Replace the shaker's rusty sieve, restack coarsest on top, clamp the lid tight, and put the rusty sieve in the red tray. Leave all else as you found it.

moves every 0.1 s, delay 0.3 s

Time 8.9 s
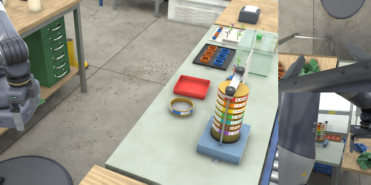C534 R414672473500600500507500600110e372583539

hold
R500498500
R500492500e500492500
R500484501e500483500
R500478500e500478500
R500474500e499478501
R500474500e499479501
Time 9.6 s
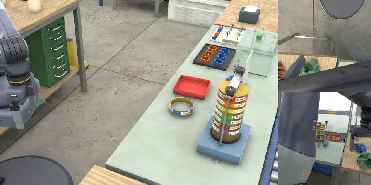C534 R414668473500600500507500600110e372579539

R500478501e500480501
R500480500e500480500
R499481500e500480500
R499481500e500480500
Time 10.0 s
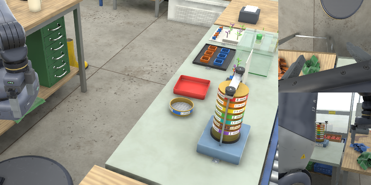C534 R414658473500600500507500600110e372570540

R500480500e500480500
R500480500e500480500
R500485501e501480499
R500493501e501487498
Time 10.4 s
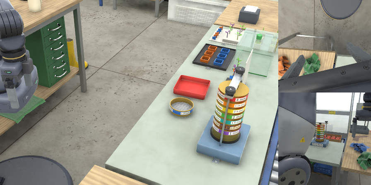C534 R414649473500600500507500600110e372561540

R500498500
hold
hold
hold
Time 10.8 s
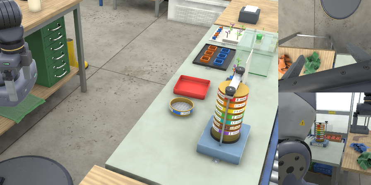C534 R414645473500600500507500600110e372556539

hold
B503502498
B510506493
B519511487
B528516481
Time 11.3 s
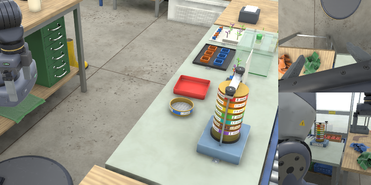C534 R414645473500600500507500600110e372556539

B536520476
B544524471
B549527467
B553529464
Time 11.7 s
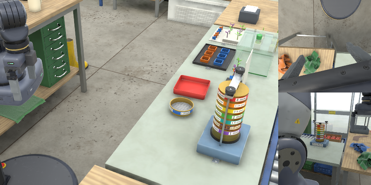C534 R418645474500600500510500599110e379556542

B556530463
B558531461
B558531461
B556530462
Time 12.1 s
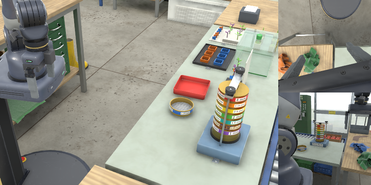C534 R434645478500600500522500598110e406556550

B553529464
B548526467
B543523471
B537520475
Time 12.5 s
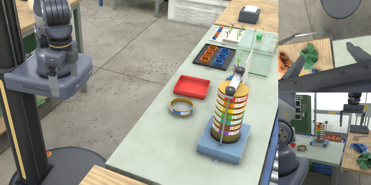C534 R448645479500600500532500595110e424556554

B528516481
B520512486
B511507493
hold
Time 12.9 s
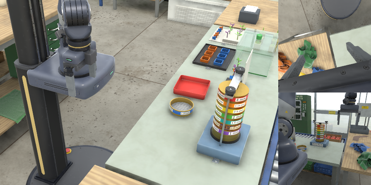C534 R462645479500600500541500591110e447556555

hold
hold
hold
hold
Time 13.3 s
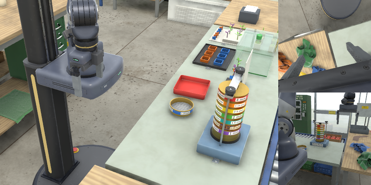C534 R465645479500600500543500590110e449556556

R508500501500505500460
R518499503500512500460
R530499504500520500460
R540499505500526500460
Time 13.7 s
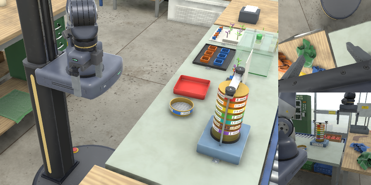C534 R465645479500600500544500590110e450556555

R547499506500530500462
R551499507500533500500
R551499507500534499500
R551499506500535499500
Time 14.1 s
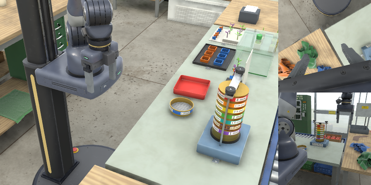C534 R479645481500600500570500571077e454556554

R551499506500534500500
R552499507500535500500
R551498507500535499500
R551498506500534499500
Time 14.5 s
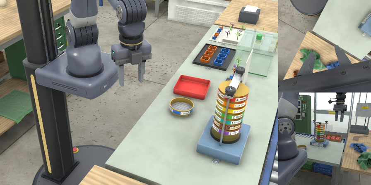C534 R502644483499600500596501526053e463559551

R551499506500534499500
R552500507500535499500
R551499507500535499500
R551498507500535500500
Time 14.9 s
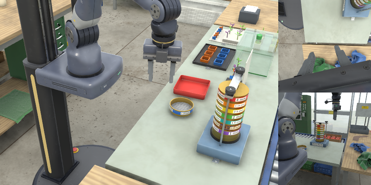C534 R522644486499600500598501481053e471562548

R551499507500535500500
R550499507499534499500
R550499506499535499500
R549500506500535500500
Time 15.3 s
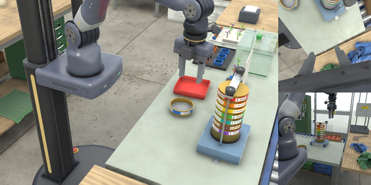C534 R549643489499600501570501429053e488572542

R545502506500532500500
R538504505500529499500
R524506503500522499500
R512508502500515499500
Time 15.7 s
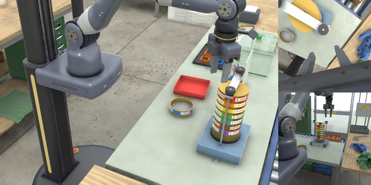C534 R571644492499600500525501403053e504586539

R505505501499508499500
hold
hold
hold
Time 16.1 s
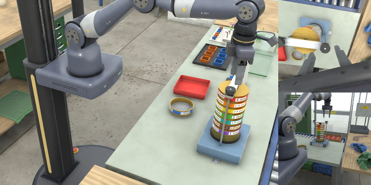C534 R581647493500600500495500400053e510594538

hold
R498499500
R497498500
hold
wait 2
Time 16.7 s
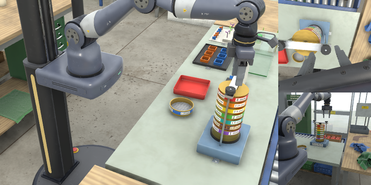C534 R581647493500600500495500400053e510594538

R495506501
R491513501501500500500
R491518501
R494520500
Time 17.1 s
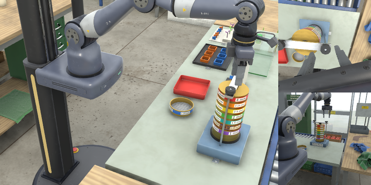C534 R580648493500600500495500400053e509592538

R497518500
R498515500
R499508501
hold
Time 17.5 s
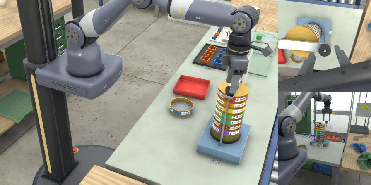C534 R578656493500600501495501400053e507590538

hold
R499499500
R499500500500501500460
R499500500500501500460
R499499500500500500460
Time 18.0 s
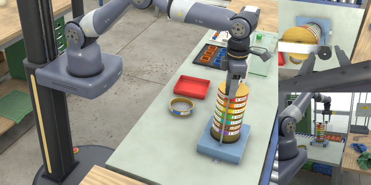C534 R578658493500600501495501400053e507590538

R499499500500500500460
hold
hold
R499499501500496500500
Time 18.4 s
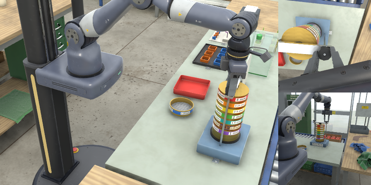C534 R578658493500600501494501400031e507591538

R499499500500476500500
R499499500499455499500
R499499500499445499500
R499499500500443499500
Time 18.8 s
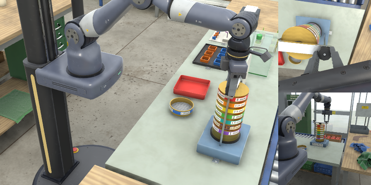C534 R578658493500600501509501400031e507591538

R499498500500443499500
R499498500500444499500
R499498501500443499500
R499498501500444500500
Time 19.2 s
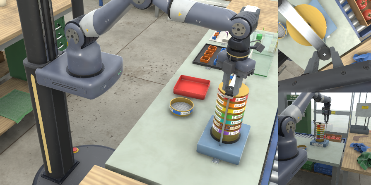C534 R578658493500600500580500441031e507590538

R499498501500444500500
R499498500500444500500
R499498500500443500500
R499498500500443500500
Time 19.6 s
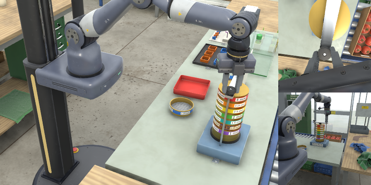C534 R578658493500600500599500512031e507590538

R499497500501444500500
R499497500501443500500
R499497500500443500500
R499497501500444500500
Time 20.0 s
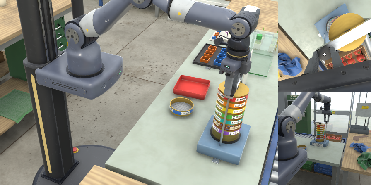C534 R578658493500600500557500582031e507590539

R499497501500444500500
R499497501500443500500
R499497500500444500500
R499497500500444500500
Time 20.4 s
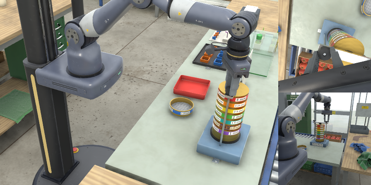C534 R578658493500600500464500593031e507590539

R499497500500443500500
R499496500500443500500
R499496501500444500500
R499496501500444500500
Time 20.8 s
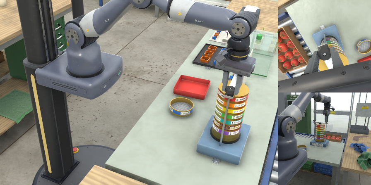C534 R578658493500600500410500544031e507590539

R499496501500444500500
R499496500500448500500
R499496500500468500500
R499496500500489500500
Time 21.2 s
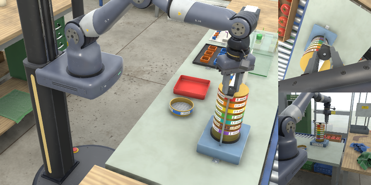C534 R578658493500600500408500460031e507590539

hold
hold
R499498501500500500513
R499499501500504500500
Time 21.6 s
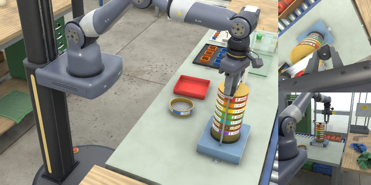C534 R578658493500600500431500428031e507590538

R499499500500524500500
R498501500500545500500
R498501500500554500500
R499500501500555500500
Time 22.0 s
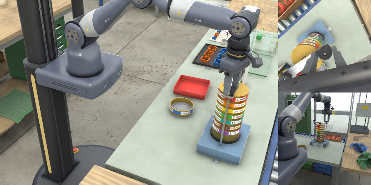C534 R578658493500600500421500439044e507590539

R499500500500556500500
R499499500500555500500
R498499500500556500500
R498499501501556500500
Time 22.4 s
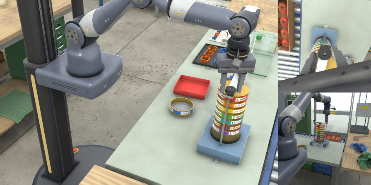C534 R578658493500600500400500507044e507590539

R499499501501556500500
R499500500500555500500
R499500500500556500500
R499499500500555500500
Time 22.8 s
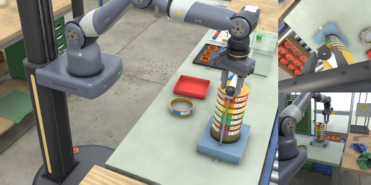C534 R578658493500600500448500585044e507590538

R499499500500555500500
R499499500500555500500
R499499501500555500500
R499499501500555500500
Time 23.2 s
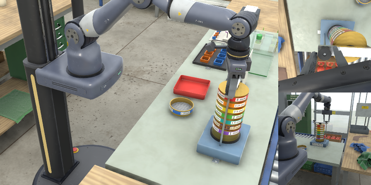C534 R578658493500600500520500598044e507590538

R499499500500555500500
R499499500500556500500
R499499500500556500500
R499499500500555500500
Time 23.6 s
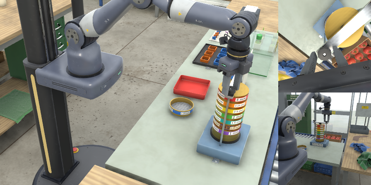C534 R578658493500600500591500542044e507590538

R499499500500555500500
R499499500500556499500
R499499500499556499500
R498499500500555500500
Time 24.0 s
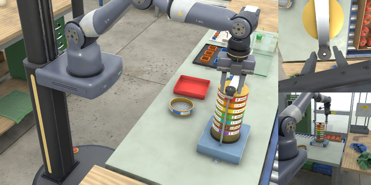C534 R578658493500600500595501470044e507591538

R499500501500555500500
R499500500500552500500
R499499501500532500500
R499499500500512500500
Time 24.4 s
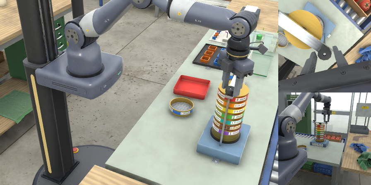C534 R578658493500600500530500405044e507590538

hold
hold
R499499500500499500460
R499499500500499500460
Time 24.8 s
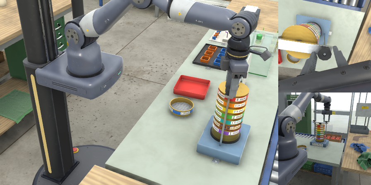C534 R578658493500600500501500400044e507590538

R499499501500500500460
hold
R498499500500496500500
R498499500500476500500
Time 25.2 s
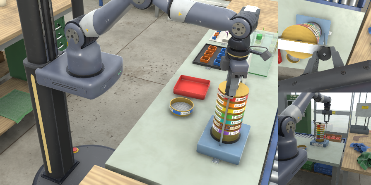C534 R578658493500600500502500400031e507591538

R498499500500456500500
R499499500500447500500
R499498500500445500500
R499498500500443500500
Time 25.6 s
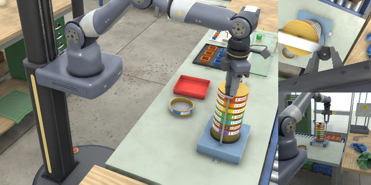C534 R578658493500600500536500407031e507590538

R499498500500444500500
R499498500500445500500
R499498500500445500500
R499498500500445500500
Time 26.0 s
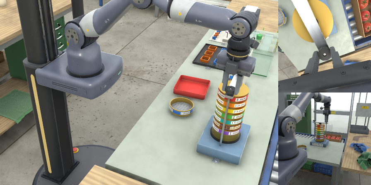C534 R578658493500600500594500465031e507590538

R499498500500444500500
R499498500500444500500
R499498500500444500500
R499497500500444500500
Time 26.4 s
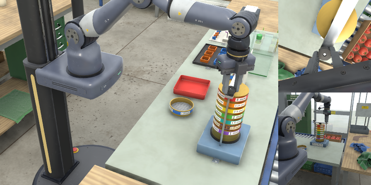C534 R578658493500600500589500547031e507590539

R499497500500444500500
R499497500500444500500
R499497500500445500500
R499497500500445500500
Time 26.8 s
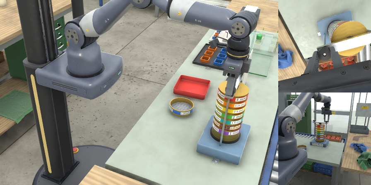C534 R578658493500600500533500594031e507590539

R499497500500444500500
R499497500500444500500
R499497500500444500500
R499496500500444500500
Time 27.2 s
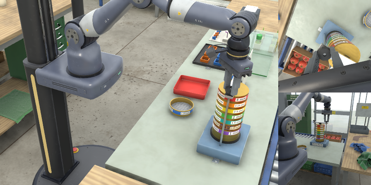C534 R578658493500600500443500582031e507590538

R499496500500444500500
R499496501500445500500
R499496501500444500500
R499496501500445500500
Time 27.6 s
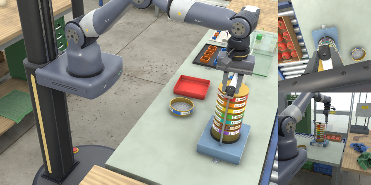C534 R578658493500600500403500522031e507590538

R499496500500448500500
R499496500500468500500
R499496500500489500500
hold
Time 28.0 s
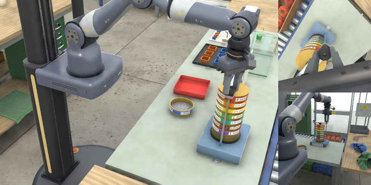C534 R578658493500600500424500435031e507590538

hold
R499497500500500500513
R499499500500504500500
R498500501500524500500
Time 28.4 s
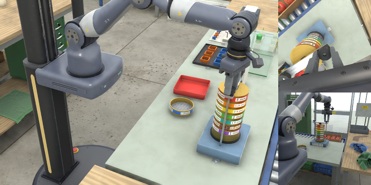C534 R578658493500600500431500428031e507590538

R498502501500545500500
R499500501500553500500
R499500500500556500500
R499500500500556500500
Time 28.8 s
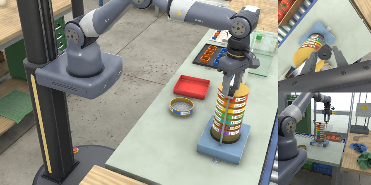C534 R578658493500600500410500456044e507590538

R498500500500556500500
R498499501500556500500
R499499501500554500500
R499499500501555500500
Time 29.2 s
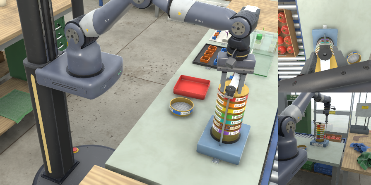C534 R578658493500600500408500538044e507590539

R499500500501555500500
R499499500500556500500
R499499501500556500500
R499499500500555500500
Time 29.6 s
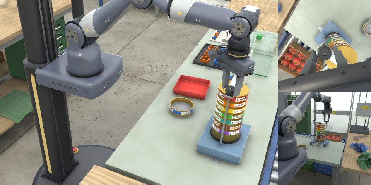C534 R578658493500600500466500594044e507590538

R499499500500555500500
R499499500500556500500
R499499501500555500500
R499499500500557500500
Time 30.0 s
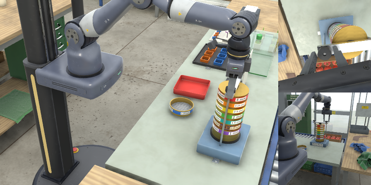C534 R578658493500600500549500587044e507591538

R499499500500556500500
R498499500500556500500
R498499501500556500500
R499499500500556500500
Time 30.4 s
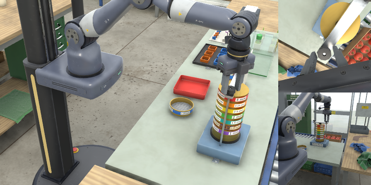C534 R578658493500600500595500532044e507591538

R499499500500556500500
R499500500500556500500
R499499501499555500500
R499499501499556500500
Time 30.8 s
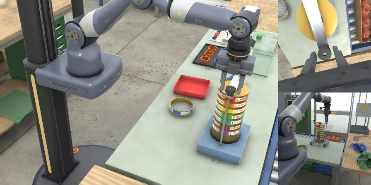C534 R578658493500600500587500450044e507591538

R499499500500553499500
R499499500500531500500
R499499500500510500500
hold
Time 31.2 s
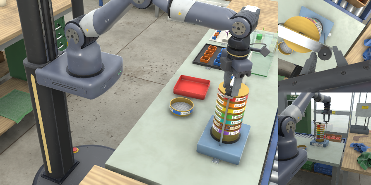C534 R578658493500600500511500401044e507590538

hold
R499499500500500500460
R499499500500500500460
R499500500500500500462
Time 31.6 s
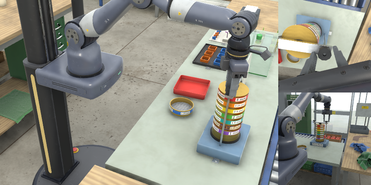C534 R578658493500600500502500400044e507590538

hold
R499499500500496500500
R499499500500476500500
R499499500500455500500
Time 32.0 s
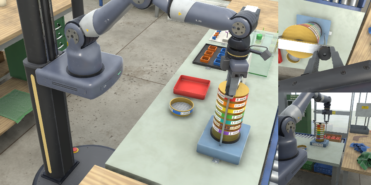C534 R578658493500600500502500400031e507590538

R499499500500447500500
R499499500500445500500
R499499500500445500500
R499499500500444500500
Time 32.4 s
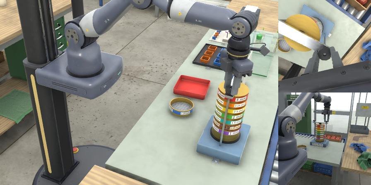C534 R578658493500600500546500411031e507591538

R499499500500445500500
R499498500500444500500
R499498500500445500500
R499498500500444500500
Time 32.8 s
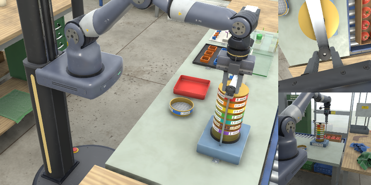C534 R578658493500600500599500486031e507590538

R499498500500444500500
R499498500500444500500
R499498500500445500500
R499498500500444500500
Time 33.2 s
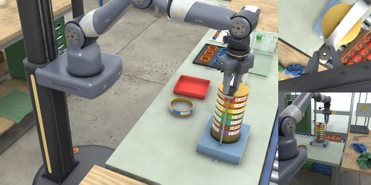C534 R578658493500600500576500565031e507590538

R499498500500445500500
R499498500500444500500
R499497500500444500500
R499497500500444500500
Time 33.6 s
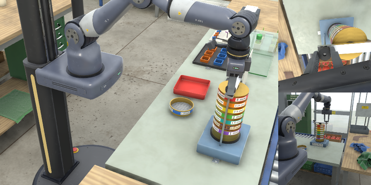C534 R578658493500600500502500600031e507590538

R499497500500445500500
R499497500500445500500
R499497500500444500500
R499497501500445500500
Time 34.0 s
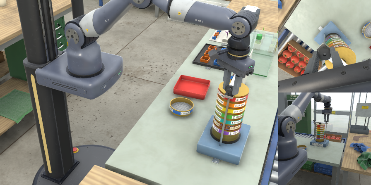C534 R578658493500600500427500568031e507590538

R499497501500445500500
R499497501500445500500
R499497501500444500500
R499496500500448500500
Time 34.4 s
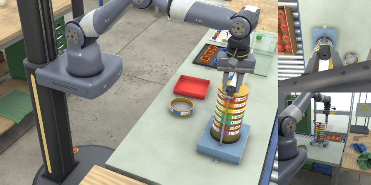C534 R578658493500600500400500491031e507590538

R499496500500468500500
R499496500500488500500
hold
hold
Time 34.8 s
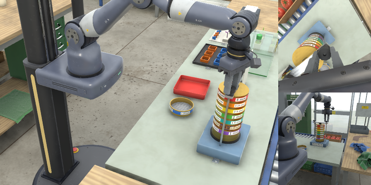C534 R578658493500600500428500431031e507590538

R499498500500501500513
R499499500500504500500
R498501501500524500500
R498502501500545500500
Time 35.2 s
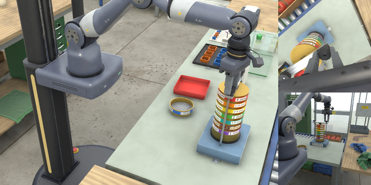C534 R578657493500600500431500428036e507590538

R499500501500554500500
R499500500500555500500
R499500500500557500500
R498500500500556500500
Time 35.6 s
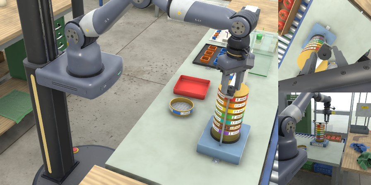C534 R578657493500600500406500466044e507590539

R498499501500555500500
R499499501500556500500
R499499500501556500500
R499500500501556500500
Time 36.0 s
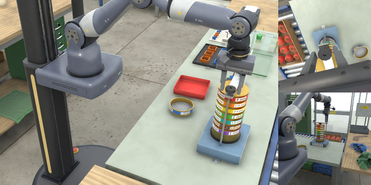C534 R578658493500600500418500558044e507590539

R499499500500557500500
R499499501500557500500
R499499501500555500500
R499499500500555500500
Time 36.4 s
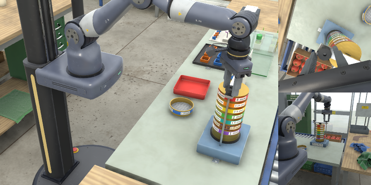C534 R578658493500600500491500600044e507590538

R499499500500555500500
R499499500500556500500
R499499500500557500500
R499499500500557500500
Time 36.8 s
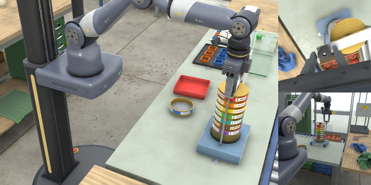C534 R578658493500600500568500573044e507590538

R498499500500557500500
R498499500500557500500
R499499500500556500500
R499499501500553500500
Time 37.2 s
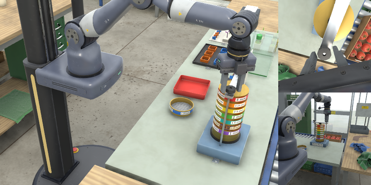C534 R578658493500600500600500496044e507591538

R499500501500532500500
R499499500499512500500
hold
hold
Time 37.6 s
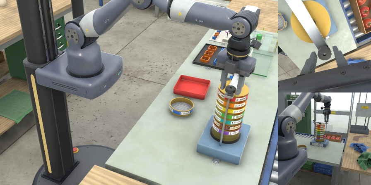C534 R578658493500600501575501434044e507591538

R499499501500499499460
R499499501500500499460
R499499500500500500460
R499500500500500500467
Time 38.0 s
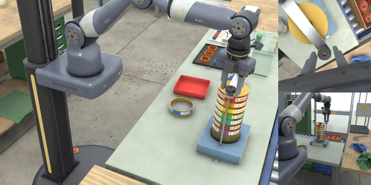C534 R578658493500600500572500431042e507590539

R499500500500496500500
R499500500500476500500
R499499500500455500500
R499499500500446500500
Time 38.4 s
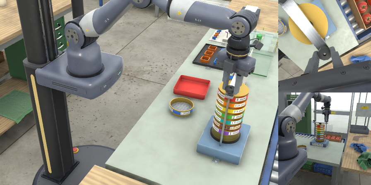C534 R578657493500600500574500433031e507590539

R499499500500444500500
R499499500500444500500
R499499500500443500500
R499499500500444500500
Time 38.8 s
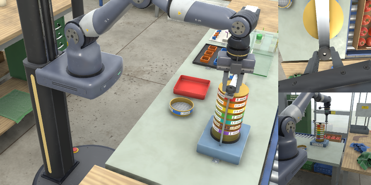C534 R578657493500600500600500501031e507590538

R499499500500444500500
R499499500500443500500
R499498500500443500500
R499498500500443500500
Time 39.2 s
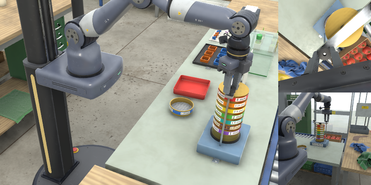C534 R578657493500600500565500576031e507590538

R499498500500443500500
R499498500499444500500
R499498500499444500500
R499498500500443500500
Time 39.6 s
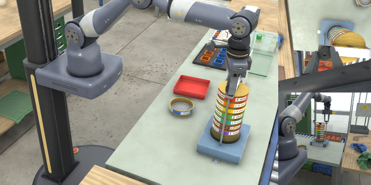C534 R578657493500600501495499600031e507590538

R499498500500443500500
R499497500499444499500
R499497500500443499500
R499497500500444500500
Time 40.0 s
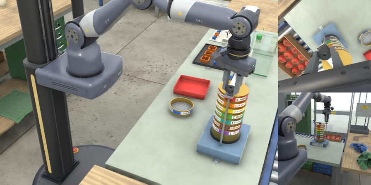C534 R578657493499600500415499553031e507591538

R499497500500444500500
R499497500500444499500
R499497500500448499500
R499497500500467500500
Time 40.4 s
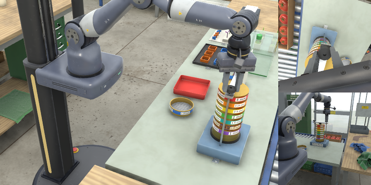C534 R578657493499600500405499470031e507590538

hold
hold
hold
R499498500500500500512
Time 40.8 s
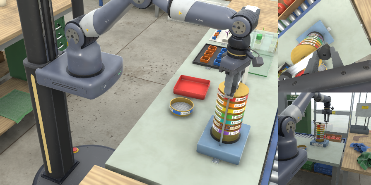C534 R578657493500600500431499428031e507590539

R499500500500504500500
R499500500500524500500
R498501501500545500500
R498500501500554500500
R499500501500556500500
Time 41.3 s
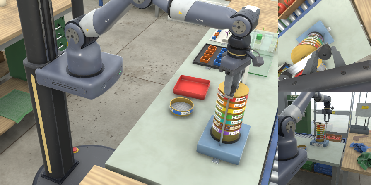C534 R578657493500600499429500429041e507590539

R499500500500555500500
R499499500500557500500
R499499500500556500500
R499500501500556500500
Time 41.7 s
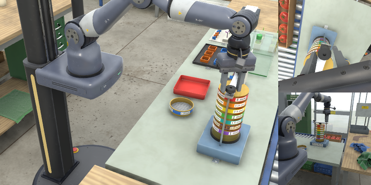C534 R578657493499600500400500508043e507590538

R499499501500557500500
R499499500500556500500
R499499500500557500500
R498499500500556500500
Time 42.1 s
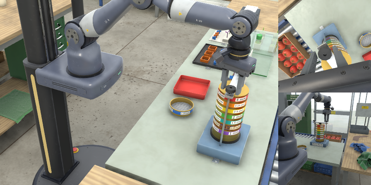C534 R578658493499600500432499574043e507591538

R498499501500555500500
R499499501500556500500
R499499500500556500500
R499499500500557500500
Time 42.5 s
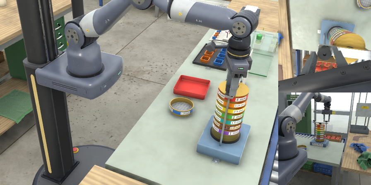C534 R578657493500600500511500599043e507591538

R499499500500557500500
R499499500499556500500
R499500500499556500500
R499499501500557500500
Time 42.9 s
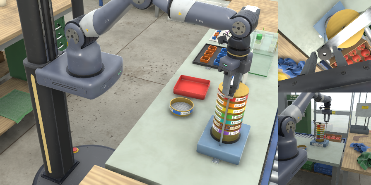C534 R578657493500600501582500557043e507590538

R499499501500557499500
R499499500500553499500
R499499500500533500500
hold
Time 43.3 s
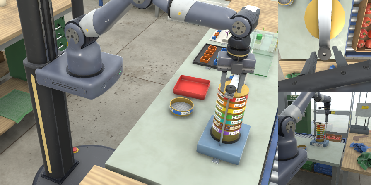C534 R578657493500600500594500465043e507590539

hold
hold
R499499500500500500460
R499499500500500500460
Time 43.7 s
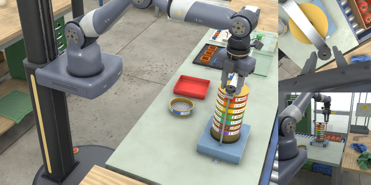C534 R578657493500600500572500431043e507590538

R499500500500500500460
hold
hold
hold
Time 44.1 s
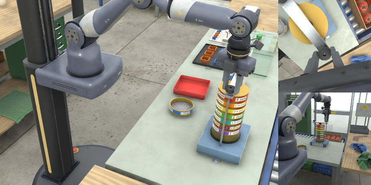C534 R578657493500600500572500431031e507590538

R499499500500487499500
R499499500500465499500
R499499500500451500500
R499499500500447500500
R499498500500446500500
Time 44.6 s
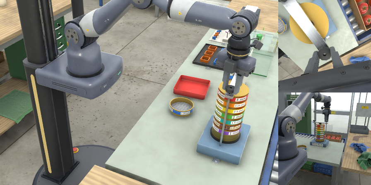C534 R578657493500600500582500443031e507590538

R499498500500445500500
R499498500500445500500
R499498500500446500500
R499497500500446500500
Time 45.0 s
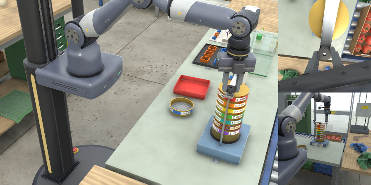C534 R578657493500600500600500510031e507590538

R499497500500444500500
R499497500500444500500
R499497500500445500500
R499497500500446500500
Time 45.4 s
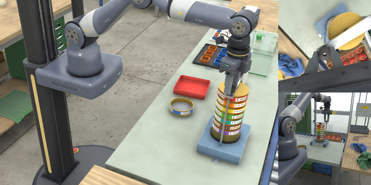C534 R578657493500600500551500586031e507590538

R499496500500446500500
R499496500500446500500
R499496500500444500500
R499496500500444500500
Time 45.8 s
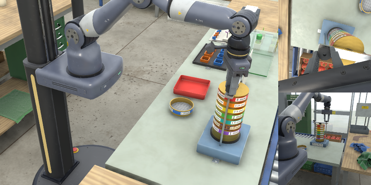C534 R578657493500600500481500598031e507590538

R499495500500445500500
R499495500500445500500
R499495500500446500500
R499495501500458500500
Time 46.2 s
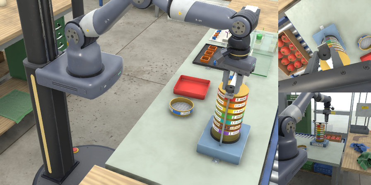C534 R578657493500600500409500542031e507590538

R499499501500480500500
hold
hold
hold
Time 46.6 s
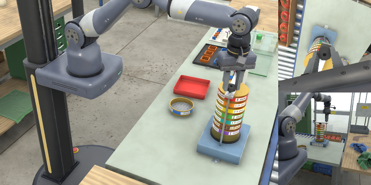C534 R578656493500600500402500479031e507590539

hold
R498492500
R498485500500501500500
R498483500500505500500
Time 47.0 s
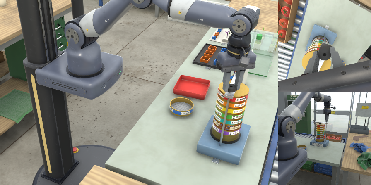C534 R578656493500600500403500474031e507590539

R497485498500511500500
R490487491500518500500
R482491484500525500500
R478503480500530500500
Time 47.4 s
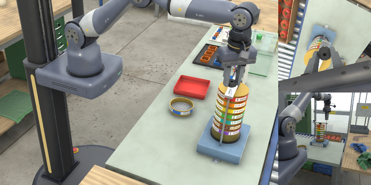C534 R577650493500600500402500483031e507589539

R479517481500532500500
R481531482500536500500
R483540484500539500500
R484545486500540500500
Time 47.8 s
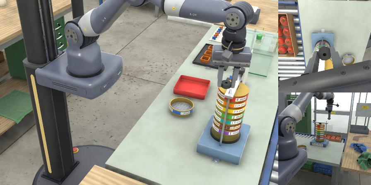C534 R570650486500600500402500519031e503587536

R485546488499539500500
R486547488499539500500
R486547488500539500500
R486548488500539500500
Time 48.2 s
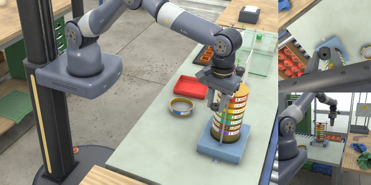C534 R563668479500600500429500571031e501589532

R487546489500539500500
R487546489500539500500
R488547489499538500500
R489548490499539500500
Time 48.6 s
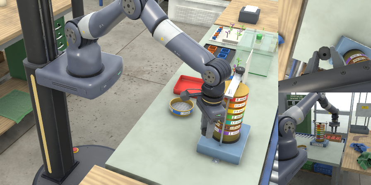C534 R557693473499600500489499599031e502597525

R490546492500538499500
R493541495500533499500
R495534497500528500500
R497524499499519500500
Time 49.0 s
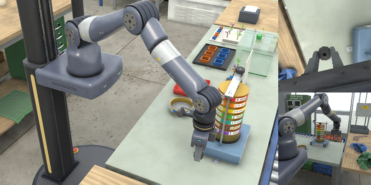C534 R553711469499600500540500592031e503605520

R499516500499511500500
R500512500500506500500
R500510500
R499506501
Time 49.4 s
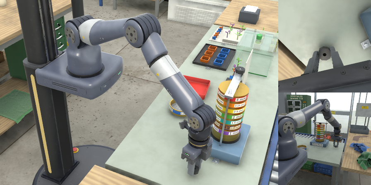C534 R551726467500600500571500570031e505616516

hold
hold
R499503501500499500522
hold
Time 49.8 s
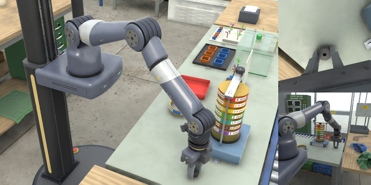C534 R552728467500600500572500569031e506618515

R499501501500500500500
hold
hold
hold
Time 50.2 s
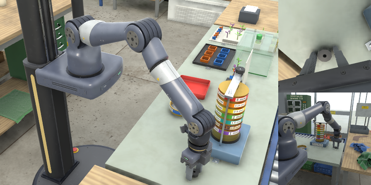C534 R551729467500600500572500570049e506618515

R499494500
R499487500
R499481500500502500500
R500479501500506500500
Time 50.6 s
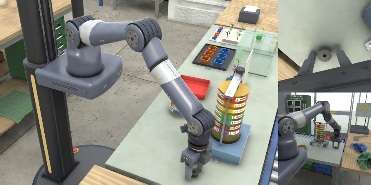C534 R551729467500600500572500569053e506618515

R500473501500511500500
R500462500500517500500
R500453501500522500500
R500448502500525500500
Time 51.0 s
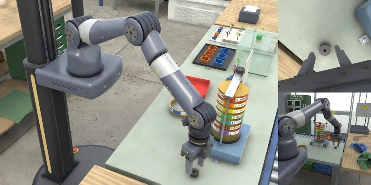C534 R552719467500600500578500562053e504611517

R501446503500526500500
R502446504500527500500
R503447506500528500500
R504447507500529500500
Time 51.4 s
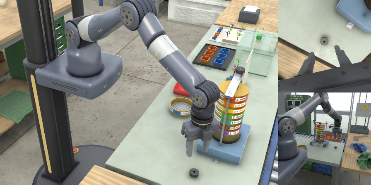C534 R552700468500600500594500535053e501602520

R506448510500529500500
R509449514501531500500
R513452519500533500500
R517457526500533500500
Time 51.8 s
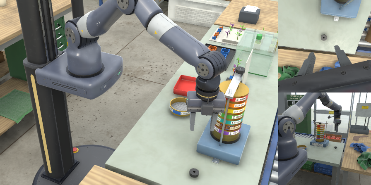C534 R554674471500600500599500487053e497589527

R522468533500531500500
R526481538500529500500
R529490542500527500500
R530492544500526500500
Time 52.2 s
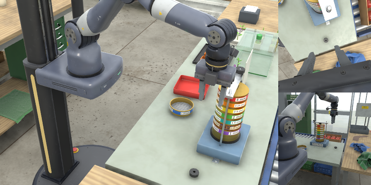C534 R562655482500600500581500441053e498583535

R530492544500526499500
R530493544501526499500
R530494544501526500500
R530494544500526500500
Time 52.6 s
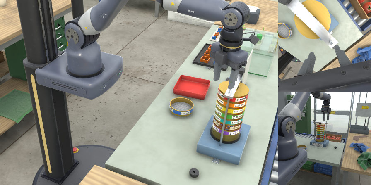C534 R575652501500600499551499414053e503583544

R528497541500525500500
R524501536500523499500
R516507525500518499500
R507512512500512500500
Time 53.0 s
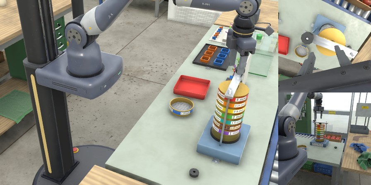C534 R587649517500600500519500402053e509585550

R502516503500506500500
R499517500
R498513500
R498506500
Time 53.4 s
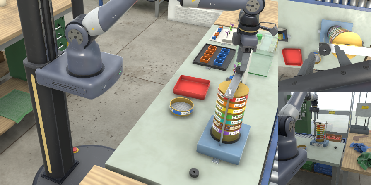C534 R594655527500600499495499400053e514590554

hold
hold
hold
R499499499501500500460
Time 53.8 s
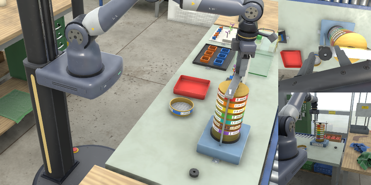C534 R594659527500600499495499400053e514590554

R499499499501500500460
R499499500500500500460
R499499500500500500462
hold
hold
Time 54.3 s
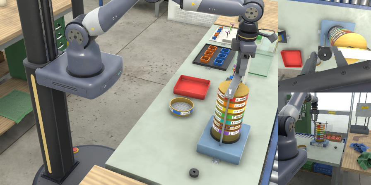C534 R594658526500600500495500400038e515590554

R499499501500488500500
R499499501500466500500
R499499501500451500500
R499499500500445500500
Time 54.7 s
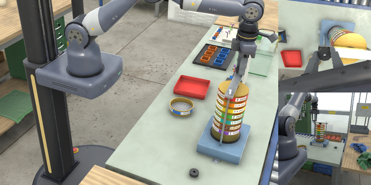C534 R594658526500600500495500400031e515590554

R499499500501445500500
R499498500501445500500
R499498500500445500500
R499498500500445500500
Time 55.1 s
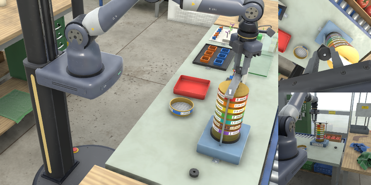C534 R594658527500600500565500424031e515590554

R499498500501446500500
R499498500500445500500
R500498499500446500500
R500498500500445500500
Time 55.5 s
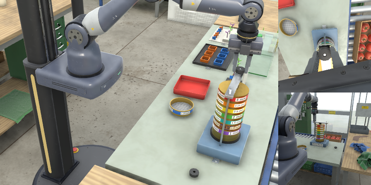C534 R594658527500600500599500486031e514590554

R500498500500445500500
R500498500500445500500
R500498500500446500500
R500497500500445500500
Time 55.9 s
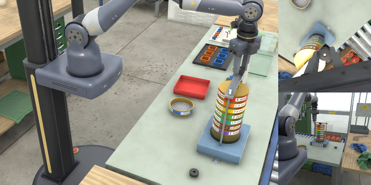C534 R593658527500600500578500563031e514590554

R501497500500445500500
R501497500500446500500
R501497501500445500500
R501497501500445500500
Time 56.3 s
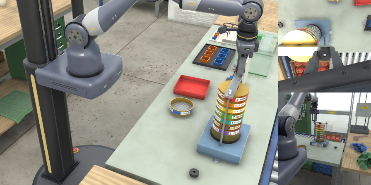C534 R593658526500600500495500600031e514590554

R501497501500446500500
R500497501500446500500
R500497501500445500500
R500497501500445500500
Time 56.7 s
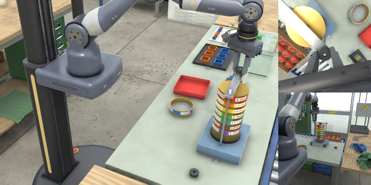C534 R593658526500600500430500571031e514590554

R500496502500445500500
R500496502500446500500
R500496502500446500500
R499496502500446500500
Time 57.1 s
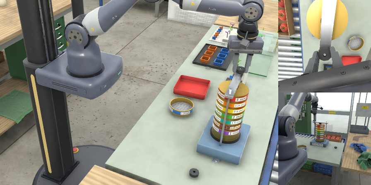C534 R594658526500600500401500485031e514590554

R499496501500458500500
R499496501500480500500
hold
hold
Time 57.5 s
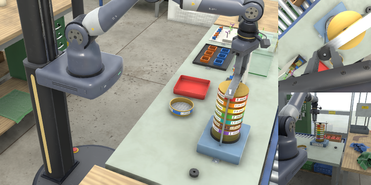C534 R594658526500600500441500419031e514590554

R499498501500500500513
R499499501500504500500
R499499501500524500500
R499500500500545500500
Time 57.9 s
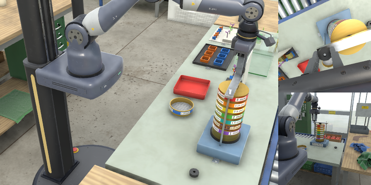C534 R594658526500600500450500413031e514590554

R498500499500554500500
R498499499500556500500
R499499500500555500500
R499499500500556500500
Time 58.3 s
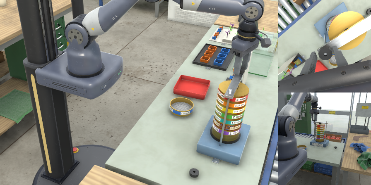C534 R594658527500600500417500444044e515590554

R498499500500555500500
R498499500500556500500
R499499500500555500500
R499499500500554500500
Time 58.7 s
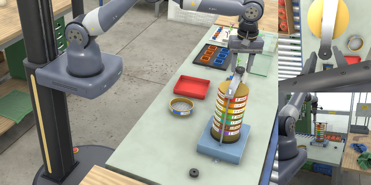C534 R594658527500600500401500515044e515590554

R498499499500555500500
R498499499500556500500
R499499500500556500500
R499500500500555500500
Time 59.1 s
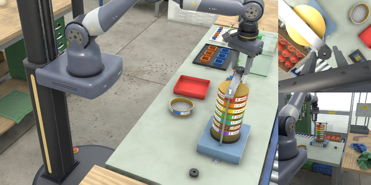C534 R594658527500600500454500589044e514590554

R499500500500555500500
R498499500500556500500
R498499500500555500500
R499499500500556500500
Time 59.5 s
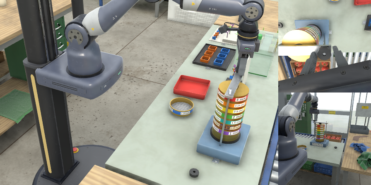C534 R594658526500600500537500593044e515590554

R499499500500555500500
R499499500500556500500
R498499500500556500500
R498499499500555500500
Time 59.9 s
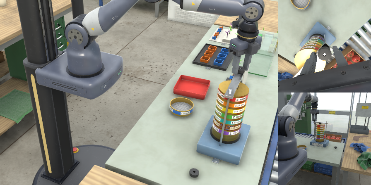C534 R594658526499600500594501535044e515590554

R499499499500556499500
R499499500500555500500
R499499500500555500500
R499499500499552500500
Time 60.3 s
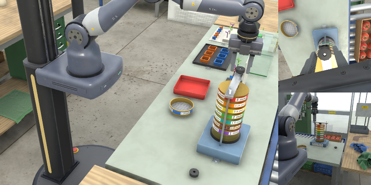C534 R594658526500600501588501452044e514590554

R498499500499533500500
hold
hold
hold
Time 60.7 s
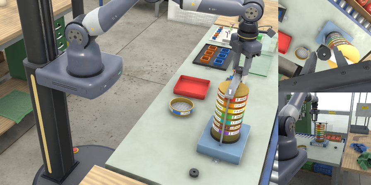C534 R594658526500600500535500406044e514590554

R499499500500500500460
R499499500500500500460
R499499500500500500462
hold
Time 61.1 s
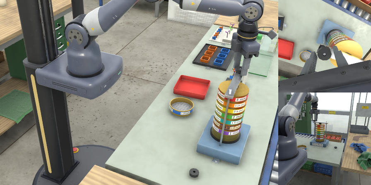C534 R594658526500600500526500403043e514590554

hold
hold
R499499500500487499500
R499499500501465500500
R499499500501450500500
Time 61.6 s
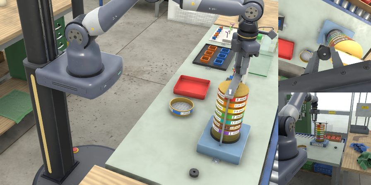C534 R594658526500600500525500403031e514590554

R499499500501445500500
R499499500501444500500
R499499500501445500500
R499498500501444500500
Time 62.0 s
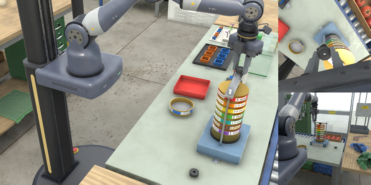C534 R594658526500600500580500440031e514590554

R499498500501444500500
R499498500501445500500
R499498500500445501500
R499498499500444501500
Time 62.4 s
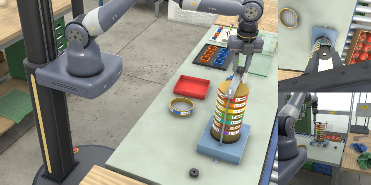C534 R594658526500600500600500509031e514590554

R499498499500444501500
R499498499500444501500
R499498499500443500500
R499497499500444500500
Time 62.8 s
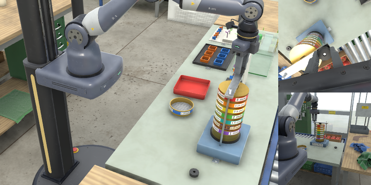C534 R594658526500600500560500580031e514590554

R499497499500445500500
R499497500500445500500
R499497500500444500500
R499497499500443500500
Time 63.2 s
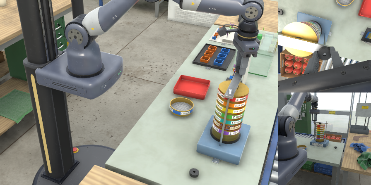C534 R594658526500600500469500595031e514590554

R499497499500444500500
R499497499500444500500
R499497499500444500500
R499497500500445500500
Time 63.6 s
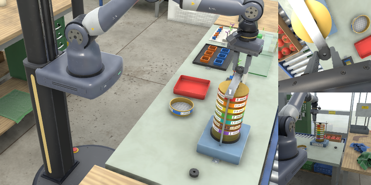C534 R594658526500600500408500540031e514590554

R499496500500444500500
R499496500500444500500
R499496499500445500500
R499496499500458500500
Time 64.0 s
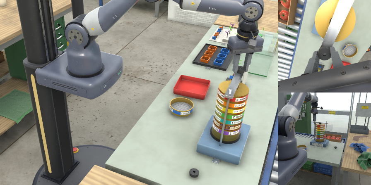C534 R594658526500600500410500457031e514590554

R499496499500479500500
hold
hold
R499498500500501500513
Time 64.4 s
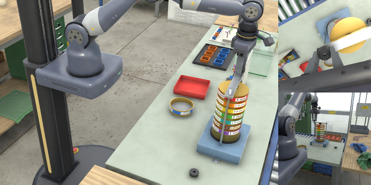C534 R594658526500600500448500414031e514590554

R499499500500504500500
R499500500500524500500
R498501499500545500500
R498500500500554500500
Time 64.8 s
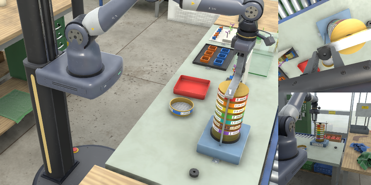C534 R594658526500600500448500415042e514590554

R498499500500555500500
R499499500500555500500
R499499500500556500500
R499499500500556500500
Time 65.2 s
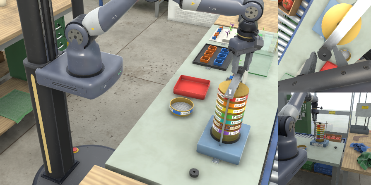C534 R594658526500600500407500463044e514590554

R498499500500556500500
R498500500500555500500
R499499500500556500500
R499499500500555500500
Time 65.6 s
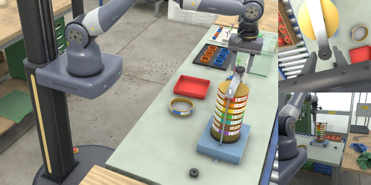C534 R594658526500600500411500545044e514590554

R499499500500555500500
R498499500500556500500
R498499500500556500500
R499499500500555500500
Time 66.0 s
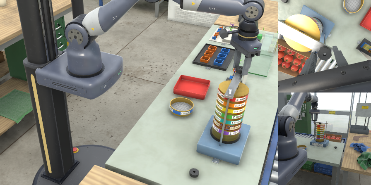C534 R594658526500600500485500599044e515590554

R499500499500556500500
R499500500500556500500
R499499500500555500500
R499499500500556500500
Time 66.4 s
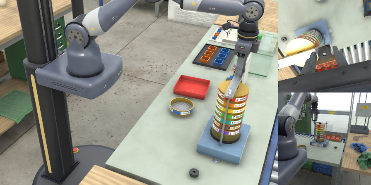C534 R594658526499600500555500583044e515590554

R498499500500556500500
R498499500500556500500
R499498500499555500500
R499499500499555500500
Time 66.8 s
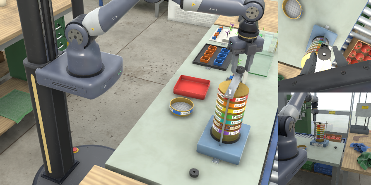C534 R594658526499600501600501503044e515590554

R499499500500555499500
R499499500500555499500
R499499500500551500500
R499499500500532500500
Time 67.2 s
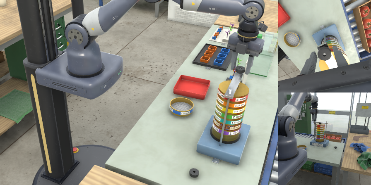C534 R594658527500600500576500435044e515590554

hold
hold
R498500500500500500500
hold
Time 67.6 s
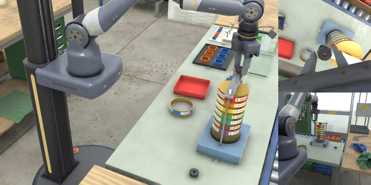C534 R594658526500600500525500403044e514590554

R499499500500500500460
R499498499500500500460
R499499500500500500461
hold
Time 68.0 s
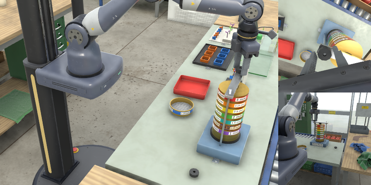C534 R594658526500600500525500403043e514590554

R499499500500496500500
R499499500500476500500
R499499500500455500500
R499499500500446499500
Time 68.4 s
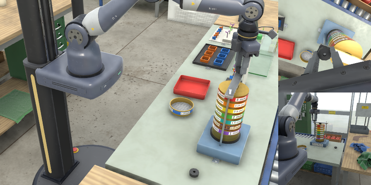C534 R594658526500600500526500403031e514590554

R499499499500445500500
R499499499500445500500
R499499499500444500500
R499499499500445500500
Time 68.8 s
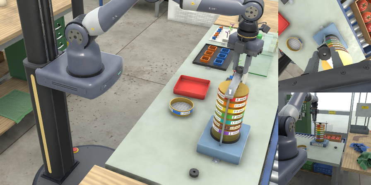C534 R594658527500600500586500448031e515590554

R499498499500445500500
R499498499500445500500
R499498499500445500500
R499498499500444500500
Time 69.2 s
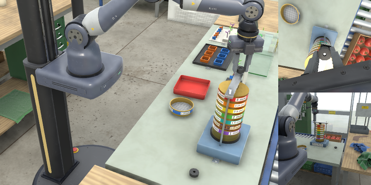C534 R594658527500600500595500530031e515590554

R499498499500443500500
R499498499500445500500
R499498499500445500500
R499498500500445500500
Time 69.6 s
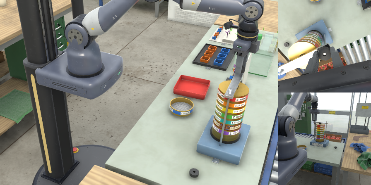C534 R593658526500600500540500592031e514590554

R499498500500445500500
R499497500500444500500
R499497500500444500500
R499497500500445500500
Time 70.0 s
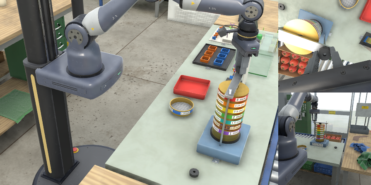C534 R593658526500600500459500591031e514590554

R499497500500444500500
R499497500500443500500
R499497500500445500500
R499497500500446500500
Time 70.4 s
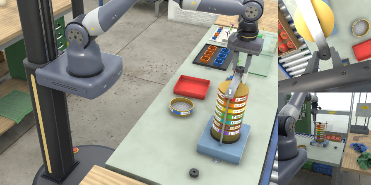C534 R594658526500600500404500529031e514590554

R499497500500445500500
R499497500500444500500
R499496500500448500500
R499496500500468500500
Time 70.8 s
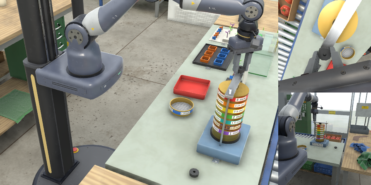C534 R594658526500600500409500458031e514590554

hold
hold
R499496500500500500500
hold
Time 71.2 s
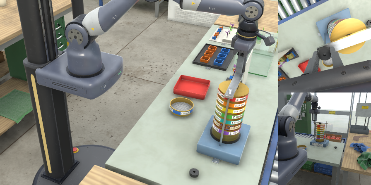C534 R594658526500600500449500414031e514590554

R499497500500500500513
R499498500
R499499500500504500500
R498502500500524500500
R498502500500545500500
R498500500500554500500
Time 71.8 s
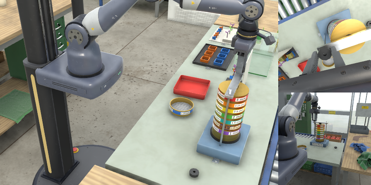C534 R594657526500600500449500414044e514590554

R498500500500556500500
R499499500500556500500
R499499499500556500500
R499499499500557500500
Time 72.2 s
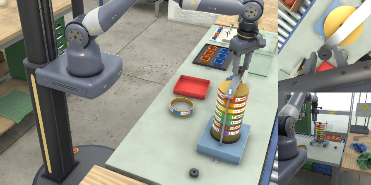C534 R594658526500600500407500464044e514589554

R498499500500557500500
R498499500500556500500
R499499500500556500500
R499500500500556500500
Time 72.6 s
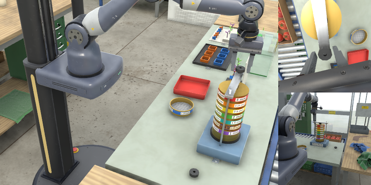C534 R594658526500600500407500538044e514590554

R498500500500557500500
R498499500500556500500
R499499500500556500500
R499499500500556500500
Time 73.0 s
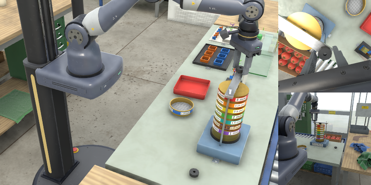C534 R594658526499600500478500597044e515590554

R499499500500555499500
R498499500500557499500
R498499500500557500500
R499499500500556500500
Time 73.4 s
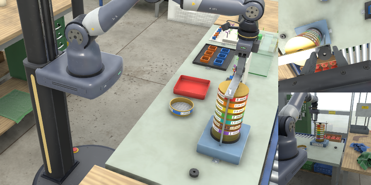C534 R594658526499600500558500581044e515590554

R499499500500557500500
R499499500500557500500
R499499500500552500500
R499499500500533500500
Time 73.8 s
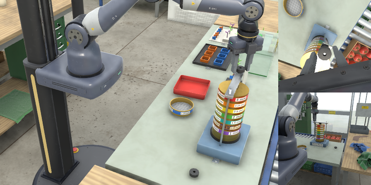C534 R594658526500600500600500508044e514590554

hold
hold
R498500500500500499500
hold
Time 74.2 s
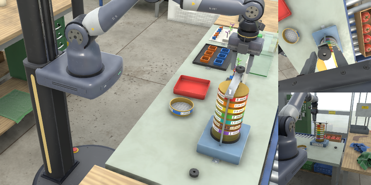C534 R594658526500600500586501450044e515590554

R499499499500500500500
hold
R499499500
R498499500500500500460
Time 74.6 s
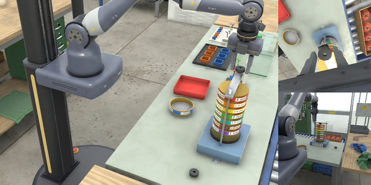C534 R593658527500600500586500450044e514590554

R499499500500500500460
R499499500500500500460
R499499500500500500467
R499499500
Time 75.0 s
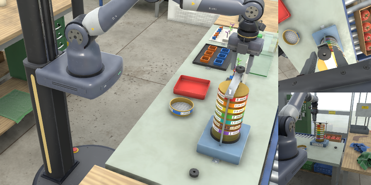C534 R594658526500600500586500450042e514590554

hold
R499499500500496500500
R499499500500476500500
R499499500500455499500
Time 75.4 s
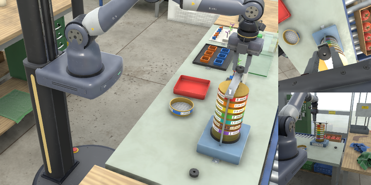C534 R594658526500600500586501450031e515590554

R499499500500446499500
R499499500500444500500
R499498500500444500500
R499498500500444499500
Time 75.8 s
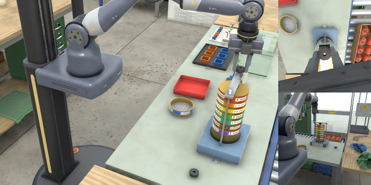C534 R594658526500600500600500504031e514590554

R499498500500444500500
R499498500500443500500
R499498500500443500500
R499498500500444500500
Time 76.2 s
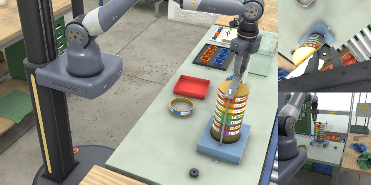C534 R594658526500600500571500570031e514590554

R499498500501444500500
R499498500500444500500
R499497500500445500500
R499497500500444500500
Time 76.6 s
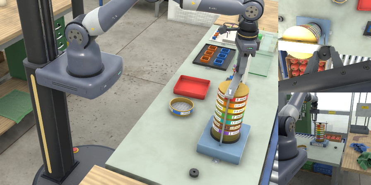C534 R594658526500600500492500600031e514590554

R499497499500443500500
R499497499500444500500
R499497499500443500500
R499497499500444500500
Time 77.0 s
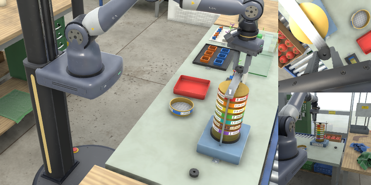C534 R594657526500600500414500551031e514590554

R499497499500444500500
R499496499500444500500
R499496499500443500500
R499496499500447500500
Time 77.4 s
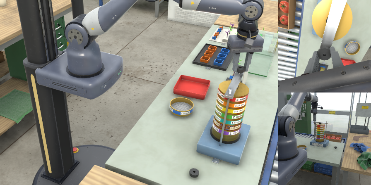C534 R594657526500600500402500479031e514589554

R499496500500467500500
R499496500500489500500
hold
hold
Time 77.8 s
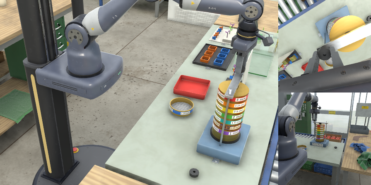C534 R594657526500600500448500414031e514589554

R499498499500500500513
R499499499500504500500
R499499500500524500500
R499501500500545500500
R498500500500554500500
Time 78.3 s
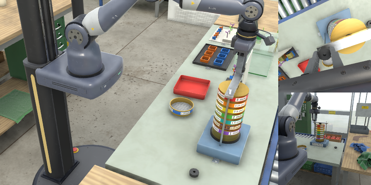C534 R594657526500600500450500413032e514589554

R498500500500556500500
R498499500500556500500
R499499500500556500500
R499499500500557500500
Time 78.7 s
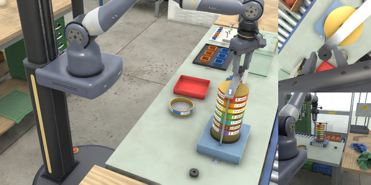C534 R594657526500600500407500464044e514589554

R499500500500557500500
R498500500500556500500
R498499500500556500500
R499499500500556500500
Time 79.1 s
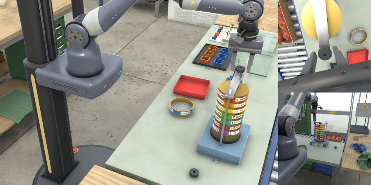C534 R594657526500600500412500547044e514590554

R499499500500557500500
R499499500500557500500
R498499500500556500500
R498500500500556499500
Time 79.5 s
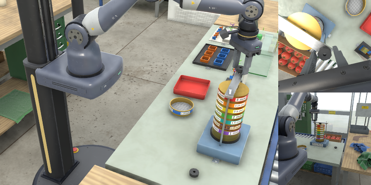C534 R594657526500600499477500597044e515590554

R499499500500556499500
R499499500500556500500
R499499499500556500500
R498499500500557500500
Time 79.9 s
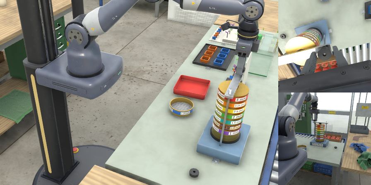C534 R594658526500600500550501587044e514590554

R498499500500557499500
R499499500500557499500
R499499500500553500500
R499499500500532500500
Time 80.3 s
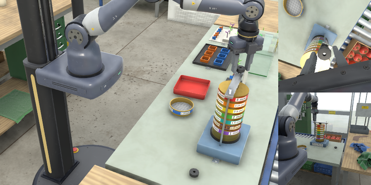C534 R594657526499600500600501509044e514590554

hold
hold
hold
R499499500500500500460
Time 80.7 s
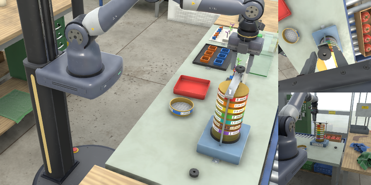C534 R594657526500600500587500451044e514590554

R499499500500500500460
R498500500500500500460
R498500500500500500467
hold
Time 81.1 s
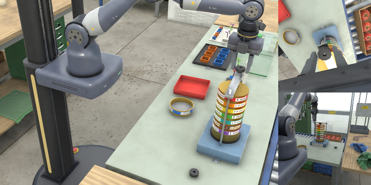C534 R594657526500600500586500449038e514590554

hold
R499499499500487500500
R499499499500464500500
R499499499500448499500
R499499499500443500500
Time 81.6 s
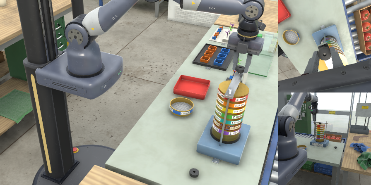C534 R594657527500600500586500449031e514590554

R499498499500442500500
R499498499501443500500
R499498499500443500500
R499498499500442500500
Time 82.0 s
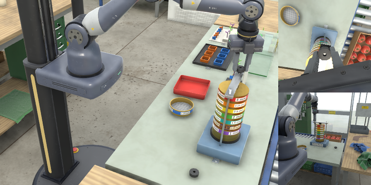C534 R594657527500600500599500516031e514590554

R499497500500442500500
R499497500500443500500
R499497500500442500500
R499497500500442500500
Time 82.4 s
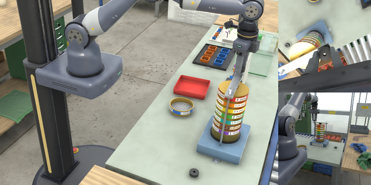C534 R593657527500600500551500586031e514590554

R499496500500442500500
R499496500500443500500
R499496500500443500500
R499496500500443500500
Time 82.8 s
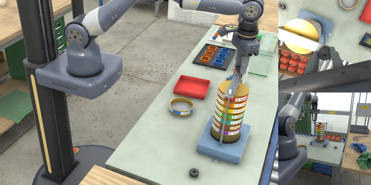C534 R593657526500600500457500590031e514590554

R499495500500442500500
R499495500500442500500
R499495500500455500500
R498498500500479500500
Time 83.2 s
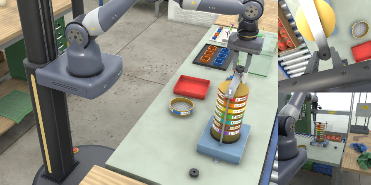C534 R594657526500600500403500526031e514590554

R498501500500495500500
hold
hold
R499492500
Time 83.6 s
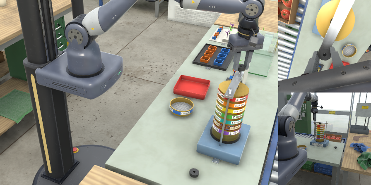C534 R594656526500600500403500474031e514589554

R499485501
R497482503
R495482508500501500500
R492488517500502500500
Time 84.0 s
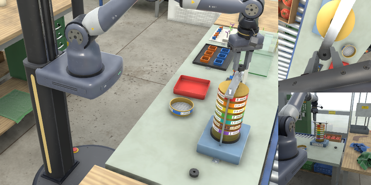C534 R594655526500600500403500474031e514589554

R489498524500503500500
R488514527500503500500
R488530526500503500500
R490541522500503500500
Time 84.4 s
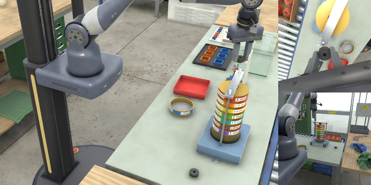C534 R591648532500600500403500476031e510583558

R491545519500503500500
R492547517501503500500
R492548516501503500500
R492548515500503500500
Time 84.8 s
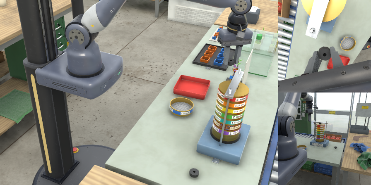C534 R587663542500600499402500481031e509581563

R492547515500503499500
R492549516500504499500
R493548515500504500500
R492549516500503500500
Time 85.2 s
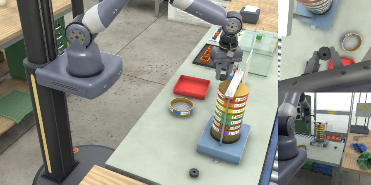C534 R584685550500600500401500485031e513585565

R492549515500503500500
R493546513500503500500
R494544512500503499500
R495534508500502499500
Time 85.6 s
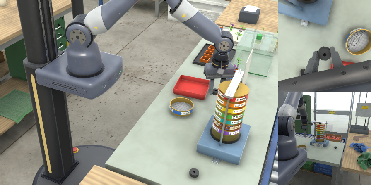C534 R582704556500600500400500490031e518591566

R497524505
R498516502
R498512500
R499505499
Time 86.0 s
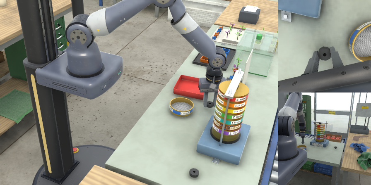C534 R579724561500600500400500494031e525602568

R499502499500501500500
hold
hold
R499502500500500500522
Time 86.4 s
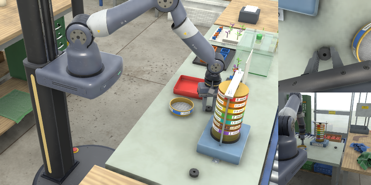C534 R579728561500600500400500495031e527604568

hold
hold
hold
R499497499
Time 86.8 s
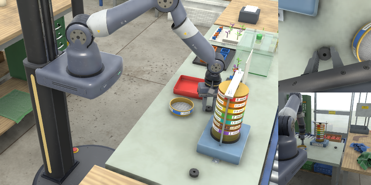C534 R579729562500600500400500495040e527605568

R499489499
R499481500
R499473500500501500500
R499468499500503500500
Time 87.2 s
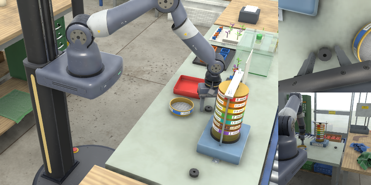C534 R579728561500600500400500495053e526603568

R499458498500505500500
R499449497500507500500
R499446495500507500500
R500445492500507500500
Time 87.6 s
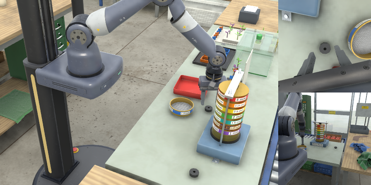C534 R579718561500600500400500497053e523597569

R501444489500507500500
R501446487500507500500
R501446483500507500500
R501448480500507500500
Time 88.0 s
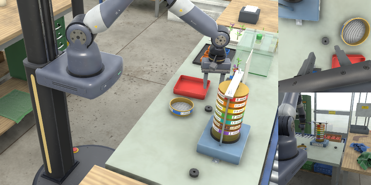C534 R580695559500600500400500508053e514584569

R502451474500507500500
R503455469500507500500
R503461462500508500500
R504469457500508500500
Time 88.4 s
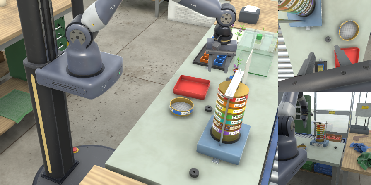C534 R581669551500600499402500520053e504576566

R505480451500508500500
R505490448500507500500
R505499449500507500500
R504505453500507500500
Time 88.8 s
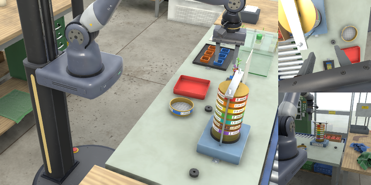C534 R583653533500600500405500531053e505578558

R502511469500505500500
R501515484500503500500
R500518494
R499519498
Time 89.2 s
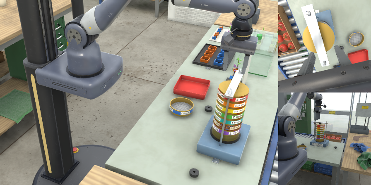C534 R585653514500600500409500540053e509586549

R499511500
hold
hold
R499499501499500500460
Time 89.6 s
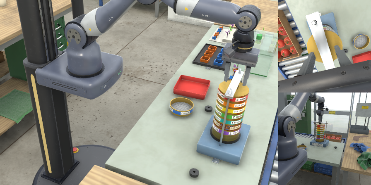C534 R586661510500600500410499543053e511589546

R499499501500500500460
R498499500500500500460
R498500499500500500460
R499499500500500500465
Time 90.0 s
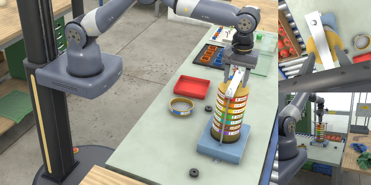C534 R586661510500600500410500543044e511589546

hold
R499498500
R499491500
R499483500
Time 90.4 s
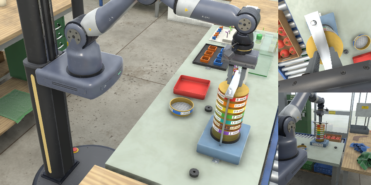C534 R586661510499600500410500543028e511590546

R498478500
R495477498
R484479491
R471485484
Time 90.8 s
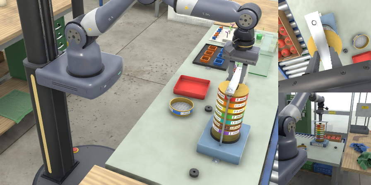C534 R585656510499600500410500543027e510589547

R460491479
R455498476
R455510476
R458522478
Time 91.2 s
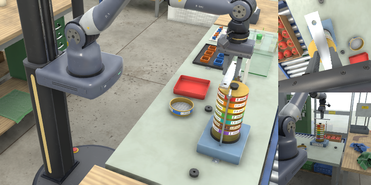C534 R577650505500600500410500543027e505584546

R465533482
R472541485
R479546489
R483550492
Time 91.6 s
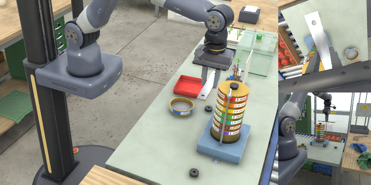C534 R557659494500600500410500543027e493575542

R486550493
R486550494
R486550494
R486550493
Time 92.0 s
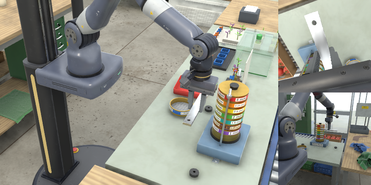C534 R550678490499600500410499543027e493578538

R487549493
R486550494
R487548494
R489545495
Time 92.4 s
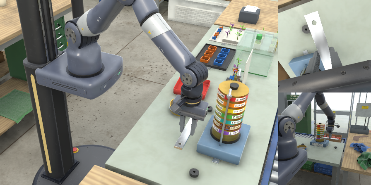C534 R544700487499600500410499543027e497586531

R492537496
R495526498
R497517500
R499511501
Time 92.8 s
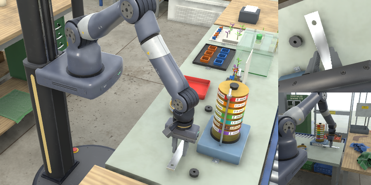C534 R539723484499600500410499543027e502600522

R500505501
R500501500
hold
hold
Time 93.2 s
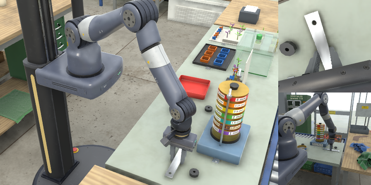C534 R539729484499600500410500543027e503603520

R499500500500501499540
R499499500500501499540
R499498501500500500540
R500496501500500500540
R500490501500500500540
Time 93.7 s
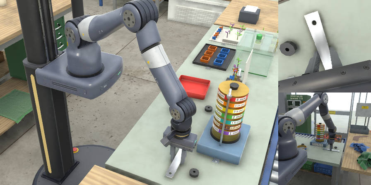C534 R539729484500600500410500543032e503603520

R499482500500500500540
R499473501500502500540
R500464502500504500533
R501455504500506500500
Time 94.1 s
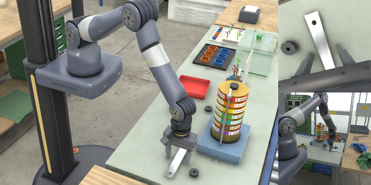C534 R539726484500600500410500543072e502601521

R502449506500507500500
R504447510500507500500
R506447514500507500500
R509449518500507500500
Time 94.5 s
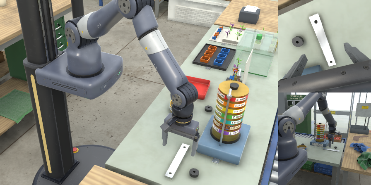C534 R539709485500600500413500550108e497588527

R511453523500507500500
R514457529500507500500
R516462533501507500500
R518464536501507500500
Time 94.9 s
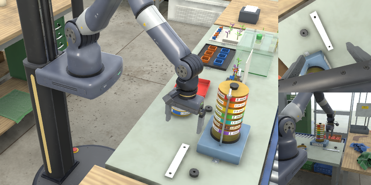C534 R543687492500600499419501559110e491576538

R519465536500507500500
R521465536500507500500
R523468534501506500500
R526473525501505500500
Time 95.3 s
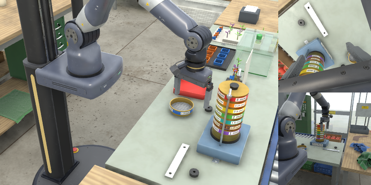C534 R550670506500600499426500567110e489570549

R529479514500504500500
R533489499
R536497487
R539501480
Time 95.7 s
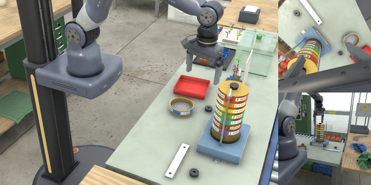C534 R560658518500600500432500573110e490568555

R540503480
R530508485
R518511491
R507506496
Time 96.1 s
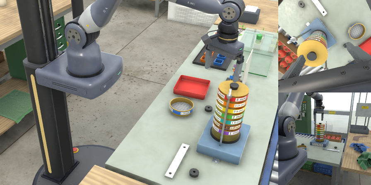C534 R576655514499600500433500574110e502579551

hold
R499499500
hold
R499501500
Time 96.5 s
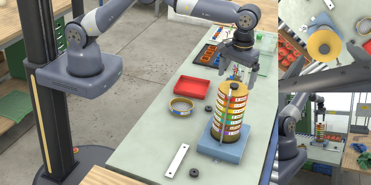C534 R586659510500600500433500574110e511589547

R498506500
R498512500
R499516499501501500500
R499517500
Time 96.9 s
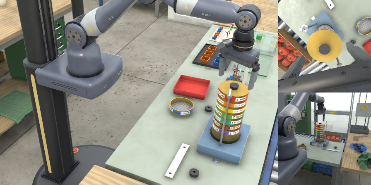C534 R586659510500600500433500574110e511589547

R499519500
R499522500
R499526500
R499527500
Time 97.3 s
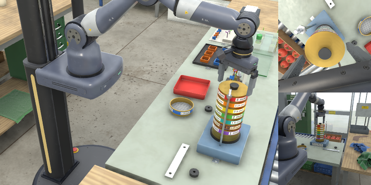C534 R586666510500600500434499575110e512591546

R498524500
R498519500
R499510500
hold
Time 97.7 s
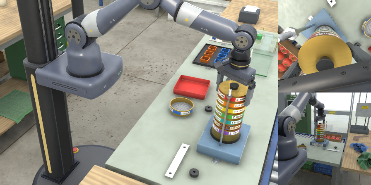C534 R586679510499600500434499575110e514594545

R499499500
hold
R499499500500500500460
R499499500500500500460
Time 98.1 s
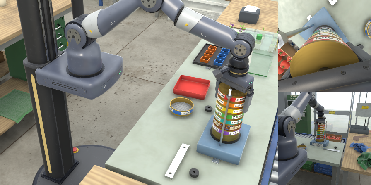C534 R586683510500600500434500575110e515595544

R499499500500500499460
R499499500500500499490
R499498500500500500490
R499491500500500500490
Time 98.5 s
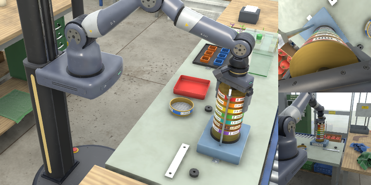C534 R586683510500600500434500575105e515595544

R497483501
R488479505
R478480510
R466485516
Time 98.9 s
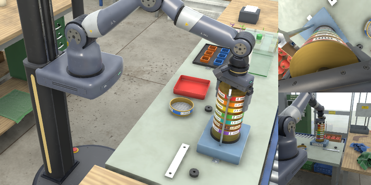C534 R585680510500600500434500575105e513594545

R457493520
R456499519
R458502515
R459510505
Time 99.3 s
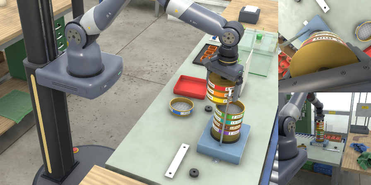C534 R574674515500600500434500575105e506583548

R456519496
R456525490
R458527487
R459528485
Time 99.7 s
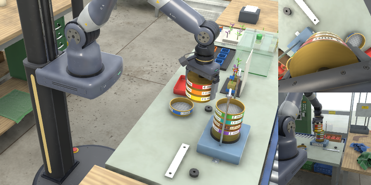C534 R556678520500600500434500575105e495572552

R459529484
R461529483
R461530483
R462532484
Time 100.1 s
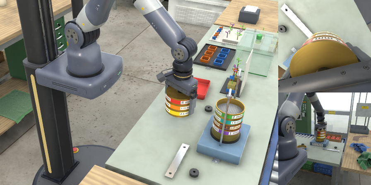C534 R536693513500600501434500575105e490572546

R465535486
R471536489
R477537491
R486530495
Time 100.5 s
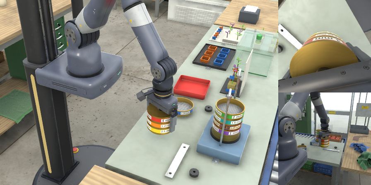C534 R521706506500600501434500575105e489575538

R493523498
R498515499
R500510500
R500505501
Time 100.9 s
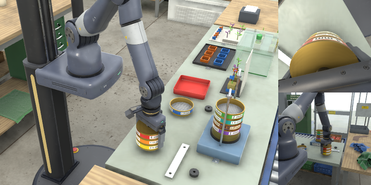C534 R513722503500600501434500575105e492586526

hold
R499500501
hold
R499501500499500500510
hold
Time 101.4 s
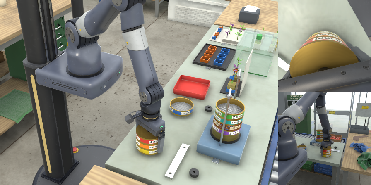C534 R513725503500600500434500575105e493588525

hold
hold
R499498501
R499489501
R500478500
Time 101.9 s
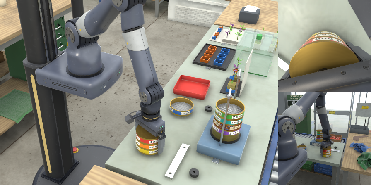C534 R513726503500600500434500575110e494588525

R500469500
R499466500
R500467501
R504468502
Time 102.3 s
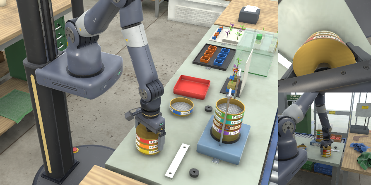C534 R513719503500600500434500575110e490582529

R515468505
R528469509
R538472512
R543473514
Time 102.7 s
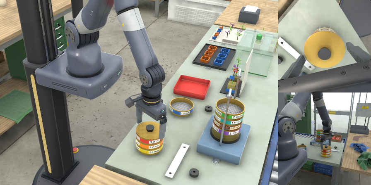C534 R514707503500600499434500575110e486575534

R545474515
R546474515
R545476515
R546476514
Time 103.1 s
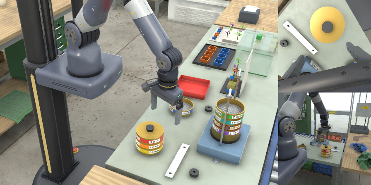C534 R532692509500600499434500575110e489571545

R547477512
R547479509
R546483503
R545488496
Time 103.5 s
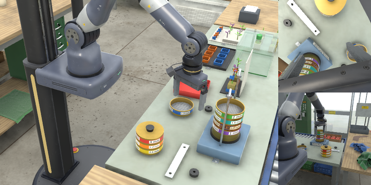C534 R553681515500600499434500575110e496573550

R543495488
R540501483
R530507485
R518510490
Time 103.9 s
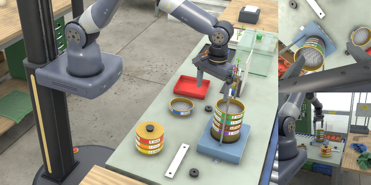C534 R571675516499600500434500575110e503580550

R507507495
hold
R499499500
hold
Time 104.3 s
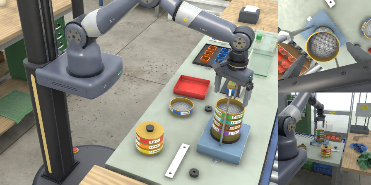C534 R586678510499600500434500575110e514594545

R499500500
R499506500
R500513500501499500500
R500516500
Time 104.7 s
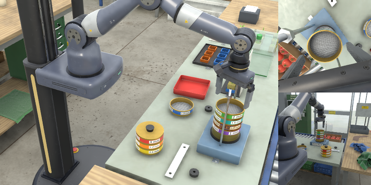C534 R586679510500600500434500575110e514594545

R499516500
R498517500
R499521500
R499525500
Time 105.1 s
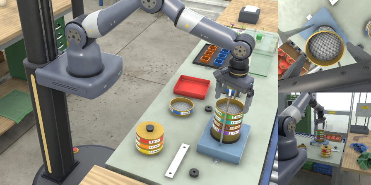C534 R586684510500600501433499574110e515596544

R499526500
R499523500
R499519500
R499510500
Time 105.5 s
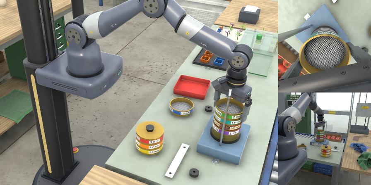C534 R586695510500600501433499574110e517600543

R499502501
hold
R499499500
R499499499500500499460
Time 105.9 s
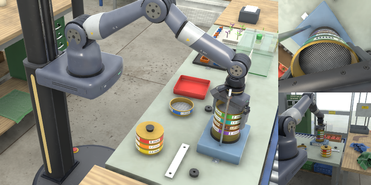C534 R586701510500600501433499574110e519604542

R499499500500500499460
R499499500500500500460
R499499500500500500490
R499497500499500500490
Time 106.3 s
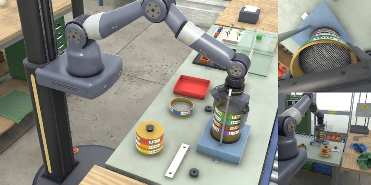C534 R586701510500600501433500574105e519604542

R499491500499500500490
R498483501
R489480505
R479480510
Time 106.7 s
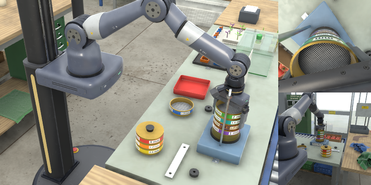C534 R586700510500600500433500574105e518603543

R468486515
R459494519
R454499521
R453503521
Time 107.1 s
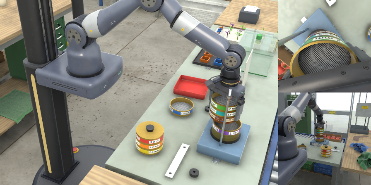C534 R580694513501600500433501574105e514595545

R456513517
R460523514
R464531511
R468536509
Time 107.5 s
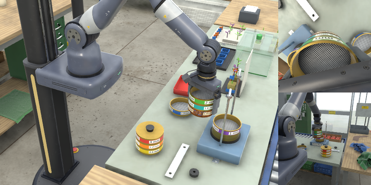C534 R558696523501600499433501574105e503579550

R476539506
R483539505
R490532503
R496523501
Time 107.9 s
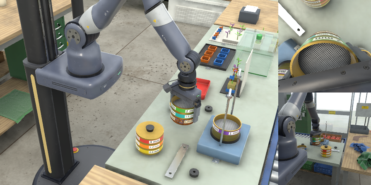C534 R545712526501600500433501574105e505582547

R498515500
R499510500
R499504500
hold
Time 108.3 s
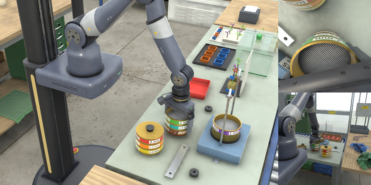C534 R542724527500600500433500574105e509588545

hold
R499501500500500500510
hold
hold
hold
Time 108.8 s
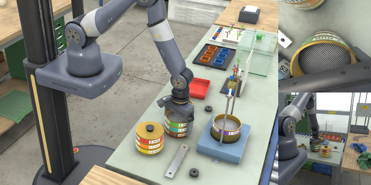C534 R542726527500600500433500574105e511591544

R499494500
R499485500
R499477500
R500471500
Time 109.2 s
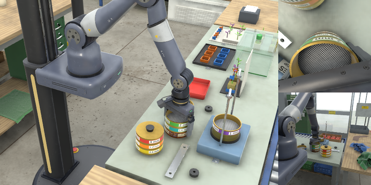C534 R542726527500600500433500574110e511591544

R499468501
R499468501
R501472506
R503478515
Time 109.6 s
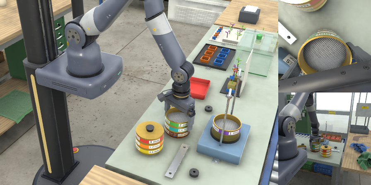C534 R542715527500600500433500574110e504582547

R506486528
R508493539
R509500545
R510507547
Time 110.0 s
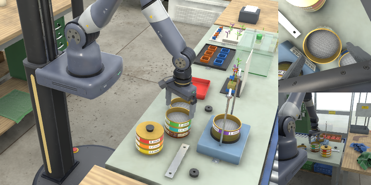C534 R543704532500600500433500574110e500576554

R509513544
R508519539
R505521529
R503519517
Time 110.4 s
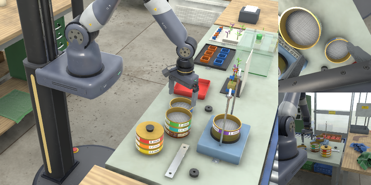C534 R547705549500600499433500574110e503576562

R501513507
R500505502
hold
hold
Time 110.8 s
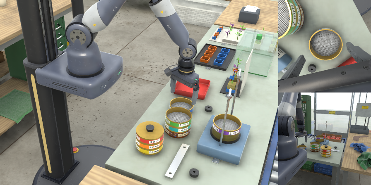C534 R550714563500600500433500574110e511582569

hold
hold
R497506499
R496513498500501500500
R497516498
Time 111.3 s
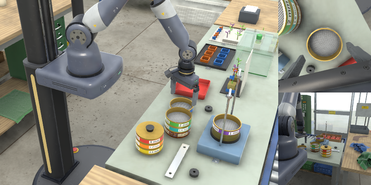C534 R550715563500600500433500574110e511582569

R498515499
R499515500
R499514500
R499508500
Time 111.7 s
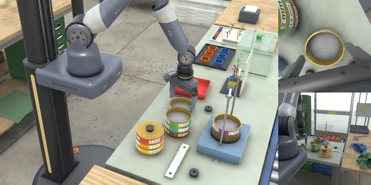C534 R549721562500600500434500575110e515586568

hold
hold
R499499499500500499460
R499499499500500499460
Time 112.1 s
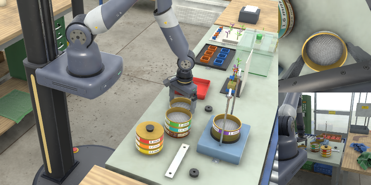C534 R549725563500600500434500575110e517589567

R499499500501500500460
R499499500500500500490
R499498500500500500490
R499490500500500500490
R500480499
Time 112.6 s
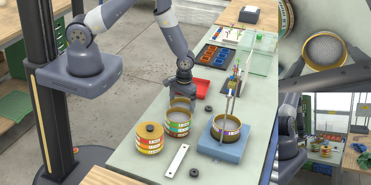C534 R549725562500600500434500575104e517589567

R501468496
R502459492
R504453484
R508455476
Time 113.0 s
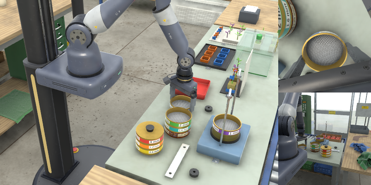C534 R549721562500600500434500575104e515586568

R512461466
R515468458
R517476452
R518483451
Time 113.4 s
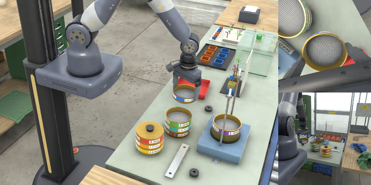C534 R552703556500600500434500575104e504575566

R520485450
R522486454
R527488458
R531493465
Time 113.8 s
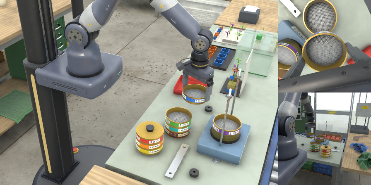C534 R561691533500600501433500575104e502577555

R538497471
R540501477
R530507485
R518510491
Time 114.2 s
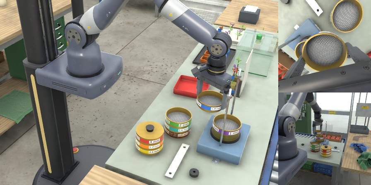C534 R572687517500600500433500575104e507584548

R508506496
R502501499
hold
hold
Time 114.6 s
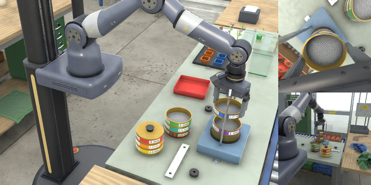C534 R585690510500600500433500575104e515597544

R499506501
R498514501
R498518500
R499516500
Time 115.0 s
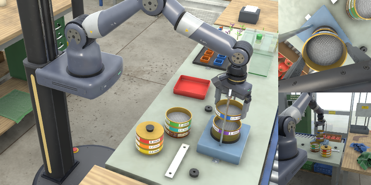C534 R586691510500600500434500575104e516599544

R499513500
R499510500
R499508500
R499507500
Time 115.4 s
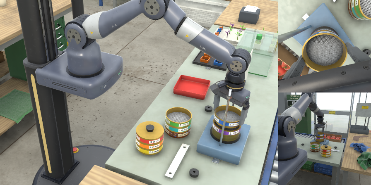C534 R586699510500600500434500575104e518602543

R499504500
hold
hold
R499502500500499500510
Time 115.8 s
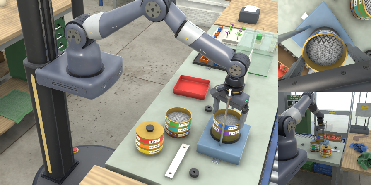C534 R586701510500600500434500575104e518603543

hold
hold
hold
R498493501
R499484500
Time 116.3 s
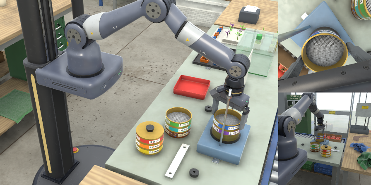C534 R586702510500600500433500574110e519604542

R495479502
R488479505
R477482511
R465489516
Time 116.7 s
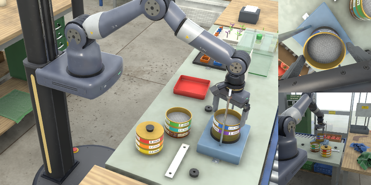C534 R585697510500600500433500574110e517600543

R457495520
R454498522
R453500522
R452503521
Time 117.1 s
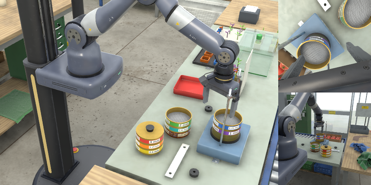C534 R571692517501600500433501574110e508586547

R455509517
R459517511
R468521506
R481520503
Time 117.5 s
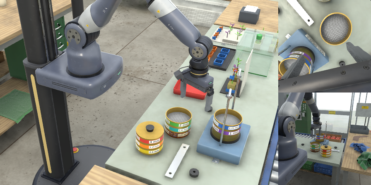C534 R551694525501600500433501574110e498575552

R492514501
R497507500
hold
hold
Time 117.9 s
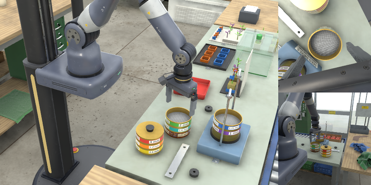C534 R542702527500600500433500574110e498575551

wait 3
R500499500
hold
hold
R499500500
hold
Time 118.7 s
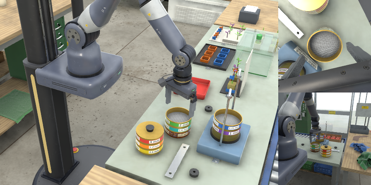C534 R542703527500600500433500574110e498576550

R499501500
R499506500
R499513500501501500500
R500516500
R499516500500500500500
R499518500
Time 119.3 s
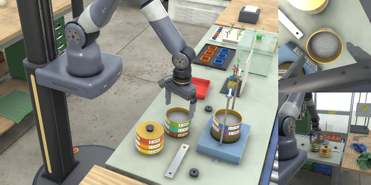C534 R542705527500600500433500574110e499576550

R499521500
R499521500
R499518500
R499510500
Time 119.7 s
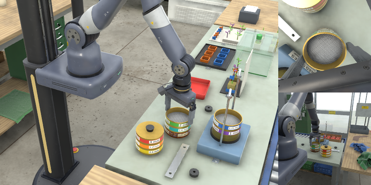C534 R542713527500600500433500575110e503581547

hold
hold
R499499500500500500460
R499500500500500500460
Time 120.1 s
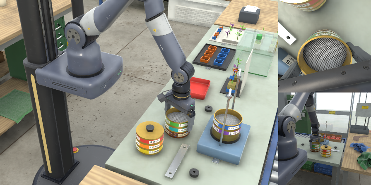C534 R542719527500600500433500575110e507586545

R499500500500500500460
R499500500500500500490
R499498500500500500490
R499492500500500500490
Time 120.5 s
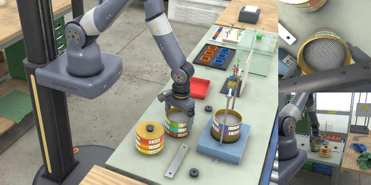C534 R542719527500600500433500575105e507586545

R500483500
R503472499
R506463498
R513458496
R521456493
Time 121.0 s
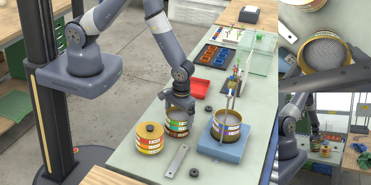C534 R542714527500600501433499575105e504582547

R527460491
R532462489
R535466488
R537470486
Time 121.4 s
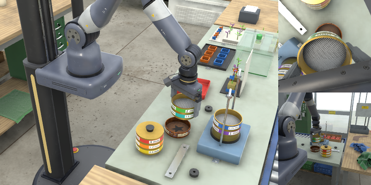C534 R550697525500600501433499574105e499576551

R539478484
R541485482
R541494481
R538501481
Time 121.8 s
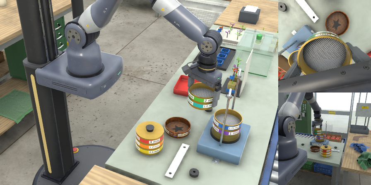C534 R566683519499600501433499574105e503580550

R527507486
R515509492
R506505497
R501501499
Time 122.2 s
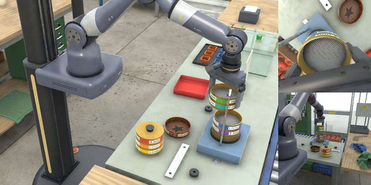C534 R583682511499600501433499574105e513594545

hold
hold
R499506500
R498513500499500499500
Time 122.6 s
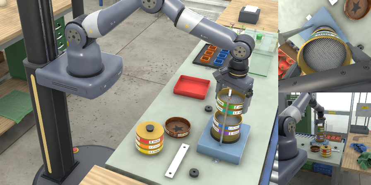C534 R586684510500600501433499574105e515596544

R498516500
R499516500
R499513500
R499509500
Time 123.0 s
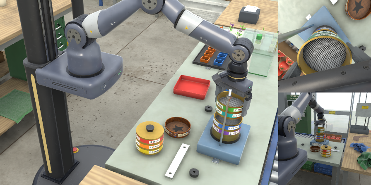C534 R586689510501600500433501574105e516597544

R499507500
R499507500
R499504500
hold
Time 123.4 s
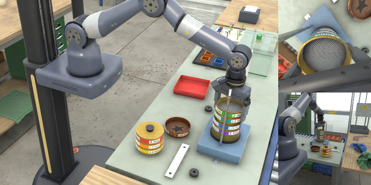C534 R586695510501600500433501574105e517600543

hold
R499502500499500500510
hold
hold
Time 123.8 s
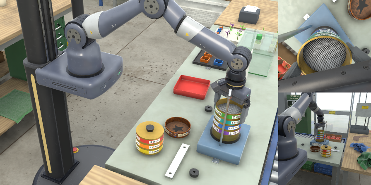C534 R586695510500600500433500574105e517601543

R498498500500500499500
R499493500
R499485500
R499476500
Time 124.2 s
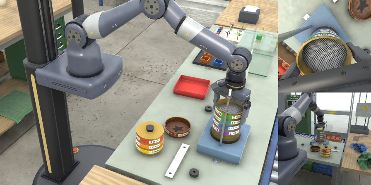C534 R586696510500600500433500574110e517601543

R499469500
R494470503
R484477507
R473484513
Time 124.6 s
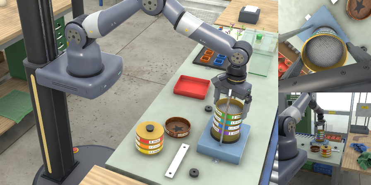C534 R586688510501600500433500574110e516598544

R462492518
R455497521
R453498521
R455500518
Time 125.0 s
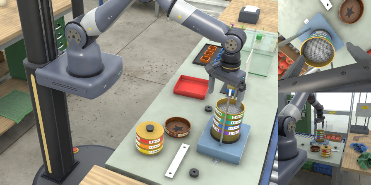C534 R575679515501600500433501574110e506583548

R458503512
R459507502
R457512491
R455516483
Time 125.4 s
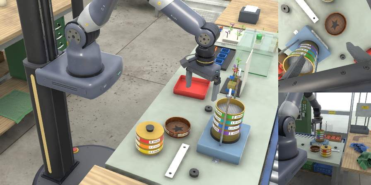C534 R555680523501600500433501574110e494571553

R456518479
R457519477
R457520476
R460520477
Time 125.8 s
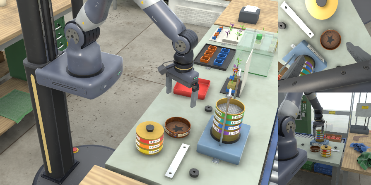C534 R537687517501600500433501574110e487568550

R463521478
R470520482
R479518488
R488513493
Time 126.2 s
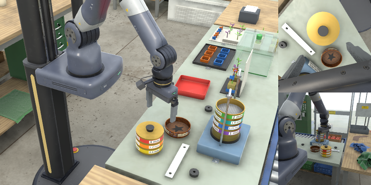C534 R519696506501600500433500574110e483570541

hold
hold
hold
hold
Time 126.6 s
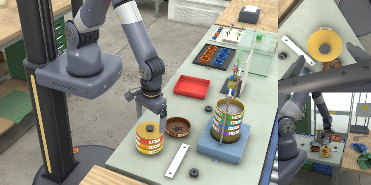C534 R513702503501600500433500574110e483572536

R499507501
R499514501
R500517501
R500517500
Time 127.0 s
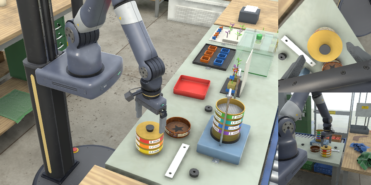C534 R513703503500600500433500574110e483573536

R500519500
R499523500
R499526501
R499527500
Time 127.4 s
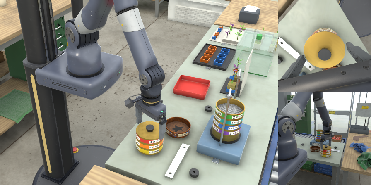C534 R513711503500600500433500574110e487578532

R500524500
R500519500
R499511501
hold
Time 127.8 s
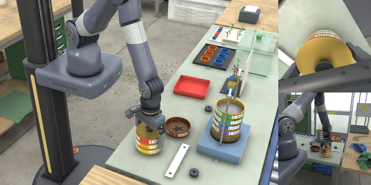C534 R513721503500600500433500574110e491584527

hold
hold
R500499500500500500460
R500499500500500500460
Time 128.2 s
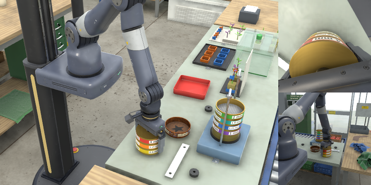C534 R513725503500600500433500574110e493588525

R499500500500500500460
R499500500500500500490
R499498500500500500490
R500492501500500500490
R501483501
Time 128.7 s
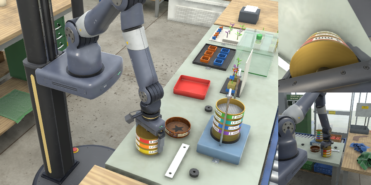C534 R513725503500600500433500574105e493588525

R508473503
R516466505
R526463508
R531463510
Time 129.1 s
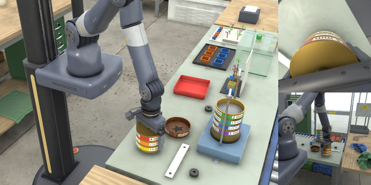C534 R514721503500600500433500574105e492585527

R534463511
R534464511500500500500
R535465511
R535465512
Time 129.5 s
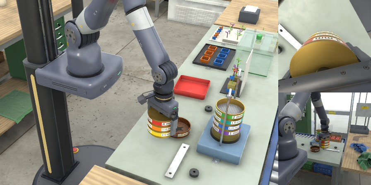C534 R526705507500600500433500574105e491577537

R535465512
R536464511
R535465510
R537465510
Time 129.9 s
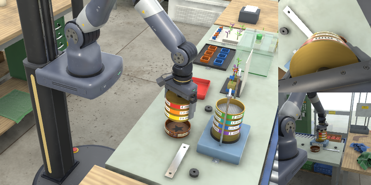C534 R544688513500600500433500575105e492572547

R537468508
R539470505
R538479498
R537488492
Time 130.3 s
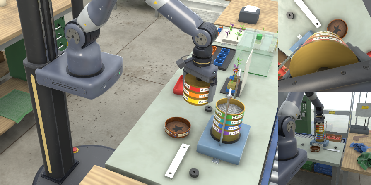C534 R560674517500600500433500574105e496573551

R537495486
R535500484
R526506487
R515509492
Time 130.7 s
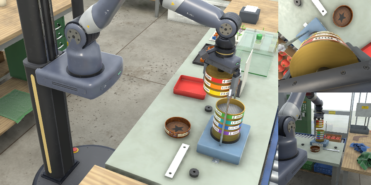C534 R577668514499600500433500574105e506583549

R506505496
hold
hold
hold
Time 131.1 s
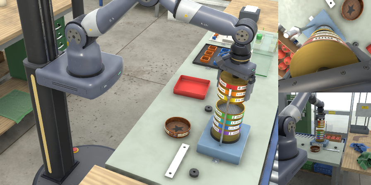C534 R586672510500600500433500574105e512592546

R498505500
R498513500
R498517500
R499515500
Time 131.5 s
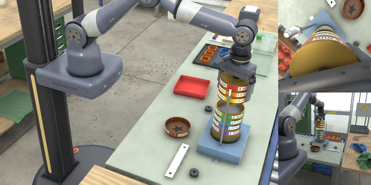C534 R586672510500600500433500574105e512592546

R499512500
R499508500
R499507500
R499506500
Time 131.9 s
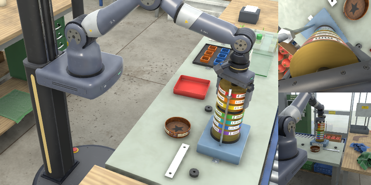C534 R586680510500600500433500574105e514594545

hold
R498501501
hold
hold
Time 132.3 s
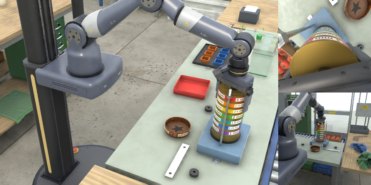C534 R586683510500600500433500574105e514595545

R499502500500500500510
hold
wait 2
R499497500
R499489500
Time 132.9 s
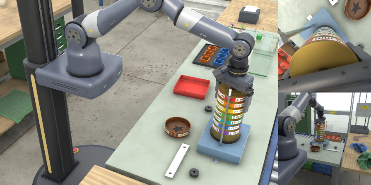C534 R586683510500600500433500574110e515595545

R499480500
R498472500
R499467500
R499464500
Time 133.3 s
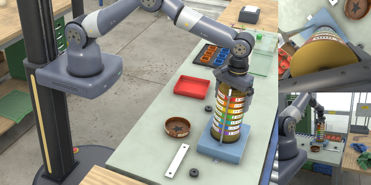C534 R586680510500600500433500574110e514594545

R498464501
R492463504
R484463507
R473472512
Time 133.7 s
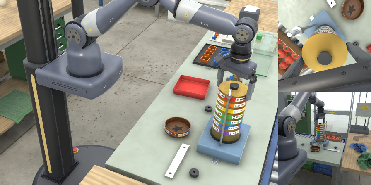C534 R586666510500600500433500574110e511589546

R463486517
R459494519
R461499517
R465508508501498501500
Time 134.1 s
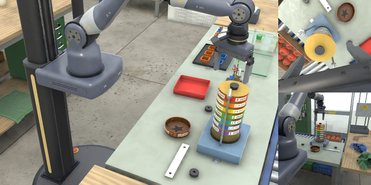C534 R577653514500600499433501574110e500576551

R469517497501497501500
R474528486500495500500
R477535478500493500500
R480539472500493500500
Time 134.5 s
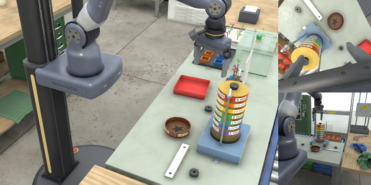C534 R561655519500600500432500573110e490568555

R482540471500493500500
R484539471500493500500
R484539471500493500500
R484539471499493500500
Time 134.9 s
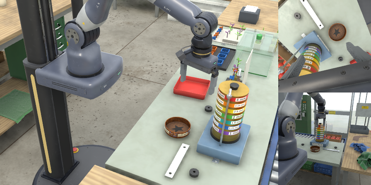C534 R552671509500600500425500566110e491571548

R484540471499492500500
R484541472500492500500
R486541475500493500500
R489542480499493500500
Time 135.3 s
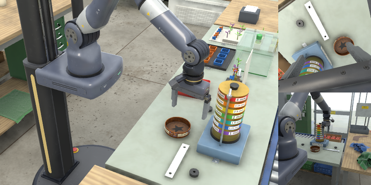C534 R546686498500600500419500559110e493577540

R491540484499493500500
R494533491500495500500
R497524496500497499500
R499512499499498499500
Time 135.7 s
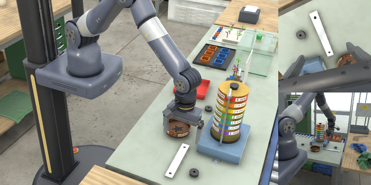C534 R540708486499600500412499547110e498591526

hold
R499499501
hold
hold
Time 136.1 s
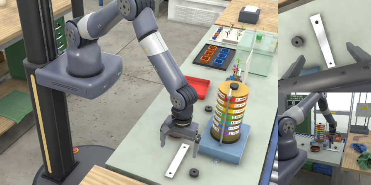C534 R539716484500600500410500543110e499595524

hold
R499507501500500500460
R499515501500500500460
R500519501500500500460
R500519501500500500460
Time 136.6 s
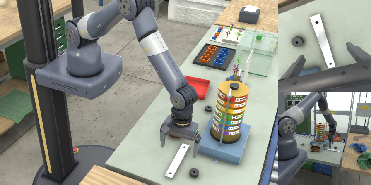C534 R539717484500600500410500543109e499595524

R499518501500500500462
R499516500
R499509500
hold
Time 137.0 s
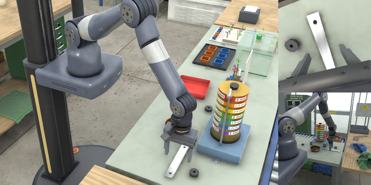C534 R539725484500600500410500543073e501600522

hold
hold
hold
R500499500500500500460
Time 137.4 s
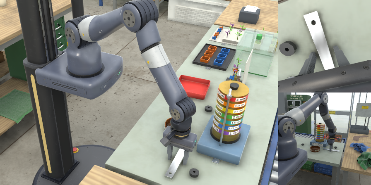C534 R538729484500600500410500543048e503603520

R500499500500500500460
R499499501500500500460
R499499501500500500462
hold
hold
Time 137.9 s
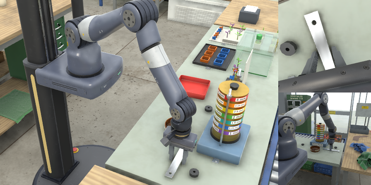C534 R539729484500600500410500543029e503603520

R499498500
R499489500
R500476501
R504462503
R508452505
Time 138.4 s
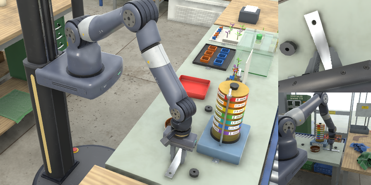C534 R539729484500600500410500543027e503603520

R510448507
R512446507
R512445507
R512447507
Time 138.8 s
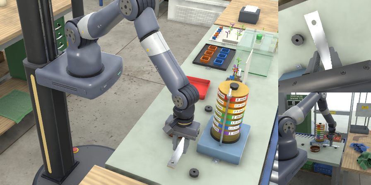C534 R541714485500600500410500543027e500593525

R513447507
R513447508
R513447508
R513447508
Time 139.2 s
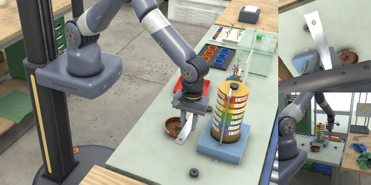C534 R547687488500600500410500543027e494580535

R517449510
R522452513
R529459517
R535469520
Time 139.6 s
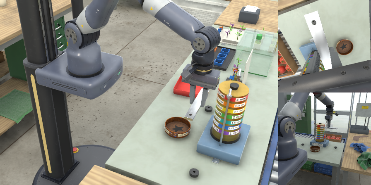C534 R553664492500600500410500543027e492575542

R542481524
R545493526
R542503524
R535508520
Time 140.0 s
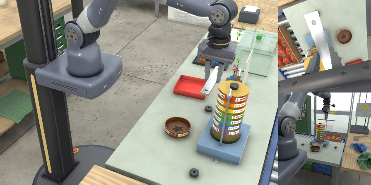C534 R568648500500600500410500543027e499578545

R520511512
R507512505
R500508501
hold
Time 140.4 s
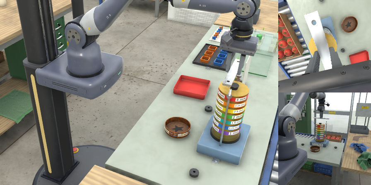C534 R585650509499600500410499543027e510588547

hold
hold
hold
hold
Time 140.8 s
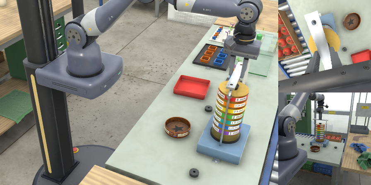C534 R586653510500600500410500543027e510588547

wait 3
R499502499
R499506499500499499500
R498508499
R498507500
R499504500
hold
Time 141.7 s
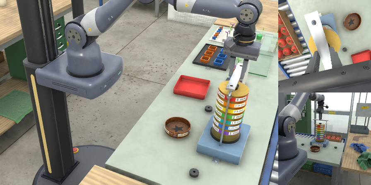C534 R586655510500600500410500543027e510588547

hold
R499504500
R499509500
R499511500
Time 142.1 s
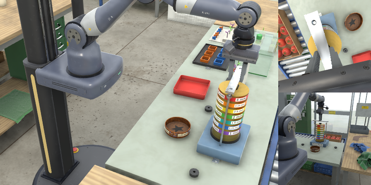C534 R586657510500600500410500543027e510588546

R499509500
R499505500
hold
hold
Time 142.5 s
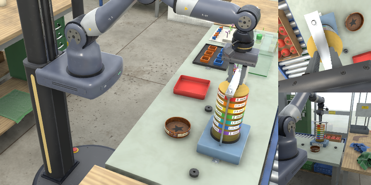C534 R586660510500600500410500543027e511589546

R498501500500500500525
hold
hold
hold
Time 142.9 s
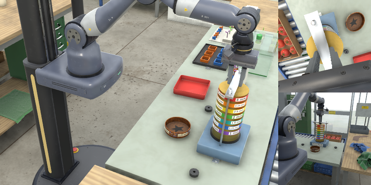C534 R586662510500600500410500543032e511589546

hold
hold
R499494501
R499485501
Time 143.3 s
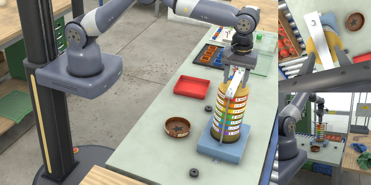C534 R585662510500600500410500543052e511589546

R499479501
R499480502500499500500
R497483512500497500500
R496486527500495500500
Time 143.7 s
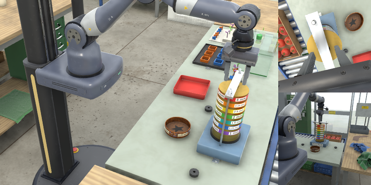C534 R586658510500600500410500543052e510589546

R494490541500493500500
R493496549500493500500
R492506550500492500500
R493518548501492500500
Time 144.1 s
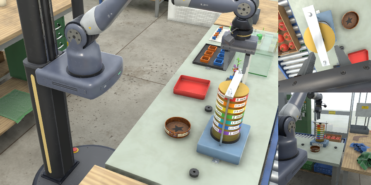C534 R584651521500600500407500536052e507582553

R494529541501492500500
R495539533500492500500
R495545525500492500500
R496549519500492500500
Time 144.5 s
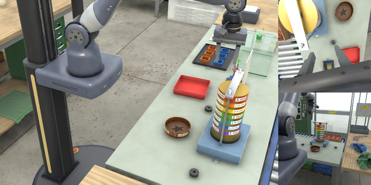C534 R582658541500600500403500524052e504576562

R497550516501493500500
R497552516501493500500
R496552516500493500500
R496550516500493499500
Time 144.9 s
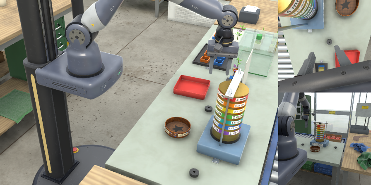C534 R581677550500600500401500514052e507578565

R497550515500493499500
R497549513500493500500
R497542511500494500500
R498531507500496500500
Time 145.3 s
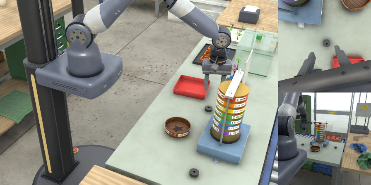C534 R580700557500600500400500503052e515586567

R498518503500497499500
R498508501
hold
hold
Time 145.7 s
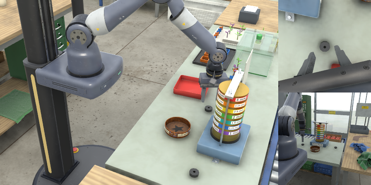C534 R579718561500600500400500495052e523597568

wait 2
R499505500500501500500
R500511500
R500515500
R499516500500500500500
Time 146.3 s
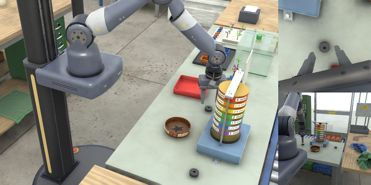C534 R579718561500600500400500494052e523597568

R498515500
R499511500
R499506500
hold
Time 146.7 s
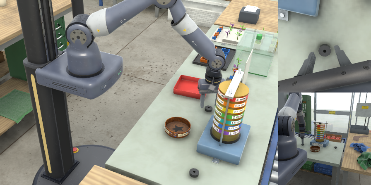C534 R579725562500600500400500495052e525602568

hold
hold
R499499499500500500460
R499499499500500500460
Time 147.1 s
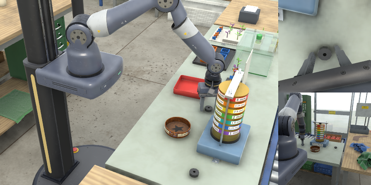C534 R579728562500600500400500495052e526604568

R499499500500500500460
R498499500500500500460
R498499500500500500467
hold
R499495500
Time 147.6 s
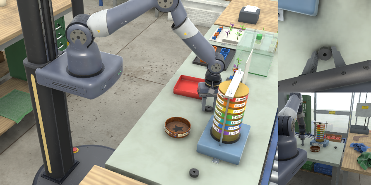C534 R579728562500600500400500495031e526604568

R499487500
R499479499500498500500
R499474499500494500500
R500466499500491500500
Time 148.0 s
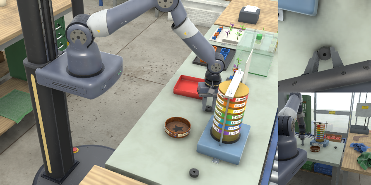C534 R579727562500600500400500495031e526604568

R500455498500488500500
R501448496500485500500
R501447494500485500500
R502446491500485500500
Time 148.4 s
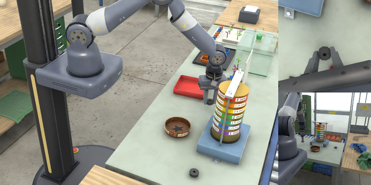C534 R579716561500600500401500487031e522596569

R503446488500484500500
R505448485500484501500
R507449482500484501500
R507451479500485500500
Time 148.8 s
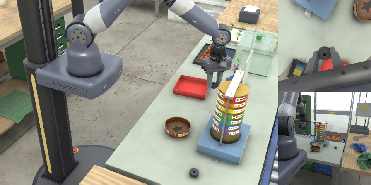C534 R580690558500600500407500462031e511582568

R508453476500485500500
R509455474500485500500
R511456472500485500500
R511460470500485500500
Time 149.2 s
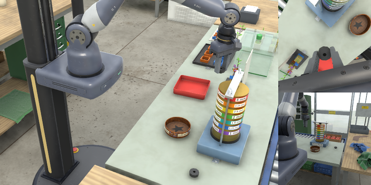C534 R584668550500600500419500441031e507578565

R511470468500486500500
R512483468500486500500
R510499472500488500500
R507509479500491500500
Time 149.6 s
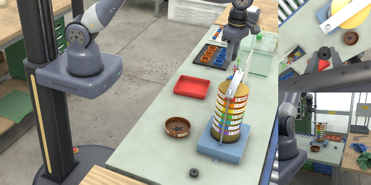C534 R589650537500600500435500424031e510582559

R503513490500495499500
R500511497500498499500
R499505500
hold
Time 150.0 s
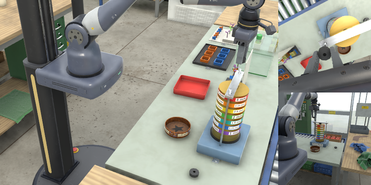C534 R593649527499600500448500415031e514589554

hold
hold
R498501500
R498502500
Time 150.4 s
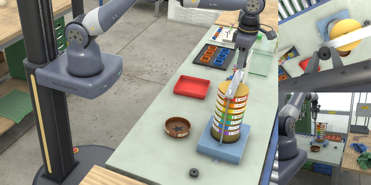C534 R594652526500600500449500414031e514590554

R498503500
R498504500
R499504500
R499504500
R499503500
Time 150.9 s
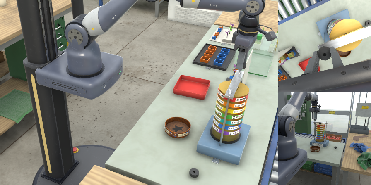C534 R594654526500600500449500414031e514589554

hold
hold
R498503500
R498507500500504500500
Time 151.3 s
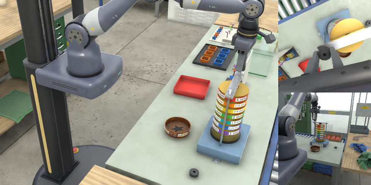C534 R594656526500600500449500414031e514590554

R499505500500523500500
R499502500500544500500
R499502500500554500500
R499502500500556500500
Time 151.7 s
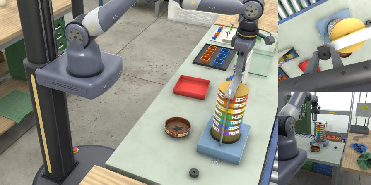C534 R594657526500600500447500415031e514590554

R499502500500555500500
R499502500500555500500
R499502500500557500500
R499502500500557500500
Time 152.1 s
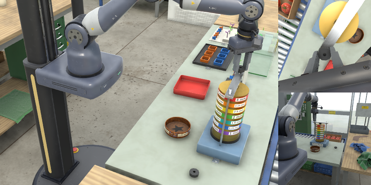C534 R594657526500600500402500482031e514590554

R499502500500557500500
R499502500500555500500
R499502500500556500500
R499502500500556500500
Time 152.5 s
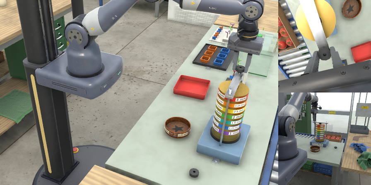C534 R594657526500600500416500554031e514590554

R499502500500557500500
R499502500500556500500
R499502500500555500500
R499502500500557500500
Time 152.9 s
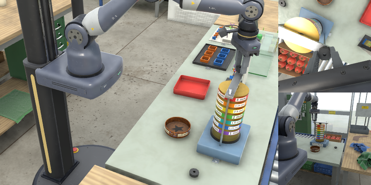C534 R594657526500600500483500599031e514590554

R499502500500556500500
R499502500500556500500
R499502500500556500500
R499502500500557500500
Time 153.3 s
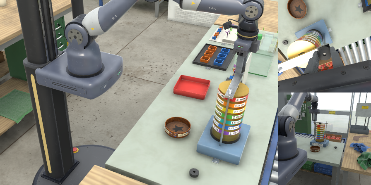C534 R594657526500600500571500571031e514590554

R499502500500556500500
R499502500500556500500
R499502500500555500500
R499502500500555500500
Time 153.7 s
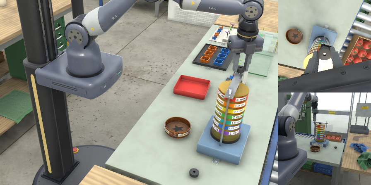C534 R594657526500600500600500494031e514590554

R499502500500555500500
R499502500500556500500
R499502500500557500500
R499502500500552500500
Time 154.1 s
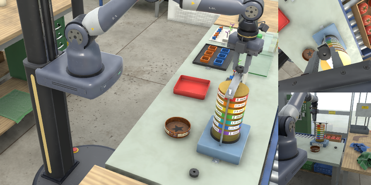C534 R594657526500600500563500422031e514590554

R499502500500533500500
R499502500500513500500
hold
hold
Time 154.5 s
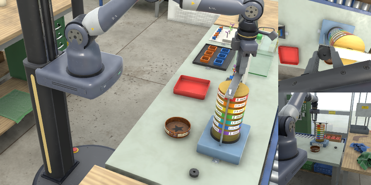C534 R594657526500600500491500400031e514590554

R499502500500500500513
hold
hold
hold
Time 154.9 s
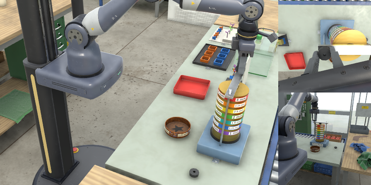C534 R594657526500600500486500401031e514590554

R498498500500496500500
R498498500500477500500
R499499500500456500500
R499499500500446500500
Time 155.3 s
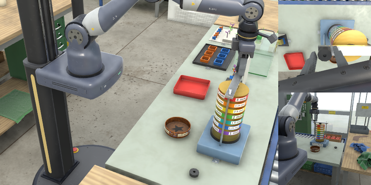C534 R594658526500600500486500401044e514590554

R499499500500444500500
R498499499500445500500
R498499499500444500500
R499499500501445500500
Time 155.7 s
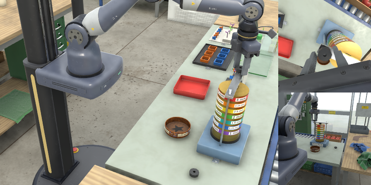C534 R594658527500600500549500413044e514590554

R499499500501444500500
R499499500500444500500
R499499500500445500500
R499499500500445500500
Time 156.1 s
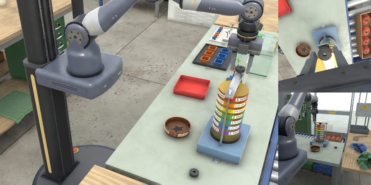C534 R594658526500600500595500469044e514590554

R498499500500445500500
R498499500500444500500
R499499500500445500500
R499499500500445500500
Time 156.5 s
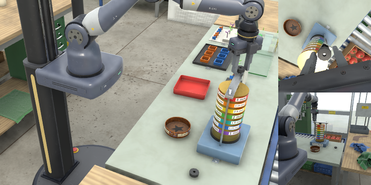C534 R594658526500600500586500551044e515590554

R499499500500444500500
R499499500500444500500
R498499500500445500500
R498499500500445500500
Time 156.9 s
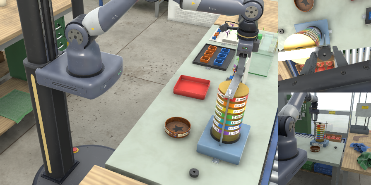C534 R594658526500600500519500598044e514590554

R499499499500444500500
R499499499500443500500
R499499500500444500500
R499499500500445500500
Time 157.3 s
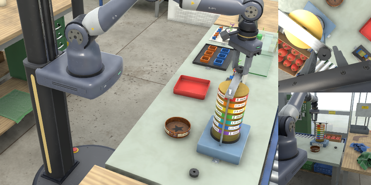C534 R593658527500600500440500580044e514589554

R499499500500445500500
R498499500500445500500
R498499500500449500500
R499499500500468500500
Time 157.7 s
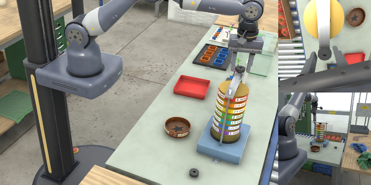C534 R594658526500600500400500507044e514590554

R499499500500489500500
hold
hold
R499499500500501500460
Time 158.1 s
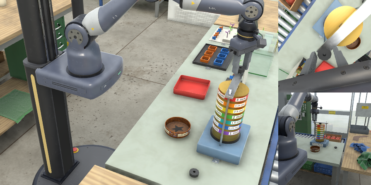C534 R594658526500600500420500440044e514590554

R499499500500500500460
R499499500500500500463
hold
R499499500500504500500
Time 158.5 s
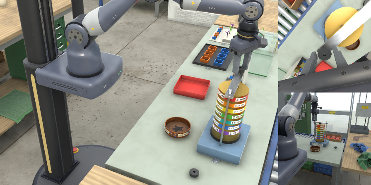C534 R594657526500600500420500440038e514590554

R499499500500523499500
R499499500500544499500
R499499500500554500500
R499499500500555500500
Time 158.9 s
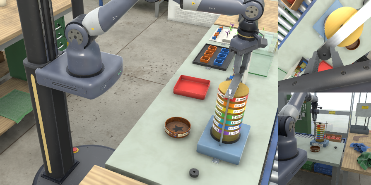C534 R594657526499600500418499442031e515590554

R499499500500556499500
R499499500500556500500
R499499500500555500500
R499499500500557500500
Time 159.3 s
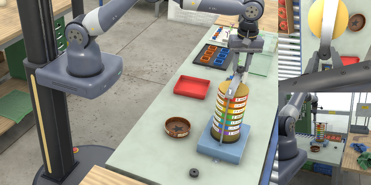C534 R594657526500600500401500512031e514590554

R499499500500556500500
R499499500499555500500
R499499500499555500500
R499499500500556500500
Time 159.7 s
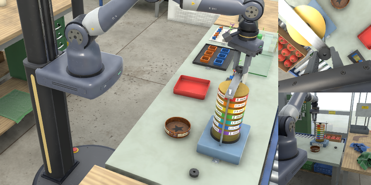C534 R594658526500600500453500588031e514590554

R499499500500555500500
R498499500499556500500
R499499500500557500500
R499499500500556500500
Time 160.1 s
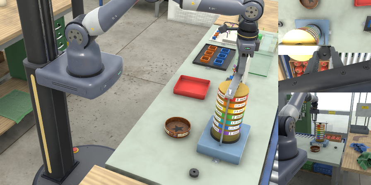C534 R594658526500600500534500594031e514590554

R499499500500555500500
R499499500500556500500
R499499500500555500500
R499499500500555500500
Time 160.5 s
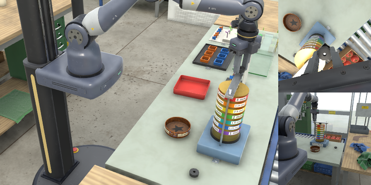C534 R594658526500600500593500536031e514590554

R499499500500555500500
R499499500500556500500
R499499500500555500500
R499499500500556500500
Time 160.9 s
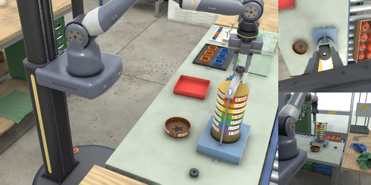C534 R594658526500600500593500464031e514590554

R499499500500555500500
R499499500500551500500
R499499500500531500500
R499499500500511500500
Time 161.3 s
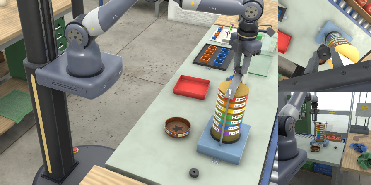C534 R594658526500600500524500403031e514590554

hold
hold
R499499500500500500513
hold
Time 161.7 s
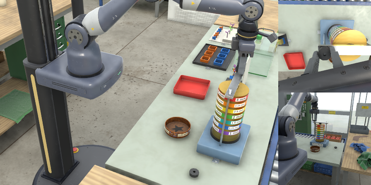C534 R594658526500600500486500401031e514590554

hold
hold
R498499500501496500500
R498500500501476500500
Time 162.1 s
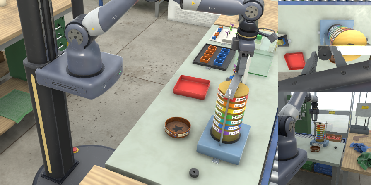C534 R594658526500600500485500401044e514590554

R498500499500455500500
R499499500500446500500
R499499500500444500500
R499499500500443500500
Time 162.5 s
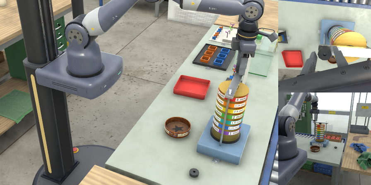C534 R594658526500600500510500401044e514590554

R498499500500444500500
R498499500500443500500
R499499500500444500500
R499499500501443500500
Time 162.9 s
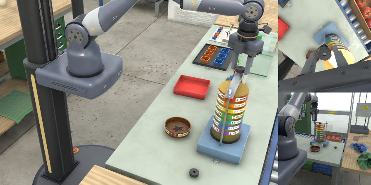C534 R594658526500600500575500433044e515590554

R499499500501444500500
R499499499500445500500
R499499500500444500500
R498500500500443500500
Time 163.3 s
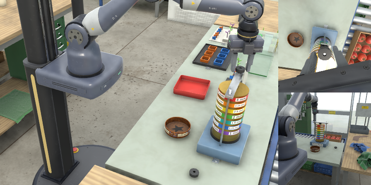C534 R594658527500600500599500514044e514590554

R498500500500443500500
R499499500500444500500
R499499500500443500500
R499499500500444500500
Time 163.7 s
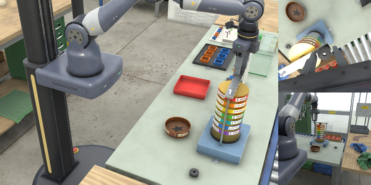C534 R593658526500600500546500589044e514590554

R499499500500444500500
R499499500500443500500
R498499500500445500500
R498499499500444500500
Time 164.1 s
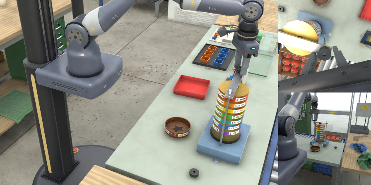C534 R594658526500600500462500592044e514590554

R499499499500447500500
R499499500500467500500
hold
hold
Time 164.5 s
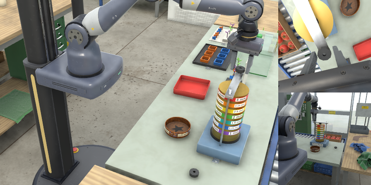C534 R593658526500600500409500542044e514590554

hold
R499499500500500500460
R499499500500500500460
R499499500500500500460
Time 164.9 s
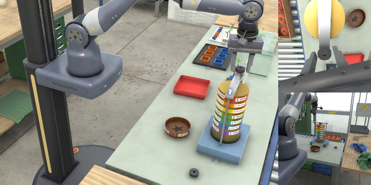C534 R594658526500600500401500515044e514590554

hold
hold
hold
R499499499500513500500
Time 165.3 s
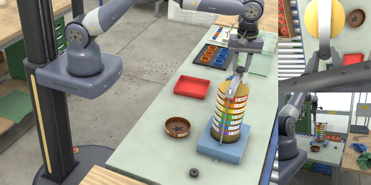C534 R594658527500600500401500514031e514590554

R499499499500536500500
R499500500500551499500
R498500500500555499500
R498500500500557500500
R498499500500556500500
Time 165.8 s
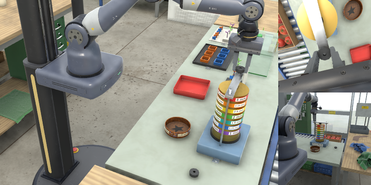C534 R594658527500600500412500548031e515590554

R498499500500556500500
R498499500500557500500
R498499500500556500500
R498499500500556500500
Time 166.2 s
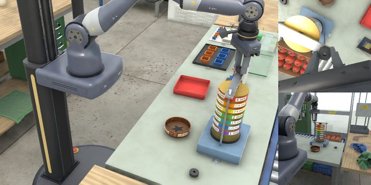C534 R594658526500600500479500598031e514590554

R498499500500557500500
R498499500500557500500
R498500500500557500500
R498500500500557500500
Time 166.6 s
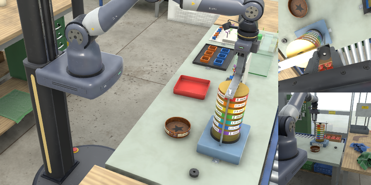C534 R594658526500600500568500574031e514590554

R499499500499556500500
R499499500499556500500
R499499500500557500500
R499499500500556500500
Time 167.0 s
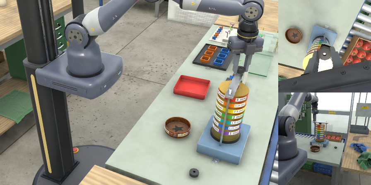C534 R594658526500600500600500508031e514590554

R499499500500557500500
R499499500500557500500
R499499500500557501500
R499499500500555501500
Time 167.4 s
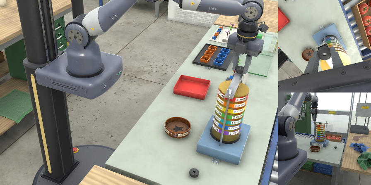C534 R593658526500600500563500423031e514590554

R499499500500543500500
R499499500500521500500
hold
hold
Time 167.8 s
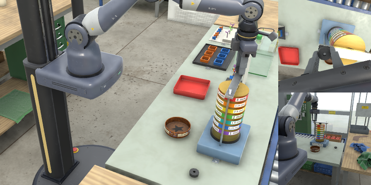C534 R593658526500600500490500400031e514590554

R499499500500500500513
hold
hold
hold
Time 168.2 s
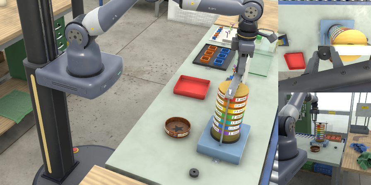C534 R594658526500600500485500401033e514590554

R498499500500496500500
R499499500500476500500
R499500500500455500500
R499500500500446500500
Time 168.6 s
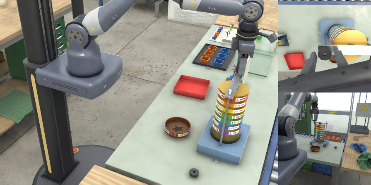C534 R594658526500600500486500401044e514590554

R498499499500444500500
R498499499500444500500
R499499500500444500500
R499499500500445500500
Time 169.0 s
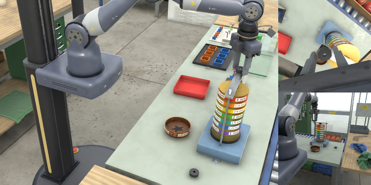C534 R594658526500600500560500420044e514590554

R499499500500444500500
R498499500500444500500
R499499500500444500500
R499499500500444500500
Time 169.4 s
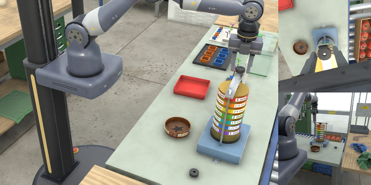C534 R594658526500600500598500481044e514590554

R499499500500444500500
R498499500500443500500
R498499500500444500500
R499499500500444500500
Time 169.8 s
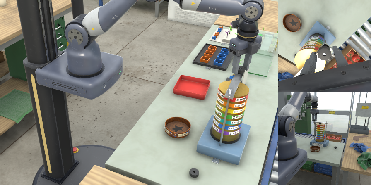C534 R594658526500600500571500570044e514590554

R499499500500444500500
R499499500500444500500
R498499499500444500500
R498500499500444500500
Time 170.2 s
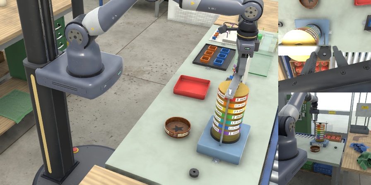C534 R594658527500600500504500600044e514589554

R499500500500444500500
R499499500500445500500
R499499500500447500500
R499499500500468500500
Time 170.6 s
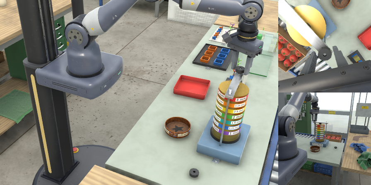C534 R593658526500600500427500569044e514590554

R499499500500489500500
hold
hold
R498500500500500500460
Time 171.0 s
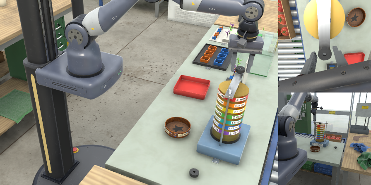C534 R594658526500600500401500515044e515590554

R498500500500500500460
R499499500500500500461
hold
R499499500500504500500
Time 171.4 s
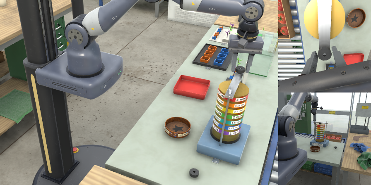C534 R593658526500600500401500514035e514590554

R499499500500524500500
R499499500499545500500
R499499500499554500500
R499499500499556500500
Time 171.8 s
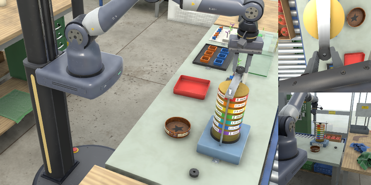C534 R594658526500600500402500522031e515590554

R499499500499556500500
R499499500499556500500
R499499500500557500500
R499499500500557500500
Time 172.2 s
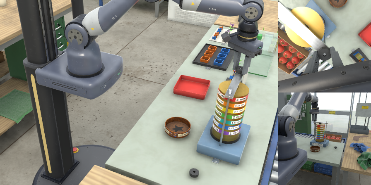C534 R594658526500600500458500591031e514590554

R499499500500556500500
R499499500500557500500
R499499500500557500500
R499499500500556500500
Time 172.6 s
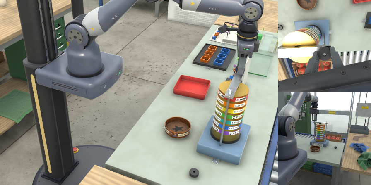C534 R594658526500600500541500591031e514590554

R499499500500557500500
R499499500500556500500
R499499500500557500500
R499499500500557500500
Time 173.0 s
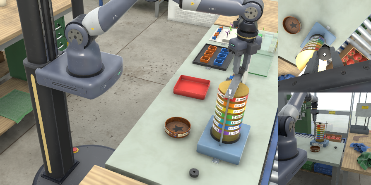C534 R594658526500600500596500529031e514590554

R499499500500557500500
R499499500500556500500
R499499500500557500500
R499499500500556500500
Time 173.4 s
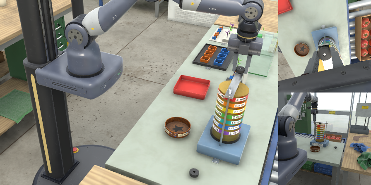C534 R594658526500600500590500456031e514590554

R498499500500557500500
R498499500500553500500
R498499500500532500500
R499499500500511500500
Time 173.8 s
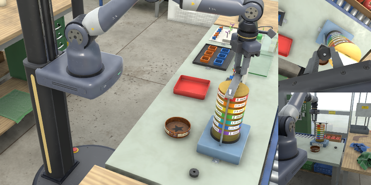C534 R594658526500600500525500403031e514590554

hold
hold
R499499500500500500513
hold
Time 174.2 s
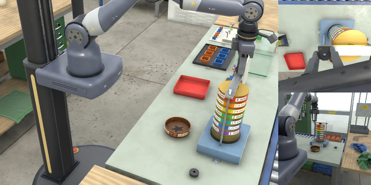C534 R594658526500600500485500401031e514590554

R498499500
hold
R499499500500496500500
R499499500500476500500
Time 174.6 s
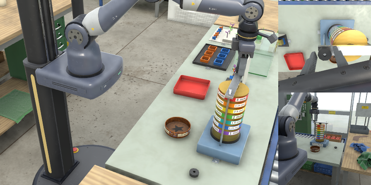C534 R594658526500600500485500401044e515590554

R499499500500455500500
R498499500501445500500
R498499500501444500500
R499500499500443500500
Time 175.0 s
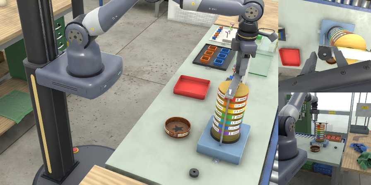C534 R594658527500600500520500402044e515590554

R499499499500443499500
R499499500500444500500
R498499500500443500500
R499500500500443500500
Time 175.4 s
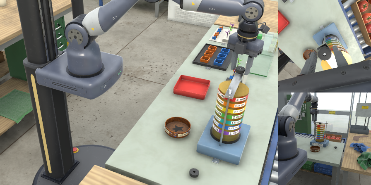C534 R594658526500600500587500451044e514590554

R499499500500444500500
R499499500500445500500
R498499500500443500500
R498499500500443500500
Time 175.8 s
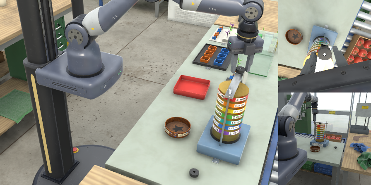C534 R594658526500600500594500534044e514590554

R499499500500443500500
R499499500500444500500
R499499500500444500500
R499499500500444500500
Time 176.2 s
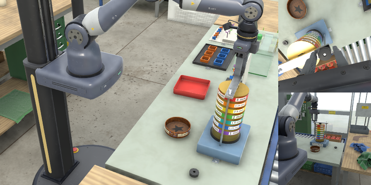C534 R594658526500600500535500594044e514590554

R498499500500444500500
R498499499500443500500
R499499499500444500500
R499499500500445500500
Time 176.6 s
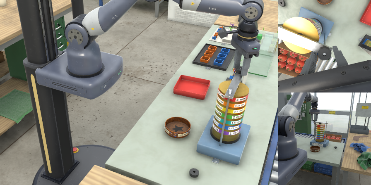C534 R594658527500600500453500588044e514590554

R499499500500447500500
R499499500500468500500
hold
R498500500500498500500
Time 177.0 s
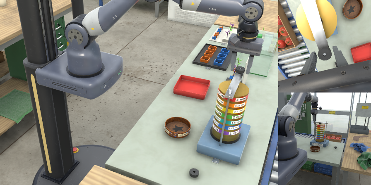C534 R594658526500600500403500524044e514590554

hold
R499499500
R499499500500501500460
R499499500500500500460
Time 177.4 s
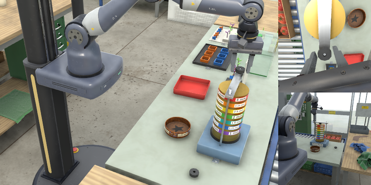C534 R593658526500600500401500514044e514590554

R499499500500500500460
R499499500500500500466
hold
hold
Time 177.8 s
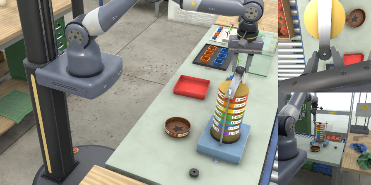C534 R594658526500600500401500514031e515590554

R499499500500504499500
R499499500500524499500
R499499500500545500500
R499499500500554500500
R499499500499555500500
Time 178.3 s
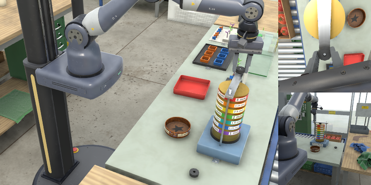C534 R594658526500600500401500517031e514590554

R499499500499555500500
R499499500500556500500
R499499500500557500500
R499499500499556500500
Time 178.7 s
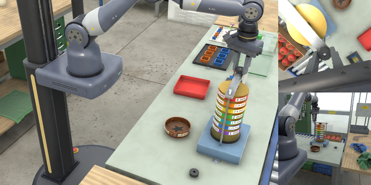C534 R594658526500600500448500585031e514590554

R499499500499557500500
R499499500500556500500
R499499500500556500500
R499499500500557500500
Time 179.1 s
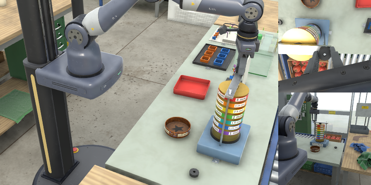C534 R594658526500600500531500595031e514590554

R499499500500557500500
R499499500500555500500
R499499500500556500500
R499499500500556500500
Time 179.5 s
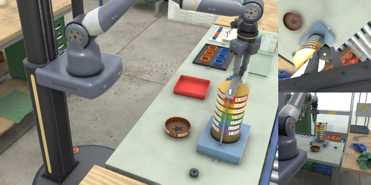C534 R594658526500600500588500548031e514590554

R499499500500556500500
R499499500500556500500
R499499500500556500500
R499499500500557500500
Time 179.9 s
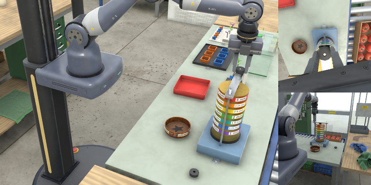C534 R594658526500600500590500457031e514590554

R499499500500556500500
R499499500500552500500
R499499500500533500500
R499499500500513500500
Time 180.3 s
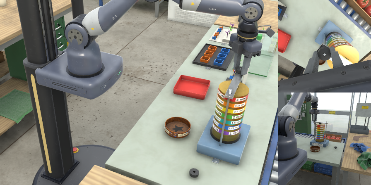C534 R594658526500600500527500404031e514590554

hold
hold
R499499500500502500522
hold
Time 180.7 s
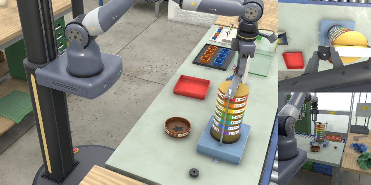C534 R594658526500600500489500401031e514590554

hold
hold
R498498500
R498491500
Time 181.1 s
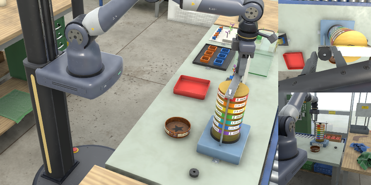C534 R594658526500600500488500401045e515590554

R498483500500499500500
R499480499500496500500
R498480498500491500500
R494475493501484500500
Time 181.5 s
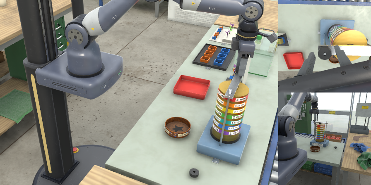C534 R594656527500600500487500401053e514589554

R488471486501478500500
R480478474500474500500
R473490464500472500500
R470502459500472500500
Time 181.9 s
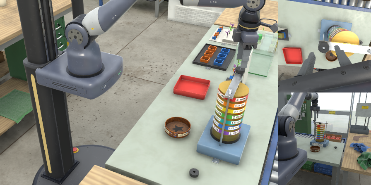C534 R592646524500600500506500400053e512588553

R470510458500472500500
R471516460500473500500
R470520460500473500500
R471523462500473500500
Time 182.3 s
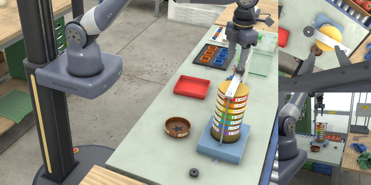C534 R581643508500600500546500411053e505583546

R472524462500473500500
R472525462499473500500
R473526464499473500500
R475531468500471500500
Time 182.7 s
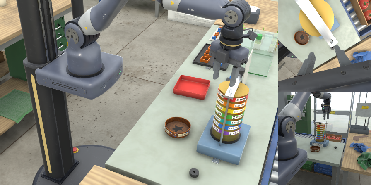C534 R570651493500600501574501433053e501583540

R478537472500470500500
R483544478500470500500
R487547483500470500500
R490549488500470500500
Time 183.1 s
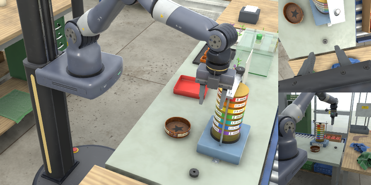C534 R559664477500600500595500470053e498586532

R492550491499470499500
R495551495499471499500
R496550497500473500500
R497548498500475500500
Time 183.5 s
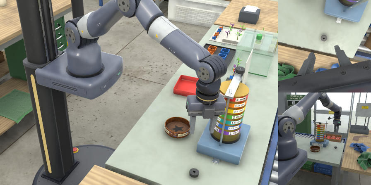C534 R553688469499600501598500521053e499596523

R498544499500477500500
R499531500499483500500
R499521501499489500500
R500509501500494499500
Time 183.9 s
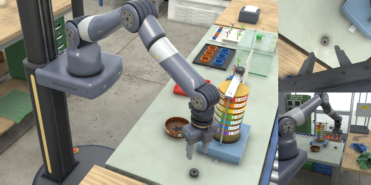C534 R551710467500600500582500558053e503607518

hold
R499499500
hold
hold
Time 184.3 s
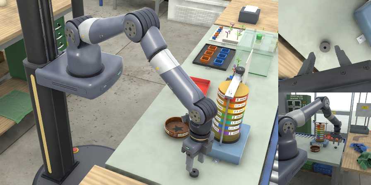C534 R551718467500600500572500569053e504611517

hold
R500499501
hold
R500499501
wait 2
R499505501
R499511501
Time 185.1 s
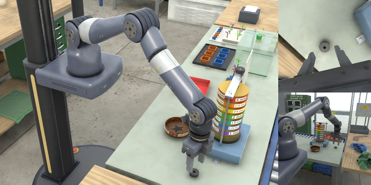C534 R552718467500600500572500569053e504611517

R499516501
R499517500
R499515500
R499511500
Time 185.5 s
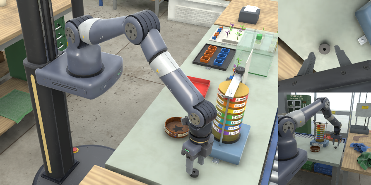C534 R552721467500600500572500569053e504612516

R499507501
hold
hold
hold
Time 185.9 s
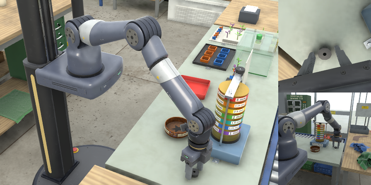C534 R551728467500600500572500569053e505617515

R499499500500500500460
R499499500500500500460
R499499501500500500460
R500499501500500500461
hold
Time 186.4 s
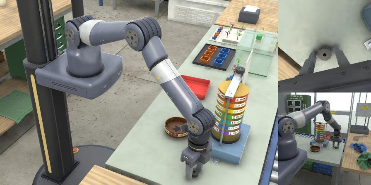C534 R551728467500600500572500569039e505617515

hold
R499495500
R499488500
R499483501500497500500
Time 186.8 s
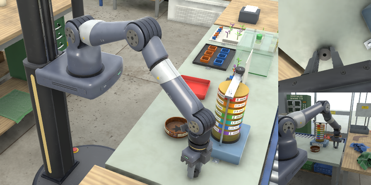C534 R552728467500600500572500569031e506618515

R500483501500491500500
R502479502500482500500
R504470505500472500500
R506461508500463500500
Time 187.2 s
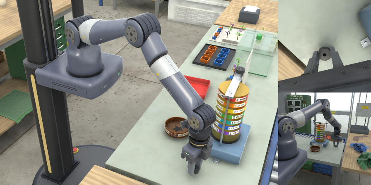C534 R552722467500600500568500574031e505613516

R509454510500456500500
R511449512500451500500
R512449513500450500500
R512449512500449500500
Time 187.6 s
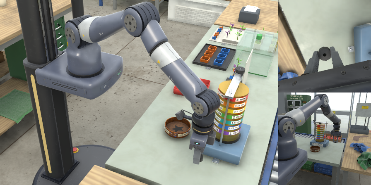C534 R554709470500600500529500596031e504607519

R512448512500449500500
R511449512500450500500
R511449512500449500500
R511450513500450500500
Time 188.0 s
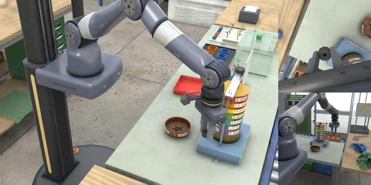C534 R559687475500600500455500589031e502595526

R512450513500450500500
R513452514500449500500
R515456516500449500500
R518468519500454500500
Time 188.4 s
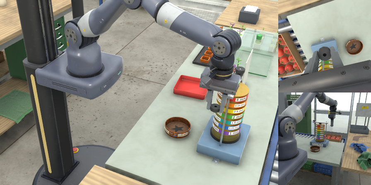C534 R565664480500600500406500533031e501588532

R521482522500458500500
R518497520500465500500
R513506514501471500500
R507511508501479500500
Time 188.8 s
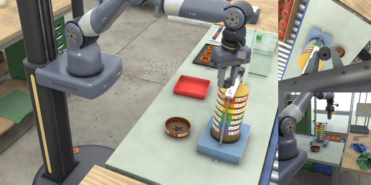C534 R574647489500600500411500454031e504588537

R502512503500489500500
R499509501500496499500
hold
hold
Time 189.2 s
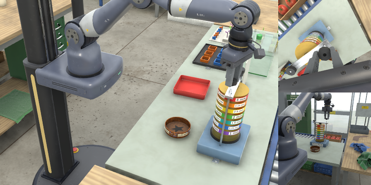C534 R578651493500600500430500429031e507590538

hold
R499501500
R499503500499500500500
R499503500
R499503500
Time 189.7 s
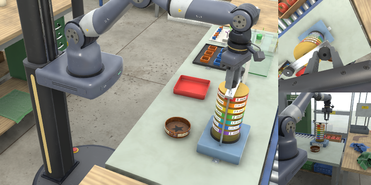C534 R578653493500600501431501428031e507590539

R499504500
R499505500
R499503500
hold
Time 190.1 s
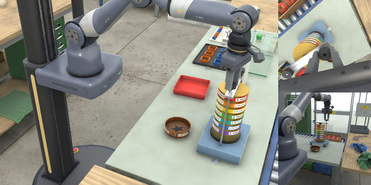C534 R578654493500600500431500428031e507590539

hold
R499503501
R499507501500504500500
R499505500500524500500
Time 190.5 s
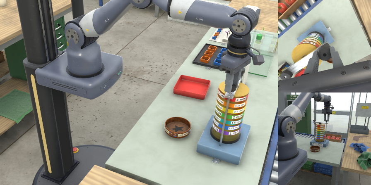C534 R578656493500600500431500428031e507590539

R499502500500545500500
R499502500500554500500
R499502501500555500500
R499502501500556500500
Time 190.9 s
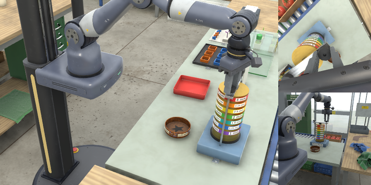C534 R578657493500600500415500447031e507590538

R499502501500556500500
R499502501500556500500
R500502501500555500500
R500502501500555500500
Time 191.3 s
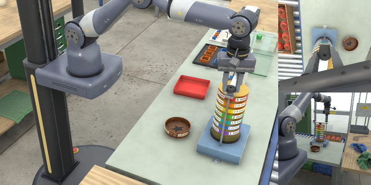C534 R578657493500600500404500527031e507590538

R500502501500557500500
R500502500500556500500
R500502500500556500500
R500502500500556500500
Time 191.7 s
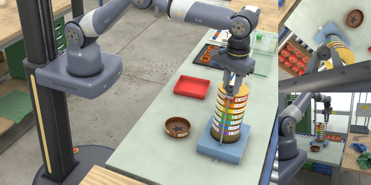C534 R578657493500600500456500590031e507591538

R500502500500556500500
R500502500500557500500
R500502500500556500500
R500502500500556500500
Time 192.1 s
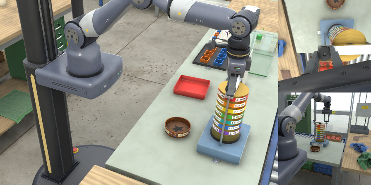C534 R578657493500600500538500593031e507591538

R500502500500557500500
R500502500500556500500
R500502500500556500500
R500502500500556500500
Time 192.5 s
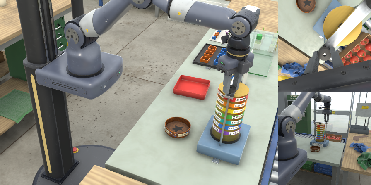C534 R578657493500600500594500533031e507590538

R499502500500555500500
R499502500500557500500
R499502500500556500500
R499502500500555500500
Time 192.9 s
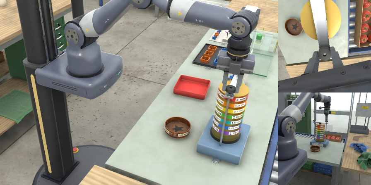C534 R578657493500600500588500452031e507590538

R499502500500556500500
R499502500500556500500
R499502500500552500500
R499502500500532500500
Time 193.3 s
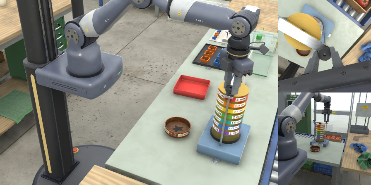C534 R578657493500600500522500403031e507590538

R499502500500512500500
hold
hold
R499502500500500500513
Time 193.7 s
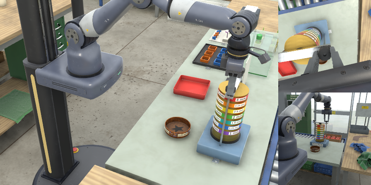C534 R578658493500600500465500406031e507590538

hold
hold
hold
R498498501500488500500
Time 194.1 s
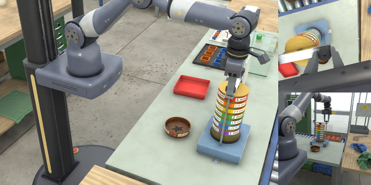C534 R578658493500600500463500407041e507591538

R499499501500465500500
R499499500500450500500
R499499500500445500500
R499499500500444500500
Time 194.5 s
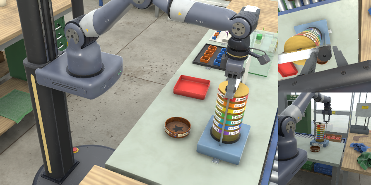C534 R578658493500600500470500405044e507590538

R499499501500444500500
R499499501500444500500
R499499500500445500500
R499499500500445500500
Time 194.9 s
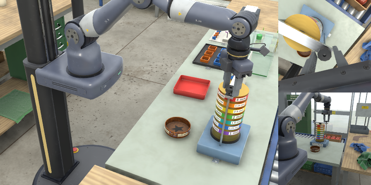C534 R578658493500600500547500412044e507590538

R499499500501445500500
R499499500501444500500
R498500500500444500500
R498499501500445500500
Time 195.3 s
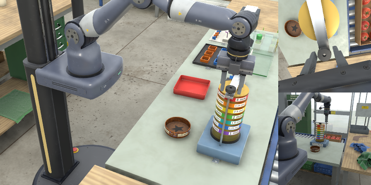C534 R578658493500600500597500476044e507590539

R499498501500444500500
R499499500500445500500
R499499500500444500500
R499499500500444500500
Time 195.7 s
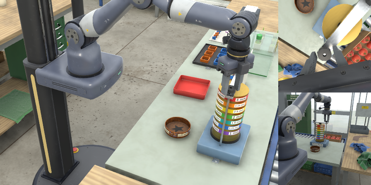C534 R578658493500600500576500565044e507591538

R499499500500445500500
R499499500500445500500
R499499500500444500500
R499499501500444500500
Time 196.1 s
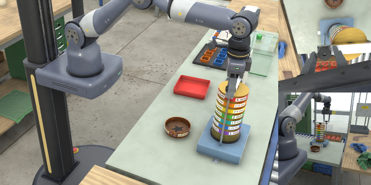C534 R578658493500600500500500600044e507591538

R499499501500444500500
R499499500500444500500
R499499500500444500500
R498499500500444500500
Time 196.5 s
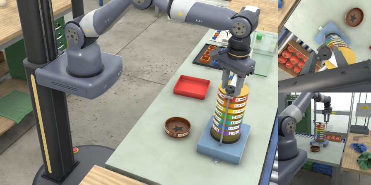C534 R578658493499600500433500575044e507591538

R498499500500444500500
R499499500500456500500
R499499500500480500500
hold
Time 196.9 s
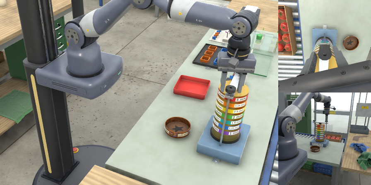C534 R578658493500600500400500500044e507590539

hold
hold
hold
R499500500500500500460
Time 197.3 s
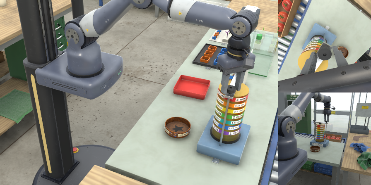C534 R578657493500600499408499461044e507590539

R499500500500500500460
R499499501500500500460
R499499501500500500465
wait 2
R499499501500513499500
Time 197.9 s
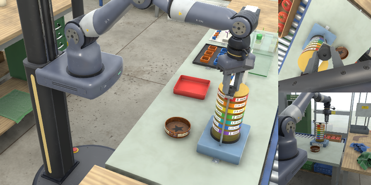C534 R578658493499600499408499461031e507590539

R499499501500535499500
R499499501500550500500
R499499501500555499500
R499499501500555499500
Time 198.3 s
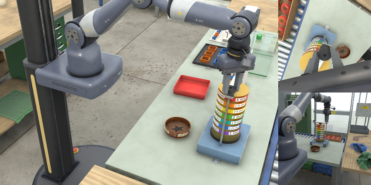C534 R578658493500600500403499475031e507590539

R499499501500555499500
R500499501500556499500
R500499501500555500500
R500499501500556500500
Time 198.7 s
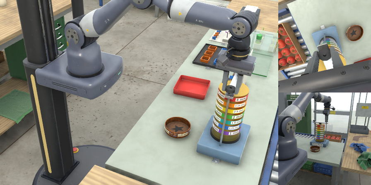C534 R578658493499600500423499563031e507590538

R500499501499556500500
R500499500499556500500
R500499500499556500500
R500499500499556500500
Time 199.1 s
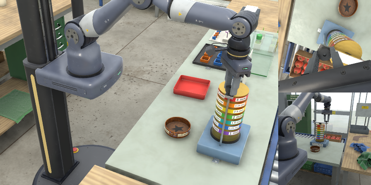C534 R578658493500600501495499600031e507591538

R500499500499556500500
R500499500499556500500
R500499500499556500500
R500499500500556500500
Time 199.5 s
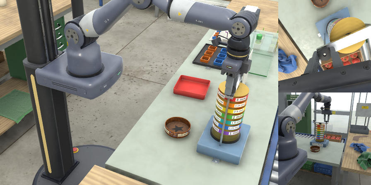C534 R578658493500600501572499569031e507590538

R499499500500555500500
R499499500500555501500
R499499500500556501500
R499499500500556501500
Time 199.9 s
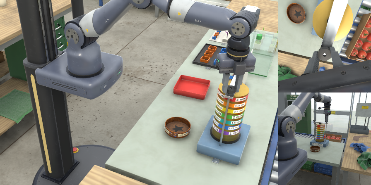C534 R578658493501600500600500493031e507590538

R499499500500556500500
R499499500500556500500
R499499500500555500500
R499499500500556500500
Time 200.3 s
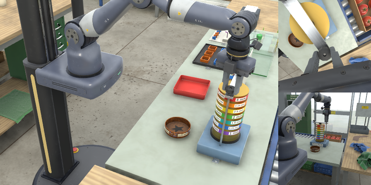C534 R578658493501600500568500426031e507590538

R499499500500556500500
R499499500500543500500
R499499500500520500500
hold
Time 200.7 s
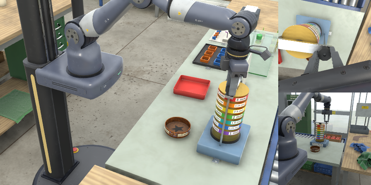C534 R578658493500600500480500402031e507590539

R499499500500501500500
hold
hold
R499499500500500500513
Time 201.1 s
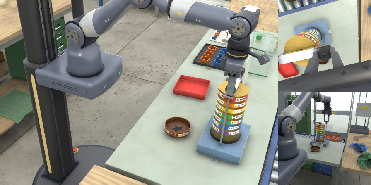C534 R578658493500600499463500407031e507590539

hold
hold
hold
R499499501500487500500
R499499501500464500500
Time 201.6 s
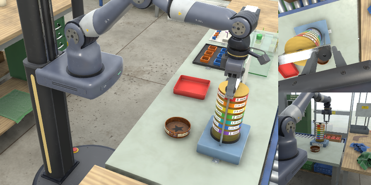C534 R578658493500600499462500407044e507590538

R499499501500449500500
R498499500500444500500
R498499500500444500500
R499499500501445500500
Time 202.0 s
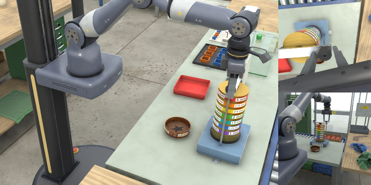C534 R578658493500600499487500401044e507590539

R499500500500444500500
R499500500500444500500
R499499501500443500500
R499499500500443500500
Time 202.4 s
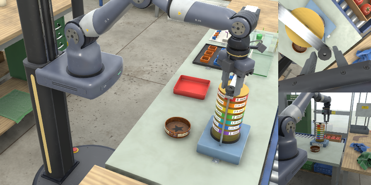C534 R578658493500600500566500425044e507590538

R499499500500444500500
R499499500500444500500
R499499501500443500500
R499499501500444500500
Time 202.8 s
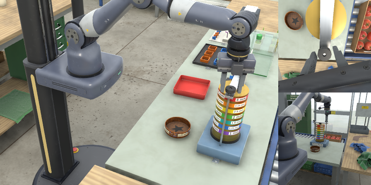C534 R578658493500600500599500511044e507590538

R499499500500445500500
R499499500500444500500
R498499500500444500500
R498499500500443500500
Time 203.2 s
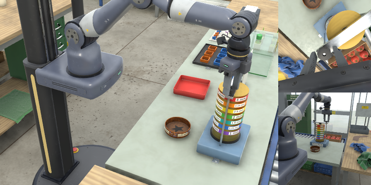C534 R578658493500600500565500576044e507590538

R499499500500443500500
R499500500500443500500
R499500501500444500500
R499499501500444500500
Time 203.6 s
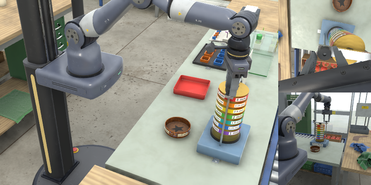C534 R578658493500600500475500597044e507591538

R499499500500457500500
R499499500500480500500
hold
hold
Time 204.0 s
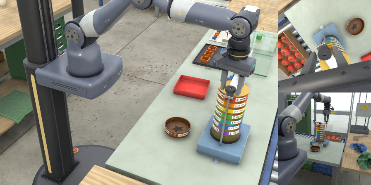C534 R578658493500600500411500546044e507591538

R499499500500500500460
R499499500500500500460
R499499500500500500460
R499499500500500499466
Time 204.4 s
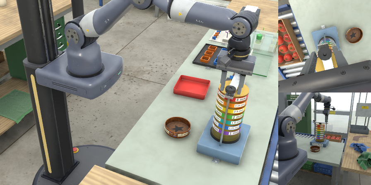C534 R578658493499600500407499537043e507591538

hold
R499499500
R499499500500504500500
R499499500500524500500
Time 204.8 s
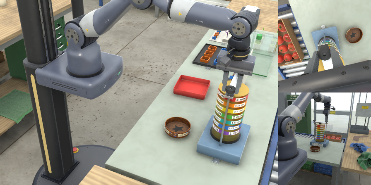C534 R578658493499600500407499537031e507591538

R499499500499545499500
R499499500499554499500
R499499500499556500500
R499499500499557500500
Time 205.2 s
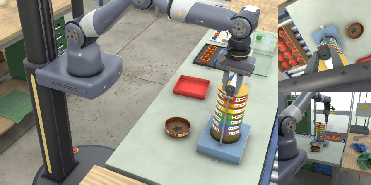C534 R578658493500600500426500567031e507591538

R499499500499556500500
R499499500499556500500
R499499500499555500500
R499499500499556500500
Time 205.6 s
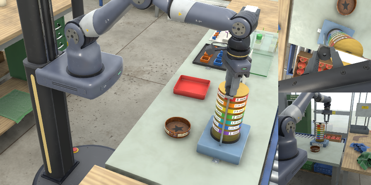C534 R578658493500600500492500600031e507591538

R499499500499557500500
R499499500500557500500
R499499500500557500500
R499499500500556501500
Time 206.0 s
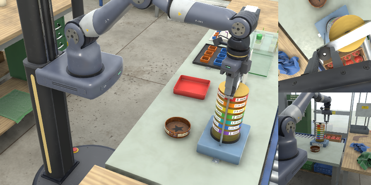C534 R578658493500600500569500572031e507590538

R499499500500556501500
R499499500500556501500
R499499500500557501500
R499499500500556501500
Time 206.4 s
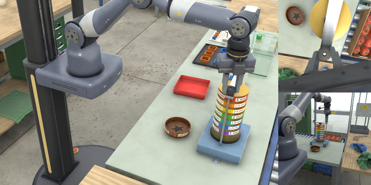C534 R578658493500600500600500495031e507590538

R499499500500557501500
R499499500500555500500
R499499500500556500500
R499499500500556500500
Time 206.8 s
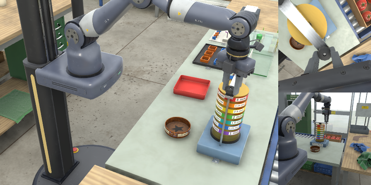C534 R578658493500600500552500415031e507590538

R499499500500552500500
R499499500500533500500
R499499500500512500500
hold
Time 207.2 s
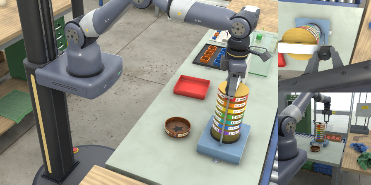C534 R578658493500600500473500404031e507590539

hold
R499499500500500500513
hold
hold
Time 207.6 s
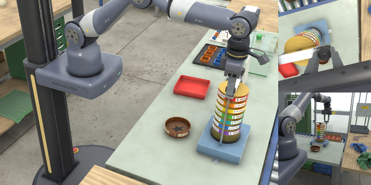C534 R578658493500600500463500407031e507590539

hold
R499499501500495500500
R499500501500476500500
R499500500500455500500
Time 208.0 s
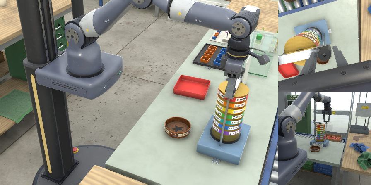C534 R578658493500600500462500407044e507590538

R499499500501446500500
R499499500501445500500
R499499500500443500500
R499499500500444500500
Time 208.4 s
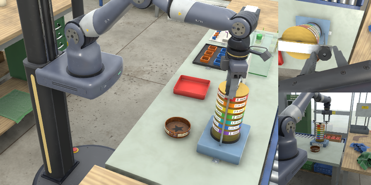C534 R578658493500600500518500402044e507591538

R499499501500444500500
R499499501500443500500
R499499500500443499500
R499499500500444500500
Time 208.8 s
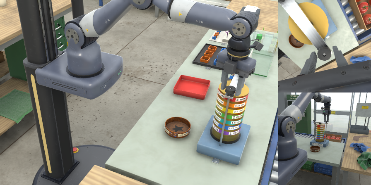C534 R578658493500600500580500440044e507591538

R498499500500444500500
R499500501500443500500
R499499500500444500500
R499499500500444500500
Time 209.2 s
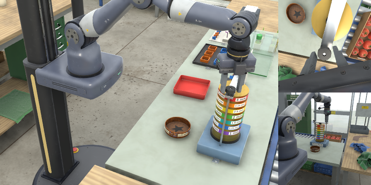C534 R578658493500600500598500521044e507590538

R499499500500443500500
R499499500500445500500
R499499501500443500500
R498500501500443500500
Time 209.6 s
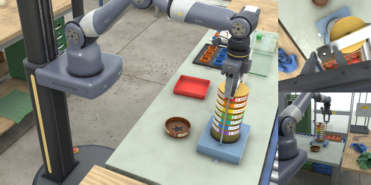C534 R578658493500600500547500588044e507590538

R499499500500444500500
R499499500500443500500
R499500500500444500500
R499499500500447500500
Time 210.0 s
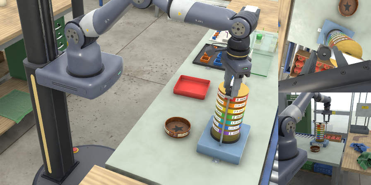C534 R578658493500600500455500589044e507590538

R499499500500467500500
R499499500500489500500
hold
hold
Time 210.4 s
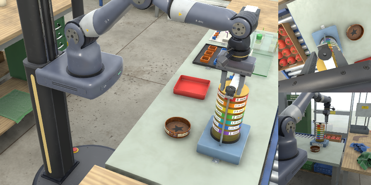C534 R578658493500600500409500541044e507591538

R498499501500500500460
R498499501500500500460
R499499500500500499460
hold
hold
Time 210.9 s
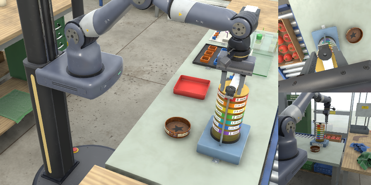C534 R578658493500600500407499537036e507591538

hold
R499499500500513500500
R499500500499536500500
R499500500499551500500
R499500500499555500500
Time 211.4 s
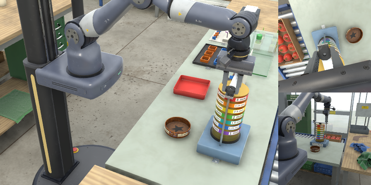C534 R578658493500600500407500537031e507590538

R499500500499555500500
R499500500499556500500
R499500500500557500500
R499500500500556500500
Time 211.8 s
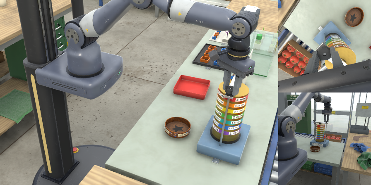C534 R578658493500600500450500587031e507590538

R499499500500557500500
R499500500500556500500
R499500500500555501500
R499500500500557501500
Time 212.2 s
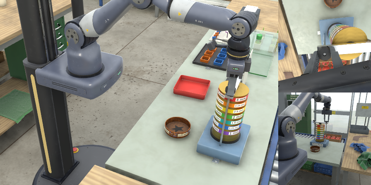C534 R578658493500600500534500594031e507590538

R499500500500556500500
R499500501500557500500
R499500501500556500500
R499500501500557500500
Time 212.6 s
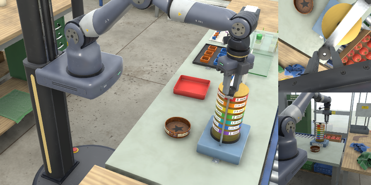C534 R578658493500600500593500537031e507591538

R499500501500557500500
R499500501500557500500
R499500500500556500500
R499500500500556500500
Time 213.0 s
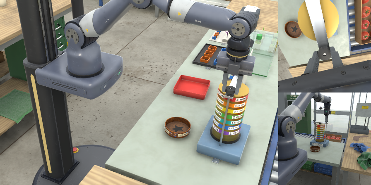C534 R578658493500600500583500444031e507590538

R499500500500555500500
R499500500500557500500
R499499500500544500500
R499499500500521500500
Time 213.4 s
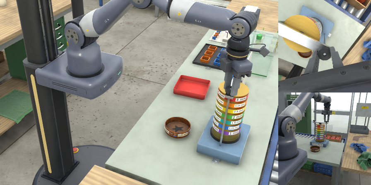C534 R578658493500600500513500401031e507590538

hold
hold
R499499500500500500513
hold
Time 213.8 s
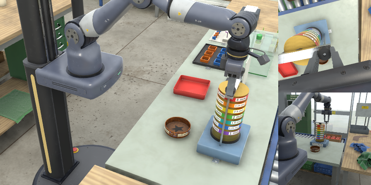C534 R578658493500600500463500407031e507590538

hold
hold
R499499501500496500500
R499499501500476500500
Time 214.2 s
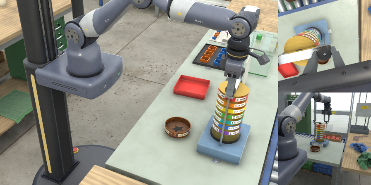C534 R578658493500600500463500407039e507590538

R499500501500455500500
R499500500500446500500
R499499500500444500500
R499499500501443500500
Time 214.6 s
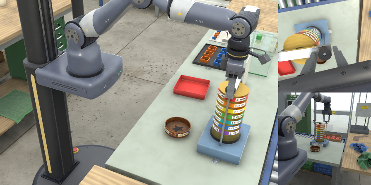C534 R578658493500600500487500401044e507590539

R499499500501444500500
R499499500500445500500
R498499500500443500500
R498499501500444500500
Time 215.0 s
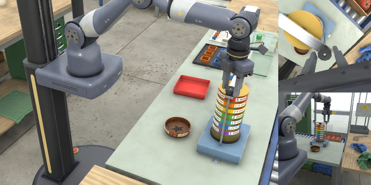C534 R578658493500600500558500419044e507591538

R499499500500443500500
R499499500500445500500
R499500500500444500500
R499499501500443500500
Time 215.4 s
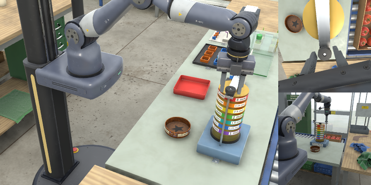C534 R578658493499600500600501491044e507591538

R499499501500443500500
R499499500500443500500
R499499500501445500500
R499500500501444500500
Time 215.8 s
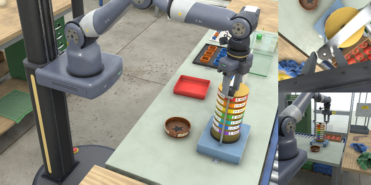C534 R578658493500600500565501576044e507590539

R499500500500444500500
R499499500500444500500
R499499501500444500500
R499499500500443499500
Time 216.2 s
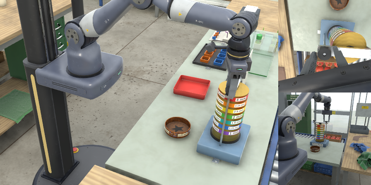C534 R578658493500600500496500600044e507591538

R499499500500447499500
R498499500500469500500
R499499501500489500500
hold
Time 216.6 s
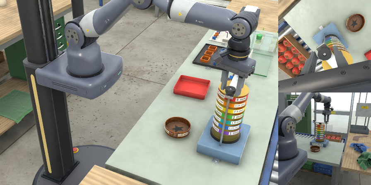C534 R578658493500600500416500554044e507590538

hold
R499500500500500500460
R499500500500500500460
R498499500500500500460
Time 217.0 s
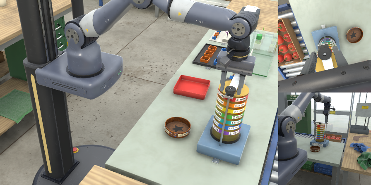C534 R578658493500600500407500537044e507590538

R498499500500500500465
hold
hold
R499499500499504500500
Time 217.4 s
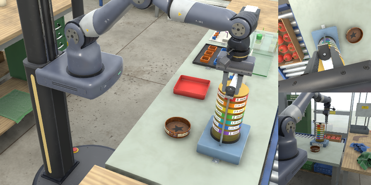C534 R578658493500600500407500537031e507590538

R499499500499524500500
R499499500499545500500
R499499500499554500500
R499499500499556500500
R499499500499556500500
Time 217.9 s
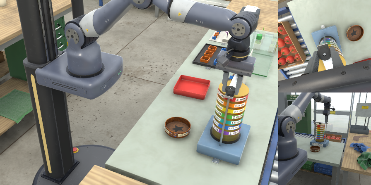C534 R578658493500600500419500559031e507590538

R498499500500556500500
R498499500500555501500
R498499500500556501500
R498499500500557501500
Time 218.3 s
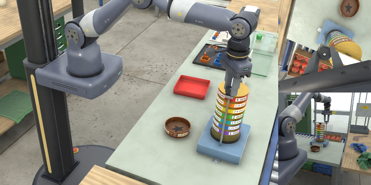C534 R578659493500600500481500598031e507590538

R499499501500556501500
R499499501500557501500
R499499501500556500500
R499499501500556500500
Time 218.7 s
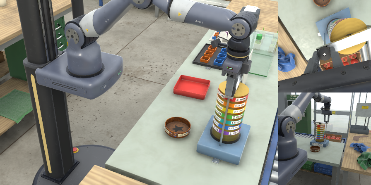C534 R578659493500600500569500572031e507590538

R499499501500555500500
R499499501500556500500
R499499501500557500500
R499499501500557500500
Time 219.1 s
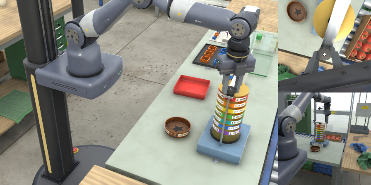C534 R578659493500600500600500506031e507590538

R499499501500556500500
R499499501500555500500
R499499501500556500500
R500499500500557500500
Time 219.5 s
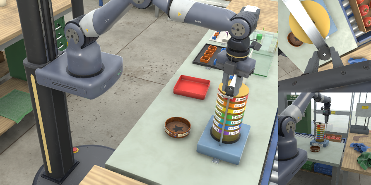C534 R578659493500600500570500428031e507590538

R500499500500552500500
R500499500500532499500
R500499500500512499500
hold
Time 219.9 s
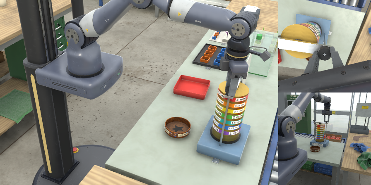C534 R578659493500600500492500400031e507590538

hold
R500498500500501500540
R500497500500501500540
R499497500500501500540
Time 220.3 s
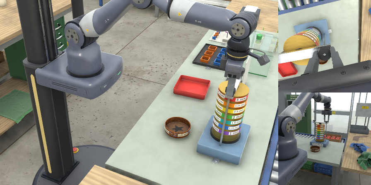C534 R578659493500600500465500406031e507590538

R498496500500501499540
R498490500500501499540
R498484501500499500540
R498483502500495500540
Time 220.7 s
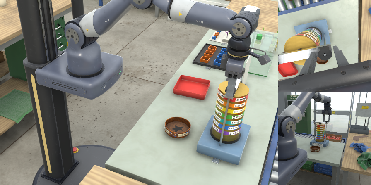C534 R578658493500600500465500406050e507591538

R495484504500489500533
R486486512500481500500
R476490522500473500500
R468498530500466500500
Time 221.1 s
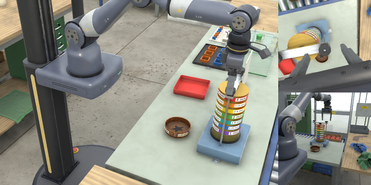C534 R577652494500600500469500405091e506588539

R465509533500462500500
R467522531500461500500
R470532528500461500500
R474540524500462501500
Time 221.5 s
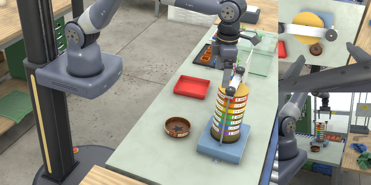C534 R567650504500600500513500401110e494573548

R477544521500463501500
R479545519501464500500
R479546519501464500500
R481545517500465500500
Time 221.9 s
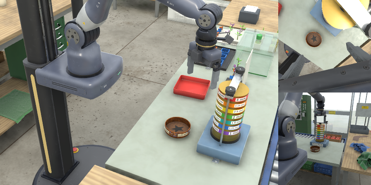C534 R555665515500600500566500425110e489568553

R483548516500463500500
R487548512500464500500
R489551510500464500500
R492546506500467500500
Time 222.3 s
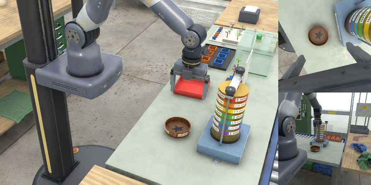C534 R547683523500600500593500464110e491570553

R495541503500470500500
R498531501500478500500
R499521501500486500500
R499509500500493500500
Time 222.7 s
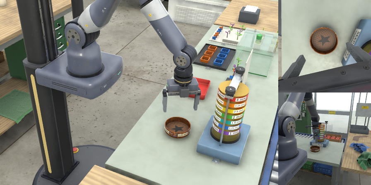C534 R542707527500600500597500523110e502580548

hold
hold
hold
hold
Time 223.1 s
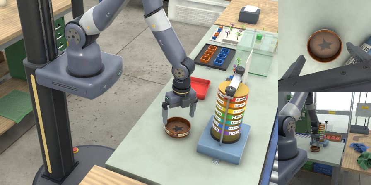C534 R542715527499600500591501541110e505583547

R499506500
R499513499500500499500
R499516499
R499515500
R499515500
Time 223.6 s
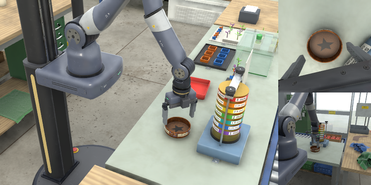C534 R542716527499600500591501541110e506584546

R499513500
R499507500
hold
hold
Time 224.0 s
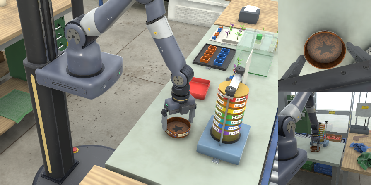C534 R542724527500600500591500541110e510590544

hold
R499499500500500500460
R499499500500500500460
R500500500500500500460
R500500500500500500490
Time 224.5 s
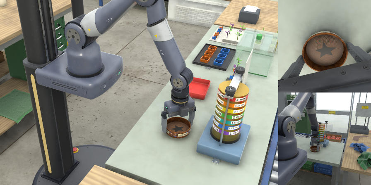C534 R542725527500600500591500541109e510590544

R499495500500500500490
R499487501500500500490
R502481508
R506478521
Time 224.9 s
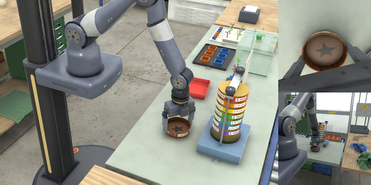C534 R542725527500600500591500541104e510590544

R510479535
R513482545
R515485549
R515487551
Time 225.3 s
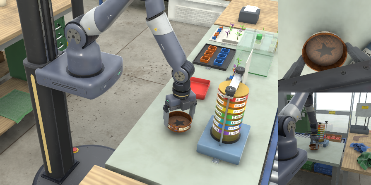C534 R543718531500600500591500540104e508585548

R515488551
R515488552
R515488550
R515488551
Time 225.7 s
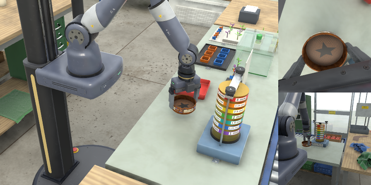C534 R551711555500600500591500541104e509580566

R515489550
R515489551
R514490549
R514492549
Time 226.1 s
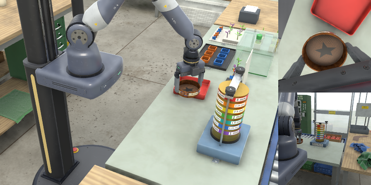C534 R557707575500600500591500541104e509579576

R512497540
R508502528
R504504516
R501502506
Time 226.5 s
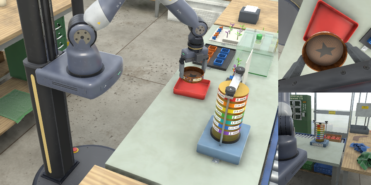C534 R564703597500600500591500541104e510580589

hold
R499499499
hold
hold
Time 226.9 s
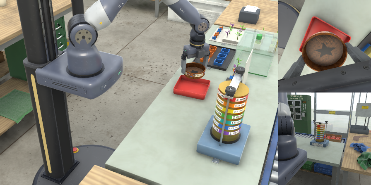C534 R566704606500600500591500541104e511583593

hold
R499499498
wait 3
R497506498
R496514497
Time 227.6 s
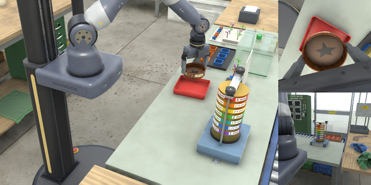C534 R566704605500600500591500541104e511583593

R495520496
R496522496
R497523497
R498523499
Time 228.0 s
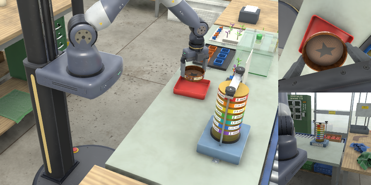C534 R566709605500600500591500541104e513585593

R499520500
R499515500
R499512499
R499509499
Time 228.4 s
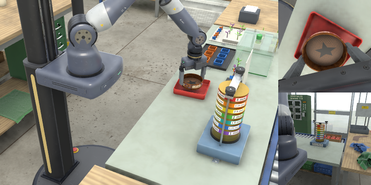C534 R565720604500600500591500541104e518592594

R500504500
R499501500
hold
hold
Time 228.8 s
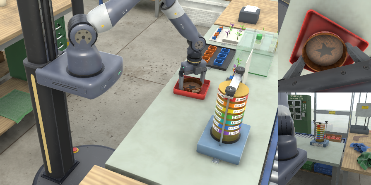C534 R565724604500600500591500541104e520595594

R498501499500500500510
hold
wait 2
R499494500
R500486500
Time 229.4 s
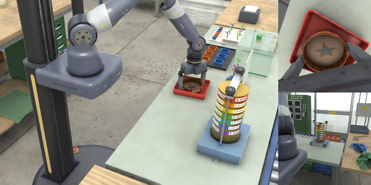C534 R565725604500600500591500541110e520595594

R500479500
R499473499
R497466499
R496460499
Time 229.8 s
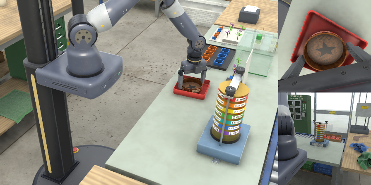C534 R565722604500600500591500541110e519593594

R493456499
R488454497
R484455496
R483460496
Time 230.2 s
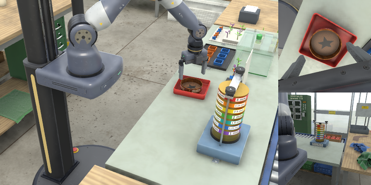C534 R564706604500600500591500541110e509581592

R485468497
R488477497
R493486498
R497494499
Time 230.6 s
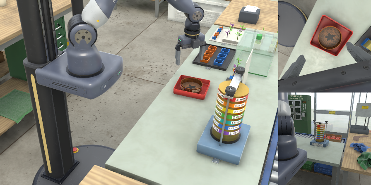C534 R557687602500600500591500541110e497570589

hold
hold
hold
hold
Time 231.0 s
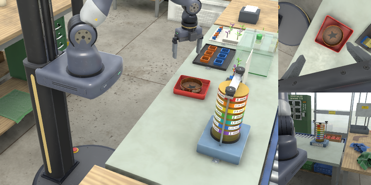C534 R555682602500600500591500541110e494568589

hold
hold
hold
hold
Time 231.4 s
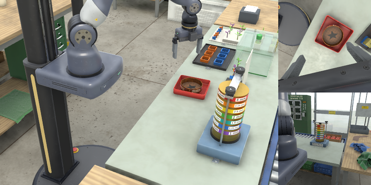C534 R555682602500600500591500541110e494568589

hold
hold
hold
hold
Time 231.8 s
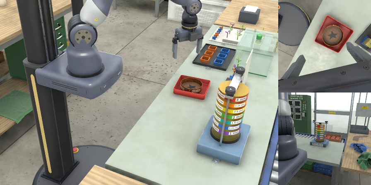C534 R555682602500600500591500541110e494568589

done
